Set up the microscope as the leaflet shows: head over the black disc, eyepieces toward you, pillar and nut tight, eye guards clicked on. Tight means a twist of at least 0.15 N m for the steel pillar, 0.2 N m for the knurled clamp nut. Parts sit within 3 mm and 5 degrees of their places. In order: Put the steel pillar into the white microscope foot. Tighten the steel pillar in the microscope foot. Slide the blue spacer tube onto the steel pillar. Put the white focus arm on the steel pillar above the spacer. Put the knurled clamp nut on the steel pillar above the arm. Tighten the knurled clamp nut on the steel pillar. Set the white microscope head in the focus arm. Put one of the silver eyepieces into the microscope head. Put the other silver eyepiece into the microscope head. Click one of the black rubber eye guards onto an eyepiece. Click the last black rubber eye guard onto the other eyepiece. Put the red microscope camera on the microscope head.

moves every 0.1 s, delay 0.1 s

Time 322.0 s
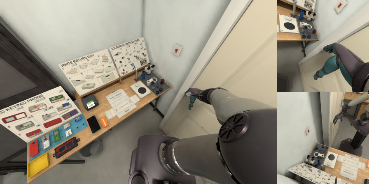C552 R584629337500600500513500599096t515488623i521606624m504606625r487607622l472604602e538526255

hold
R500498500
R500492500e500493500
R500484500e500484500
R501476499e500476500
R501469499e498473498
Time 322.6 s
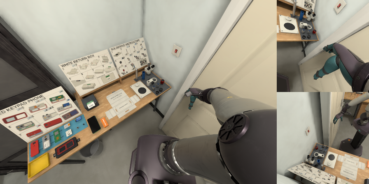C552 R584628338500600500513500599096t515488623i521606624m504606625r487607622l472604602e537526255

R501467499e497473497
R500468499e498473497
R500471499e499473499
R500473499e500473500
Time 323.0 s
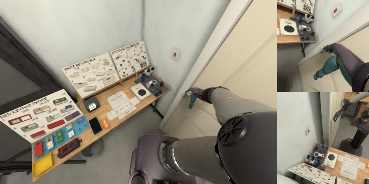C552 R584627337500600500513500599096t515488623i521606624m504606625r487607622l472604602e537525254

R500474500e501473501
R500474500e501473501
R500474500e501473501
R500473499e500473500
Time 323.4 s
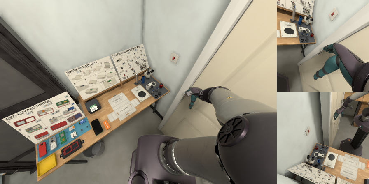C552 R584627337500600500513500599096t515488623i521606624m504606625r487607622l472604602e537525254

R501473499e500473500
R501476499e502473502
R501483499e503476504
hold
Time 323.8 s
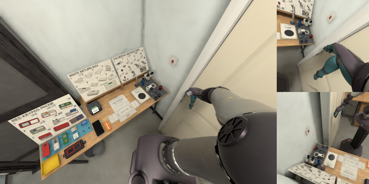C552 R584627337500600500513500599096t515488623i521606624m504606625r487607622l472604602e537525254

R500497500
hold
hold
hold
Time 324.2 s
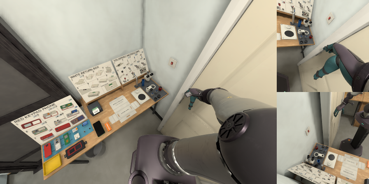C552 R584629337500600500513500599096t515488623i521606624m504606625r487607622l472604602e538526255

B501501500
B504507500
B510516500
B516527500
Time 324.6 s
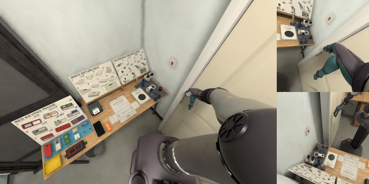C552 R583629338500600500513500599096t515488623i521606624m504606625r487607622l472604602e537526255

B522537501
B527546501
B531552501
B533556500
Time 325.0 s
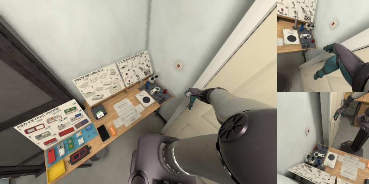C552 R583629338500600500513500599096t515488623i521606624m504606625r487607622l472604602e540526253

B535558501
B535559501
B534558501
B532554500
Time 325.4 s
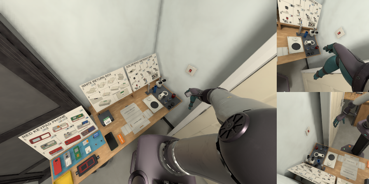C552 R584629337500600500513500599096t515488623i521606624m504606625r487607622l472604602e538526255

B529549500
B525542501
B520533501
B514523500
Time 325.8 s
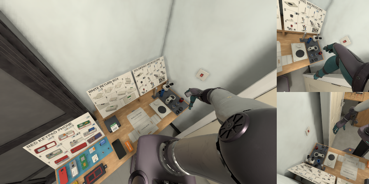C552 R584629337500600500513500599096t515488623i521606624m504606625r487607622l472604602e540526253

B508513500
hold
hold
hold
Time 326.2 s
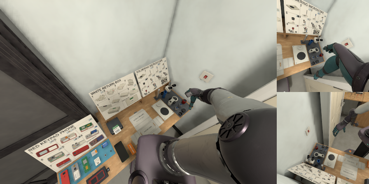C552 R584629337500600500513500599096t515488623i521606624m504606625r487607622l472604602e538526255

hold
hold
hold
hold
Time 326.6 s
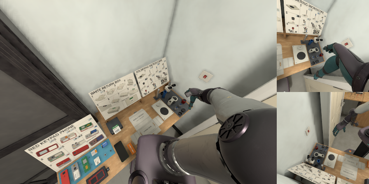C552 R584629338500600500513500599096t515488623i521606624m504606625r487607622l472604602e538526255

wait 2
Ri501500500r500492501l500499501
Ri502500500m501500500r500462496l502480507
Rm502500500r502437471l505448498
Ri502500500m502500500r502448450l507438471
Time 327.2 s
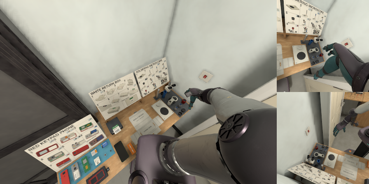C552 R584629338500600500513500599096t515488623i523605624m505606625r488565615l474579609e538526255

Rr502475452l505460452
Rr501496474l502488464
Rl500501483
hold
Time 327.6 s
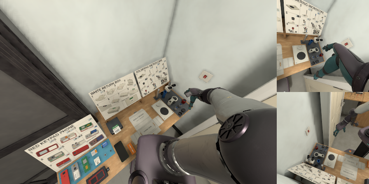C552 R584629338500600500513500599096t515488623i524605624m506606625r490540568l479538564e538526255

R498504506500498500500t500511501i500485501m500488500r500500499l500500497
R494512518500495500500t500512501
R488523533500489500500t500514501i500488500m500488500
R483532546500482500500t500512500i500489500m500488500
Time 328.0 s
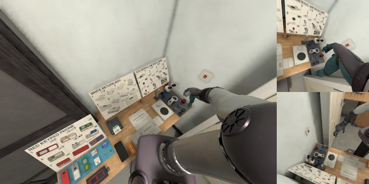C552 R583631341500600500510500600080t515498624i524591626m506595625r490540567l478539560e539526257

R480538554500475500500t500512500i500488500m500488500
R479540557500470500500t500512500i500488500m500488500
R479539557501467500500t500510500i500495500m500490500
R479538556501464500500t500503500i500497500m500495500
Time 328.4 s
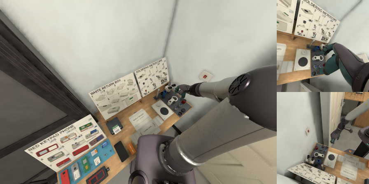C552 R575645360500600499477501597049t515515625i524577626m506579625r490540567l478539560e558529280

R479537554501463501500t500502500m500497500e546534563
R480538553501462501500t500501500i500497500m500498500r500500499
R480538552501462501500t501511498i499493499m500494498r500501498l501501498
R480538552501462500500t500504499i500498499m500498499r500500499l501500500
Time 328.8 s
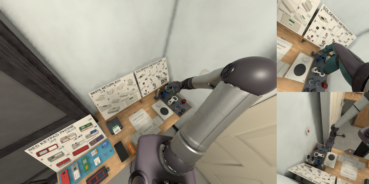C552 R569656376500600499442501582044t515517624i524575626m506576625r490540566l478539560e568538296

R480539552501462500500t500499500i500502500m500501500
R480540553501464500500r500500501
R480542554501466500500e497568563
R480544554501470500500i500501500e483573562
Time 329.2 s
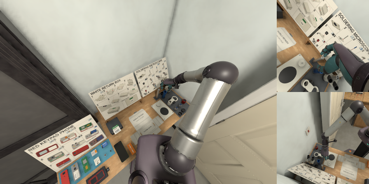C552 R562669394500600500413500550042t515518624i524575625m506575625r490540566l479539559e574556317

R481543549500475500500e478573554
R484538539500482500500e476564542
R489528526501489500500e482547527
R495515513e488527515
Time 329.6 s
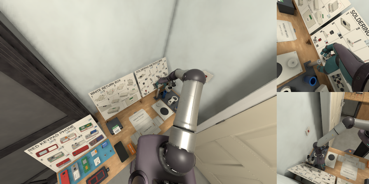C552 R556685411500600499403500523043t515518624i524576625m506575625r490540566l479539560e567583337

hold
hold
hold
R500500499
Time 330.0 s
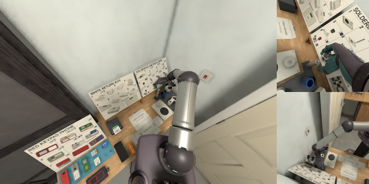C552 R555686412500600500402500521043t515518624i524576625m506575625r490540566l479539560e565585339

hold
R500503499
R501509499
R501517499
R501523499500500499500
R501524499
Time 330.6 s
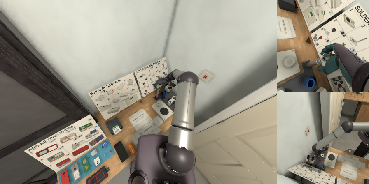C552 R555689412500600500402500521043t515518624i524576625m506575625r490540566l479539560e565587340

R500523499
R500517499
hold
hold
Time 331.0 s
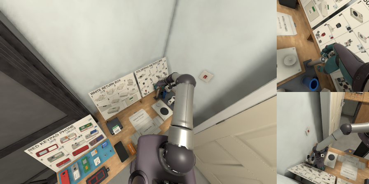C552 R555697412501600500402501521043t515518624i524576625m506575625r490540566l479539560e565593341

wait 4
R501499498
R501498497
hold
hold
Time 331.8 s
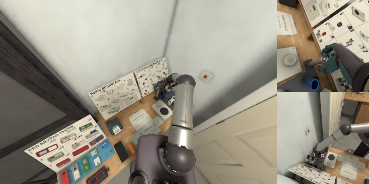C552 R556697412501600500402501521043t515518624i524576625m506575625r490540566l479539560e565593341

hold
R500500499
hold
Rt500512500i500488500m500489500
R500499499
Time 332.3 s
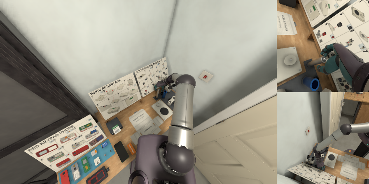C552 R556697412501600500402501521038t515520624i524573625m506573625r490540566l479539560e565593341

Rt500511500i500488500m500488500
Rt500509500m500495500
Rt500498500m500501500
Rt501509497i499495498m500496498r500500499l500500499
Rt502520492i498490496m500490495r500500497l500500498
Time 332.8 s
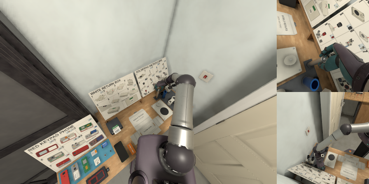C552 R556697412501600500402501521021t515528625i524563626m506565625r490540566l479539560e565593341

Rt502521493m500489496l501500497
Rt501518494m500491497r500500497
Rt501519494i498490497m499490497r500500497l501501497
Rr500500497
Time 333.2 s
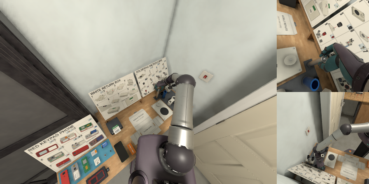C552 R556697412501600500402501521017t515530624i524562625m506563625r490540563l479539557e565593341

Rr500500497l500500498
Rr500500497l500500498
hold
R500497499
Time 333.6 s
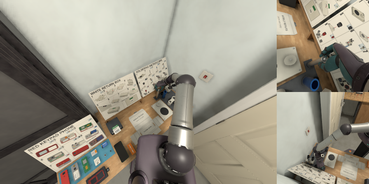C552 R556697412501600500402501521017t515530624i523562625m505563625r490540559l479540553e565593341

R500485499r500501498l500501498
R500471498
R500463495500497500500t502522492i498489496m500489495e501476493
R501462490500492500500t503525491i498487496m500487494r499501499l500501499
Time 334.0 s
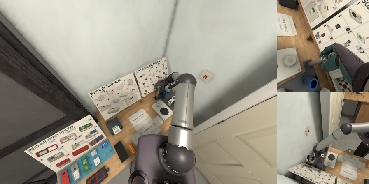C552 R556691412501600500402501521017t515531624i523562625m505563625r491541557l479541551e565588340

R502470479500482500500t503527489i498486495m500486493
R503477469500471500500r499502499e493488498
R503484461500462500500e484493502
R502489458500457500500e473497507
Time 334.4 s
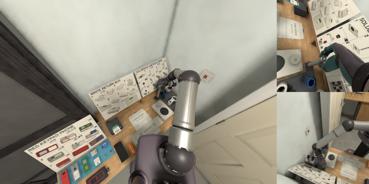C552 R556683404501600501400501493000t517541621i522554623m505559623r490542556l478542551e563582338

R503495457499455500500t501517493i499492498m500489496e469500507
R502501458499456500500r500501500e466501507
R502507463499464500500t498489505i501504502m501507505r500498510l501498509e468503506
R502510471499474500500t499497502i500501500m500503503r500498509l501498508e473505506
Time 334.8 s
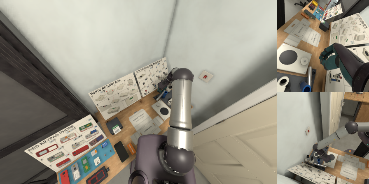C552 R557682390500600501415501447000t517545620i523555624m506552622r490542558l479541553e553580340

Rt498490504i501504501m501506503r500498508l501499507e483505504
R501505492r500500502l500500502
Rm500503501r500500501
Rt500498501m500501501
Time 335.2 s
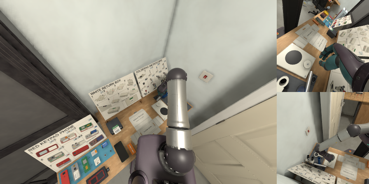C552 R557685387500600501422501437007t515536624i524558625m506558625r490540566l479539559e549582341

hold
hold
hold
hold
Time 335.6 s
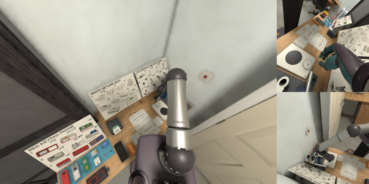C552 R557685386500600500422501437008t515535625i524558625m506558625r490540566l479539559e549582341

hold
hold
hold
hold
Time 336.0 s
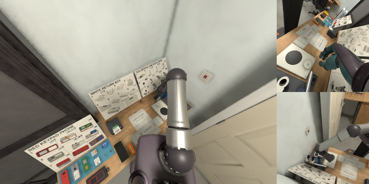C552 R557685386500600500422501437008t515535625i524558625m506558625r490540566l479539559e549582341

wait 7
R501500500500501500500t500499500m500501500
R502507506500507500500t500488500i500512501m500513500
R504515514499516499500
R506523520499527498500m500509500
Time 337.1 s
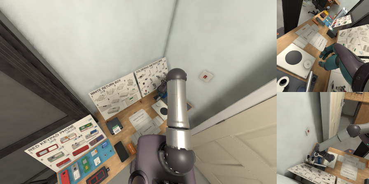C552 R558686388501600500420501440021t515529625i524565626m506565625r490540566l479539559e550584342

R507525523499535498500
R506525522499541497500
R506524521499543497500
R506522519499544496500i500500499
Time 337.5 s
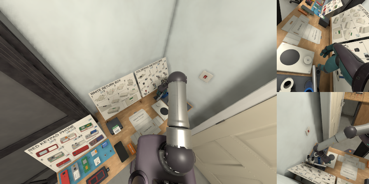C552 R559693394503600498405502470032t514523625i524570626m506571625r490540566l479539559e553589343

R506522519500545496500e505501500
R506522519500545495500e502498499
R506523519501545495500
R506525519501544494500
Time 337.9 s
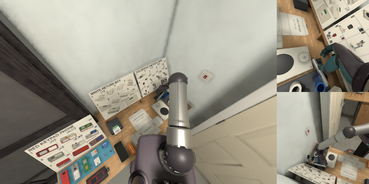C552 R561701401505600494402506520032t514523625i524570625m506571625r490540566l479539559e555591343

R506527520501542494500
R506527518501535495500
R506525515501527496500
R505518509501517497500
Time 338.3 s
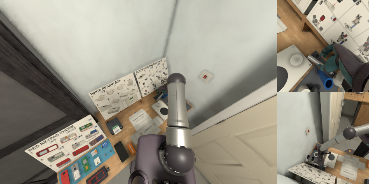C552 R563711408508599491426512566032t514523625i524570625m506571625r490540566l479539559e552594344

hold
hold
hold
hold
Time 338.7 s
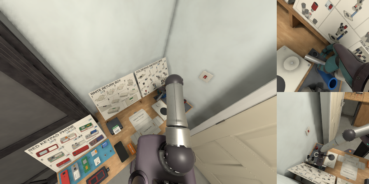C552 R564715410509599490434513574032t514523625i524570625m506571625r490540566l479539559e551596345

R501506501
R503512502500499500500
R504519503
R505521504500499501500
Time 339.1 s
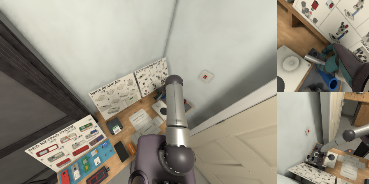C552 R564717411509599490433513573032t514523625i524570625m506571625r490540566l479539559e551597345

R505522504
R506522504
R505521504
R504519503
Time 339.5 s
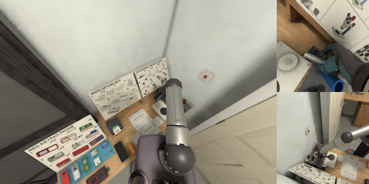C552 R566724412508599490433513573032t514523625i524570625m506571625r490540566l479539559e553606346

R503513502
hold
hold
hold
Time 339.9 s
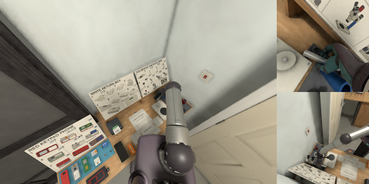C552 R567729413508599490433513573032t514523625i524570625m506571625r490540566l479539559e555612346

hold
Rt501506500i500491500m500495500
hold
Rt500505500i500496500m500495500
Rt500502500i500501500m500495500
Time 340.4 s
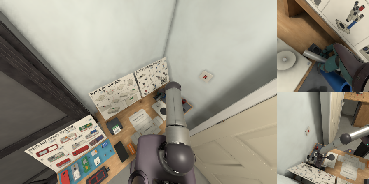C552 R567729413508599490433513573023t515527625i524564626m506566625r490540566l479539559e555612346

Rt501512497i499494498m500495498r500500499l500500499
Rt502524491i498487496m499490495r500500497l500500497
Rt504533486i497482494m499485493
Rm499485493r500500497l501501497
Ri497482494m499484493r500500497l501501498
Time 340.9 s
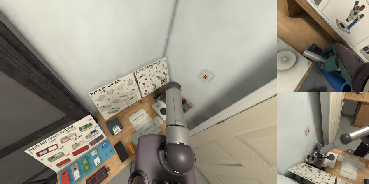C552 R567729413508599490433513573019t515530624i524564625m506565625r490540563l478539557e555612346

Rl501501498
Rm499485493r500500497l500500498
Rt503529488i498483494m500486494l500500498
Rt503527489i498484494m500487494r500501497l500500498
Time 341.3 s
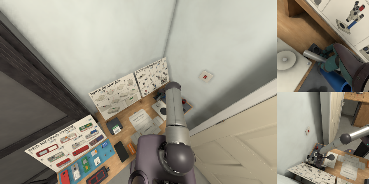C552 R567729413508599490433513573019t515530624i523564625m506564625r490540560l479540554e555612346

Rt503526490i498485495l500501498
R500498499t503524491i498486495m499488495r500501498
R499496498i498487496m499489496r500501498l500501499
R498493498t502523492
R495489495r500501499
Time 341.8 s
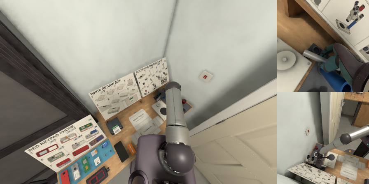C552 R567729413508599490433513573019t515530624i524564625m506565625r490542556l478542551e554611346

R492484493t502522492r500501499
R489481491t502521493i498487496m499489495
R488479490t503520493i498488496e495475499
R491484492
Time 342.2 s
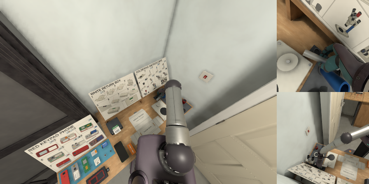C552 R564725411508599490433512573019t514530624i524563625m506565626r490543556l478542551e552604346

hold
Rt503522492i498487496
Rt503524492m500488495
Rt503524491i498486495m500488494
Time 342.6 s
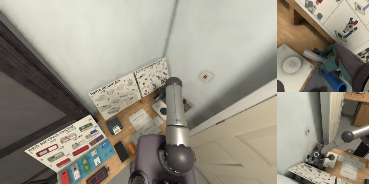C552 R562722410508599490433513573019t515530624i524564625m506565626r490543556l478542551e552601345

hold
R500495498502499499500t503523492
R498491495506497498500
R496485492510495497500t503524492i497487496
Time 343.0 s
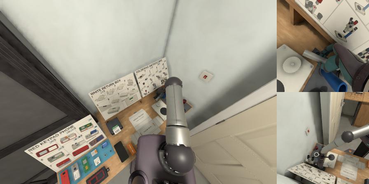C552 R562722410508599491432512573019t515530624i525563625m507565625r490543556l478542551e553600345

R494481488514493496500
R493477486516492495500
R492476484518491494500
R491475484519490494500
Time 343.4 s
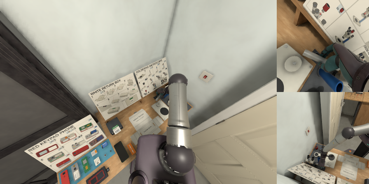C552 R561717407513599508427504569019t515530624i524563625m507564625r490543556l478542551e559588342

R491476483520489493500t503523492i498487496m499489495
R492478483520489493500
R493481483520489493500
R495484483520489493500e508492494
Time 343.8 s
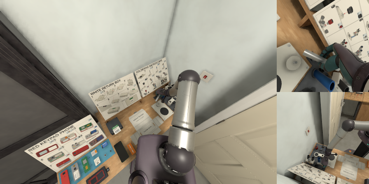C552 R558710403517594528421496561019t515530624i523563626m507564625r490543556l478542551e565581338

R496487484520489493500t502522492i499488496m499490496e505497497
R498489483520490493500e504502499
R499491484520490494500
R500492484520490494500
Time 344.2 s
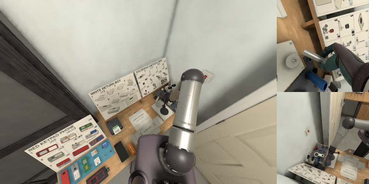C552 R557705399519582554413489548019t516529624i524563626m506564625r490543556l478542551e567579336

R500494484520490494500t501521493m500491496
R501495484520490493500t500521493
R501496484521490493500
R501497484521490493500m499491496
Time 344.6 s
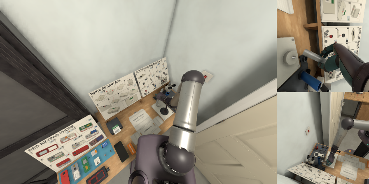C552 R557703395517569571408486536019t516529624i525563626m507564625r490543556l478542551e569582337

R501497484520489494500
R501497484520489494500
R501497485520489494500
R501498485520490494500
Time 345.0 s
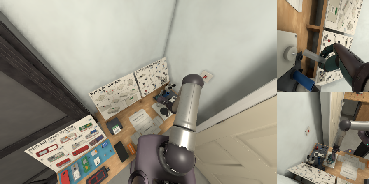C552 R557702390511546588403487519019t516529624i525563626m507564625r490543556l478542551e574592338

R501498486520490494500
R502500487519491494500
R502502489517492495500
R501505492514493496500
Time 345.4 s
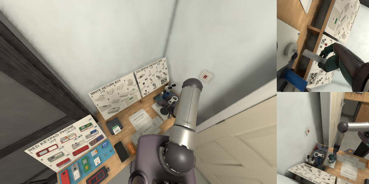C552 R557701386503525597401491506019t516529624i525563626m507564625r490543556l478542551e577601339

R501509495511494497500
R501509497507496498500
R500506498504498498500
Rt499522492
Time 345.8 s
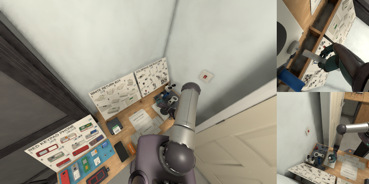C552 R557703385498513599400494498019t516529624i525563626m507564625r490543556l478542551e578608339

hold
hold
R500499499497500499500t500523492i497487496m499491496
R500499499494500499500t500524491
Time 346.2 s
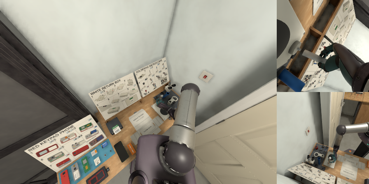C552 R557704385498512599400495498019t516529624i525563626m507564625r490543556l478542551e578608339

R500500500492500498500m499490496
R499501500492500498500i498486495
R499502500494500498500
hold
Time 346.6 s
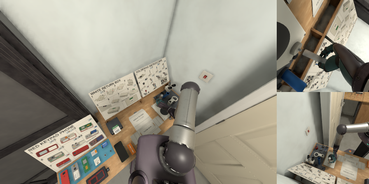C552 R557705385498521598400497499019t516530624i524563626m506564625r490543556l478542551e576604340

hold
Rt500526491
hold
hold
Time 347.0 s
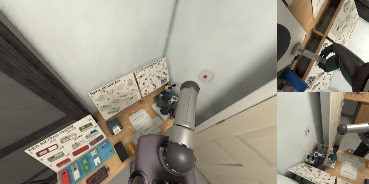C552 R557705385498523597400498499019t516529624i524563625m506564625r490543556l478542551e575604340

R501501497t499525491m500490496
R501502496t499524491
hold
R501500498t500523492i498488496m499491496
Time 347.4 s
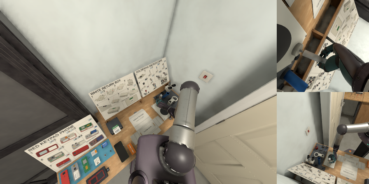C552 R557706385498523597400498499019t515529624i524563625m507564625r490543556l478542551e576604340

Rt500522492
hold
hold
R499499499
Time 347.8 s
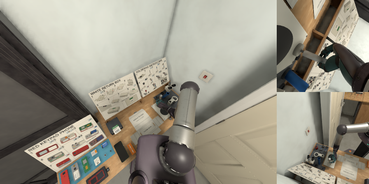C552 R557706385498523597400498499019t515529624i524563625m506564625r490543556l478542551e576605340

Rt500524491i498487495m500490496
R498499499
R498499499
R498500499t501525491
R499501499t501526491i497486496m499489496
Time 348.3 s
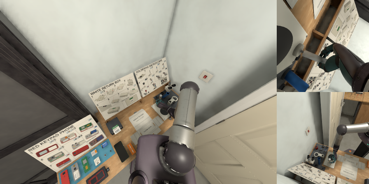C552 R557707385498523597400498499019t514529624i525563625m507564625r490543556l478542551e576605340

R500502499t501526490i497486495
R500503499
Rt501525491i497486495
hold
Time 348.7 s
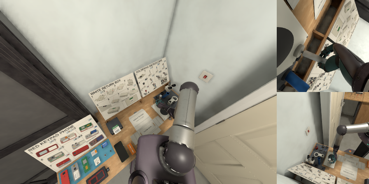C552 R556708385498523597400498499019t515530624i524563625m506564625r490543556l478542551e576606340

hold
Rt501524492i498487496m499490496
hold
hold
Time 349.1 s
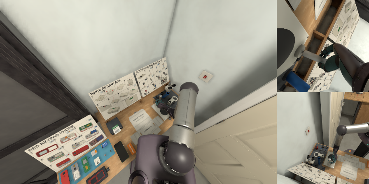C552 R556708385498523597400498499019t515529624i524563625m506564625r490543556l478542551e576606340

R501499498t501523492m500491496
R502499498500500501500t501522492
R502500498i498488496
R502500498500500502500
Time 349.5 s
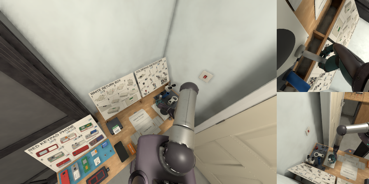C552 R557709385498523597400497499019t515529624i524563626m507564625r490543556l478542551e576607340

R502501499
Rt500524491i498487495
R500500498500503500500
R499500498500507500500
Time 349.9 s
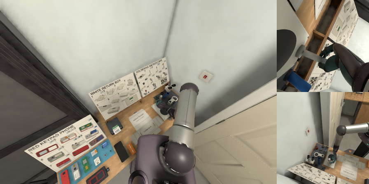C552 R557709385498523597400496499019t515530624i524563625m507564625r490543556l478542551e577608340

R498500498500513500500t501525491i498485495m499489496
R497500499500518500500t502527490
R496500499500522500500i497484495
R496500499500524499500
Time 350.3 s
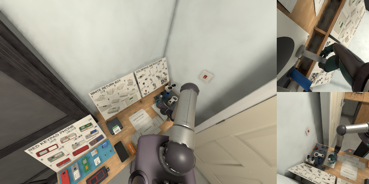C552 R557709385515523596402495517019t515530624i524563625m506564625r490543556l478542551e577608340

R496500499500524499500t502526490i497485494
R497499500500524499500t502525491i498485495
R497499500500523500500
R497499500500522500500
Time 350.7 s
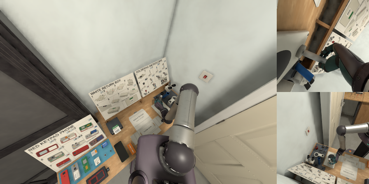C552 R557709385541522588410496543019t514530624i524563625m506564625r490543556l478542551e577610340

R498499500500519500500
R499499500500515500500t501523492i498486495m500490496
Re502506499
R500499499500504500500
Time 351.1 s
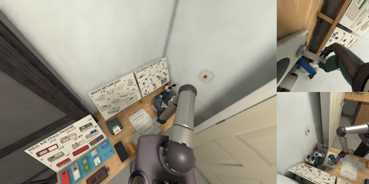C552 R557709385557523579420496559019t514530624i524563625m506564625r490543556l478542551e577612340

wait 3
R501500498t501512497i499493498m500495498
Rt501500500i500499500m500499500
Rt500498500i500502500m500502500
Rt500496500i500504500m500504500
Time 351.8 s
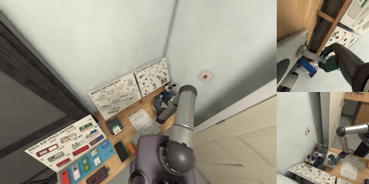C552 R557709385558523578420496560021t515529624i524564626m507565625r490543556l478542551e577613340

R501500499t500490500i500510500m500510500r500499502l500499501
Rt500491500i500510500m500510500r500498506l500500503
Rt500494500i500506500m500505500r500499505l500499504
Rt500499500i500501500r500499503
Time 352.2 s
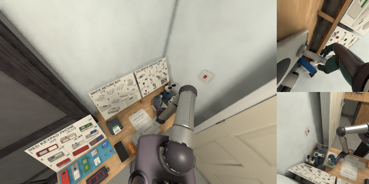C552 R557709385558523578420496560041t515520624i524575626m507575626r490541560l478541553e577613340

Rr500500502l501498504
Rm500499500r500500502
Rr500500502l501499503
Rr500500502
Rr500500502l500500502
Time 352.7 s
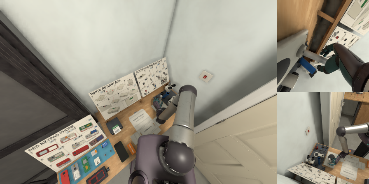C552 R557709385558523578420496560040t514519624i524575626m507574625r490541564l479539559e577613340

Rr500500502l500500501
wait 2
R498495496496500500500t500497500i500503500m500503500r500500501
R496489494491499500500
R495484493487498500500
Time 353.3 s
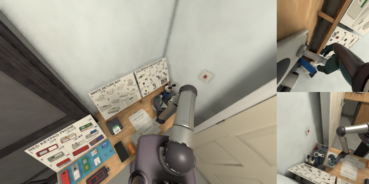C552 R556708384558526578420498560044t514518624i524577626m507577626r490541566l479539560e577610340

R496482494485497500500
R498481497484496500500
R500480499483496500500
R501479500482495500500
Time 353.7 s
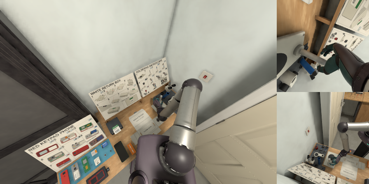C552 R555704383555537575418508557046t514517624i524578626m507577626r490541566l479539560e576598339

R501479500481494501500
R501478501480494501500e497444477
R502478501480493501500
R502479501479492501500
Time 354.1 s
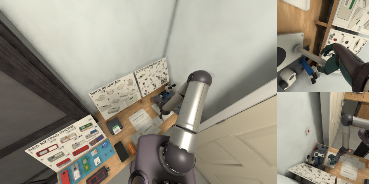C552 R555698383550553568415519548046t514517624i524578626m507577626r490541566l479539560e575579334

R502480501479491502500
R502481502479491502500
R502482502479490503500
R503484502479490503500
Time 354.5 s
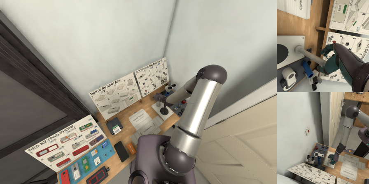C552 R555692384543569559410527534046t514517624i524578626m507577626r490541566l479539560e576564324

R505486502479489503500
R505489502480488503500
R506492503480488504500
R505495503481488505500
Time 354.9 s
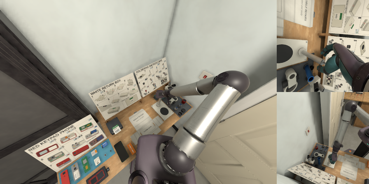C552 R556688385532584544405530512046t514517624i524578626m507577626r490541566l479539560e594567313

R504496503481488506500
R502497502482487506500
R502497502483487507500
R502498502484487507500
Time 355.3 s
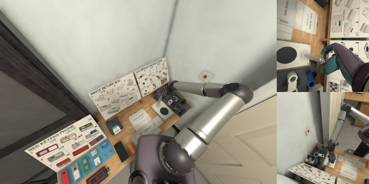C552 R556687385523592531403526495046t514517624i524578626m507577626r490541566l479539560e603577312

R502498501484488507500
R502499501485488507500
R502499501486488507500
R502501502488489507500
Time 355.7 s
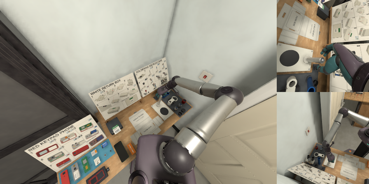C552 R557687385512598516404515477046t514517624i524578626m507577626r490541566l479539560e605587315

R502504502489490507500
R501507502490490506500
R501508501491491506500
R500506500
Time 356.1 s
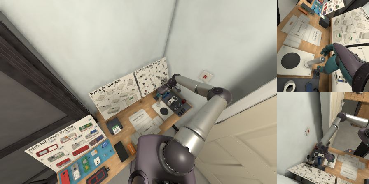C552 R557689386502600504407504465046t514517624i524578626m507577626r490541566l479539560e603596320

R500503499497497502500
R500501499
hold
hold
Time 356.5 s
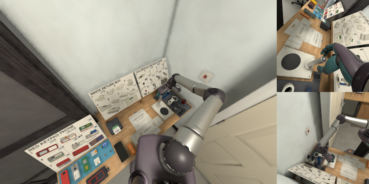C552 R557690386500600500408500461046t514517624i524578626m507577626r490541566l479539560e601600323

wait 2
Rt501507500i500493500m500494500
Rt501513500i500487500m500488500
Rt500513500i500487500m500487500
Rt500510500i500493500m500489500
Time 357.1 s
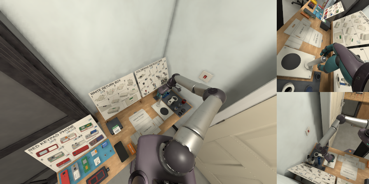C552 R557690386500600500408500461024t515528625i524566626m507567626r490541566l479539560e601600323

Rt500504500i500494500
Rt500502499i499497499m500498499
Rt501509497i499494498m499496497r500500498l500500498
Rt501516495i499492497m499493496r500500497l501500497
R500499499500504500500t501516495
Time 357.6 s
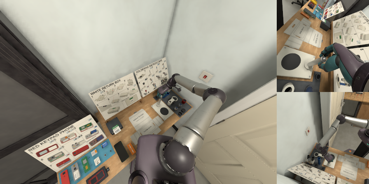C552 R557690386500600500408500461018t515530624i524563626m506563625r490541564l479539558e601600323

R500499499500523500500t501517495i498491497m500492497r500500497l501501497
R499499499500545500500r500500497
R500499499500561500500t501511497i499494498m500494498l500500498
R500499499500568500500r500500497l500500498
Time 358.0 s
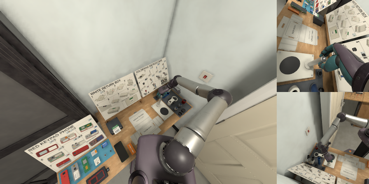C552 R557690386500600500400500499018t515530624i524562625m506563625r490540561l479540555e606595316

R499499499501570500500l500500498
R499499499501571500500t502513496i498493498r500501497l500501498
R499499499501571501500t502516495i498492498m500493497l500501498
R499500499501570501500t503517495m500492497r499501498
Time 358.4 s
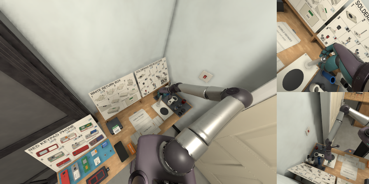C552 R557690386501600499423501564018t514530624i524562625m506563625r491541558l479540553e607583310

R499500499501569500500l500501499
R500499499500568499500r499501499e394449540
R500499499500563499500
R501499499500558498500
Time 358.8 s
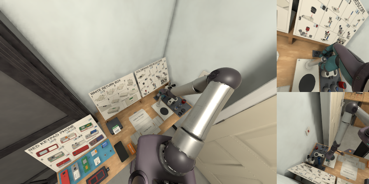C552 R557691386498600499501501600017t514530624i524562625m507563625r490542557l478542551e575560321

R501499499500553498500
R501499499500548498500e407497516
R500499500501544498500e428503510
R500499500501541499500e462507507
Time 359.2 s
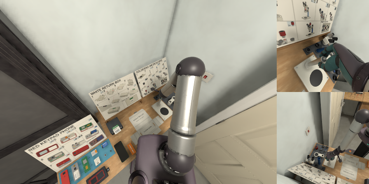C552 R558690386499600500556500583018t515530624i524562626m507563625r490542557l478542551e546557327

R501499501500546499500e491511509
R501499500499555500500
R501499500499564500500
R500499499499569501500
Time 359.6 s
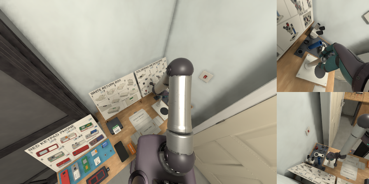C552 R558690386500600501589499546018t515529624i524561625m507562625r490542557l478542551e543560329

R500499499499570501500
R500499499499570501500
R500499499499570501500
R500499499500570501500t503519494m499494498r500501499
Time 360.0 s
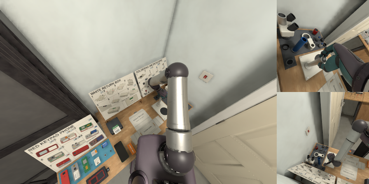C552 R558690386500600501591500459018t514529624i524561625m507562625r490542556l478542551e545573337

R500499499500557501500e523534514
R500499499500535501500
hold
hold
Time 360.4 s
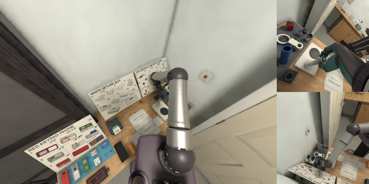C552 R557690385500600500560500420017t515530624i524562625m506562625r490543556l478542551e551581340

hold
R500499499500500500500t503517495
Rt501508498i499496499m500497499
Rt500499500i500501500m500501500
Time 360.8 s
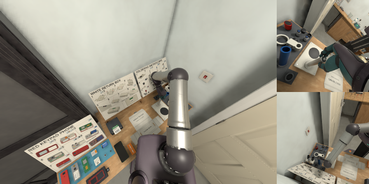C552 R557690386500600500559500419018t515529624i524562626m506562625r490543556l478542551e551581340

Rt500498500i500502500m500502500
Rt500496500i500504500m500504500
Rt500494500i500508500m500507500r500499502l500499502
Rr500499504l501497503
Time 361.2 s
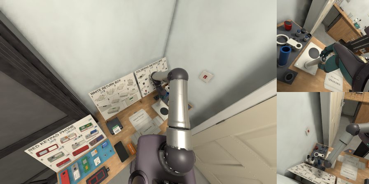C552 R557690386500600500559500420027t515525624i524567626m506567626r490542556l478541552e551581341

Rt500498500i500504500l501498505
Rr500499506l500499503
R502499499500486500500t500501500l500500502
R502499499500465500500r500499505l500500502
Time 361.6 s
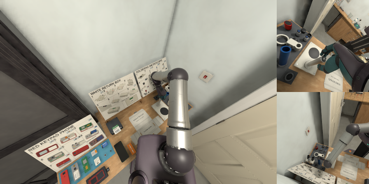C552 R557690386500600500561500421033t515523624i524571626m506571626r490541563l478539556e551581340

R501499499500445500500i500499500r500500502
R500499499500435500500r500500502l501500502
R499499499500431500500
R500499499500431500500l501500502
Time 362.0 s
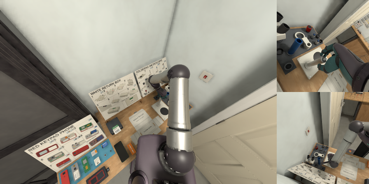C552 R558690386500600500594500467032t515523624i524570626m506571626r490541566l479539558e549574337

R500499499500431500500l500500501
R500499499501431500500l500500501
R500499498501434500500e497475482
R499500496500440500500
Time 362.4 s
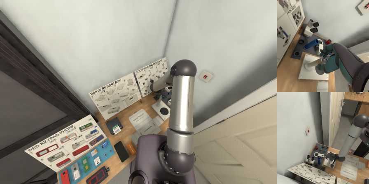C552 R558690387500600501585499552032t515523624i524570626m506571626r490541566l479539559e548561330

R499501495499445500500e525489488
R500501495499447500500e555496487
R501500497500446501500e575503483
R501499499501443501500
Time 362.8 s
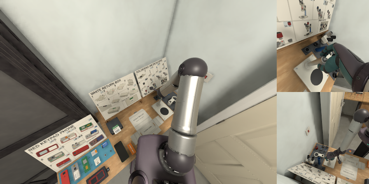C552 R557691386501600499545500589032t515523624i524570626m506571626r490541566l479539560e555558327

R500499499501438501500
R500499499501434501500
R502498499501432501500
R505498499501432501500e586556466
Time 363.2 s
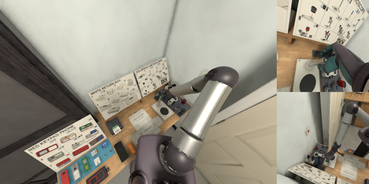C552 R556691386500600499475501597032t515523624i524570626m506571626r490541566l479539560e582562319

R506497500501432501500
R505498500501431501500
R504498500501431501500
R503499499500431501500
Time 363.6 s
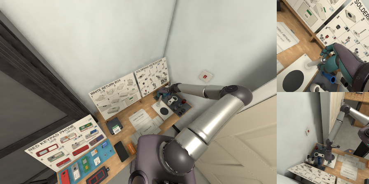C552 R556690386501600500409501542032t515523624i524570626m506571626r490541566l479539560e606585312

R502499499500431501500
R501500499499431501500
R501500499499431500500
R500500499499441500500
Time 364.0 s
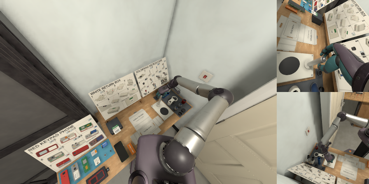C552 R557690386500600501403500474032t515523624i524570626m506571626r490541566l479539560e604595319

R500499499499462500500
R500499499499482500500
hold
hold
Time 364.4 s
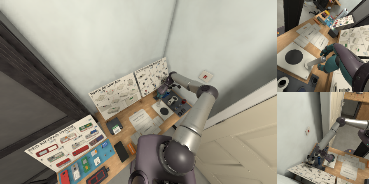C552 R557690386500600500424500436032t515523624i524570626m506571626r490541566l479539560e594601329

hold
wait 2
Rt500505500i500494500m500494500
hold
Rt500505500i500493500m500494500
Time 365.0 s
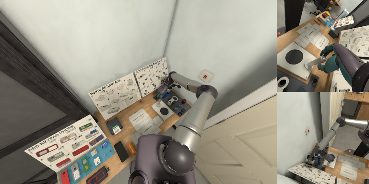C552 R557690386500600500424500436027t515526624i524567626m506568626r490541566l479539560e594601329

Rt500504500i500495500m500494500
Rt500504500i500498500
Rt500505499i499496499m500498499r500500499
Rt501511497i499493498m500496497r500500497l500500498
Rt501512496i499493497m500495497l501500497
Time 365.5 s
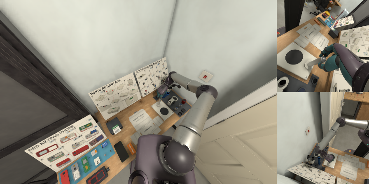C552 R557690386500600500424500436019t515529625i524563626m506563626r490541566l479539560e594601329

R500500499500510500500r500500497
R500499499500531500500t501513497i498491498m500493498r500500497l501501497
R500499499500551500500t501513497r500500497
R500499499501564500500i498491498r500500497l500500498
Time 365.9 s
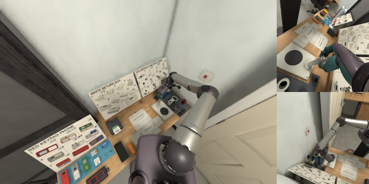C552 R557690386500600500417500444018t515530624i524562625m506563625r490540562l479539556e596600327

R500499499501568500500t501515496i498490497m500492497r500500497l500500498
R500499499501569500500t502517495l500501498
R500499499501569501500m500491497r500501497l500501498
R500499499501569501500m499492497l500501498
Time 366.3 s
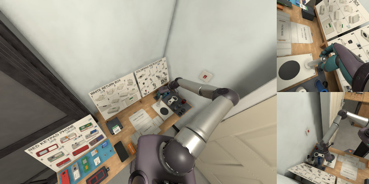C552 R557690386501600500403501525018t515529624i524561626m507562626r490540559l479540553e607587313

R499500499501569501500
R499500499500569500500t502516495i499491497r500501499l500501499
R499500499500569500500i499492497m500493497
R500500499500569499500r499501499e407450537
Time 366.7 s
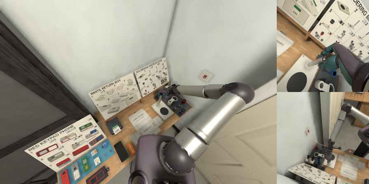C552 R556691386499600499450501587017t514529624i524561626m506562626r490542557l478541551e594568315

R501500499501567499500t504517495r499501499
R501499499501561498500t505518495i498492498m500492497
R501499499500556498500
R501499499500552498500t504518494i498491497e412494518
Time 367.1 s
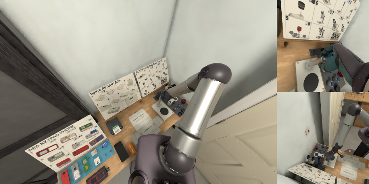C552 R557691386499600500523500597017t515529624i524561626m506562625r490543556l478542551e563558325

R500499500500550499500e440502513
R500499500500549499500e471509511
R500499500500553499500e494516513
R500499499499559500500
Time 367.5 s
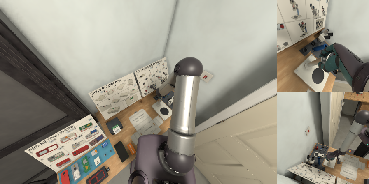C552 R558690386500600501573499569017t515529624i524561626m506561625r490543556l478542551e550559329

R500499499499565500500
R499500499499568501500
R499500499499569501500
R499499499499569501500
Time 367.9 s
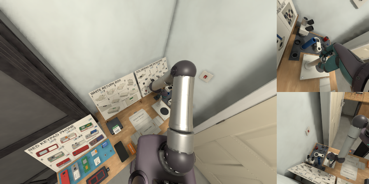C552 R558690386500600501599499512017t515528624i524560625m506561625r490543556l478542551e549566333

R499499499499568501500
R499499500499567501500
R499499500500551501500
hold
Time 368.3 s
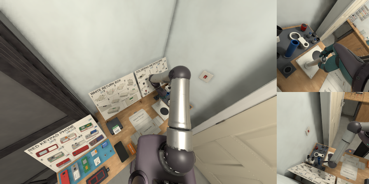C552 R558690385501600500572500431017t515529624i524561626m506561625r490543556l478542551e553580340

R500499500500511501500
hold
hold
hold
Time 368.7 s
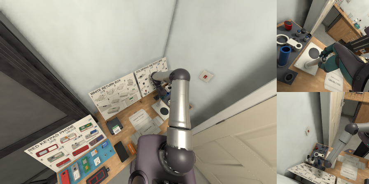C552 R557690385500600500559500420017t515529624i524561626m506561625r490543556l478542551e554582340

hold
hold
R500499500
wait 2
Rt502511497i499494498m500495498
Rt500502500i500499500m500499500
Rt500498500i500501500m500501500
Rt500496500i500503500m500503500
Rt500493499i500509499m500508499r500499501l500499501
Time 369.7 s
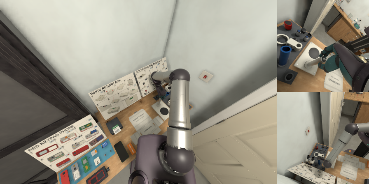C552 R557690386500600500560500420022t515527624i524564626m506564626r490543556l478542551e554582341

Rt500495500i499509499m500508499r501497503l500500503
Rt500498500i499505499m500505499r500498506l500499503
Ri500501500m500501500r500499504l501498506
R501499499500492500500i500499500r500500503
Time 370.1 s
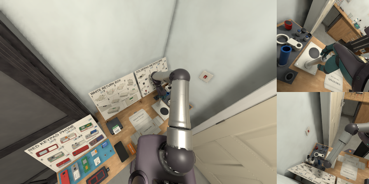C552 R557690386500600500560500420034t515523624i524571625m506572625r490540560l478541554e554582341

R501500499501472500500m500499500r500500502l500500503
R501499499501451500500m500499500r500500502l500500502e486473491
R500499498500437499500r500500502
R500498498500432499500r500500502
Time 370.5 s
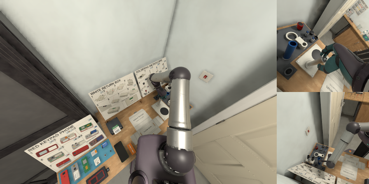C552 R557691386499600500583501444033t515523624i524571625m506571625r490540563l478539558e552579339

R500499498500431499500r500500502l501500501
R501499499500431500500r500500502
R500499499500431500500
R500499499500433500500
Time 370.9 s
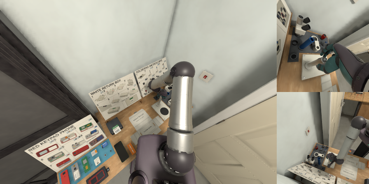C552 R558691387500600500596500529033t515523624i524571625m506570625r490540566l479539560e550564332

R499499498500438500500e502478484
R500500497500443500500
R500500496499445501500e543493485
R501500496500444501500e570502482
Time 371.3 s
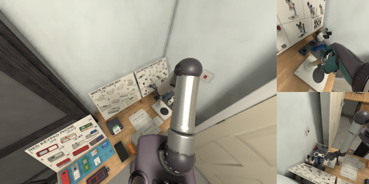C552 R557691387501600500555500584033t515523624i524571625m506570625r490540566l479539560e554559327

R501499497500441501500e589510476
R501499499501437501500
R501498499501434501500
R502498500501432501500
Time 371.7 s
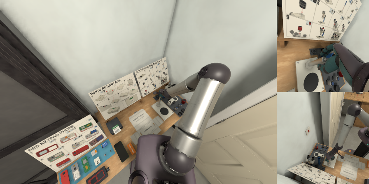C552 R556691386500600499487501599033t515523624i524571625m506570625r490540566l479539560e582563320

R504498500501431501500
R505498500501431501500e565558477
R506498500501432501500e545559490
R505498500501432501500e523555506
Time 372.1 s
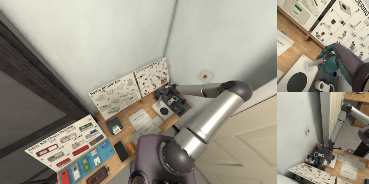C552 R556691386501600499420501560033t515523624i524571625m506570625r490540566l479539560e604579312

R503499500501431501500e504551522
R502500500500431501500
R501500500499431501500
R501500500499431500500
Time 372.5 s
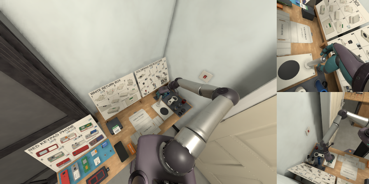C552 R557691386501600501400501495033t515523624i524571625m506570625r490540566l479539560e605591317

R500499500499440500500
R500499499499460500500
R500499499
hold
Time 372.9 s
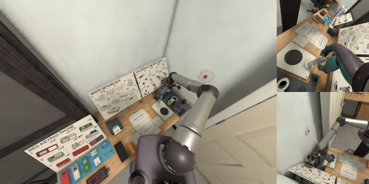C552 R557691386500600500423500436033t515523624i524571625m506570625r490540566l479539560e594600329

hold
hold
R500499499500500500500
R500499499
Rt500508500i500492500m500491500
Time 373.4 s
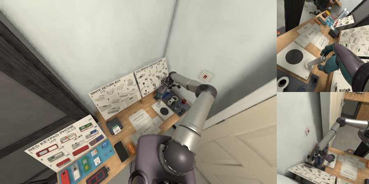C552 R557691386500600500423500436033t515523624i524571625m506570625r490540566l479539560e593600330

Rt500502500i500499500m500499500
Ri500499500m500498500
Rt500503500i500496500m500495500
Rt500503500i500496500m500495500
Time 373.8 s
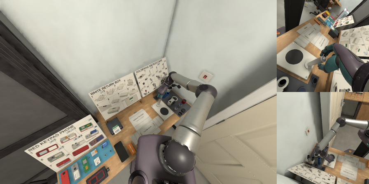C552 R557691386500600500423500436025t515526624i524567625m506565625r490540566l479539560e593600330

Rt500504500i500496500m500495500
Rt500499500i499500500m500499499
Rt500506498i499497499m500496498r500500499l500500499
Rt501513496i499494498m499493497r500500497l500500497
Rt501516496i499492498m499491497
R500499499500508500500r500500497l501500497
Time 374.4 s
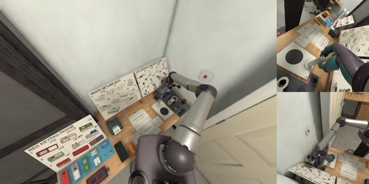C552 R557691386500600500423500436018t515530623i523564625m506563625r490540564l479539558e593600330

R500499499500528500500i499492498r500500497l501501498
R500500499500549500500t501513496i499493498l501501498
R500500499501563500500t501509498i500495499m500494498r500500497l500500498
R500500499501568500500t501511496i499494498l500500498
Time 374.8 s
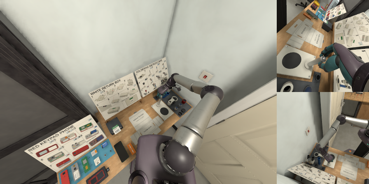C552 R557691386501600500404501474018t515530624i524564625m506562625r490540560l479540555e600596323

R500499499501569501500t501513496i499493498m500493497r500501497l500500498
R499499499501570501500t501515496m500492497l500501498
R499499499501570501500t501514496i499494498m500493497r500501498l500501498
R499500499500569501500t501515496r500501499
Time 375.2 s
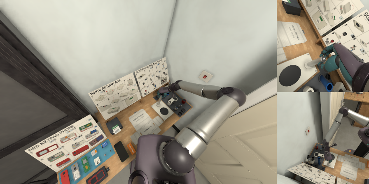C552 R557691386500600500414501551018t515529624i524563625m506562625r490541557l479541552e605582312

R499500499500569501500t502516495i499494498r500501499l500501499
R498500499500569500500r499501499
R498500499501569499500r499501499
R499500500501567498500e402462536
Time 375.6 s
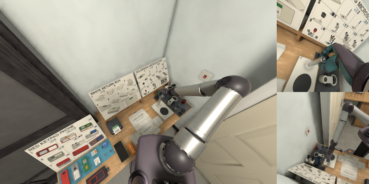C552 R557691386499600499476501597018t514529624i523562625m506562625r490542556l478542551e587565317

R500499500501562498500
R500499500500558498500
R500499500500554499500e418494520
R500499501501552499500e446502516
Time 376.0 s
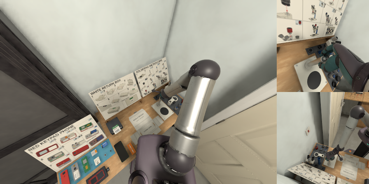C552 R558691386499600500544500590018t514529624i523562625m506562625r490542556l478542551e558558326

R500499501500552499500e470510514
R500499501500557499500
R500500501499562500500
R499500500499566500500
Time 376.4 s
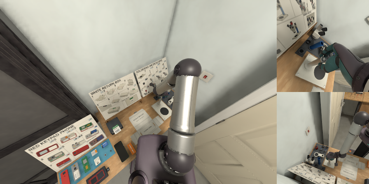C552 R558691386500600501589499545018t514528624i523561624m506561625r490542556l478542551e550562331

R499499500499568501500
R499499500499569501500
R499500500499569501500
R499500500500569500500t504518495i499496499r500501500
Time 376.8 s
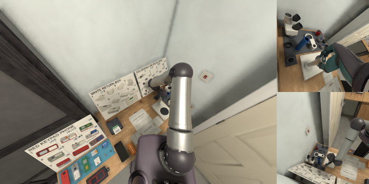C552 R558691386500600500595500468018t514529624i523561624m506561625r490542556l478542551e550572337

R499500501500565500500
R500499501500547501500
hold
R501499500500509501500
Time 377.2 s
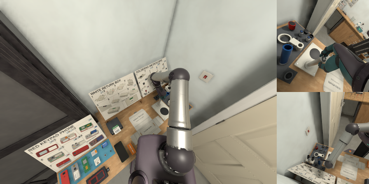C552 R557691385501600500562500422018t515530624i523563625m506562625r490543556l478542551e553581340

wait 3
Rt502508498i500497499m500497499
Rt499500500i500499500m500499500
Rt500498500i500502500m500502500
R500500501t500497500i500505500m500504500
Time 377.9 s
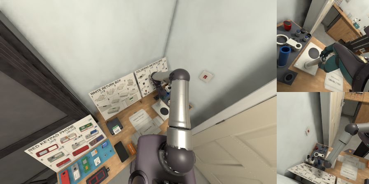C552 R557691385500600499559499419019t515528624i524563625m506562625r490543556l478542551e554582341

R500500501t500495500i500507500m500508500r500499502l500499501
Rr500498504l500500503
Rt500498500r500499503l500499503
Rr500499506l501497504
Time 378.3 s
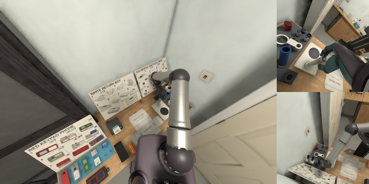C552 R557691386500600500559500419032t515523624i523570625m506570625r490541559l478541553e553583341

R500500499500488500500r500499505l501498505
R501500499500467500500r500499505l500500503e489483494
R500499499500447500500r500500502l500500503
R500498499501435500500r500500502
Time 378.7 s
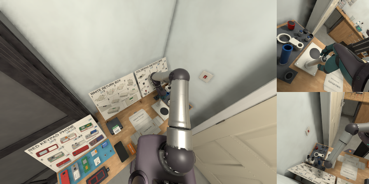C552 R557691386500600500569500427032t515523624i523570625m506570625r490540564l478539558e552581340

R501498499500432500500r500500501
R501499499500431500500
R500499499500431500500
R500499499500430500500
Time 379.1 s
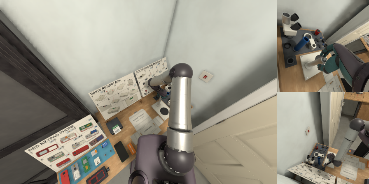C552 R558691386500600500600500504032t515523624i523570625m506570625r490540566l478539559e550567333

R499499498500434500500e501474482
R499499497500439500500e500479485
R500500496500445500500e516486487
R500501496500445501500e549495486
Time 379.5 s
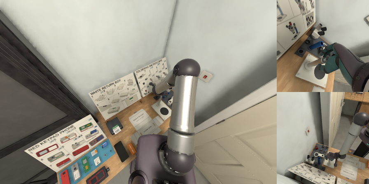C552 R557691387501600500571499571032t515523624i523570625m506570625r490540566l478539560e551559328

R501500497500444501500e575503482
R501499499500440501500
R500499499501436501500
R500498500501433501500
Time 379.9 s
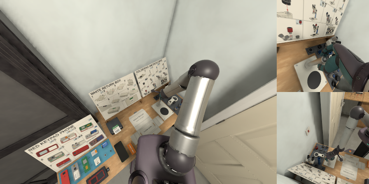C552 R557691386501600499512501599032t515523624i523570625m506570625r490540566l478539560e575561322

R502498499501432501500
R505497500501432501500e581554467
R506498500501432501500e563560478
R505498501501431501500e541560493
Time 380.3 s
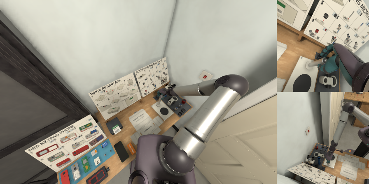C552 R556691386501600499447502585032t515523624i523570625m506570625r490540566l478539560e596571314

R504498501501431502500e520556509
R503499500500431501500e501550523
R502499500500431501500
R501499500500431501500
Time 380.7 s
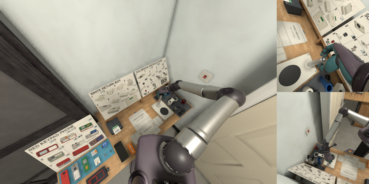C552 R557691386501600500401501511032t515523624i523570625m506570625r490540566l478539560e605592317

R501499500499431501500
R500499500499444500500
R500499500499465500500
hold
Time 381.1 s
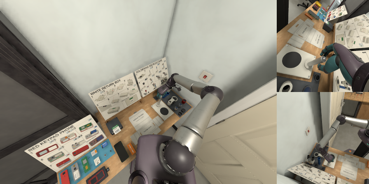C552 R557691386500600501415500447032t515523624i523570625m506570625r490540566l478539560e596600327

hold
hold
hold
hold
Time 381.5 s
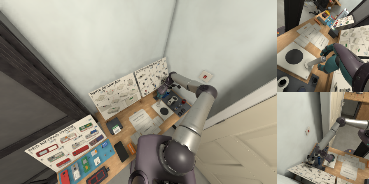C552 R557691386500600500423500436032t515523624i523570625m506570625r490540566l478539560e593601329

hold
R499500498
hold
R499500498500499500500
hold
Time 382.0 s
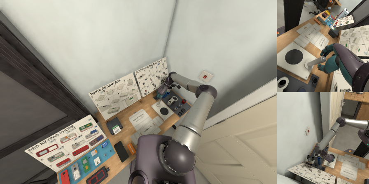C552 R557691386500600500423500436032t515523624i523570625m506570625r490540566l478539560e593601329

hold
hold
Rt500510500i500490500m500495500
hold
Rt500504500i500495500m500495500
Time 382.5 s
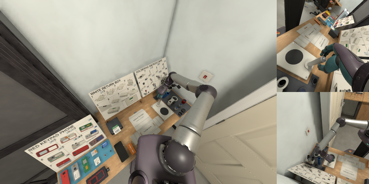C552 R557691386500600500424500435029t515525624i524568625m506569625r490540566l478539560e593601330

Rt500498500m500495500
Rt501503499i500497499m500499499
Rt501511497i499494498m500497498r500500498l501500498
Rt502517495i499491497m500495497r500500497
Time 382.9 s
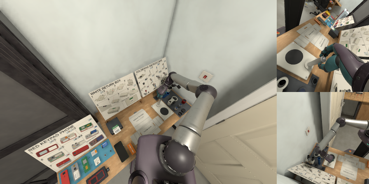C552 R557691386500600500424500435020t515529624i524563625m506564625r490540566l478539559e593601330

Rt502518495i498490498m499494498r500500497l501501497
R500499499500512500500i498490497r500500497
R500499499500533500500t501514497i499492498m500496499r500500497l501501498
R500499499500553500500t501511497i499493498m500497499r500500497l500500498
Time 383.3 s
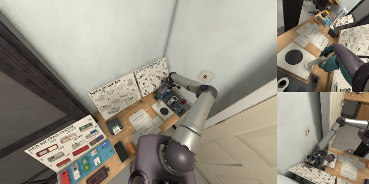C552 R557691386500600500416500445017t514530624i524562626m506562624r490540562l479540556e596600328

R500499499501565500500r500500497l500500498
R500499499501568500500t502512497l500500498
R499499499501569500500t503514496i498492497m500496498r500501497l500501498
R499499499501569501500t503516495i498491497m500495498l500501498
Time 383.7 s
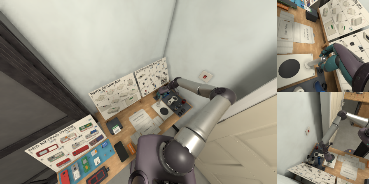C552 R557691386501600500402501517018t514530624i524562625m506563624r490540559l479540553e605590315

R499499499501569501500t503517495l500501498
R499500499501569501500r500501499
R498500499500569500500t504517495l500501499
R498500499500569500500
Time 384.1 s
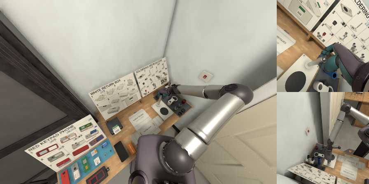C552 R557691386500600499444500583017t513530624i523562625m506562624r490541557l478541551e599573313

R499500500500569499500r499501499e409453536
R500499499501566499500
R500499499501562498500
R500499499501557498500
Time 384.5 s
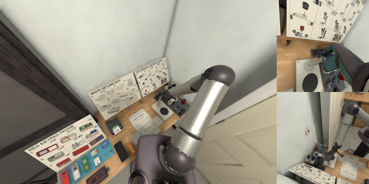C552 R557691386498600500517500599017t513530624i524562625m506563624r490542556l478542551e571560323

R500499500500554498500e420495520
R500499501500552499500e449504515
R500499501500553499500e471511513
R500499501500557499500
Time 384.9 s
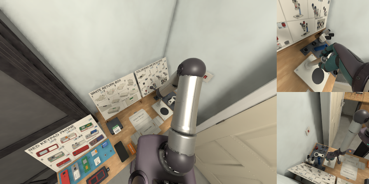C552 R558691386500600501571499570017t514530624i524562625m506562624r490542556l478542551e552560328

R500499500499563500500
R499499500499567500500
R499499500499569501500
R499499500499569501500
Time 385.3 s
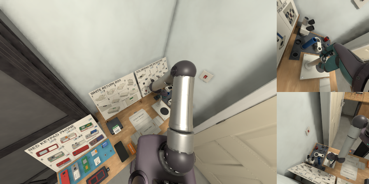C552 R558691386501600501600499503018t514529624i523562625m506562624r490542556l478542551e550567334

R499499500499569501500
R499500500500568501500t506518494r500501500
R499500499500562501500
R500499500500542501500t510517495
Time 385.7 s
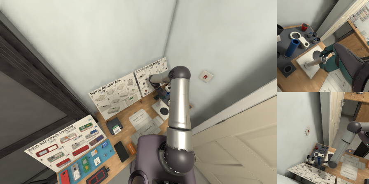C552 R557691385501600501574500432016t509531623i524561625m506562624r490543556l478542551e552579339

R500499500500522501500
Rt512516495i498490497
hold
Rt514517495m500499499
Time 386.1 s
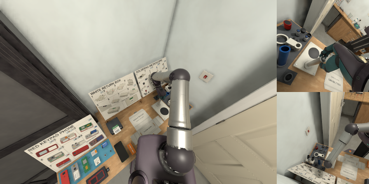C552 R557691385500600500559500419015t510531623i524562625m506559623r490543556l478542551e554582341

Rt512515496i498490497m500499500
Rt505507499i499495499m500500501
Rt499500500i500501500m500501500
Rt499497500i500502500m500503500
Rt500496500i500505500m500505500
R501500502t503494500i500508500m500508501r500498502l500499501
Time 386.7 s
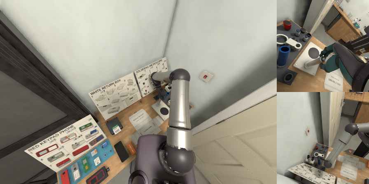C552 R557691385500600500559500419021t508528624i524565626m506562624r490543556l478542551e554582341

Rt505494500i500506500m500507501r500499504l501498505
Rt505497500m500505501r500497505l500499503
R500499500500499500500r500499506l501499505
R500499500500483500500l501499504
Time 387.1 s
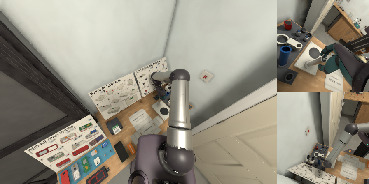C552 R557691386500600500559500420032t514523624i524571626m506569625r490540562l478540555e554583341

R499499500500461500500r500501503e486480494
R498499500500441500500t501500501r500500502l500500502
R498499499500432500500r500500502
R499499499500429500500l500500501
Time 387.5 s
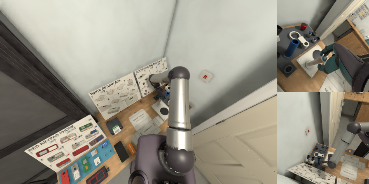C552 R557691386500600500592500461033t515523625i524571626m506570625r490540565l478539559e550575338

R500499499500428500500
R500498499501428500500
R500499499501428500500
R499499498500433500500e497475482
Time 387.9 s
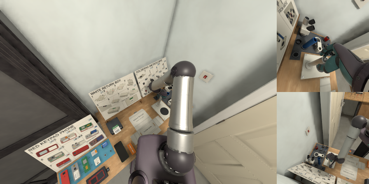C552 R557691387500600500595500532032t515523625i524571626m506570625r490540566l478539559e550566333

R499500497500439500500
R499500496499447500500e529490487
R499500495500462500500e538497491
Re531500494
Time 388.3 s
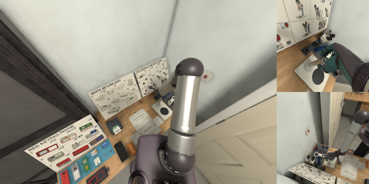C552 R557691387501600499552500585032t515523625i524571626m506570625r490540566l478539559e552559328

hold
hold
hold
hold
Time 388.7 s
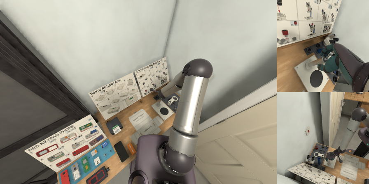C552 R556691386500600500542500591032t515523625i524571626m506570625r490540566l478539559e559559326

hold
hold
R502499500
hold
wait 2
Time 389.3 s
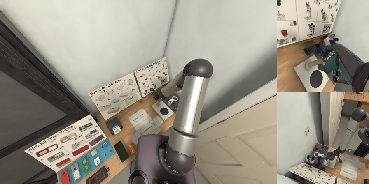C552 R557691386500600500542499591032t515523625i524571626m506570625r490540566l478539559e559559326

R501499499
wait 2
Rt500512500i499488500m500490501
Rm500489501
Rt500505499i499497499m500499500
Rt501512496i499498498m500498497r500500498l501500499
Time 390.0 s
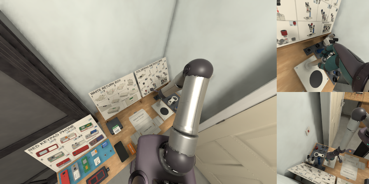C552 R557691386500600500542499591019t515528626i524561626m506563627r490540566l478539559e559559326

Rt502523491i499493496m500492494r500500497l501500497
Rt502526490i499490496m500489495
R501499500500508500500t502527489i499489496m499488495r500500497l501500497
R502498502500524500500m499488495r500500497e478502507
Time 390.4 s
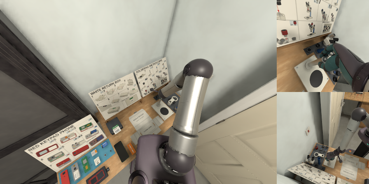C552 R557691386500600500542500591017t516531624i523561624m506564624r490540564l479539557e560559326

R502498502501541500500l500500498e479507510
R504498502501555500500i498491497r500500497l500500498
R504498501500565500500t507527489i498493498l500500498
R505498500499570500500
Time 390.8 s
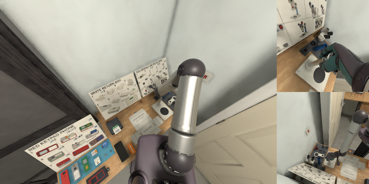C552 R557691387500600501578499563015t508531623i523557623m506564624r490540560l479539554e553562330

R504498498499571500500t514528489i499496498r500501498l500501498
R503498497499554500500
R503499496499533500500t518528489m499486494r500501498
hold
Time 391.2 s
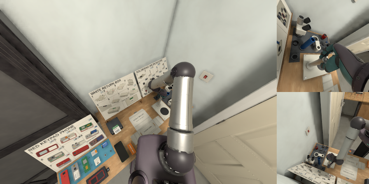C552 R557691387500600501600500502014t506532623i523556623m506566625r490541558l479540552e551569334

R503499495499505500500t510526490i499495499m499481493r500501499l500501499
Rt496518492i499494498m500485494
Rr499501499
Rt496511495i499493497m500489495
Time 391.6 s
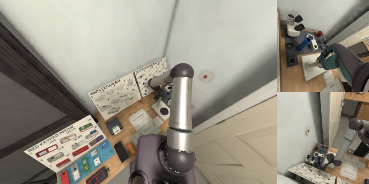C552 R558691387500600501600500490000t524546619i523556623m506561624r490542557l478541551e551571335

Rt494501500i499500500m499495498r500499502l500500502
Rt491485504i501509502m500504500r500499507l500499503
Rt491478505i501514503m500508501r500499506l501498507
Rt489475505i501512502m500509501l501499504
Rt488476503m500506500r500500502
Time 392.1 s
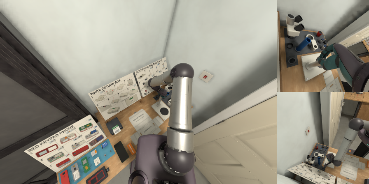C552 R558691387500600500599500490019t522533623i524567626m506567625r490541562l479540556e551570335

Rt493489500m500502500r500500502l500500502
Rt499500500r500500502
R501500499500498500500t502505500m500499500r500500502
R501499498500493500500l500500501
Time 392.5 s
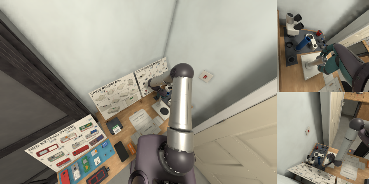C552 R557691387500600500599500490038t512518624i524571626m506571625r490541564l478540558e551571336

R501499498500490500500
R501499498500491500500t501501500
R501499498
hold
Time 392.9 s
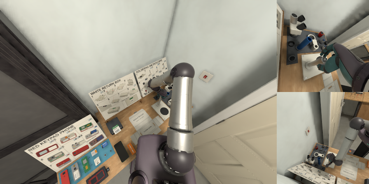C552 R558691387500600500600500498033t515523624i524571626m506570625r490541566l478540559e551569335

hold
hold
Rt500510500i500489500m500491500
Rt500512500i500488500m500488500
Rt500503499i500497499m500499500
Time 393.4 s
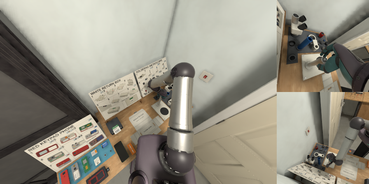C552 R557691386500600500600500500023t515528625i524565626m506566625r490541566l478540559e551569335

Rt501510497i499498498m500498498r500500499l501500499
Rt502521492i499493496m499492495r500500497l501500498
Rt503528489i498488496m499488495l501500497
R502499499500509500500m499488495r500500497
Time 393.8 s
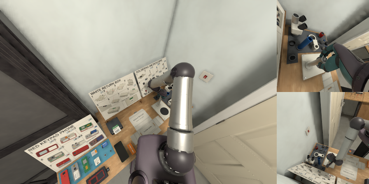C552 R557691386500600500600500500018t515530624i523562624m506564625r490541564l479540558e551569335

R503499499500530500500t503527489i498488496m500487495r500500497l501500498
R503499499500552500500l500500498
R503499498500566500500r500500497l500500498
R502499497500563500500t508527489i498491497m499486494l500500498
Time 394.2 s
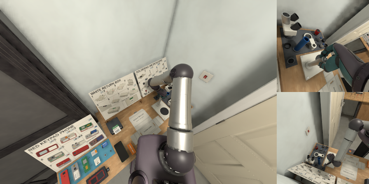C552 R558691387500600501594500465016t510531623i523559624m507565625r490540561l479540555e552576338

R501499496500543501500t512527489i498493497r500501497l500501498
Rt517527490i499495498m498484493l500501498
Rt520527490r500501498l500501498
hold
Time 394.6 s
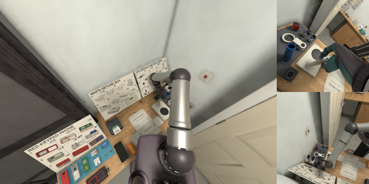C552 R558691387501600501569500428014t505532622i523556623m508566625r490541558l478541552e554581340

Rt519527489r500501499l500501499
Rt515524492m498485494
Rt507510498i499498499m499494498
Rt499499500i500501500m500501500r500499500l500499500
Rt499497500i500503500m501503500
Rt500496500i500505500m501505500
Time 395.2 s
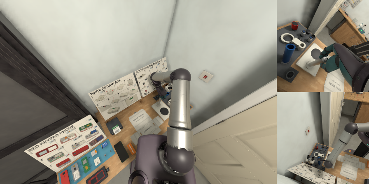C552 R558691386500600501568500427017t506530623i524557623m506567625r490542556l478541551e554582340

Rt504493500i500510501m500506500r500499502l501499502
Rt507493501i500511502m500502500r500499506l501499505
Rt507496501i500509502
Rt504500501i499503501
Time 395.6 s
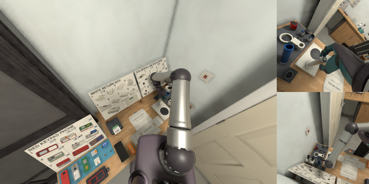C552 R558691386500600500567500426033t511523624i524569625m507572625r490540560l479540554e554582340

R501499499t502501500m499499500r500500502l500500502
Rr500500502
Rr500500502l500500502
Rt501500500r500500502
Rr500500502l500500502
hold
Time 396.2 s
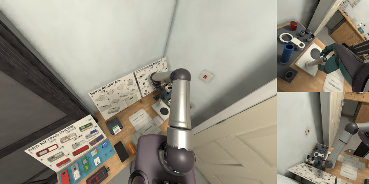C552 R558691386500600500567500426032t515523624i523570626m506570625r490540566l478540559e554582340

R501494499t500490500i500510500m500510500
R501482499t500489500i500511500m500511500
R501472499
R502469500500499500500
R506477502500496501500
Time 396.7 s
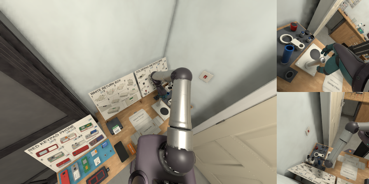C552 R558687386500600501567501426052t515513624i523580626m506581625r490540566l478540559e555579339

R515489509502490502500
R524501514503482503500
R531510519506472505500
R533515520508465505500
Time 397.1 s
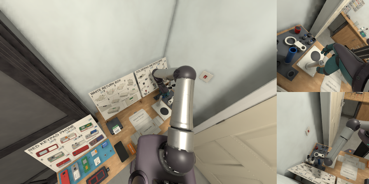C552 R562682389498600502574503433054t515512624i523581626m506581625r490540566l478540559e557575337

R532518519510460506500e519489490
R530519518511459505500
R530519518513458504500
R529521519514459503500
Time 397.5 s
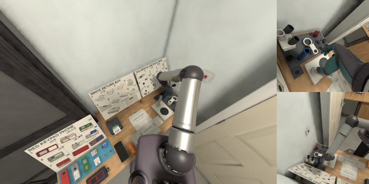C552 R573688397488599510596514476054t515512624i523581626m506581625r490540566l478540559e565572333

R529523520515460502500
R526526519514463502500
R521527516512470501500
R515524512508479501500
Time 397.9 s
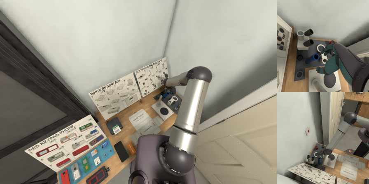C552 R582696405479596518596517522054t515512624i523581626m506581625r490540566l478540559e572574332

R507516507505489501500
hold
hold
hold
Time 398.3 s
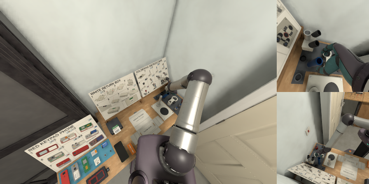C552 R584702407476595520592516536054t515512624i523581626m506581625r490540566l478540559e573577333

hold
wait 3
R499499498
hold
hold
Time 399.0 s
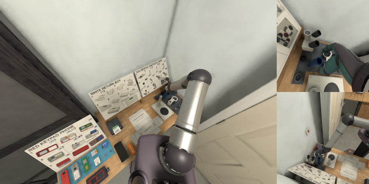C552 R584702407476595520592516536054t515512624i523581626m506581625r490540566l478540559e573577333

R500499499
hold
R500500499
R499504500
R497510501500499500500
R496515502
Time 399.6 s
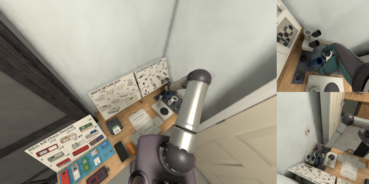C552 R584702408476595520592516536054t515512624i523581626m506581625r490540566l478540559e573577333

R496516503
R497512502
hold
hold
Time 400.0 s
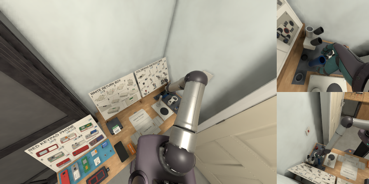C552 R583707408476595520592516537054t515512624i523581626m506581625r490540566l478540559e572581335

hold
Rt500505500i500497500m500497500
Rt500513500i500488500m500488500
Rm500488500
Rt500511500i500487500m500488500
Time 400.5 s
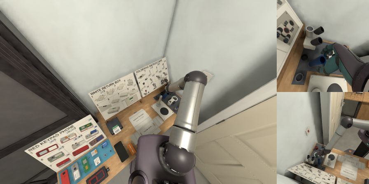C552 R583707409476595520592516537039t515520624i523574626m506574625r490540566l478540559e572582336

Rt500508500i500494500m500495500
Rt500501499i500498499m500499499
Rt501513496i499494497m500495497r500500498l501500499
Rt502524492i499489496m500489495r500500497l501500497
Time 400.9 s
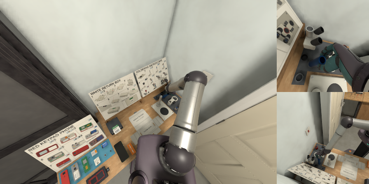C552 R583707409476595520592516537031t515523624i524568626m506569625r490540566l478540559e572582336

Rt503528490i498486496m500487495
Rt503527491r500500497l501500497
Rt503527491i498485496m499486495r500500497
Rr500500497l500500498
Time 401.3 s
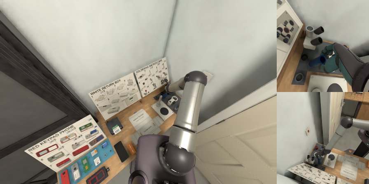C552 R583708409476595520592516537027t515526624i524568625m506568625r491540562l479540556e572582336

Rm500486495r500500497l500500498
hold
Rr500501497l500501498
R500493499
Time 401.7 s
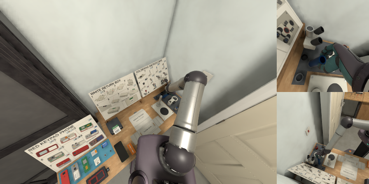C552 R583708409476595520592516537027t515525624i524567625m506568625r491540559l479540554e572582336

R500478499
R500460499500499499500r499501499l500501499
R499445498500495498500
R495438495500488495500
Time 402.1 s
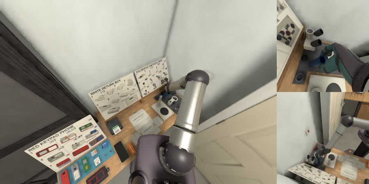C552 R583702409476595520592516537027t515525624i524567625m506568625r490541557l479541552e572578333

R491432492500479491500r500502499l500500499
R485431487500470488500e488447465
R478433482499464486500e486448462
R473439477498461486500e487452459
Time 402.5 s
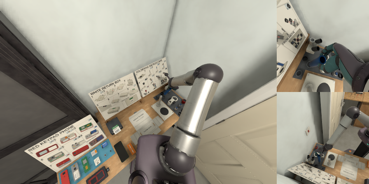C552 R580678406482597515581506559027t515525624i524567625m506568625r490543556l478541551e570557321

R467445473497459486500e491457457
R463451468496460487500e494462455
R458457464495463489500
R458467463495469491500
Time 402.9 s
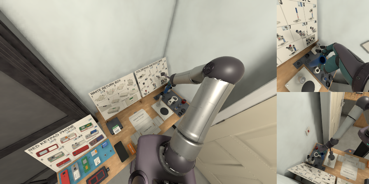C552 R569660397494600505547498588027t515525624i524567625m506568625r490543556l478541551e567543306

R465482469496478494500
R475495478498487497500
R486502487499493499500
R492503493499497500500
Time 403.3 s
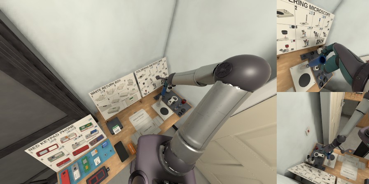C552 R559654388500600501523499597027t515525624i524567625m506568625r490543556l478541551e565538299

hold
Rt504528490
hold
hold
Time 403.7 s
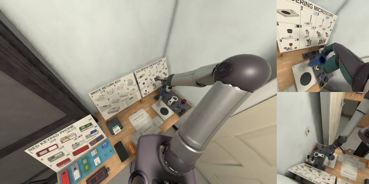C552 R557655386500600500522500598027t515525624i524567625m506568625r490543556l478541551e565538299

R500501497500500501500
R499503496
R499506496
R499508497
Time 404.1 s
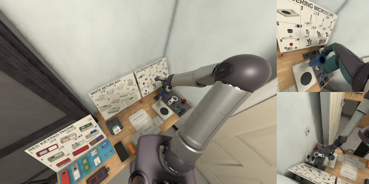C552 R557655386500600500522500598027t516526624i524567625m506568625r490543556l478541551e565538299

R500514498
R500521499
R501533499
R501542499
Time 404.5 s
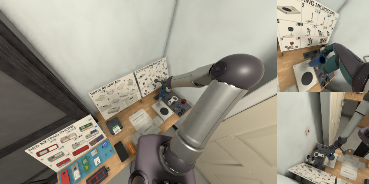C552 R557659386499600500522500598027t516526624i524567625m506568625r490543556l478541551e564540302

R501549498
R500551499501500501500
R500552499
R500552499e538550527
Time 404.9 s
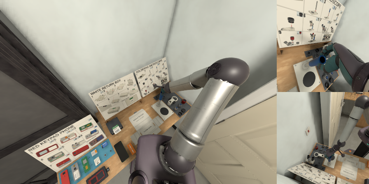C552 R557677386499600500522500598027t516526624i524567625m506568625r490543556l478541551e576553314

R500551499e533551525
R500549499e528550523
R499541499e519543519
R500532498
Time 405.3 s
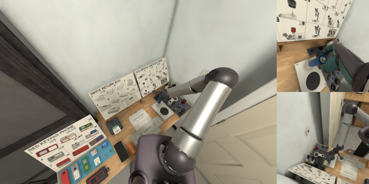C552 R557692386499600500522500598027t516526624i524567625m506568625r490543556l478541551e584566320

R500519498
hold
R499502499
hold
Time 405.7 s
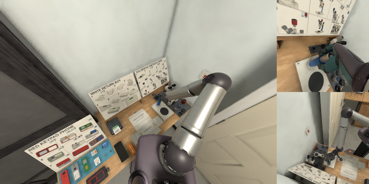C552 R557701385499600500522500598027t516526624i524567625m506568625r490543556l478541551e587574324

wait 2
Rt501514496i498492498m500493498
Rt500501500i500499500m500499500
Rt500498500i500502500m500502500
Rt500496500i500504500m500504500
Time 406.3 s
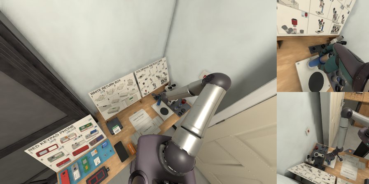C552 R557701386499600500522500598031t515524624i525569626m506570625r490543556l478541551e587574324

Rt500493500i500508500m500508500r500499502l500499501
Ri500507500m500508500r500497503l501497503
R501500499m500504500r500498506l501498505
Rt500499500i499501500m500499500r500499504
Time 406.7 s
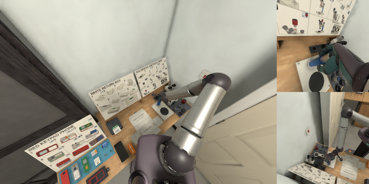C552 R557701386499600500522500598045t515517624i524577626m506578625r490540559l479539554e587574324

Rm500498500
Rm500499500r500500502l500500502
R500499499
Rr500500502l500500502
Rr500500502
Rr500500502l501500502
R500498499t500494500i500506500m500506500r500500502
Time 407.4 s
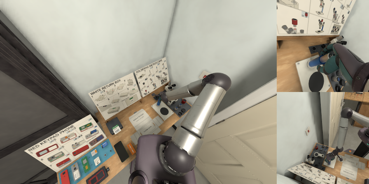C552 R557701386499600500522500598044t515517624i524577626m506576625r490540564l478539558e587574324

R501490499t500482500i500518500m500518500l500500501
R503483500500499500500t500477501i500525500m500526500
R515485503500494500500t500481500
R528494507500488500500t500490499
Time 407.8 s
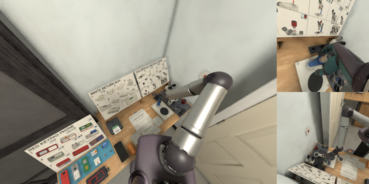C552 R558697386499600500520500598092t515494625i524602626m506601626r490540566l478539559e586571322

R544508512500478500500
R554517515500469500500
R559523516501461500500
R560526515501457499500
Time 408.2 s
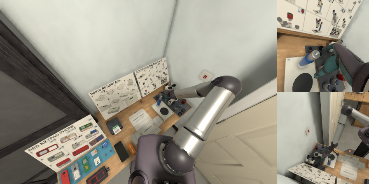C552 R573701391499600500489500599096t515491624i523601626m506603625r490540566l478539559e598577317

R559530515501456499500e543562484
R558533514501458499500e530566493
R550534511500467500500e518564501
R539532508500476500500e509556503
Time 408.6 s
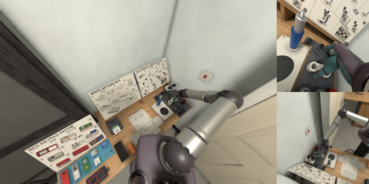C552 R590710396500600500448500585096t515491624i523601626m506603625r490540566l478539559e608592313

R523522503500487500500e503537505
hold
hold
hold
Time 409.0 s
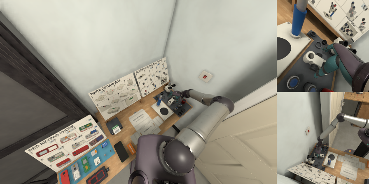C552 R598718398500600500435500576096t515491624i523601626m506603625r490540566l478539559e610607314

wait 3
R499499500
hold
R499498501
R499499500
hold
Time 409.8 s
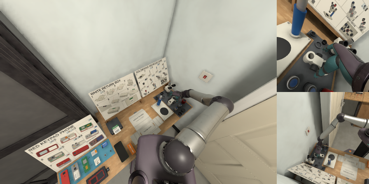C552 R598718398500600500435500576096t515491624i523601626m506603625r490540566l478539559e610607314

R499499499
hold
R499500499
R499508499
R499518498500501500500
R499525498
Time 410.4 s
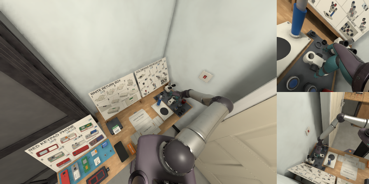C552 R598720398500600500435500576096t515491624i523601626m506603625r490540566l478539559e610609315

R499525499
R499517499
hold
hold
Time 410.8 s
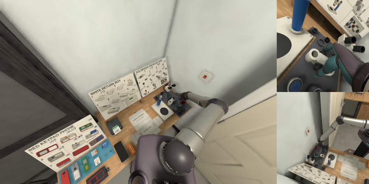C552 R598727398500600500436500577096t515491624i523601626m506603625r490540566l478539559e609614315

R499500499
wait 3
Rt500507501i500497500m500494500
Rt500513501i500491500m500488500
Rt500512500m500488500
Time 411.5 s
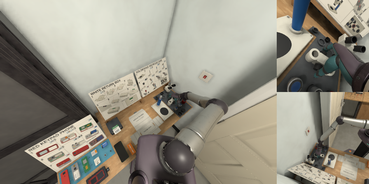C552 R598727398500600500436500577089t515495625i523598627m506600625r490540566l478539559e609615315

Rm500495500
Rt500499500i500505499
Rt500510501i500499501m500495500r500500499l501500499
Rt501523500i500493501m500489499r500500497l501500497
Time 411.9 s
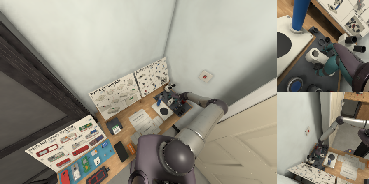C552 R598727398500600500436500577080t515499624i523595626m506593625r490540566l478539559e609615315

Rt501532498i499486501m500484498
Rr500500497l501500497
Rt501531497i499488500m500482497r500500497l501500497
hold
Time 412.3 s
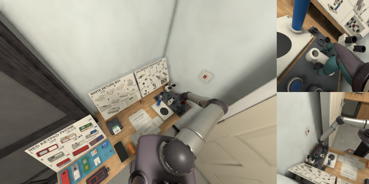C552 R598727398500600500436500577074t516503625i523592626m506592625r490540562l479539556e609615315

Rm500482498r500500497l500500498
Rl500501498
Rr500501497
hold
R499490499501501500500l500501499
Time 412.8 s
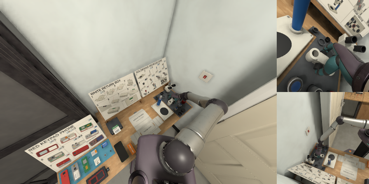C552 R598727398500600500436500577074t516502625i523592626m507591625r491541558l479540553e609615315

R499474499500503500500r499501498
R499453499500509500500
R499434499500516500500t500530498r499501499l500501499
R497425497500524500500
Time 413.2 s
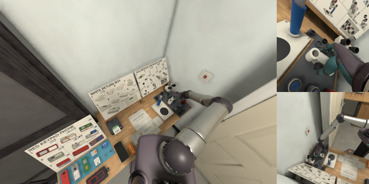C552 R597716397500600500443500582074t516503625i523592626m507592625r490542556l479541551e610603313

R495422496500531500500
R492424495500536500500
R490427494500539500500
R487431492500540500500
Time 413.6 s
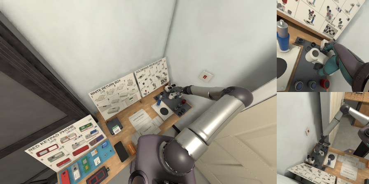C552 R596691397500600500478500597074t515503625i523592626m507592625r490542556l478542551e602574310

R484433490499541500500
R481440489500539500500
R480450489500533500500
R479460488500528500500
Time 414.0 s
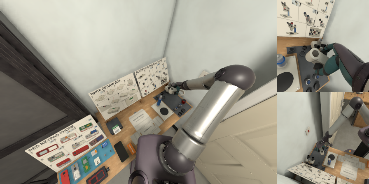C552 R591673394500600500517500598074t515503625i523592626m507592625r490542556l478542551e582555311

R479467487500525500500
R475475485499523499500
R470483483499522499500
R466491481499522499500e402506501
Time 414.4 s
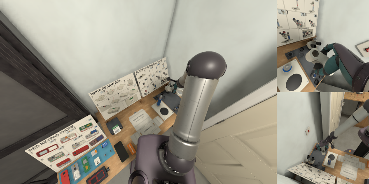C552 R582663388499600500548501588074t515503625i523592626m507592625r490542556l478542551e544544313

R459505478500524499500e400519502
R455519474499526499500e394534502
R459528476499522499500e405542504
R469530482500516499500e428542505
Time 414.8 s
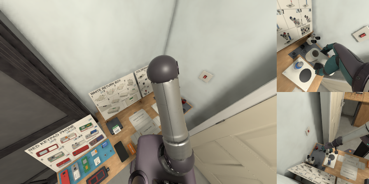C552 R570665382499600500568501573074t515503625i523592626m507592625r490542556l478542551e520547313

R482523489500510499500e456531504
R492516493
R497507496
R499502498
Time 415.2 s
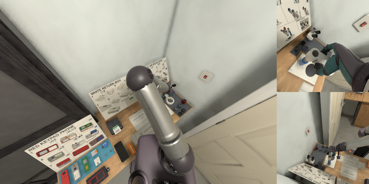C552 R564673378499600500577500564074t515503625i523592626m507592625r490542556l478542551e501558314

hold
hold
hold
hold
hold
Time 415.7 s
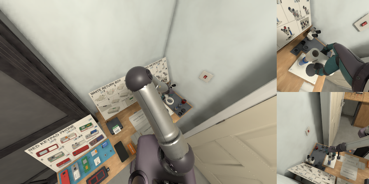C552 R563674378500600500577500564074t515503625i523592626m507592625r490542556l478542551e501559314

hold
R502499498
R503499498
hold
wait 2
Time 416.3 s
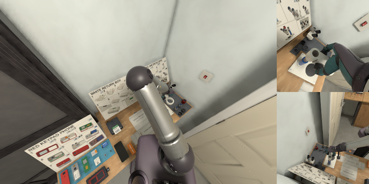C552 R564674378500600500577500564074t515503625i523592626m507592625r490542556l478542551e501559314

R501500499499500499500
R502502499
R502505499
R502507499
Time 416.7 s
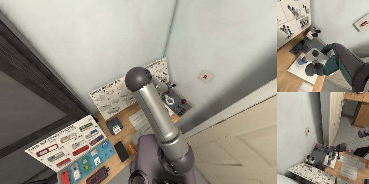C552 R564675378501600499577500564074t515503625i523592626m507592625r490542556l478542551e501560315

R501513499
R501520499
R501527499
R501530499
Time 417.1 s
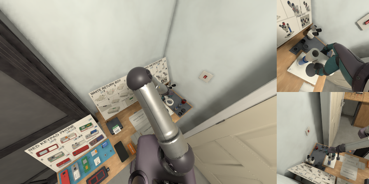C552 R564681378501600499577500564074t515503625i523592626m507592625r490542556l478542551e502563319

R501530498
R501526498
R501517498
hold
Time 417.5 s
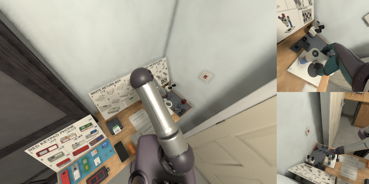C552 R564691378501600499577500564074t515502625i523592626m507592625r490542556l478542551e504568324

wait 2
Ri500488501m499483498r500501499
hold
R501500499t500515500i500494500m499491499
Rt500499500i499500500m501500500r500499500
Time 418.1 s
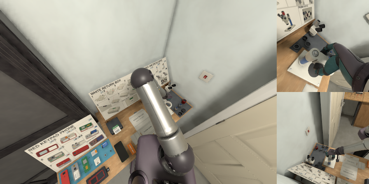C552 R564691378501600499577500564076t516501625i524592626m506592625r490542556l478542551e505569325

Rt500498500i500502500m500502500
Rt500496500i500504500m500504500
Rt500497500i500504500m500504500
Rt500497500i500502500m500504500r500500501l500500501
Rt500498500i500501500m500503500r500500503l500499501
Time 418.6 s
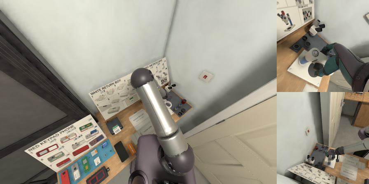C552 R564692378501600499577500564084t516497625i524597626m507596625r490542556l478542551e505569325

Rt499498500i500501500r500499503l501498505
R501494499r500499506l500499503
R501486499l500499503
R501479498l500500502
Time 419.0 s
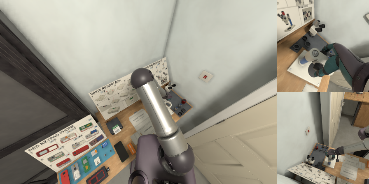C552 R564690378501600499577500564088t515495625i524598626m507598625r490540562l478540555e504568324

R501476498r500500502
R501480498i500501499r500500502l501500502
Rr500500502
R501495499r500500502l500500502
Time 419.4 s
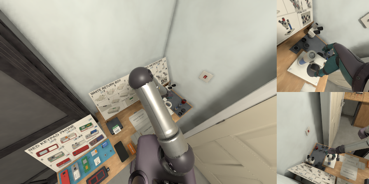C552 R564683378501600499577500564089t515495625i524598625m507598625r490540565l479540558e503564320

Rl500500502
R501499499
hold
R503499498t500505500i500493500m500494500
R512497497500499500500t500511500i500487500m500488500
R524496495500497500500t500511500i500487500m500488500
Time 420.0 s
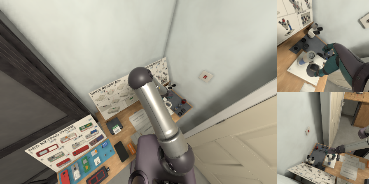C552 R564683378501600499577500564086t515496625i524597625m507597625r490540566l478539559e503564320

R541499492500494500500t500510499i500494500m500490500
R554504490500491500500t500503500i500495500m500495500
R562510488500488500500t500503500m500497500e602483513
R565514489501485501500t500503500i500497500m500498500e605493508
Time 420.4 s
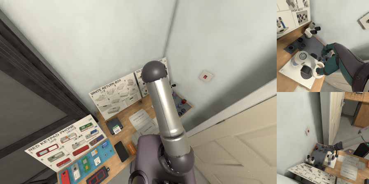C552 R578684376501600498572501570060t515508624i524584625m506583625r490540566l478539559e529556325

R566520489501483501500t500501500i500499500m500499500e603504504
R566526488501481502500t500506499i500496500m500497499e607514498
R567534487501479501500t500501500i500500501m500501500
R565541487502478501500i500501500m500501500
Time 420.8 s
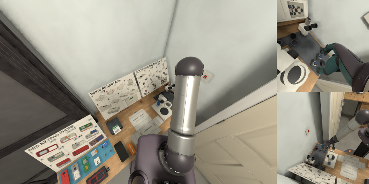C552 R599691372501600498557501582053t515513624i524580625m506581625r490540566l478539559e563559326

R561550488502479501500
R553558489502481501500
R542563491501484501500
R527559494501488500500
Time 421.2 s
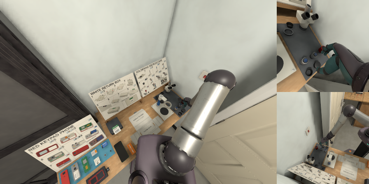C552 R619708369500600500536500593056t515511624i524582625m506582625r490540566l478539559e594576319

R515549496500492500500
R505530498
hold
hold
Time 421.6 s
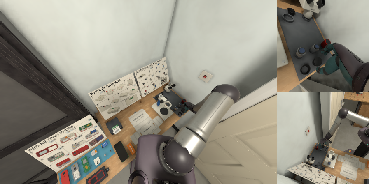C552 R624722368500600500527501596056t515511624i524582625m506582625r490540566l478539559e602587318

hold
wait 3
R498499499
hold
hold
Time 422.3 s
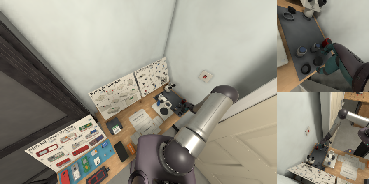C552 R624723368500600500527500596056t515511624i524582625m506582625r490540566l478539559e602588318

hold
R499505500
R498511500
R498516500
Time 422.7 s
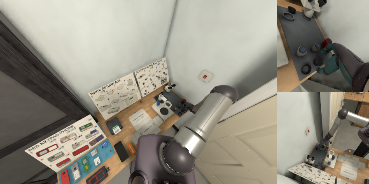C552 R624725368500600500527500596056t515511624i524582625m506582625r490540566l478539559e602589319

R499516500
R500511499
hold
hold
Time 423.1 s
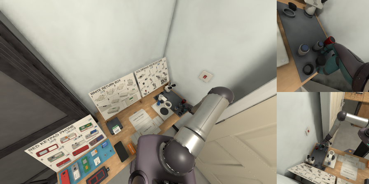C552 R624729368500600500527500596056t515511624i524582625m506582625r490540566l478539559e602593320

R499499499501500500500
hold
hold
hold
Rt500512500i500488500m500488500
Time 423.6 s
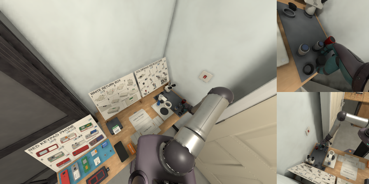C552 R623729368500600500527500596056t515511624i524582625m506582625r490540566l478539559e602594320

hold
Rt500511500i500488500m500488500
Rt500503500i500495500m500495500
Rt500500499i500501500m500499500
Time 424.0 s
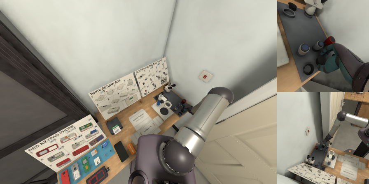C552 R623729368500600500527500596035t515521625i524570625m507572626r490540566l478539559e602594320

Rt501510498i499497499m500495498r500500499l500500499
Rt501520495i499492498m499491497r500500497l500500497
Rt502526493i499488497m499488495l501500497
Rm499488495r500500497
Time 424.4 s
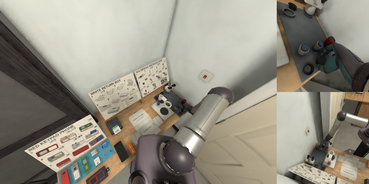C552 R623729368500600500527500596033t516523624i524569625m506571625r490540563l478540557e602594320

Rt501521494m500488496r500500497l501501498
Rt500517496i499492498m500490497l501501498
Rr500500497l500500498
Rl500500498
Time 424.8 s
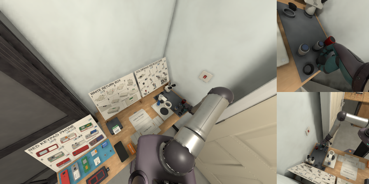C552 R623729368500600500527500596033t515523624i524569625m506571625r490540561l479540555e602594320

Rr500501497l500500498
R500497499
R499487499500499500500r500501498l500501498
R498474500500496500500
R493458501500489500500r500501498
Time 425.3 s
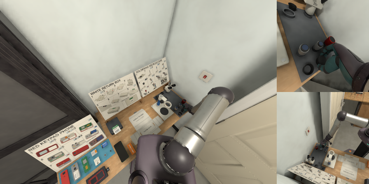C552 R623727368500600500526500596033t515522624i524569625m506571625r490541557l479541552e603591319

R488448502500481500500e512460466
R483446504500474499500t501519495i499491498r499501499e505460471
R479450505500470499500t501522494i498490497m500488496e492464486
R473455506500467500500t502525493i498488497m500486496
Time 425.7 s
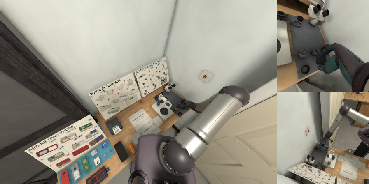C552 R620711370501600501505499600032t515523624i524569625m506571625r490542556l478541551e604578310

R468458507499463501500r500501500
R463460507499459501500
R461462507499456501500
R460465507499455500500
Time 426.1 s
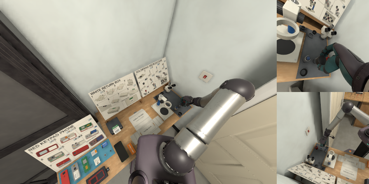C552 R611699372501600501469499595032t515522624i524568625m506571626r490543556l478541551e597570313

R459468508499454500500
R459470509499454500500e476495515
R458472509499454501500e478498515
R456473510499454501500e478500516
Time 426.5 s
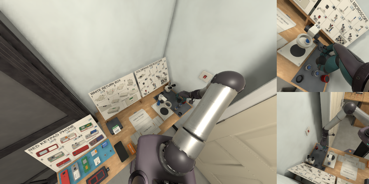C552 R598688375501600501426500567032t515522624i524568625m506571626r490543556l478541551e588566318

R454474510499454501500e476501518
R451476512499455500500e473503519
R449477512499456500500e464504523
R445480514499458500500e456506526
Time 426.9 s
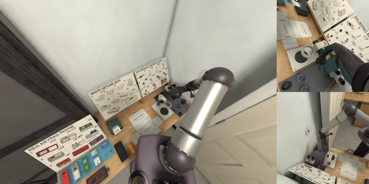C552 R581678379500600500401500515032t515522624i524568625m506571626r490543556l478541551e577566324

R441484514500461500500e449507527
R444491514500467500500e450510525
R456500510500477500500t501520495i499492498m500489496e459513521
R471506507500486500500t500518496m500490497l500501500
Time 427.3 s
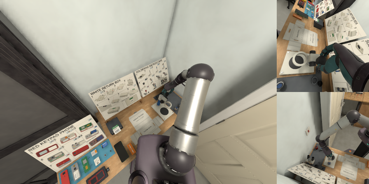C552 R563674384500600500404500472032t515522624i524568625m506571626r490543556l478541551e561568332

R485508503500493501500
R493505501500496501500
hold
hold
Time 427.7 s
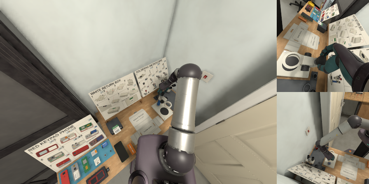C552 R557676386500600500407500463033t514522624i524568625m507571626r490543556l478542551e558570334

hold
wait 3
R502499498
hold
hold
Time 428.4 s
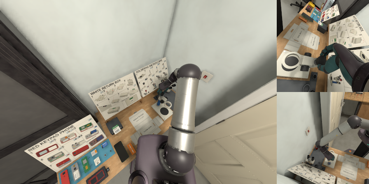C552 R557676386500600500407500462033t514522624i524568625m507571626r490543556l478542551e558571334

Rt502519495i499493498
hold
R500499499
hold
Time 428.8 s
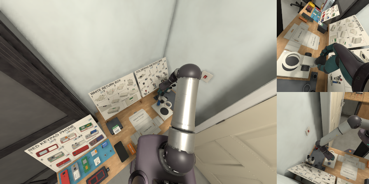C552 R557676385500600500407500462033t515522624i524569625m507571626r490543556l478542551e558570334

R500501498501500500500
R500503497502500500500
R501506496
R501507497
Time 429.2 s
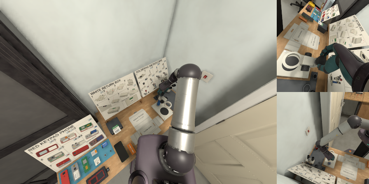C552 R557677385500600501407500462033t515522624i524569625m507571626r490543556l478542551e558570334

R501509498
R500510499
R500507499
hold
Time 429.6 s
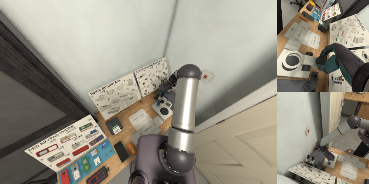C552 R557679385500600501407500462033t515522624i524569625m507571626r490543556l478542551e558571335

hold
R499501499501523500500t501518496i499493499m499490496
R499501499501546500500
R498500499500565500500t501521495i499492498m499489496e506467477
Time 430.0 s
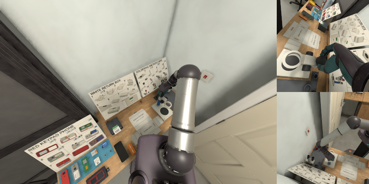C552 R557680385500600502404500473033t515522624i524568625m506570625r490543556l478542551e559569333

R498500500500571500500t502524494i499490498m500488496
R498500501500573500500t502526492i499489497m500487495
R499500501501571500500
R499500500501562500500
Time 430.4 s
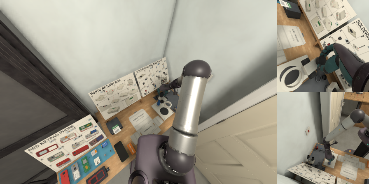C552 R556680386501600501413500550032t515522624i524567625m506570625r490543556l478542551e559557325

R500500500500552500500t501526493i498491498e503481482
R500500500500544500500
R500500500500541500500e491489493
R500501499500540500500e461493501
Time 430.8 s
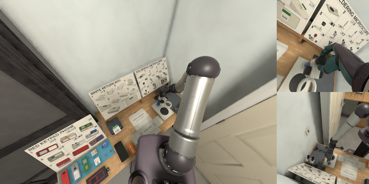C552 R557680386501600501452500588032t515521624i524567625m506570625r490543556l478542551e559553321

R500501499500540500500
R501501500500541499500e424502507
R501501500500546499500
R502501500500552499500
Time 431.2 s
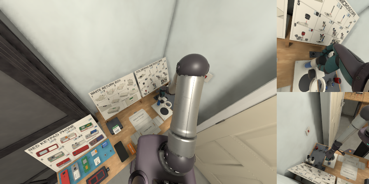C552 R557680386501600500503500600032t514522624i524568625m506570625r490543556l478542551e538551321

R503501500500559499500t503526493
R503501500500565499500
R502500500500569499500e405550493
R502500500500571499500
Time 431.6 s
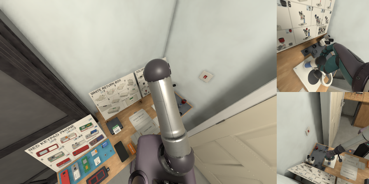C552 R558680387500600498565501576032t516522624i524568625m506570625r490543556l478542551e506561320

R502500499500572499500
R502500499500572499500
R502500498500572499500
R502501498499572499500
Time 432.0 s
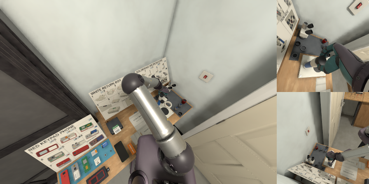C552 R558680387499600499600501504032t515522624i524568625m506570625r490543556l478542551e494578323

R502500498499562499500
R501500498499540500500
R501500498499519500500
hold
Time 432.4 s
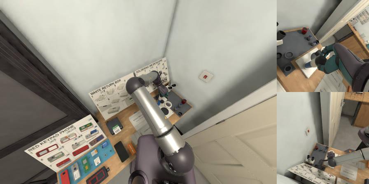C552 R558680386499600499584500446032t515522624i524568625m506570625r490543556l478542551e498586329

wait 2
Rt501521495i499492498m500490497
Rt500508498i500497499m500496499
Rt500499500i500501500m500501500
Rt500497500i500503500m500503500
Rt500496500i500505500m500505500
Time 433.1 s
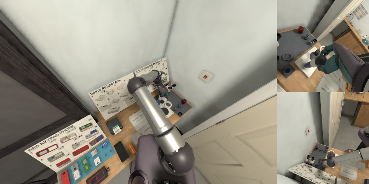C552 R558680386499600499581500442034t515521624i524569625m506571625r490543556l478542551e499587331

Rt500494500i500510500m500508500r500500503l500500502
Ri500507500m500505500r500498506l501498505
Rt500498500r500499504l501496504
R501499499500497500500r500497504l501498504
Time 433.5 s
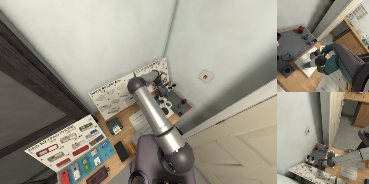C552 R558681386499600498581500442048t515515624i524578625m506578625r490542559l478542553e499587331

R501499499501479500500t500501500r500498504l500500503
R500499499501457501500l500501503
R499499498501439501500l500500502
R499498497501431500500r500501502
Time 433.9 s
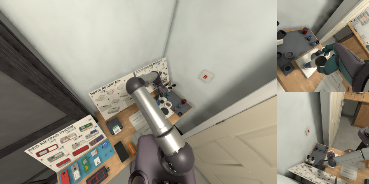C552 R558681386499600499594501466048t515515624i524578625m506578625r490540565l478540558e494581325

R499499497502428500500
R499499498502427500500
R500499498502427500500
R500499498501428499500
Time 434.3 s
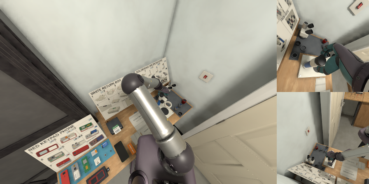C552 R558681386499600499589502546048t515515624i524578625m506578625r490540566l478539559e501565320

R499498498502433500500
R498497499502439500500e600464505
R498496499502445501500
R498496500502452501500e593485497
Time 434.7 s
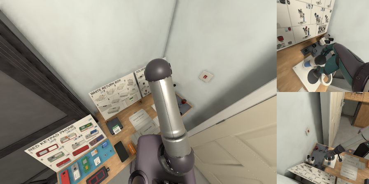C552 R558681386501600498541501591048t515515624i524578625m506578625r490540566l478539559e523554321

R499497500501459502500e586492493
R500497500501464502500
R501497500501466501500
R502497500501466501500e556507493
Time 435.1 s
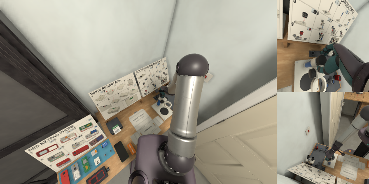C552 R557681386501600499492501600048t515515624i524578625m506578625r490540566l478539559e551550320

R502498500501466501500e527508501
R501499499500466501500e502510509
R500500498500466500500
R499500498500457500500
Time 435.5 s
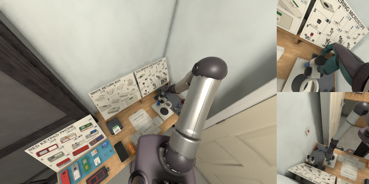C552 R557680386500600501454499589048t515515624i524578625m506578625r490540566l478539559e563553320

R500499498500445500500
R502500498499435500500
R503500498499430500500
R502500498499429500500
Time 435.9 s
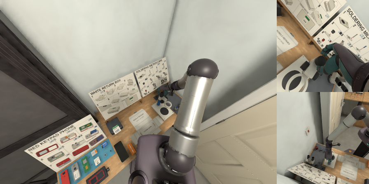C552 R557680386500600501409500541048t515515624i524578625m506578625r490540566l478539559e562562328

R501500498499429500500
R501499498499445500500
R501499499500467500500
R501499499500487500500
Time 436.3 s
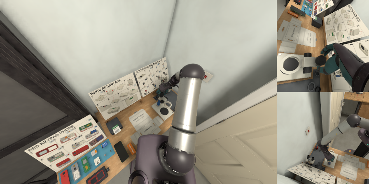C552 R557680386500600500404500473048t515515624i524578625m506578625r490540566l478539559e560571334

hold
hold
hold
hold
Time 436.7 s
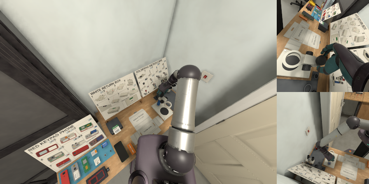C552 R557680386500600500407500463048t515515624i524578625m506578625r490540566l478539559e559573335

hold
R499499499
hold
hold
R499500499
R500500499
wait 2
Rt500508500i500492500m500492500
Rt500512500i500488500m500488500
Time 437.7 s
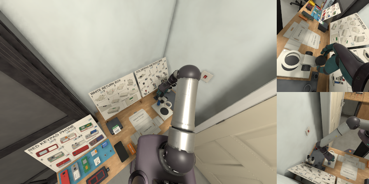C552 R557680386500600500407500463048t515515624i524578625m506578625r490540566l478539559e559573335

Rt500508500i500492500m500492500
R500499499t500506499i499500500m500500499r500500499
Rt501516496i499496498m500497497r500500497l501500498
Rt502525492i498491497m500492496
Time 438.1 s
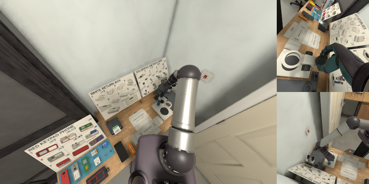C552 R557680386500600500407500463035t515522624i524571625m506572625r490540565l478539559e559573335

R499499499500506500500t502523493r500500497l501501497
R499499498500527500500t502524493i498487497m499488497r500500497
R498499498500549500500r500500497l500500498
R499498499500565501500r500500497l500500498
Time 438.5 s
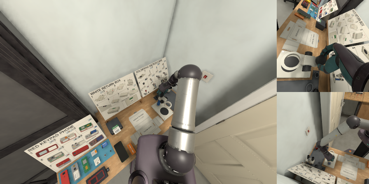C552 R557680386500600500401500485033t515523624i523570625m506570624r490540561l479540555e560569333

R499499499501571501500t503525493m500490497r500500497l500500498
R499499500501573500500e501463473
R499498500500570500500r500501497l500501498
R499498499500561500500
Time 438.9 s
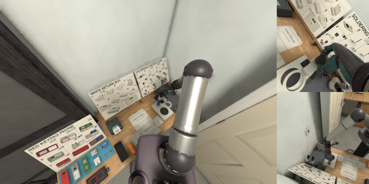C552 R557681386500600500421500562033t515522624i523570625m506569624r490541558l479540553e560558325

R499499499500551500500e502481481
R499499499501545500500t502526492r500501499l500501499
R499499498500542500500e486489492
R499499498499540500500e457492501
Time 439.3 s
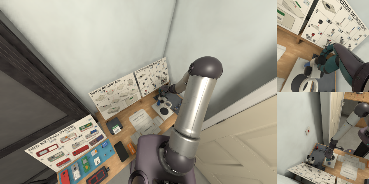C552 R557681386500600501466499594033t515522624i523570625m506570625r490542557l478542551e560552320

R499499499499539500500t502526493r499501499
R499499499500540499500
R500500499500546499500
R501500499500551499500
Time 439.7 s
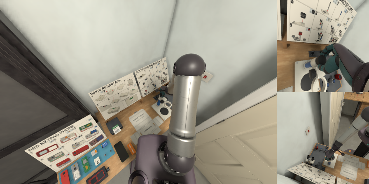C552 R557681386499600500512501599033t513523624i523570625m506570625r490543556l478542551e538551321

R501500499500558499500
R501500499500564499500
R500499499500569499500e400551491
R500499499501572499500
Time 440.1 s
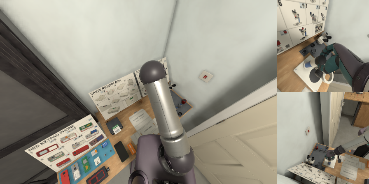C552 R558681386499600499573501568033t514523624i523570625m506570624r490543556l478542551e506561320

R500499499501573499500e445557503
R500499499500573499500
R500499499500572499500
R500499499499572499500
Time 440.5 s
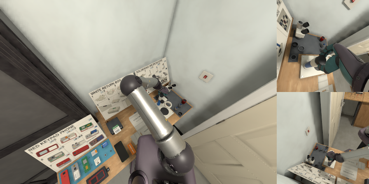C552 R558681386499600501600501492033t514523624i523570625m506570625r490543556l478542551e493579322

R500499498499560499500
R500499498499538500500t504525493r500501500
hold
hold
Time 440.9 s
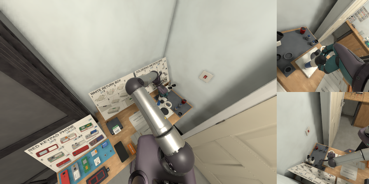C552 R557681386500600500583500444033t514523624i523570625m506570625r490543556l478542551e496587329

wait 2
Rt502519495i499491498m500492498
Rt501506499i500497500m500497500
Rt500499500i500501500m500501500
Rt500497500i500503500m500503500
Rt500495500i499505500m500505500
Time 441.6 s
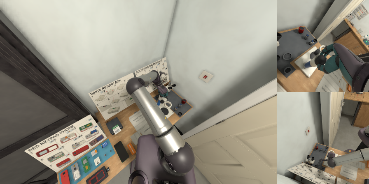C552 R557681386500600500582500442036t515521624i524572625m506572625r490543556l478542551e497587330

Rt500492500i500507500m500507500r500498503l500498503
Rt500495500i500504500m500504500r500499503l500499503
Rr500498507l500499504
R501499499500497500500r500500504
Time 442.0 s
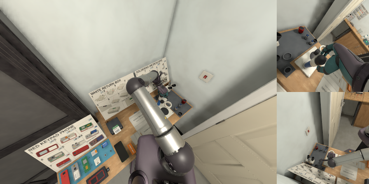C552 R557681386500600500582500442049t515515624i524578625m506578625r490542558l478541554e497587330

R501499499500478500500m501500500r500500504l501498504
R501499499500455500500t500501500r500500502
R500499499500437500500r500500502l501499503
R500499498500430500500r500500502
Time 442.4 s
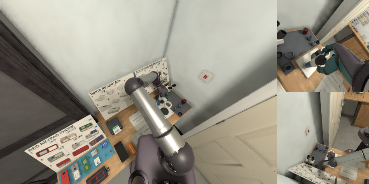C552 R558681386500600500595500468048t515515624i524578625m507578625r490541564l478539558e493582324

R500499498500428500500r500499501
R501499498501428500500r500499501
R500500498501427500500
R500500498501428500500
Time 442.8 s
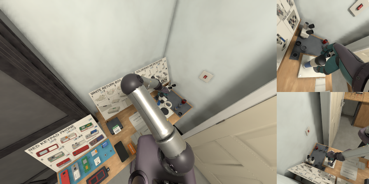C552 R558681386500600499588501547048t515515624i524578625m507578625r490540566l479539559e500565319

R499499499501433500500
R498497500502439501500e603464505
R498496500502446501500
R498496499502454502500
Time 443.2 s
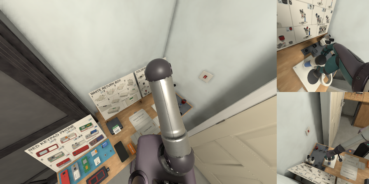C552 R557681386501600499532501595048t515515624i524578625m507578625r490540566l479539559e531553322

R499497499501460501500
R500497500501464501500
R501497500501466501500e576504489
R502497501501466501500e555507493
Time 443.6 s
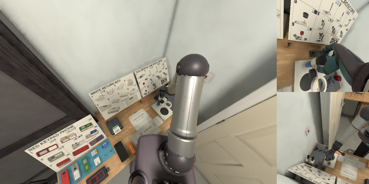C552 R556681386501600499486501599048t515515624i524578625m507578625r490540566l479539559e557551319

R502498500501467501500e525509501
R501499499500466501500e500510509
R501500497499466501500
R500500498499458500500
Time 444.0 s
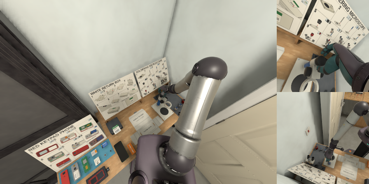C552 R557680386500600501449499586048t515515624i524578625m507578625r490540566l479539559e562554321

R501500498500446500500
R501500498500436500500
R502500498499430500500
R502500498499429500500
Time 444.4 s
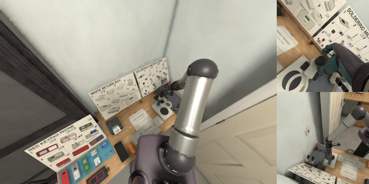C552 R556680386500600501409500541048t515515624i524578625m507578625r490540566l479539559e562562328

R501500498499429500500
R501500498500445500500
R501499499500467500500
hold
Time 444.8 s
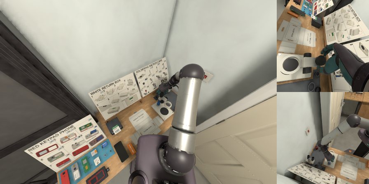C552 R557681386500600500404500474048t515515624i524578625m507578625r490540566l479539559e560571334

R500499499
R500500499500499500500
hold
Rt500508500i500492500m500492500
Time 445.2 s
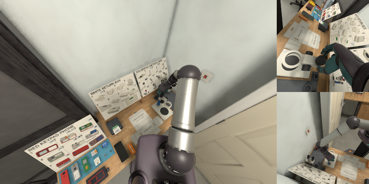C552 R557680386500600500407500463048t515515624i524578625m507578625r490540566l479539559e559573335

R500499499t500512500i500488500m500488500
Rt500505500i500495500m500495500
Rt500507499i500499500m499499499r500500499l500500499
Rt501517496i499495498m499495497r500500497l500500498
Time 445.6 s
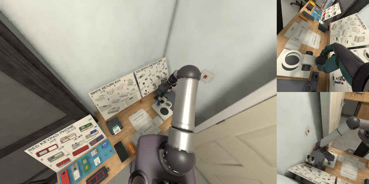C552 R557680386500600500407500462036t515521625i524571626m506572625r490540566l479539559e559573335

Rt502525493i499490497m499490496l501500497
R499499499500507500500r500500497
R498499499500528500500t502525492i499488497m500487496r500500497l501501497
R498499499500549500500
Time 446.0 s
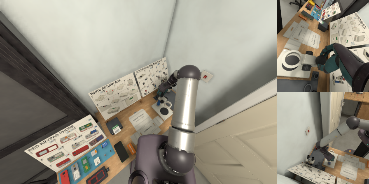C552 R557681386500600500406500466033t515523624i524570625m506571625r490540562l479539556e559573335

R499498499501565501500r500500497l500500498
R499498499501571501500m500489497l500500498e504463474
R499498500501573501500r500501497l500500498
R499498500500570500500
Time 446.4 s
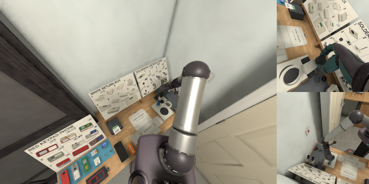C552 R557681386500600500406500535032t515522624i524569625m506570625r490540559l479540553e560563329

R499498499500561500500r500501498l500501498
R500498499500551500500e503480481
R499498499500544500500t503527492i498490498r500501499l500501499
R499499499500540500500e490489491
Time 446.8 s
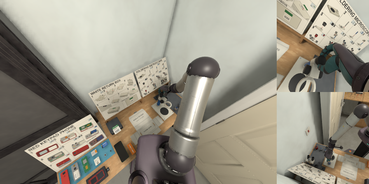C552 R557681386500600500455499589033t514522624i524569625m507570625r490541557l478541551e561553321

R499499498499539500500e461492500
R499499498499539500500r499501499l500501500
R499499498500539499500
R500500498500544499500
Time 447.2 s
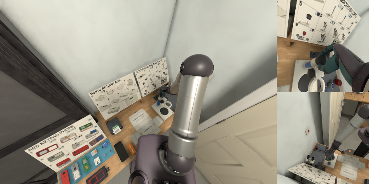C552 R557681386499600500492500600032t514522624i524569625m506570625r490542556l478541551e552551321

R500500498500549499500
R501500498500557499500
R501499499500563499500
R500499499500568499500e398549491
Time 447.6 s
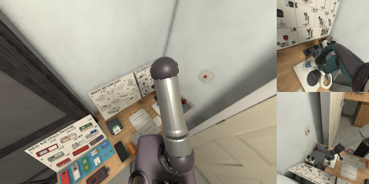C552 R558681386499600500547501588032t515523624i524570625m507570625r489543556l478542551e524554321

R499499499500571499500
R500499499500573499500
R500499499500573499500
R500499499500573499500
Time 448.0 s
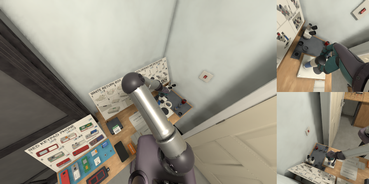C552 R558681386500600500599500517032t515522624i524570625m507570625r489543556l478542551e493575320

R500499499500573500500
R500499499500564500500
R500499499499543500500
Rt504526493i498488497r500501500
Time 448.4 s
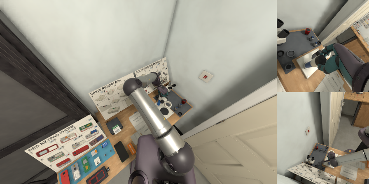C552 R557681386500600501585500447032t514523624i524570625m506571625r489543556l478542551e496587328

hold
hold
hold
hold
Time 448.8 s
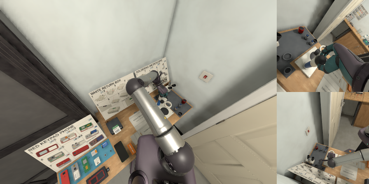C552 R557681386500600500582500442032t516523624i524570625m506571625r490543556l478542551e497588330

hold
hold
R501499499
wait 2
Rt502515496i499492498m500492497
Rt500503500i500499500m500499500
Rt500498500i500502500m500502500
Rt500496500i500504500m500504500
Rt500492500i500507500m500507500r500499501l500499501
Ri500507500m500507500r500500503l500500503
Rt500496500i500503500m500503500r500499504l500499504
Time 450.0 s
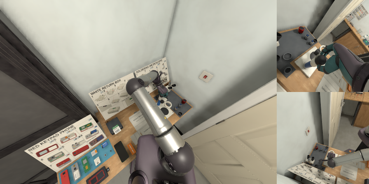C552 R557681386500600500581500442042t515518624i524575626m506575625r490543556l478542551e497588330

Rr500499503l501497504
R501499498501492500500t500501500r500497504l501498504
R501499498501471500500r500498504l501499504
R501499498501449500500r500498503
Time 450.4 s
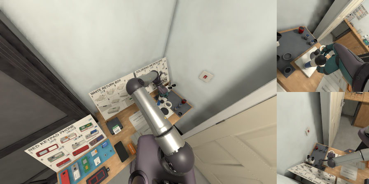C552 R557681386500600500582500443049t515515624i524578626m506579625r490541561l478539556e497588329

R501499498500434500500r500500502
R501499498500429500500r500500502
R501499498500428499500
R500499498500427499500
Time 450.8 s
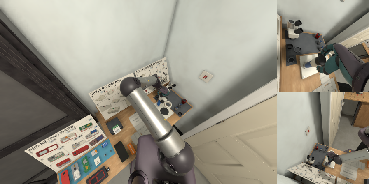C552 R558681386499600500600501504048t515515625i524578626m506579625r490540565l478539559e492577321

R500500498500427499500
R500499498501430500500
R500499499501435501500e602456508
R499497500502441501500
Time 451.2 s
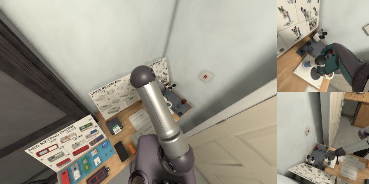C552 R558681386501600498565501576048t515515625i524578626m506579625r490540566l479539559e509560321

R498497500501448501500
R498497499501456501500
R500497499501462502500
R501497499501465502500
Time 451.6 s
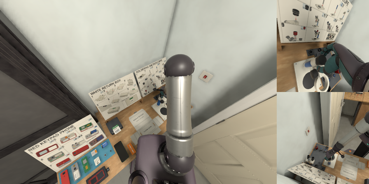C552 R557681386501600499503501600048t515515625i524578626m506579625r490540566l479539559e547551321

R502497500501467501500e574505489
R502497501501468501500e549508494
R502498500501468501500e518508503
R501500499500468501500e497509510
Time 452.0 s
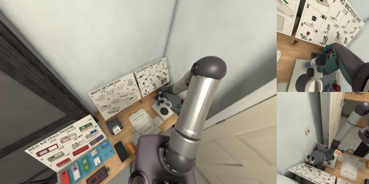C552 R557680387500600501465500594048t515515625i524578626m506579625r490540566l479539559e564552319

R500501497500468500500
R500500498500459500500
R501500498500447500500
R501500498499435500500
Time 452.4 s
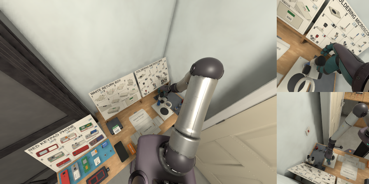C552 R557681386500600501430499572048t515515625i524578626m506579625r490540566l479539559e563557323

R501500497499430500500
R502500497499428499500
R502500498500429500500
R501500499500445500500e485533524
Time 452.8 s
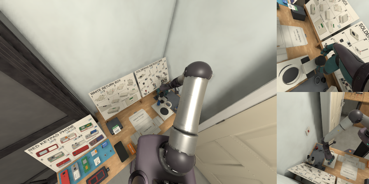C552 R557681386500600501400500500048t515515625i524578626m506579625r490540566l479539559e561568332

R501499499499467500500
R500499499
hold
hold
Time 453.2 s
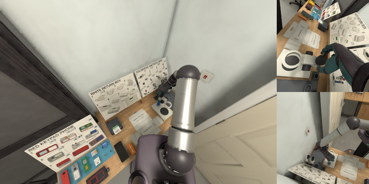C552 R557681386500600500407500462048t515515625i524578626m506579625r490540566l479539559e558573336

Rt500503500i500497500m500497500
Rt500512500i500488500m500488500
Rt500506500i500494500m500494500
Rt500509499i499496499m500496499r500501499
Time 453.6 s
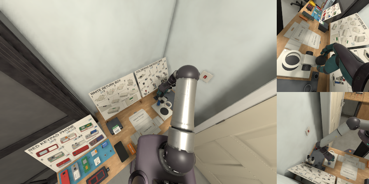C552 R557681386500600500407500462040t515519625i524574626m506574626r490540566l479539559e558573336

Rt501517496i499494498m500494497r500501498l500500498
Rt502526492i499489497m499489496r500500497l501500497
R500499499500501500500i499489497r500500497
R499499499501517500500t502525492i498487497m499487496r500500497l501501497
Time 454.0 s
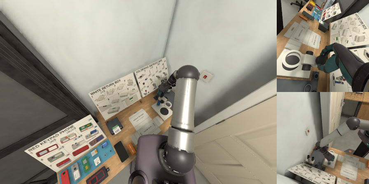C552 R557681386500600500407500462033t515524624i524571625m506571625r490540563l479539557e558574336

R499499499501539500500m500487496r500500497
R499499499501559500500r500500497l500501498
R499499499500568501500m500489496r500501497l500500498e505465475
R499499500500571501500
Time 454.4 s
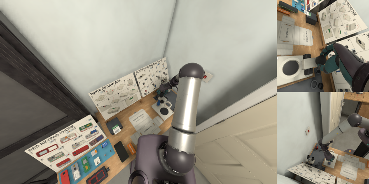C552 R557681386500600500401500516032t515523624i523570625m506570625r490540559l479540554e559565331

R499498500501571501500r500501498l500501498
R500498500501565500500
R500499500500556500500e499476480
R500499500500548500500t502527492r500501499l500501499e504482483
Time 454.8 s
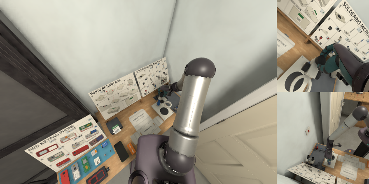C552 R557681386500600500440500580032t515522624i523570625m506570625r490541557l478541552e559555323

R500499499500543500500e495486489
R500499498500541499500e469490497
R500499499500540499500m500490497r499501499e444494504
R500499499500540499500
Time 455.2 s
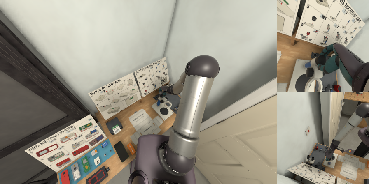C552 R557681386500600500484500599032t515523624i523570625m506570625r490542556l478542551e552551321

R501500499500545499500
R501500499500551499500
R501500499500558499500
R501500499500564499500
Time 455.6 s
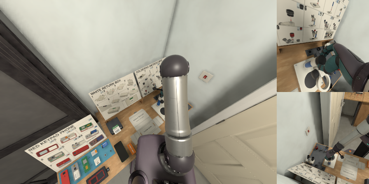C552 R557681386499600499539501592032t515523624i524570625m507571625r489543556l478542551e524554322

R501499499500568499500e399549491
R501499500500570499500
R501499500500571498500e442556501
R501499499500572498500
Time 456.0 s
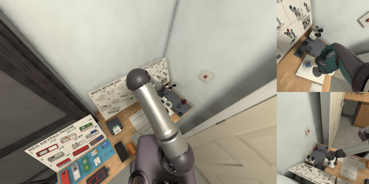C552 R558681386499600500593501537032t516523624i524570625m507570625r489543556l478542551e496570319

R501499499500572499500
R501499499500572499500
R501499499499563500500
R501499499499542500500
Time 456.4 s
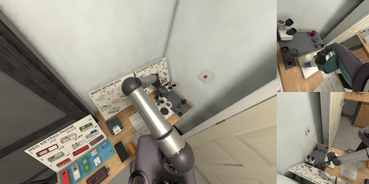C552 R558681386500600501594501465032t515523624i524570625m507571625r489543556l478542551e493582324

hold
hold
hold
hold
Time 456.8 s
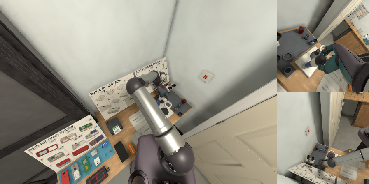C552 R557681386500600500581500442032t515523624i524570625m507571625r489543556l478542551e497587330

R501499499500500500500t501516497i499493499m499493498
Rt500503500i500499500m500499500
Rt500498500i500502500m500502500
Rt500496500i500504500m500504500
Rt500493500i500507500m500507500r500499501l500499501
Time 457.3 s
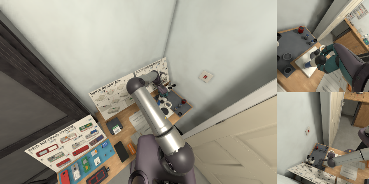C552 R557681386500600500581500442035t515521625i524572625m506572625r489543556l478542551e498587330

Rt500493500i500507500r501497503l500500503
Rt500496500i500503500m500503500r500498506l500499504
Rt500499500r500499505l501498506
R501499499500491500500
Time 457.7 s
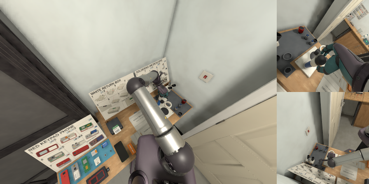C552 R557681386500600500581500442049t515515625i524579625m506579625r490540559l478541554e498587330

R501499499500470500500t500501500r500500502l500500502
R501499498500449500500r500500502l500500502
R500499498500435500500r500500502
R500499498500429500500r500500502
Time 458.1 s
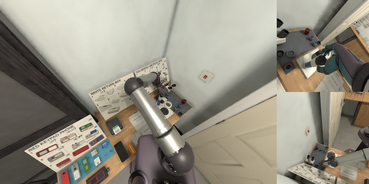C552 R558681386500600500596500474048t515515625i524578625m506578625r490540564l478540559e493580323

R500499498500428500500r500500502l501499501
R501499498500427500500
R500500498501427500500
R500499498501429500500
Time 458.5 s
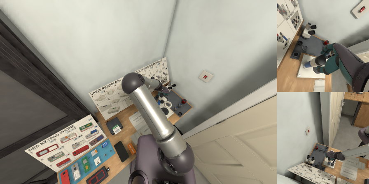C552 R558681386500600498585501553048t515515625i524578625m506578625r490540566l479539560e503564320

R499499499502434500500
R498497499502439501500e605468504
R498497500502447501500
R499496499501455502500
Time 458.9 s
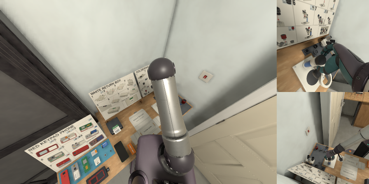C552 R558682386501600499534501594048t515515625i524578625m506578625r490540566l479539560e526554322

R499497499501461502500
R501497499501463501500
R501497501501464501500e562506491
R502497501501464501500e533508499
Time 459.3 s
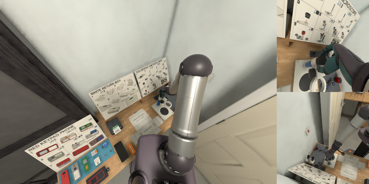C552 R557681386501600500480501598048t515515625i524578625m506578625r490540566l479539560e559552319

R501499500501464501500e505510508
R501500497500464500500
R499500497500457500500
R501499498499446500500
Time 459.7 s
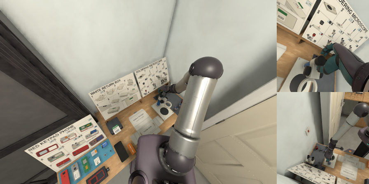C552 R557681386500600501442499582048t515515625i524578625m506578625r490540566l479539560e561555322

R501500498499436500500
R502500498499430500500
R502500497499429500500
R502500498499429500500
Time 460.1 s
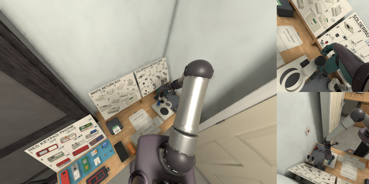C552 R557681386500600501406500533048t515515625i524578625m506578625r490540566l479539560e561562328

R501500498499443500500
R501500499500465500500
R500499499500485500500
hold
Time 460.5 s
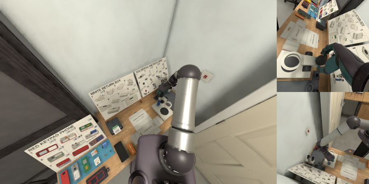C552 R557681386500600500406500466048t515515625i524578625m506578625r490540566l479539560e559573335

hold
hold
hold
Rt500501500i500499500m500499500
Rt500512500i500488500m500488500
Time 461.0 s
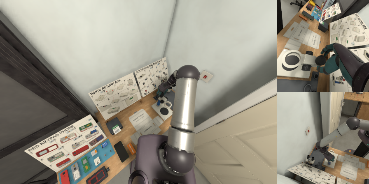C552 R557681386500600500407500463048t515515625i524578625m506578625r490540566l479539560e558573336

Rm500488500
Rt500505499i500498499m500498499l500500499
Rt501512497i499497499m500497498r500501498l500500498
Rt502522494i498492498m500492497r500500497l501500497
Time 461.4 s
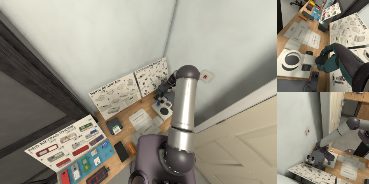C552 R557681386500600500407500463035t515521625i524571626m506571626r490540566l479539560e558573336

Rt502525493i498489497m500489496r500500497
R499499499500514500500t502525493i499487497m499487496r500500497l501501497
R499499499500536500500i499487497r500500497
R499499499500557500500r500500497l500500498
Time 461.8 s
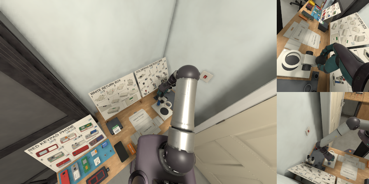C552 R557681386500600500406500465033t515523624i523571625m506571625r490540562l479539557e558573335

R500499499501568500500t502526492m500489496r500500497l500500498
R500499499501571500500e502463474
R500499500501572500500r500501497l500501498
R500499500501566501500
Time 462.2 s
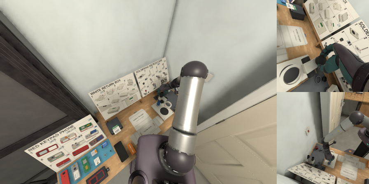C552 R557681386500600500410500543032t515523624i524570625m506570625r490540559l479540554e559559327

R500499499500558500500
R500499500500550500500r500501499l500501499e503482483
R500499499500545500500e493486488
R500499498500542500500e470490496
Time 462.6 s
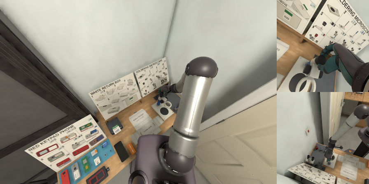C552 R557681386500600500450500587032t515522624i524570625m506570625r490541557l478541552e559554322

R500499498500541500500r499501499l500501499e443495503
R500500499500541499500
R500500499500546499500
R501500499500552499500
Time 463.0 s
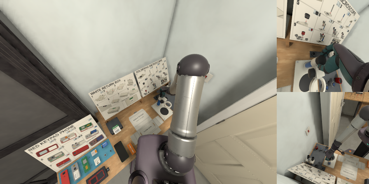C552 R557681386499600500497500600032t514523624i524570625m506571625r490542556l478542551e546551321

R501500499500559499500
R501500499500564498500
R501499499500569498500e399549491
R500499500500571499500
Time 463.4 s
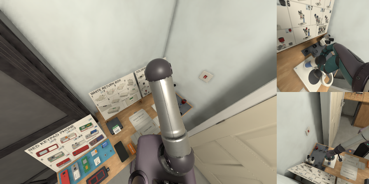C552 R558681386499600500557501582032t515523624i524570625m506570625r489542556l478542551e515557321

R501499500500572499500
R501499500500572499500
R501499499500572499500
R501499499499572499500
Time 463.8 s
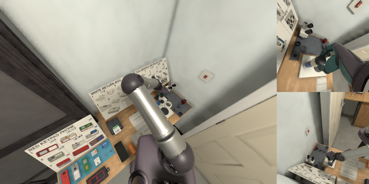C552 R558681386499600500599501514032t515523624i524570625m506570625r489542556l478542551e494574321

R501499499499561499500
R501499499499539500500
R501499499499518500500t505526493r500501500
hold
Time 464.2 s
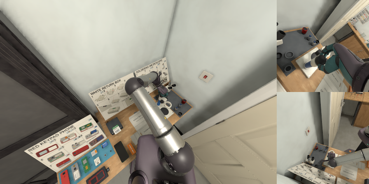C552 R557681386500600500583500444032t514523624i524570625m506571625r489542556l478542551e497587329

R501499498
hold
Rt503521494i498490497m499491497
Rt501508498i499496499m500496499
Rt500499500i500501500m500501500
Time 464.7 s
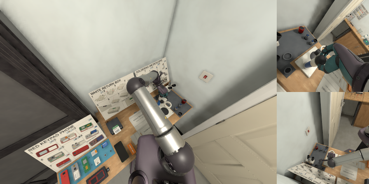C552 R557681386500600500582500442033t515523624i524571625m506571625r490543556l478542551e498587330

Rt500497500i500503500m500503500
Rt500496500i500505500m500505500
Rt500493500i500508500m500508500r500500503l500500502
Ri500505500m500504500r500498506l501498505
Rt500497500m500502500r500499504l501497505
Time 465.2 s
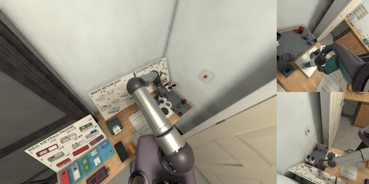C552 R557681386500600500581500442047t514516624i524578625m506578625r490543558l478542552e498587330

R501499499500498500500r500498505l501498505
R500499499501479500500r500499504l500500503
R499499499501457500500r500498503l500500502
R498499499500439500500r500500502l500500502
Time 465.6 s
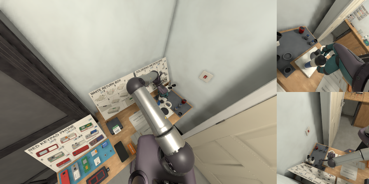C552 R557681386500600500587500451049t514515624i524579625m506578625r490541564l478540558e495585327

R498498498500431500500t501501500
R499499499500428500500r500500501l501500501
R500499498500427500500
R500500498500427500500
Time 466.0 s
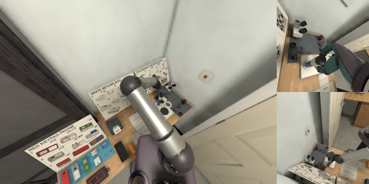C552 R557681386499600500597501526048t515515624i524579625m506578625r490540566l479539559e496570319

R500500498501428500500
R499499498501432500500
R498498499502437501500e601464506
R498496500502448501500
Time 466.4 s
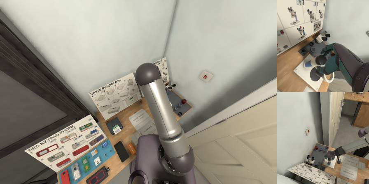C552 R557682386500600498556501583048t515515624i524579625m506578625r490540566l479539560e514558321

R498496500502466501500
hold
hold
hold
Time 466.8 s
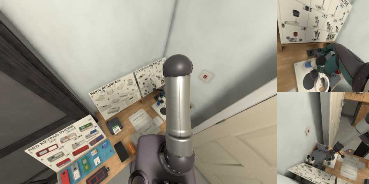C552 R556681386501600500512500599048t515515624i524579625m506578625r490540566l479539560e536552322

hold
Rt500503500i500497500m500497500
Rt500512500i500488500m500488500
hold
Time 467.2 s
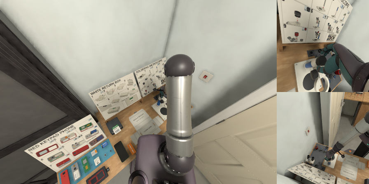C552 R556681386500600500512500599045t515517624i524577625m506577625r490540566l479539560e537552322

Rt500503500i499499500m500499500
Rt501511497i499499499m500496498r500500498l500500499
Rt502522494i499493498m500491496r500500497l500500497
R501499499500501500500t502528491i499488497m499487495r500500497
R501499500500515500500m499487495r500500497l501500497
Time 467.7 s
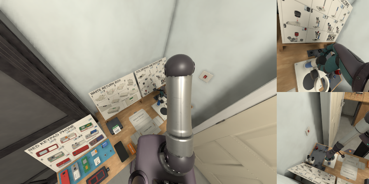C552 R556681386500600500512500599033t516523624i523570625m506572625r490540564l479539558e537552322

R502500500500533500500t501523494i499490498m499487496r500500497
R502500500500550500500l501501498
R503499500500561500500t502526492i498490498m500486496r500500497l500501498
R503499500500568500500t504529490i498489497m500485495l500500498
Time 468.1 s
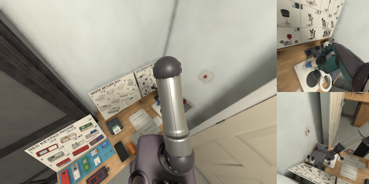C552 R557681387500600499547501588032t514523624i524568625m506572625r490540561l479540555e515557321

R503499500500572499500r500501497l500500498e415559494
R503499499500573499500l500501498
R504499498500573499500t507529491m499484495
R504499497500573499500
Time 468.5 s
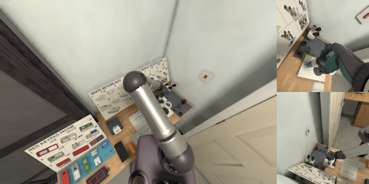C552 R557681387499600500593501537031t511523624i524567625m507572625r490541558l478541552e495571319

R504499496499573499500t511530490r500501499l500501499
R503499496499565499500
R502499495499544500500
Rt515530490m497482493r499502499
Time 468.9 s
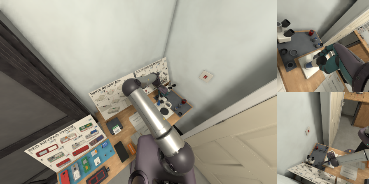C552 R558681387500600501591500459031t508524624i524567625m508573625r490541557l478542551e494587327

hold
Rt518530490
hold
Rt515526492i497492498m498484495
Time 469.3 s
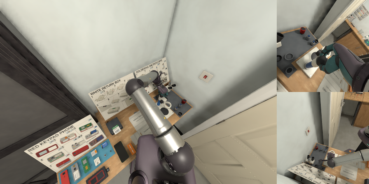C552 R558681387501600501582500443031t508524624i525566625m507573625r489543556l478542551e496589329

Rt507511498i499496499m499493498
Rt499499500i500501500m500501500
Rt499497500i500503500m501503500
Rt500496500i499504500m501505500
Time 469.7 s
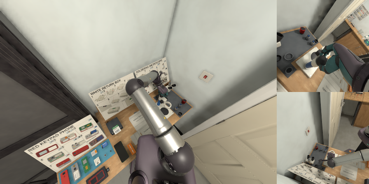C552 R558681386500600500582500443034t508522624i526568625m507574626r489543556l478542551e496589329

Rt503491500i499509500m500508500r500498504l501498502
Rt505493500i499509500m499503500r500499503l500499503
Rt505496500i499506500r500498507l501498505
Rt504500500l500499504
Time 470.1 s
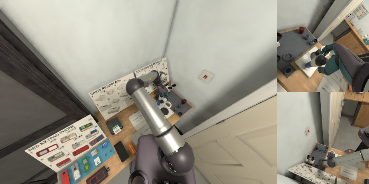C552 R558681386500600500581500442050t512514624i525578625m507580626r490542559l478541553e497589330

R501499499r500500504
Rr500500502l500500502
Rr500500502
Rl501500502
Rr500500502
hold
R501496499t501502500i500499500m500498499
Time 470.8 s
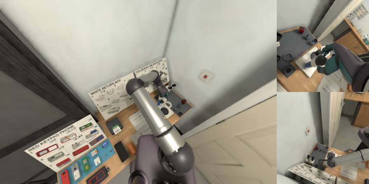C552 R558681386500600500581500442049t515515624i524579625m507579626r490541566l479540559e497589330

R501489499t501508500i499497500m500496499r500500499l500500499
R504483503500497500500t500503500i500499500m500499499r500499500l500499500
R509484511500490499500t500499500m500500501
R516490520499481498500m500501501
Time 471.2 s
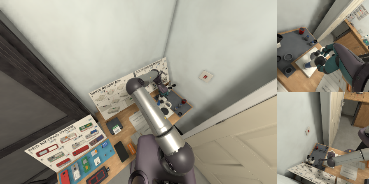C552 R559677388500600500583500445044t515519624i524577625m506577625r490540566l478539559e497587330

R521497529499471498500l501500501
R523502532499463497500
R522504532499457497500
R521504530498454497500
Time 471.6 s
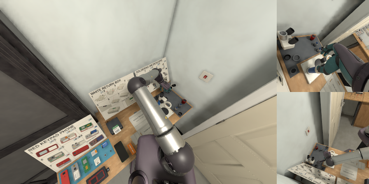C552 R566677398503600499598497480046t515516624i524578625m506577626r490540566l479539560e499587330

R520504528498453497500
R519504527498453497500
R518505525498454496500
R517505524497454496500
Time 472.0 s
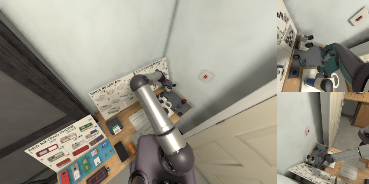C552 R571678407506600498596494526046t515516624i524578625m506577626r490540566l479539560e502584331

R516506523496453497500
R516506523495453497500
R517506523495453498500
R517506524495454498500
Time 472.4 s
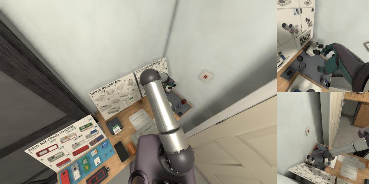C552 R577681416512599497564495576046t515516624i524578625m506577626r490540566l479539560e520575335

R517506525495454498500
R517506526495454498500
R517506527494454498500
R519505530494455498500e617531489
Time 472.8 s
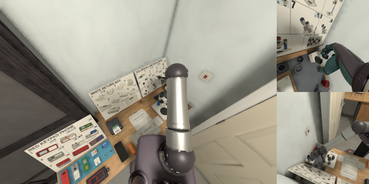C552 R582685424517599496517501599046t515516624i524578625m506577626r490540566l479539560e554572336

R522506533494456499500e605554489
R524508534494459499500
R523512529495466500500
R520514522496475500500
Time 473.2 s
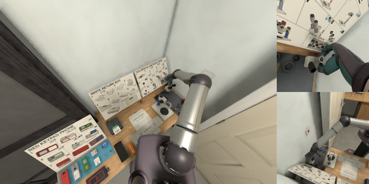C552 R588687434521598497475509596046t515516624i524578625m506577626r490540566l479539560e578585334

R512511511
R506506504
R501501500500498500500
hold
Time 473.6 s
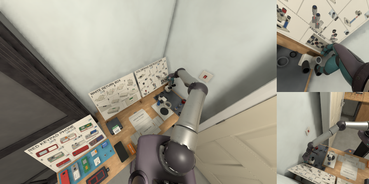C552 R592691438521598497459511591046t515516624i524578625m506577626r490540566l479539560e584602335

hold
R498508498
R497517497501500500500
R497524497
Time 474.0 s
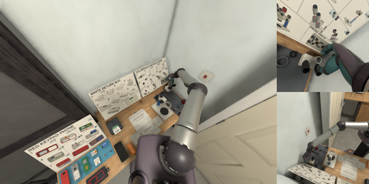C552 R592693438521598497459511590046t515516624i524578625m506577626r490540566l479539560e584604335

R498525498
R500517499
hold
R500501499
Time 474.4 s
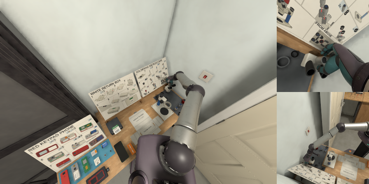C552 R592700438521598498459511590046t515516624i524578625m506577626r490540566l479539560e584608336

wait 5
R499499498
hold
hold
hold
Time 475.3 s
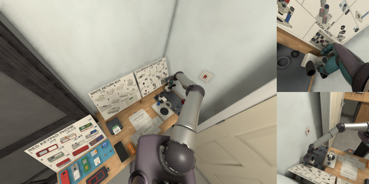C552 R591700438521598498459511590046t515516624i524578625m506577626r490540566l479539560e584608336

Rt500506501i500495501m500494500
Rt500512501i500489501m500487500
Rt500512500i500488500m500487500
Rt500511500i500490500m500494500
Rt500500499i500493499m500499499
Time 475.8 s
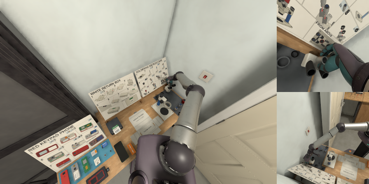C552 R591700438521598498459511590026t515526625i524567626m507567626r490540566l479539560e584608336

Rt500507498i499497499m500495498l500500499
Rt502518494i498492497m499489496r500500498l500500498
Rt502523493i498491497m499488496r500500497l501500497
Rr500500497
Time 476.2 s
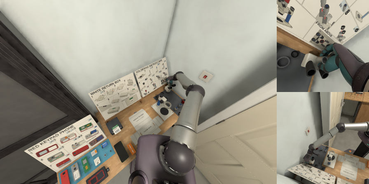C552 R591700438521598498459511590023t515527624i524565625m506566626r490540564l479539558e584608336

Rr500500497l501501497
Rr500500497
Rr500500497l500500498
Rr500500497l500500498
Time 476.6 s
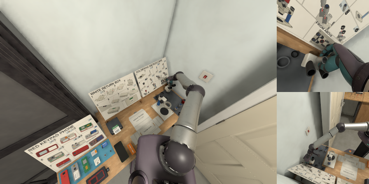C552 R591700438521598498459511590023t515527624i524565625m506566626r490540561l479540555e584608336

hold
Ri499490497r500501497l500501498
R500491499
R500477499
R500456498t501522493i498490497m500488495r500501499l500501499
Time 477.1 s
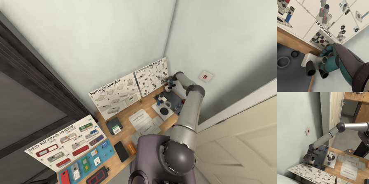C552 R591700438521598498459511590023t515527624i524564625m506566626r490540558l478540552e584608336

R500435496t501525491i497488496m500487494
R500421488t501528490i497487496m500485494r500501499l500501499
R501419477t502529489i498486495r500501499
R501423463
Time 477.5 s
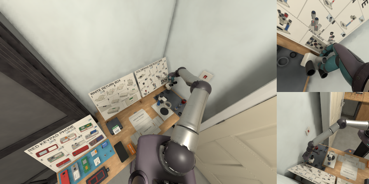C552 R592680436521598499459510590023t516527624i524565625m506566626r490541557l478541551e586588330

R499432449r499502499
R495443437
R491455429e506436444
R485467424
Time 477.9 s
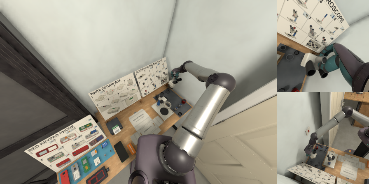C552 R591658420521598499459510591022t516528624i525564625m506566626r490543556l478542551e589564314

R479477421
R473485421
R468493421
R464500425
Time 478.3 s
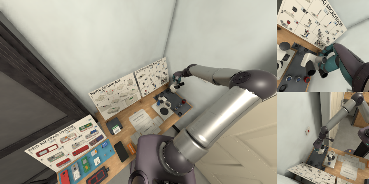C552 R585651395521598499459510591022t516528624i525564625m506566626r490543556l478542551e586547295

R461507431
R463511444
R471512459
R481510475
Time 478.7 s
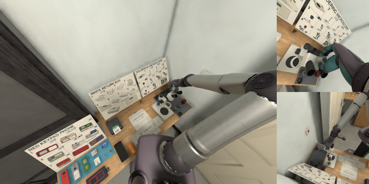C552 R573654373521598499459510591022t516528624i525564625m507566626r490543556l478542551e579538286

R489507486
hold
hold
hold
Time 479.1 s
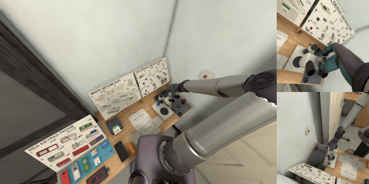C552 R569657369521598498459510590022t516528624i525564625m507566626r490543556l478542551e578538286

hold
hold
R499498499500501497500
R499497499501501494500
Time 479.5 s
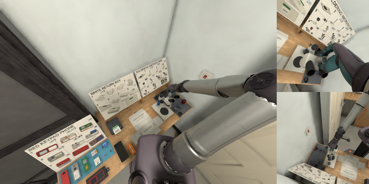C552 R569657368521598498459510590022t516528624i525564625m507566626r490543556l478542551e578538286

hold
R499496499501501497500
hold
hold
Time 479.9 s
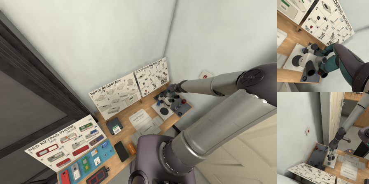C552 R569657369526597499460511591022t516528624i525564625m507566626r490543556l478542551e573536287

hold
R500497499500500499500
Rt501529489i497486495m499485493
hold
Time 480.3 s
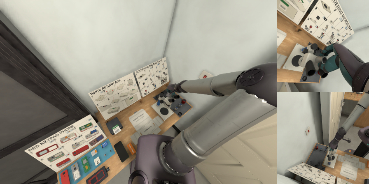C552 R569657369526597499461511591022t516528624i525564625m507566626r490543556l478542551e572536288

hold
R500500498500500499500
R500502498501499498500
R500505498
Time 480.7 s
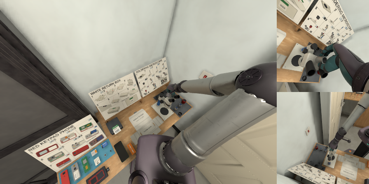C552 R569657369527596499461511591022t515528624i525564625m506566626r490543556l478542551e571536288

R500506499
R499511499500500499500
R500516499
R499521499
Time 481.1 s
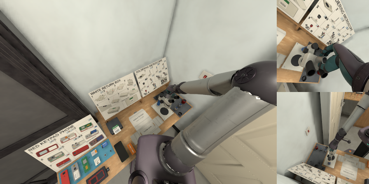C552 R569660369528596500460511591022t515528624i525564625m506566626r490543556l478542551e571537292

R500524499
R500526498
R500526498
R500524499
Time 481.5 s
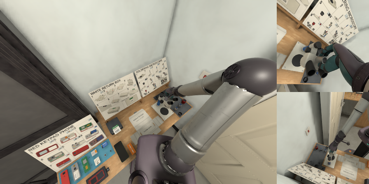C552 R569669369528596500460511591022t515528624i525564625m506566626r490543556l478542551e571541300

R500520499
R500513499
hold
hold
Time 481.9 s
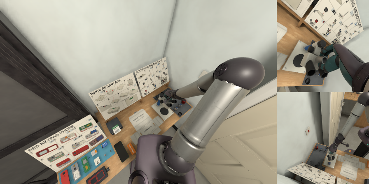C552 R569676368528596500460511591022t515528624i525564625m506566626r490543556l478542551e571544304

hold
R500499499t500522493i498489497m500488496
Rt500508498i499496499m500496499
Rt500499500i500501500m500501500
Rt500497500i500503500m500503500
Rt500496500i500505500m500505500
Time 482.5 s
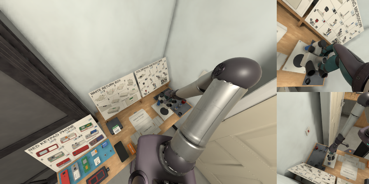C552 R570677369528596500460511591026t515525625i525566625m506567626r490543556l478542551e571544305

Rt500493500i499509500m500508499r500498504l501498502
Ri499507500m500505499r500499504l501497503
Rt500497500i499503500r500498507l500499504
Rr500500504l500499503
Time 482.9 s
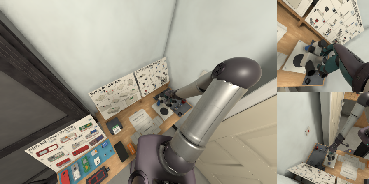C552 R570677369528596500460511591039t515520625i524573625m506574625r490542559l479540553e571544305

Rt500501500r500500503
Rr500500502l501500502
Rr500500502l501500502
Rr500500502
Rl500500502
Rr500499501
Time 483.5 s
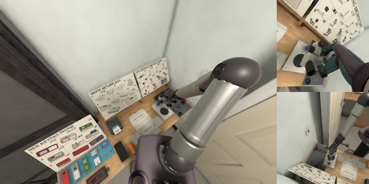C552 R570677369528596500460512591039t515520625i524573625m506574625r490541565l479539558e571544305

R500492498t500498500i500502500m500502500
R500480498r500499501
R503469499l501500501
R510467500501501501500
R522475501501504503500
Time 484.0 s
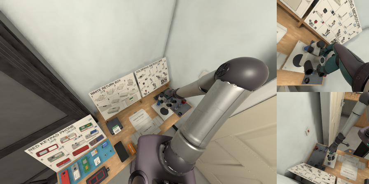C552 R570670369528596500460511591043t515518625i524575625m506576625r490540566l479539559e572540298

R537489503502506504500
R549507504502509506500
R556525505503511508500
R555541504503514510500
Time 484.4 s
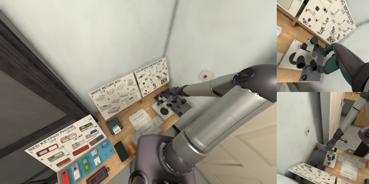C552 R582668370524597500467508594043t515518625i524575625m506576625r490540566l479539560e586545293

R550553503503516510500
R542561502503517510500
R533567502503517510500
R525570501502516510500
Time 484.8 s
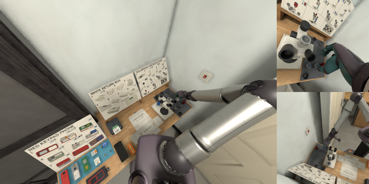C552 R597685372512599500483502599043t515518625i524575625m506576625r490540566l479539560e603562296

R518572500501514509500
R511566500501512507500
R506556499501508504500
R502539499501505502500
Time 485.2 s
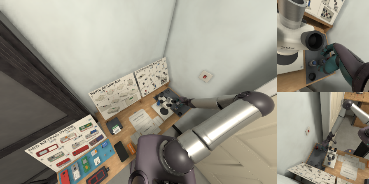C552 R603709372501600500499500600043t515518625i524575625m506576625r490540566l479539560e613583301

R500521499
hold
hold
hold
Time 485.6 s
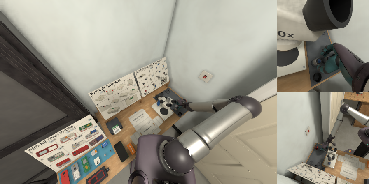C552 R603716372500600500502500600043t515518625i524575625m506576625r490540566l479539560e614588302

R499507499
R499515500499500500500
R498521500
R499521500
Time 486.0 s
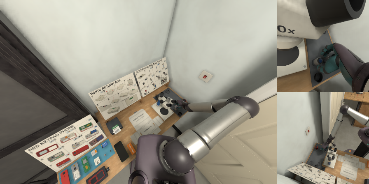C552 R603720372500600500502500600043t515518625i524575625m506576625r490540566l479539560e614591304

R499514499
hold
R500501499
hold
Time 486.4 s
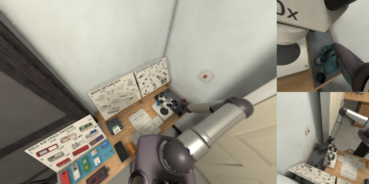C552 R603724372500600499502501600043t515518625i524575625m506576625r490540566l479539560e615594305

hold
Rt500513500i500488500m500488500
hold
Rt500513500i500488500m500488500
Rt500504499i500499499m500499499r500500499
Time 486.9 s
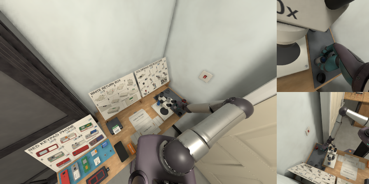C552 R603724372500600499502501600025t515527625i524566626m506567626r490540566l479539560e615594305

Rt501515495i499495498m500495497r500501498l500500498
Rt503526490i498490496m500489494r500500497
Rt503528489i498487496m499486494r500500497l501500497
Rt503528489i498485495m499484494r500500497
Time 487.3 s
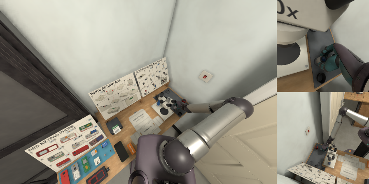C552 R603724372500600499502501600022t515530624i524566625m506567625r490540564l479539558e615594304

Rr500500497l501501497
Rr500500497
Rr500500497l500500498
Rr500501497l500500498
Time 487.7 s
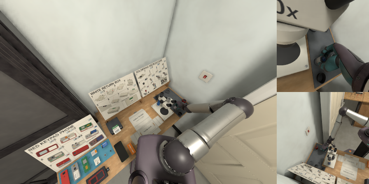C552 R603724372500600499502501600021t515530624i524565625m505566625r490540560l479540554e615594304

hold
Rr500501498l500501498
R499497499
R499486499
R499472499501501500500r500501499l500501499
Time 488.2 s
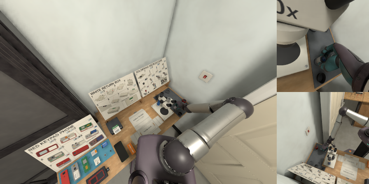C552 R603724372500600499502501600021t515530624i524565625m505566625r490541558l479540552e615594305

R499458494503505501500
R498449487505511504500
R496443477508519507500r499501499
R493441470510526510500
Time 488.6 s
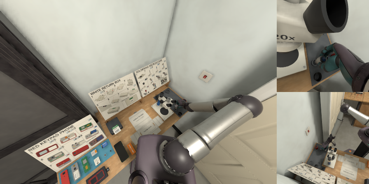C552 R603710370498600503510497599021t515530624i524565625m505566625r490542557l478541551e613580298

R490443465512531512500e496456457
R486446463512534514500e495462456
R482450464511535517500
R478452465511535519500
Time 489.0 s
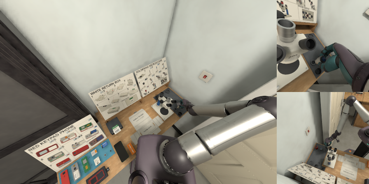C552 R599691360488597519544488589021t515530624i524565625m505566625r490542556l478541551e612566284

R472453468510534520500
R466454470509533521500t502527489
R459455475507529521500
R454460481506525519500
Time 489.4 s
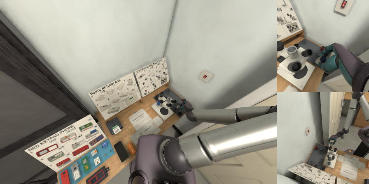C552 R590675350477590537577494563021t515530624i524565625m505566625r490542556l478541551e605555274

R458471489504518515500
R465484496502511510500
R478493501501506505500
R488498502
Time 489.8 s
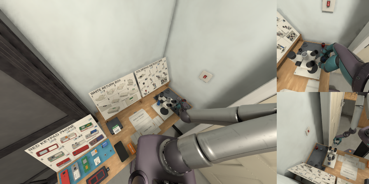C552 R577666347472584546589505546021t515530624i524565625m505566625r490542556l478541551e599548276

R495499501500501501500
hold
hold
hold
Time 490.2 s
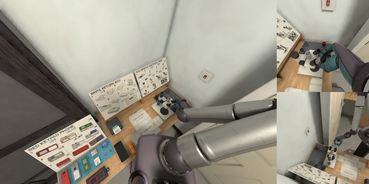C552 R575666348471584547589506544021t515530624i524565625m505566625r490542556l478541551e598548277

R499502501500499501500e507505498
R499504502501499502500e510509499
R498506503e512511502
R497507504e510510507
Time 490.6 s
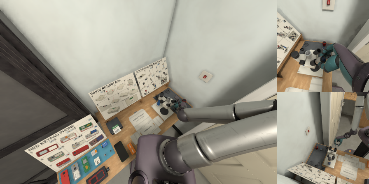C552 R574666348470583547589507545021t515530624i524565625m505566625r490542556l478541551e600550277

R496508505e510512511
R495510506
R495512506
R494512506
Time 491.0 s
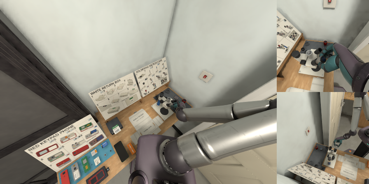C552 R573669350469583547589507545021t515530624i524565625m505567625r490542556l478541551e604554281

R496508504
hold
R499500500
hold
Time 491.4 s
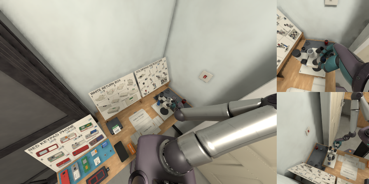C552 R572672352469583547589507545021t515530624i524565625m505567625r490542556l478541551e605557284

hold
Rt501514496i499492498m500492497
Rt501500500i500499500m500499500
Rt500498500i500502500m500502500
R499500499t500497500i500504500m500504500
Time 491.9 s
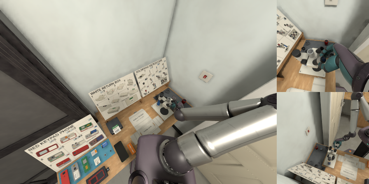C552 R572672352469583547589507545023t514529624i524565625m505567625r490542556l478541551e605557284

Rt500493500i500508500m500507500r500499502l500499501
Rt500493500m501507500r501497503l500499504
Ri499503500m501503500r500499506l500499503
Rm501500500r500499504l501499505
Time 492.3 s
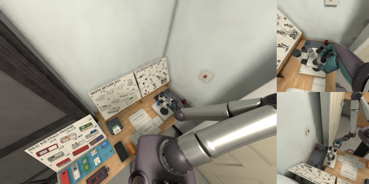C552 R572672352469583547589507545036t514522624i524573625m506574626r490541558l478541553e605558284

Rm500498500l500500503
Rt501500500r500500502l500500503
Rr500500502
Rr500500502
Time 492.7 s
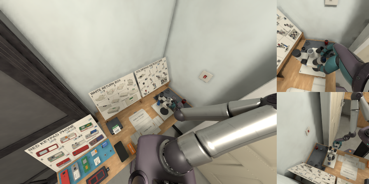C552 R572672352469583547589507545038t515520624i523573625m506573625r490540564l478540558e605558284

Rr500500502l501500501
Rr500500502
Rr500500502
Rl500499501
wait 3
R504489493500499500500t500498500i500503500m500503500
R510478488500499499500
R519472486500497497500
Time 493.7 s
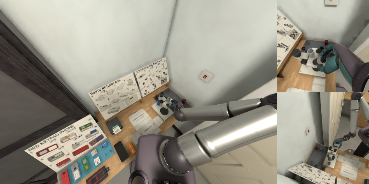C552 R572672351469583547589507545039t515520624i523574625m506574625r490540566l478539560e605557283

R525477490499494494500
R535491504499488489500
R543507518498482484500
R547522530497476479500
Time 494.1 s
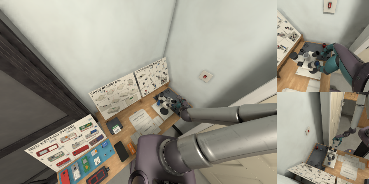C552 R582664350472585544585500553043t515518624i523576625m506576625r490540566l478539560e599548272

R546532535496471476500
R541538536495467474500
R536541535493465474500e527540526
R532543535492464475500e523539528
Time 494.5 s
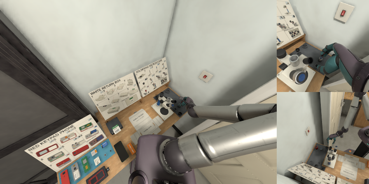C552 R595673359482592534565486575043t515518624i523576625m506576625r490540566l478539560e606556277

R530545535491464476500e520540529
R529547534489464478500e517543530
R527551533488464479500e517548529
R525556531487466482500
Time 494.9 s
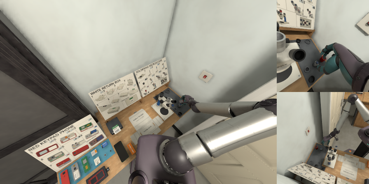C552 R608691372499599517518483597043t515518624i523576625m506576625r490540566l478539560e614573289

R523560528488469484500
R518557521490476489500
R511548514493483492500
R505531506496491496500
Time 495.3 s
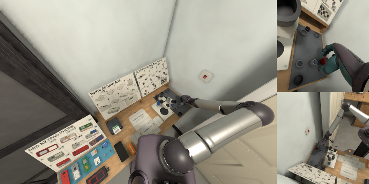C552 R615709380511599506484496599043t515518624i523576625m506576625r490540566l478539560e619589295

hold
hold
hold
hold
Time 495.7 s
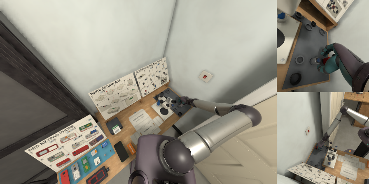C552 R617717382514599503476500597043t515518624i523576625m506576625r490540566l478539560e620598296

R499499500
R499500500
R498507500
R498514501500500499500
R498520500
R499520500
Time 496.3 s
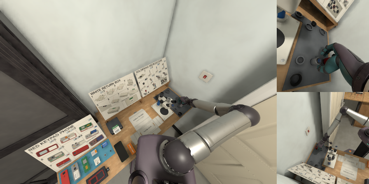C552 R616719382515599504476500597043t515518624i523576625m506576625r490540566l478539560e620600298

R499514499
R499507499
hold
hold
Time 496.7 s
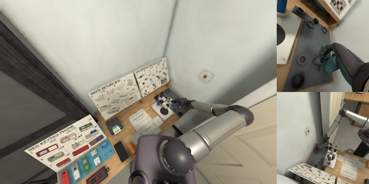C552 R616724382515599503476500597043t515518624i523576625m506576625r490540566l478539560e620604299

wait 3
R499499500
hold
hold
Rt500512500i500488500m500488500
hold
Rt500511500i500488500m500487500
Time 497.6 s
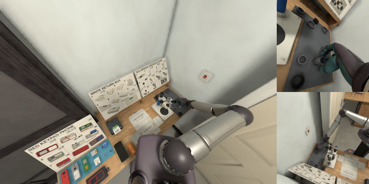C552 R616724382515599504477500597031t515524624i524570626m506570626r490540566l478539560e620604299

Rt500498500i500497500m500497500
Rt501510497i499496498m500495497r500500499l501500499
Rt502523493i499492497m500492495r500500497l501500497
Rt503531489i498488496m499488494
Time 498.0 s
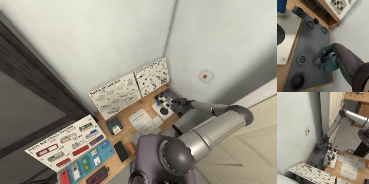C552 R616724382515599504477500597024t515525625i524565625m506565626r490540566l478539559e620604299

Ri498487496r500500497l501500497
Ri498485495m499486494r500500497l501501497
hold
Rr500500497l500500498
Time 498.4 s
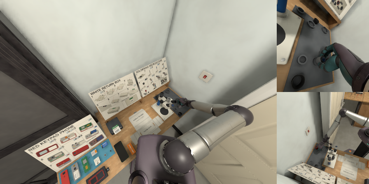C552 R616724382515599503477500597021t516529624i524565625m505565625r490540562l479539556e620604299

Rr500501497l500500498
hold
hold
R499485499t502528489r500501498l500501498
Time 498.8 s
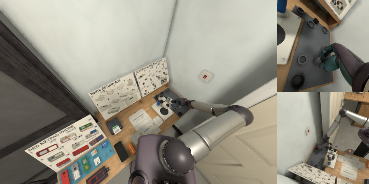C552 R616724382515599503477500597021t516529624i524564625m505565625r490541558l479540553e620604299

R499471499501501501500
R499454498503507502500
R498446497505514505500r499501499l500501499
R496440494508524508500
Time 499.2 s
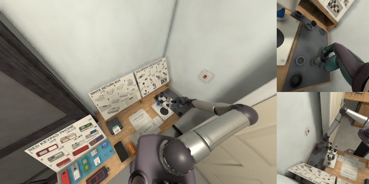C552 R616717382514599504478499598021t515529624i524565625m505565625r490541557l479541551e619597298

R494439491510531512500
R491441488511537514500
R489444485510539516500
R487449483509540517500
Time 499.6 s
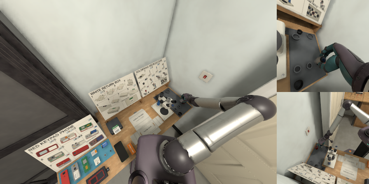C552 R613695380503599513517487598021t515529624i524565625m505565625r490542556l478542551e609571297

R485452480508540518500
R482456477506540519500
R478458475505540520500
R474462472504539521500
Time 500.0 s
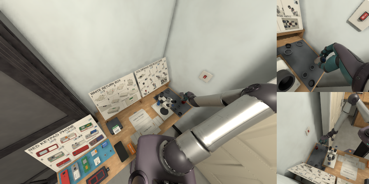C552 R608679374491597523561487578021t515529624i524565625m505565625r490542556l478542551e596554295

R469464469503537522500
R463470464501534521500
R460476463500530520500
R463487470500522515500
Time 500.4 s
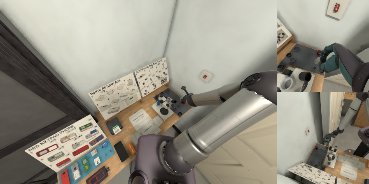C552 R598667364480592533589503545021t515529624i524565625m505565625r490542556l478542551e580540291

R470497480500514511500
R481502489499507506500
R489503495499503503500
hold
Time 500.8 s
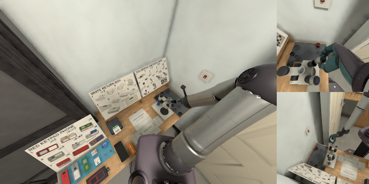C552 R589665358475589537594514530021t515529624i524565625m505565625r490542556l478542551e575537290

hold
hold
Rt501527490m500486495r500501499
hold
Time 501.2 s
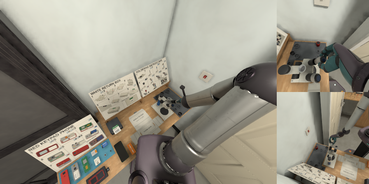C552 R588666357475589537595515529021t515529624i524565625m505565625r490542556l478542551e574537290

hold
hold
hold
R501499498
hold
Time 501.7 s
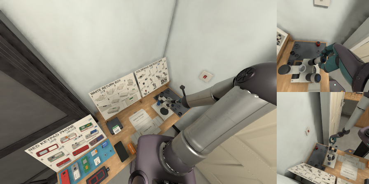C552 R588666357475589537595515529021t514529624i524564625m506565626r490543556l478542550e574537290

hold
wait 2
R499501500501500501500
R499503502
R498505503
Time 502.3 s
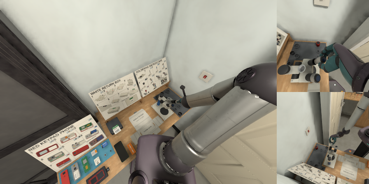C552 R588666357474589537595516529021t514529624i524564625m506565626r490543556l478542550e575538290

R498507503501500501500
R496509504
R496511505e513511509
R495511506e512512511
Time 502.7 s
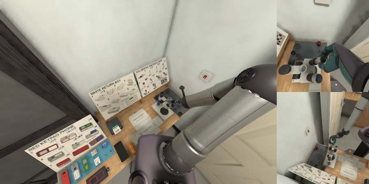C552 R587669359473589538594516529021t514529624i524564625m506565626r490543556l478542550e578540293

R495511506
R496508504
hold
hold
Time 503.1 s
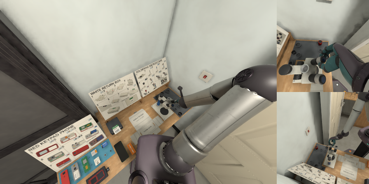C552 R586672361473589538594516529021t514529624i524564625m506565626r490543556l478542550e580543295

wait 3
Rt502521493i498488497m500489496
Rt501507498i499496499m500496499
Rt500499500i500501500m500501500
Rt500497500i500503500m500503500
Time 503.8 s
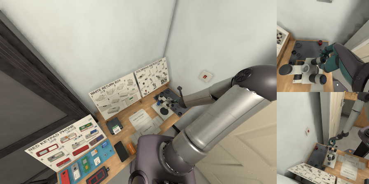C552 R585672361473589538594516529023t514527624i524565625m506566626r490543556l478542550e581543296

Rt500496500i500505500m500505500
Rt500492500i500508500m500508500r500499504l500499504
Rt500494500i500506500m500505500l500499503
Rr500498506l501498506
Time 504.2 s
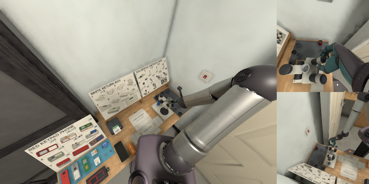C552 R585673361473589538594516529036t514522624i524572625m506573626r490542558l478541552e581543296

Rt501500500r500499503l500499502
Rm501500500l500500502
Rr500500502l500500502
hold
Rr500500502
Rr500500502l501500502
Rr500500502
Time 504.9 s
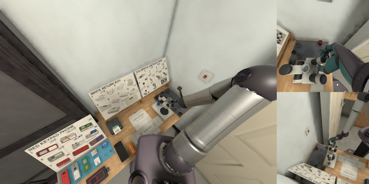C552 R585673361473589538594516529038t515520624i524574625m507574626r490541564l478540558e581543296

R502494496t500495501i499504500m500504500
R506486491
R511483485500499499500t500496500
R515489480500497498500i500501500
R522505477499493495500
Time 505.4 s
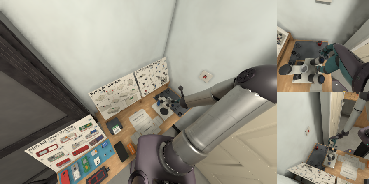C552 R587669358473589538594516529047t515516625i523577625m507578626r490541565l479540559e579540290

R530525476497488491500
R536540481496482487500
R537550490494477484500
R534555499493473483500
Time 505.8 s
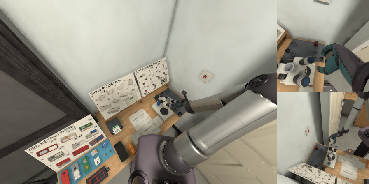C552 R598677351478592531590507543047t515516624i523577625m507578626r490541565l479540559e593549290

R529558507492470483500e543553521
R524559513491469484500e535554525
R520560516491469485500
R517562517490471487500
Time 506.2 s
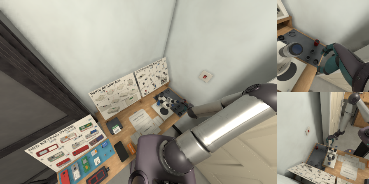C552 R607694353487597518574498567047t515516624i523577625m507578626r490541565l479540559e603562296

R513565516490473488500
R509562514492477491500
R505554509494483494500
R502538504496490496500
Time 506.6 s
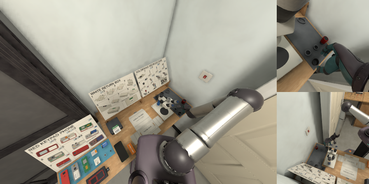C552 R612716358497600504548498588047t515516624i523577625m507578626r490541565l479540559e609580306

R500520501
R499507500
hold
hold
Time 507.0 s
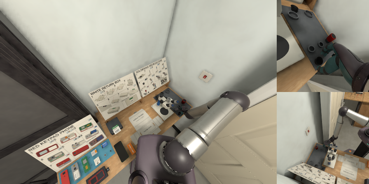C552 R613726359500600500540500592047t515516624i523577625m507578626r490541565l479540559e609589310

R500505500
R499510500
R499514500
R499514499
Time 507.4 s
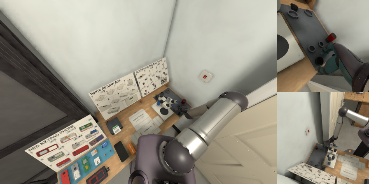C552 R613728359500600500541500591047t515516624i523577625m507578626r490541565l479540559e610590311

R499510499
hold
hold
hold
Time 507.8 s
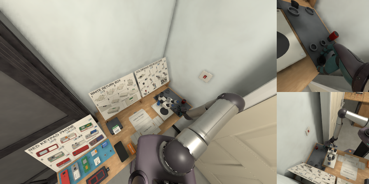C552 R613731359500600500541500591047t515516624i523577625m507578626r490541565l479540559e610594311

Rt500506500i500494500m500493499
Rt500512500i500488500m500487499
Rt500512500i500488500m500487500
Rt500509500i500494500m500495500
Rt500504499i500498499
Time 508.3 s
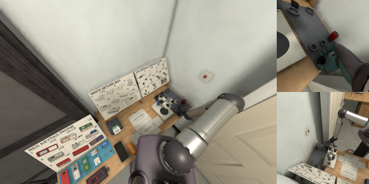C552 R613731359500600500541500591030t515523625i524568626m507568626r490541565l479540559e610594311

Rt501516496i499493498m499493497r500500498l500500498
Rt502526491i498487496m499487494r500500497
Rt503526491l501500497
Rt502520494i499490497m500490496r500500497
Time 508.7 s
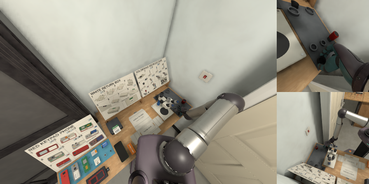C552 R613731359500600500541500591028t515525624i524567625m506568625r490541563l479540558e610594311

R500499500r500500497l501501498
Rt501519495l500500498
Rr500500497l500500498
hold
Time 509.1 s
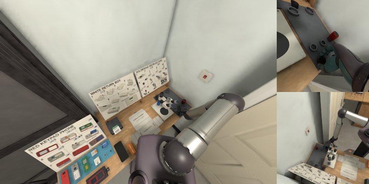C552 R613731359500600500541500591028t515524624i524567625m507568625r490541560l479540555e610594311

Rr500501497l500501498
hold
R499493499501500500500
R499481498r500501499l500501498
R497465494503503502500
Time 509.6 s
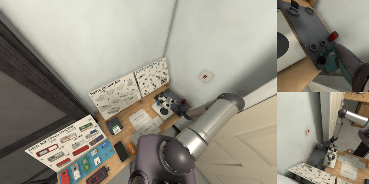C552 R613730359500600500540500591028t515524624i524566625m507568625r490541557l478541552e610593311

R494450488505507504500
R489441481507512506500t502520494r499501499e501452466
R484436475510516509500t503523493i498490497m499488496e501449457
R478436473511518511500t503526492i498488497m499487495e500452452
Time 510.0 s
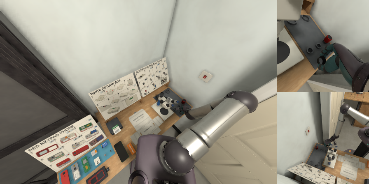C552 R610714356496600506548496587028t515524624i524566625m507568625r490543556l478542551e610577301

R474437472513521514500t503529490i498487496m499486494e498455450
R470440474513522515500e494458451
R467442477513522517500i498486496
R463443481511522518500t503528491
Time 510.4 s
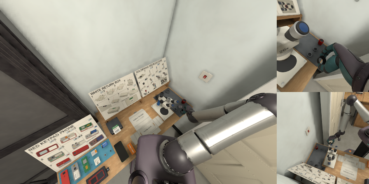C552 R603696349486597521566494575027t515525624i524567625m506568625r489543556l478542551e610566289

R460443486511521519500
R456445493509519518500
R453450499508516516500
R456460505506511513500
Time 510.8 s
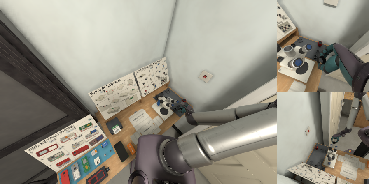C552 R588674344473588539584502554027t515525624i524566625m506568625r489543556l478542551e598548276

R464474509504507509500
R476487509502504505500
R486495506
R493498503t502521494i499490497m500490496
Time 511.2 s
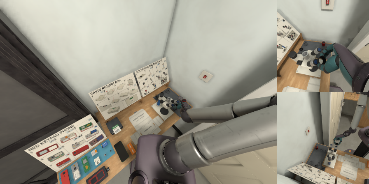C552 R577665347468583546588508546027t515525624i524566625m506568625r489543556l478542551e591542278

Rt501519494i499491497
hold
Rm500490497
hold
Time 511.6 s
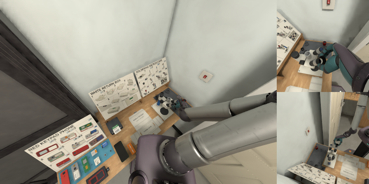C552 R576665348468583546588509546028t515524624i524566625m506568625r489543556l478542551e590542278

hold
R500501501501500501500
R499502502501500502500
R498504503
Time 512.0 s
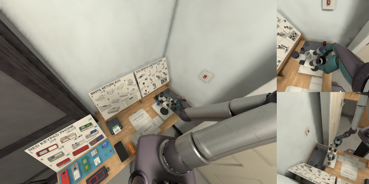C552 R576665348468583546588509546028t514524624i524566625m506568625r489543556l478542551e591542278

R497506503
R497508503
R496509504
hold
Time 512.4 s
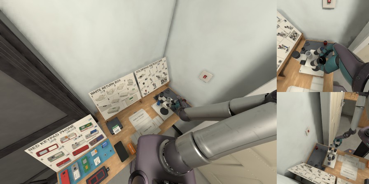C552 R575667349467582546588510546028t514524624i524566625m506568625r489543556l478542551e594546281

hold
R499501500t503522494i498491498m500489496
Rt503525493i498489497m500488495
Rt504527492i498488497m499487495
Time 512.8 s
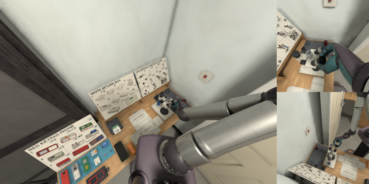C552 R574668350467582546588510546028t515524624i523566625m507568625r489543556l478542551e595547282

Rt504529490i498487496m499486494
R499500500m499486495
R500498499
R501497498
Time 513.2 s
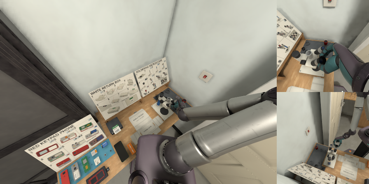C552 R574668350467582546588510546027t515524624i523566625m506567625r489543556l478542551e594546282

R501496497
R501496497t502521494i499490497m500489496e502499492
Rt501519495i499491498m500490497e503500494
hold
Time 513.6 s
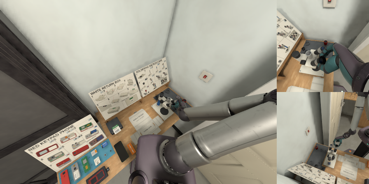C552 R575667349467582546588510546028t515524624i523566625m506568625r489543556l478542551e594546281

Rt501520495
hold
hold
R499501500
R498503501501499500500
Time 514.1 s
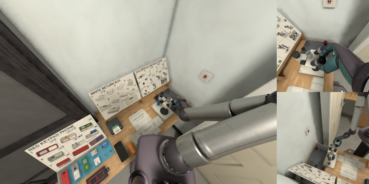C552 R575667349467582546588510546028t515524624i523567625m506568625r489543556l478542551e595546280

hold
R499502501
R500500500500500500500
hold
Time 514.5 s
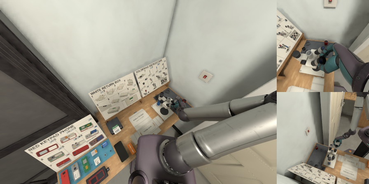C552 R574668350466582547588509547028t515524624i523567625m506568625r489543556l478542551e596547281

hold
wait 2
Rt501515496i499493498m500492497
Rt500505499i500498499m500497499
Rt500499500i500501500m500501500
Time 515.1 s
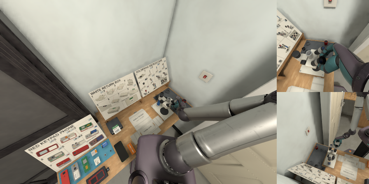C552 R574668350466582546588510547028t515524624i523567625m506568625r489543556l478542551e596547281

Rt500497500i500503500m500503500
Rt500496500i500505500m500505500
Rt501493500i500509500m500509500r500500503l500498504
Rt501496500i500507500m500506500r500499504l500499503
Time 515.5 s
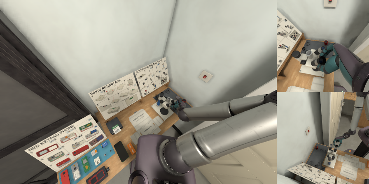C552 R574668350466582546588510547035t514521624i523570625m506571625r489543556l478542551e596547281

Rm500503500r501498507l501498506
Rt500501500r500499504l501500503
Rr500501503l500500503
Rr500500502l500500502
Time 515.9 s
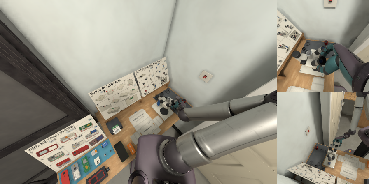C552 R574668350466582546588510547045t515517624i523577625m506577625r490541563l478540557e596547281

Rr500500502
hold
Rr500499501l501500501
Rr500499501
R502494496t500498500i500501500m500501500
R507485492r500500501
R513477494500499499500
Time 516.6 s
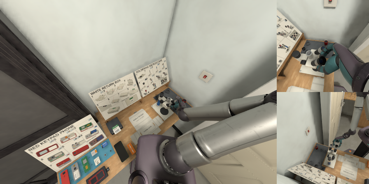C552 R575667349466582546588510547046t515517624i523577625m506577625r490540565l479539559e594546279

R518476503499498499500
R521483521498497498500
R522493543498495496500
R520504560497493495500
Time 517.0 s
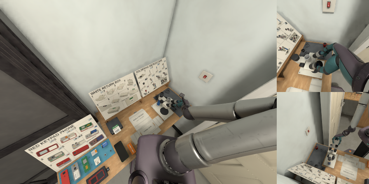C552 R581661352467583545587509549047t515516624i523577625m506578625r490540566l479540559e588540276

R515514570496491494500
R509522573495490493500
R503528573495489492500
R498532571495488491500
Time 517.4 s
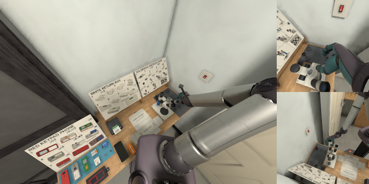C552 R586666375468587537582506557047t515516624i523577625m506578625r490541566l479540559e587547295

R494536569494487491500
R491540566494486491500
R488543563494486492500
R487547560494486493500
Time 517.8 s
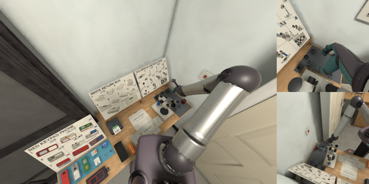C552 R584676395471592528574503567047t515516624i523577625m506578625r490541566l479540559e582555312

R486551556494486493500
R485556552494487494500
R484560546495487494500
R485564539495489495500
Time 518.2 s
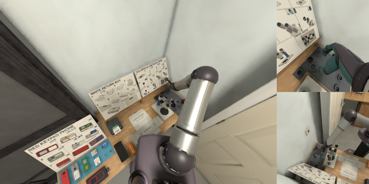C552 R579696416474596515560504580047t515516624i523577625m506578625r490541566l479540559e568577335

R487568531496490496500
R490565522497493497500
R494557513498495498500
R497541505499497498500
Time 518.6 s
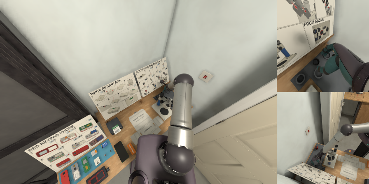C552 R575715425477597507552506585047t515516624i523577625m506578625r490541566l479540559e562595343

R499523501
hold
hold
hold
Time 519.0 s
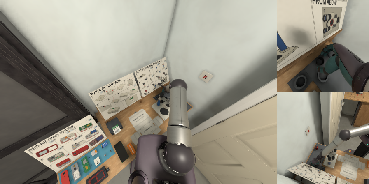C552 R574725427478597506549506587047t515516624i523577625m506578625r490541566l479540559e560605345

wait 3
R501499499
hold
hold
R501505499
R501510499500500501500
R501514499
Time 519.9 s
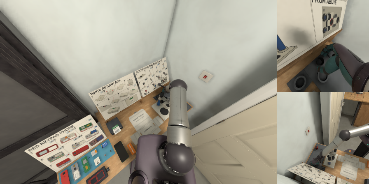C552 R575727427478597506550506587047t515516624i523577625m506578625r490541566l479540559e561607345

R501514498
R501509499500500500500
hold
hold
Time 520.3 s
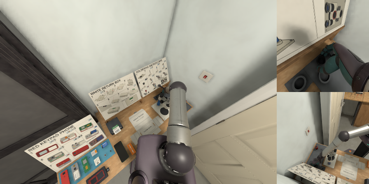C552 R575731427478597506550506587047t515516624i523577625m506578625r490541566l479540559e561610345

hold
R500499499
hold
Rt500512500i500488500m500488500
hold
Rt500512500i500488500m500488500
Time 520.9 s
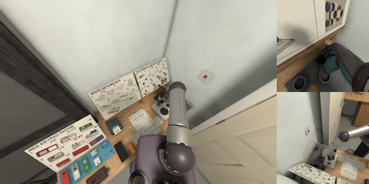C552 R575731427478597506550506587035t515521624i523571626m507572626r490541566l479540559e561611345

Rt500504499i500499500m500498499
Rt502516496i499495498m499494497r500500497l500500498
Rt503528490i498490496m499489494
Rt503528490i498487496m499487494r500500497l501500497
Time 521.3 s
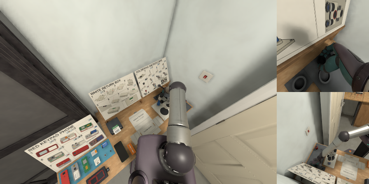C552 R575731427478597506550506587029t516525624i523568625m506569625r490540564l479540558e561611345

Rt502529490i498484495m500484494r500500497
Rl501501498
Rr500500497l500500498
Rl500500498
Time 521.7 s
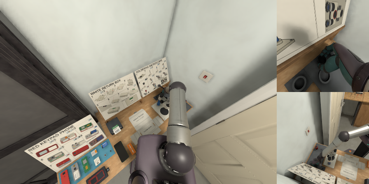C552 R575731427478597506550506587028t515526624i523568625m506568625r490540561l479540555e561611345

Rr500501497l500500498
R500496499
R500483498501501500500r500501497l500501498
R501465497502503501500
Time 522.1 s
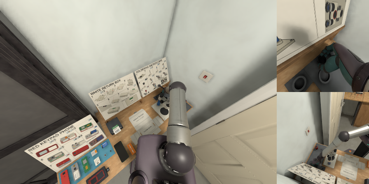C552 R575730427478597506550506587028t515526624i523568625m507568625r490541558l479540553e561609345

R503445491504507502500
R504431483506511504500r499501499l500501499
R506426472508515506500
R509426463509518507500e536428463
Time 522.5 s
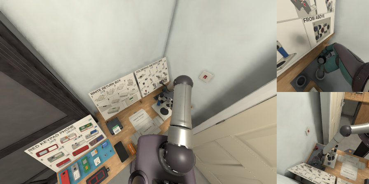C552 R576709423476596515559503581028t515526624i523568625m507568625r490542556l478542551e566589340

R511432455511521509500e545435454
R512436449511523511500e548444447
R513442444512523513500e548452442
R514446440512523515500e545458438
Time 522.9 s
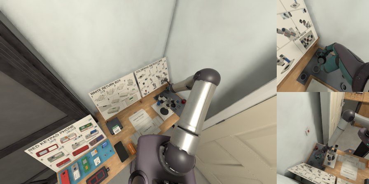C552 R579690411472591531575501566028t515526624i523568625m507568625r490542556l478542551e577572329

R514451436513523517500
R514454434512523518500
R515459431512521519500
R515462429511520519500
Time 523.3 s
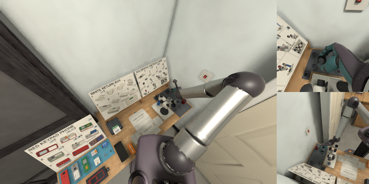C552 R584673391467579551589508545028t515526624i523568625m507568625r490542556l478542551e591559308

R515468425510517519500
R514473424509515518500
R511483430508512515500e521496421
R506494441506509512500e521505435
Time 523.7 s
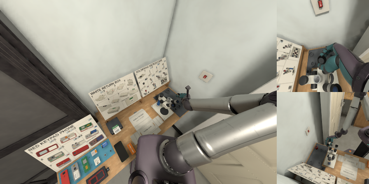C552 R589662368464566566593523528027t515526624i523568625m507568625r490542556l478542551e600551282

R500506463504505508500
R496514482502503505500
R495514495501501503500
R497510500501501502500
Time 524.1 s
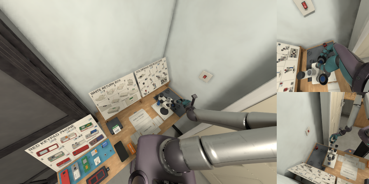C552 R589664356463559571592531523027t515526624i523568625m507568625r490542556l478542551e608556267

R498505500
hold
hold
hold
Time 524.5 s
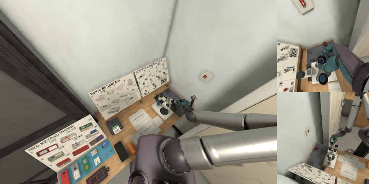C552 R588666356462558572592531523027t515526624i523568625m507568625r490542556l478542551e610558268

hold
hold
hold
R499500499
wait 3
R498501501500501499500
R496503502500501498500
R495505503500501498500
R496506503
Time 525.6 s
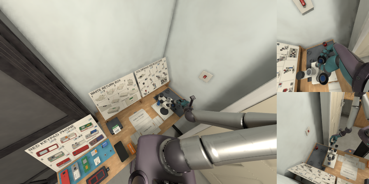C552 R588667357464559572593530522027t515526624i523568625m507568625r490542556l478542551e610559270

R496507504
R496508504
hold
hold
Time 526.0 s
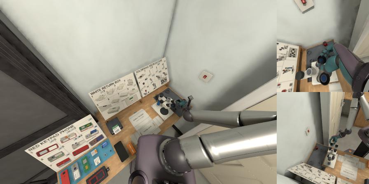C552 R587669358464559572593530522027t515526624i523568625m507568625r490542556l478542551e612562273

R498501500
hold
hold
R499499499m499486495r500501500
R499498499
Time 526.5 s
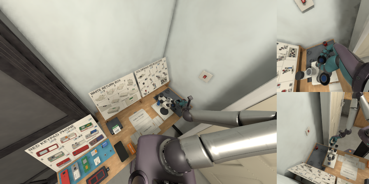C552 R587669358464559572593530522027t515526624i523568625m506568625r490542556l478542551e612562273

R500496498
R500496498
hold
R500498498
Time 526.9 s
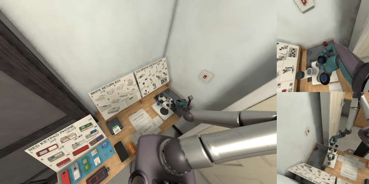C552 R587668358464559572593530522027t515526624i523568625m506568625r490543556l478542551e611561272

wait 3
R499501500
R499503501
hold
hold
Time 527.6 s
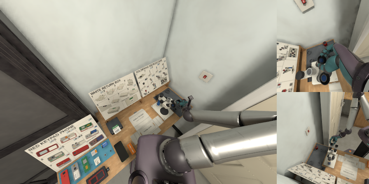C552 R587669358464559572593530522027t515526624i523568625m506568625r490543556l478542551e612561273

R499500500
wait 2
Rt502522493i499489497m500489496
Rt501508498i500496499m500496499
Rt500499500i500501500m500501500
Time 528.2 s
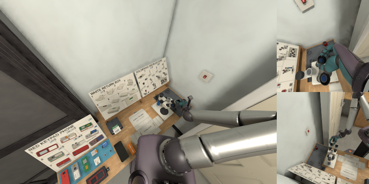C552 R587669358464559572593530522029t515525624i524568625m506569625r490543556l478542551e612562273

Rt500497500i500503500m500503500
Rt500495500i499505500m500505500
Rt500492500i500508500m500507500r500499502l500498504
Rt500494500r500498506l500499503
Rt500497500i500502500m500502500r500499504l501498505
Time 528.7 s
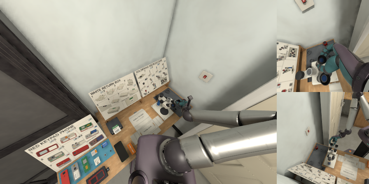C552 R587669358464559572593530522042t515518624i524576625m506575626r490542558l478541553e612562273

Rl501500503
Rr500500502l500500503
Rl500500502
Rr500500502
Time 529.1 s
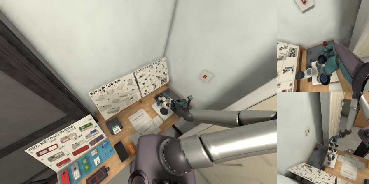C552 R587669358464559572593530522045t515517624i523576625m506576626r490541562l478540557e612562273

Rr500500502l501500501
Rr500500502l501500501
Rr500500502
R502494496500500499500t500494500i500507500m500507500l500499501
R506485490500499498500r500499501
R515480487499498496500r500499501
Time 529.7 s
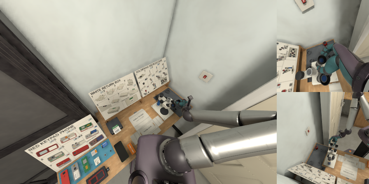C552 R587668358465559572593529522051t515514624i523580625m506580626r490541565l479539559e611561273

R526482487498496494500
R538493494495493489500
R549508505493489483500
R553522516490485478500
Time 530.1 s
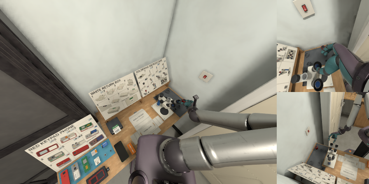C552 R599664355467566567594519527057t514511624i523583625m506583625r490540566l478539559e606553266

R551533526488481475500
R545538532486479473500
R539540535484476473500
R533541538483475474500
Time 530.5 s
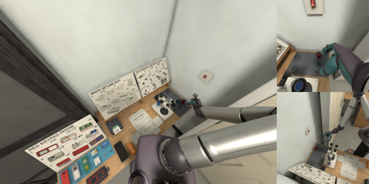C552 R615677364475584549588498548057t515511624i523583625m506583625r490540566l478539559e608560280

R529543540482473475500
R525545543481473478500
R522546545481472480500
R519548546481473483500
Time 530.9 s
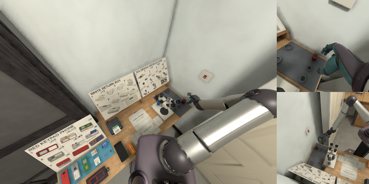C552 R624691375486595527570491571057t515511624i523583625m506583625r490540566l478539559e607567295

R516551547482475485500
R513551542485479488500
R508547534489485492500
R504535521493491495500
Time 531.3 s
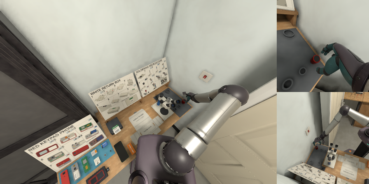C552 R630708389497600504545497589057t515511624i523583625m506583625r490540566l478539559e604582313

R501519510
hold
hold
hold
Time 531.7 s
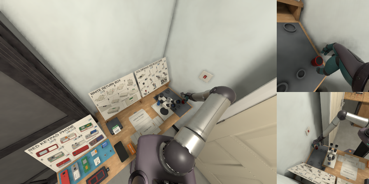C552 R631715393500600500540500592057t515511624i523583625m506583625r490540566l478539559e602591319

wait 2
R499507500
R499514500
R499520500
R499520500
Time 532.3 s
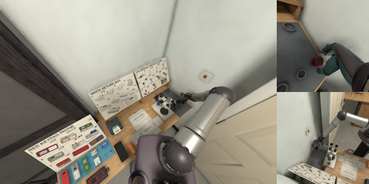C552 R631717394500600500540500591057t515511624i523583625m506583625r490540566l478539559e603593320

R499514499
hold
hold
R499500499
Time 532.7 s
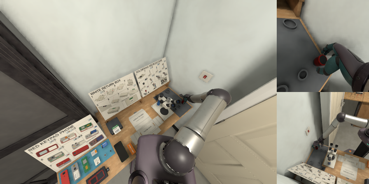C552 R631722394500600500540500591057t515511624i523583625m506583625r490540566l478539559e603598320

hold
hold
Rt500513500i500488500m500488500
hold
Rt500512500i500488500m500487500
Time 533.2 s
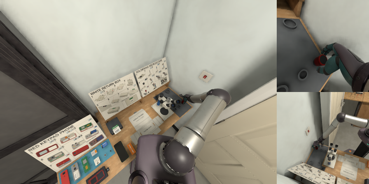C552 R630722394500600500540500591045t514517624i524577625m506577626r490540566l478539559e603598321

Rt501497500i500495500m500494500
Rt501504499i500498499m500497498
Rt502518496i499495498m500494497r500500498l501501498
Rt502530492i499490498m500490496r500500497
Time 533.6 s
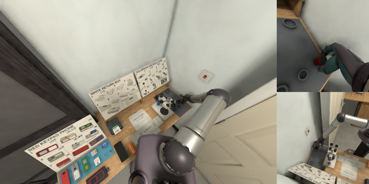C552 R630722394500600500540500591036t515520624i524571625m506571625r490540566l479539559e603598321

Rt502530491i499488497m500487495r500500497l501500497
Ri498485497m500485495r500500497l501500498
Rt502525493i498486497r500500497l500500498
Rt501520495i499489498m499488497r500500497l500500498
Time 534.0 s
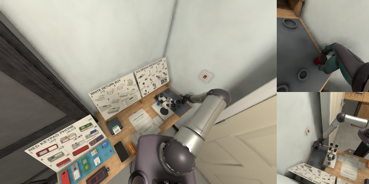C552 R630722394500600500540500591034t515522624i524571625m507571625r490540562l479540556e603598321

Ri499490498r500500497l500500498
Rr500501497l500501498
Rr500501497l500501498
R499496499
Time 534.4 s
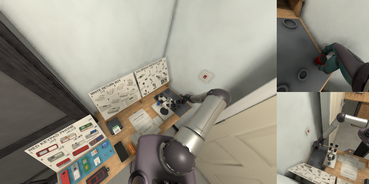C552 R630722394500600500541500591034t515522624i524571625m506571626r490541558l478540553e603598321

R499484499r500501498l500501498
R498468499
R492450496
R483439492t502522494i499489497m500488496r499502499
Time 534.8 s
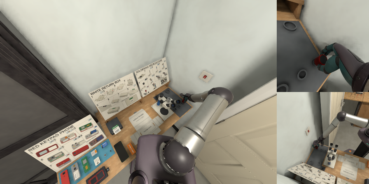C552 R630717394500600500541500591034t515522624i524571625m506571626r490542556l478541551e602594320

R471435487t502525493i498488497m500487495
R462435484t502528492i498486497m500485495
R455438481t502529491i498486496m500485494
R451441480500500501500
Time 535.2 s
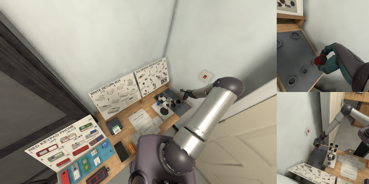C552 R621696390500600501541499591034t515522624i524570625m506571625r489543556l478541551e595574317

R448444478t503529491
R446447477
R445449476
R443451476
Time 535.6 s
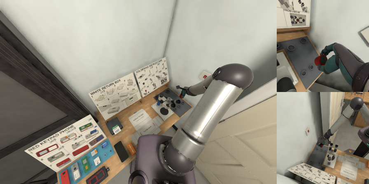C552 R602675382500600501541499591034t514522624i524570625m507571625r489543556l478541551e575550310

R441453475
R440456474
R441463475
R445471476500500501500
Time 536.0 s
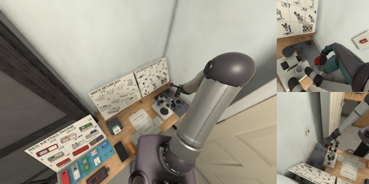C552 R583660374500600501541499591034t514522624i524570625m507571625r489543556l478541551e555537300

R457485482
R471496487
R485503493t504530491m499485495
R493503496
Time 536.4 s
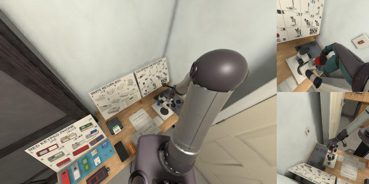C552 R571657370499600501541499591034t514522624i524570625m507571625r489543556l478541551e545533296

hold
R499500498
hold
hold
hold
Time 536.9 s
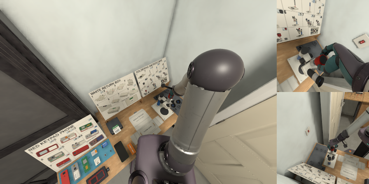C552 R570658369499600501541500591034t514522624i524570625m507571625r489543556l478541551e544533296

hold
hold
R501499499
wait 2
R501502499
R501504499
R501506499
R501508500
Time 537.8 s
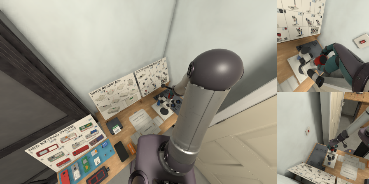C552 R570659369499600501541500591034t514522624i524570625m507571625r489543556l478541551e544534297

R501510499t505530490
R501513499
R501514498
R500514499
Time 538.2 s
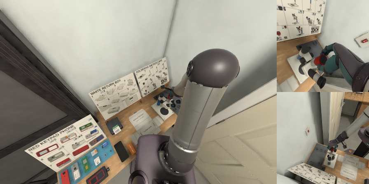C552 R570663369499600501541500591034t516522624i524570625m506571625r489543556l478541551e546536301

R501510499
hold
hold
hold
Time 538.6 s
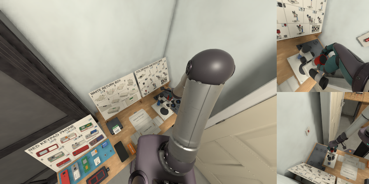C552 R570666369499600501541500591034t516522624i524570625m506571625r489543556l478541551e546537303

R500500499t501523494i499489498m499489497
Rt500508499i500496499m500496499
Rt500499500i500501500m500501500
Rt500497500i500503500m500503500
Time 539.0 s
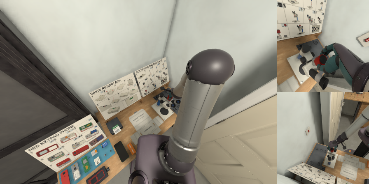C552 R570666369499600501541500591036t516520624i524571625m506571626r489543556l478541551e546537303

Rt500496500i500505500m500505500
Rt500494500i500507500m500507500r500498504l500500503
Rt499496500i499505500m500505500r500499504l500499503
Rt499498500m500502500r500498507l501498506
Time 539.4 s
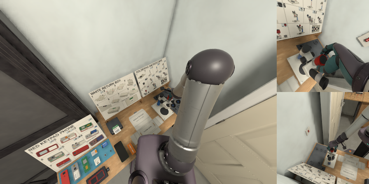C552 R570666369499600501541500591049t516515624i524578625m506578626r490542559l478541553e546537303

R501497499t499500500r500499504l501499503
R501486499r500501503l500500503
R501475499500502500500t500501500r500500502l500500502
R501469498500507500500r500499503
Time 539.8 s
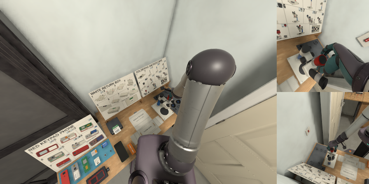C552 R570663369499600501541500591049t515515624i523578625m506579626r490541563l478540558e545536300

R500470498500512500500
R500473499500516500500l501500501
R500473500500519500500
R500470500500522500500e435509490
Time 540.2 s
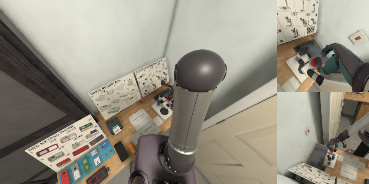C552 R571653369499600501555500583048t515515624i523578625m506579626r490540566l479540559e530534295

R501466499500524500500e435513488
R501463499500526499500e437516488
R502462499500527499500e442520490
R501465500500525499500e450521493
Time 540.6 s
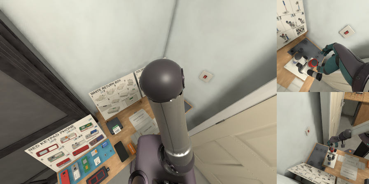C552 R571642369499600501576500565048t515515624i523578625m506579626r490540566l479540559e509538291

R501475499500518500500
hold
hold
hold
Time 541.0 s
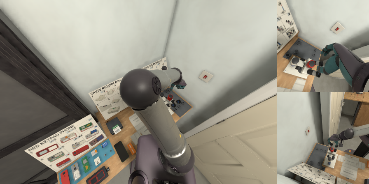C552 R571636369499600502586500552048t515515624i523579625m506579626r490540566l479540559e502542290

hold
hold
hold
hold
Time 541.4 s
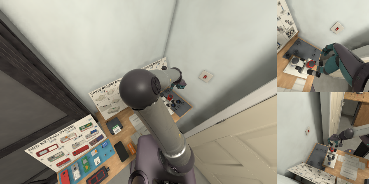C552 R571636369499600501586500552048t515515624i523579625m506579626r490540566l479540559e501542290

hold
hold
hold
hold
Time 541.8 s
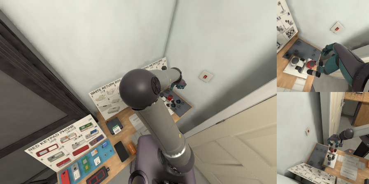C552 R571636369499600501586500552048t515515624i523579625m506579626r490540566l479540559e501542290

done
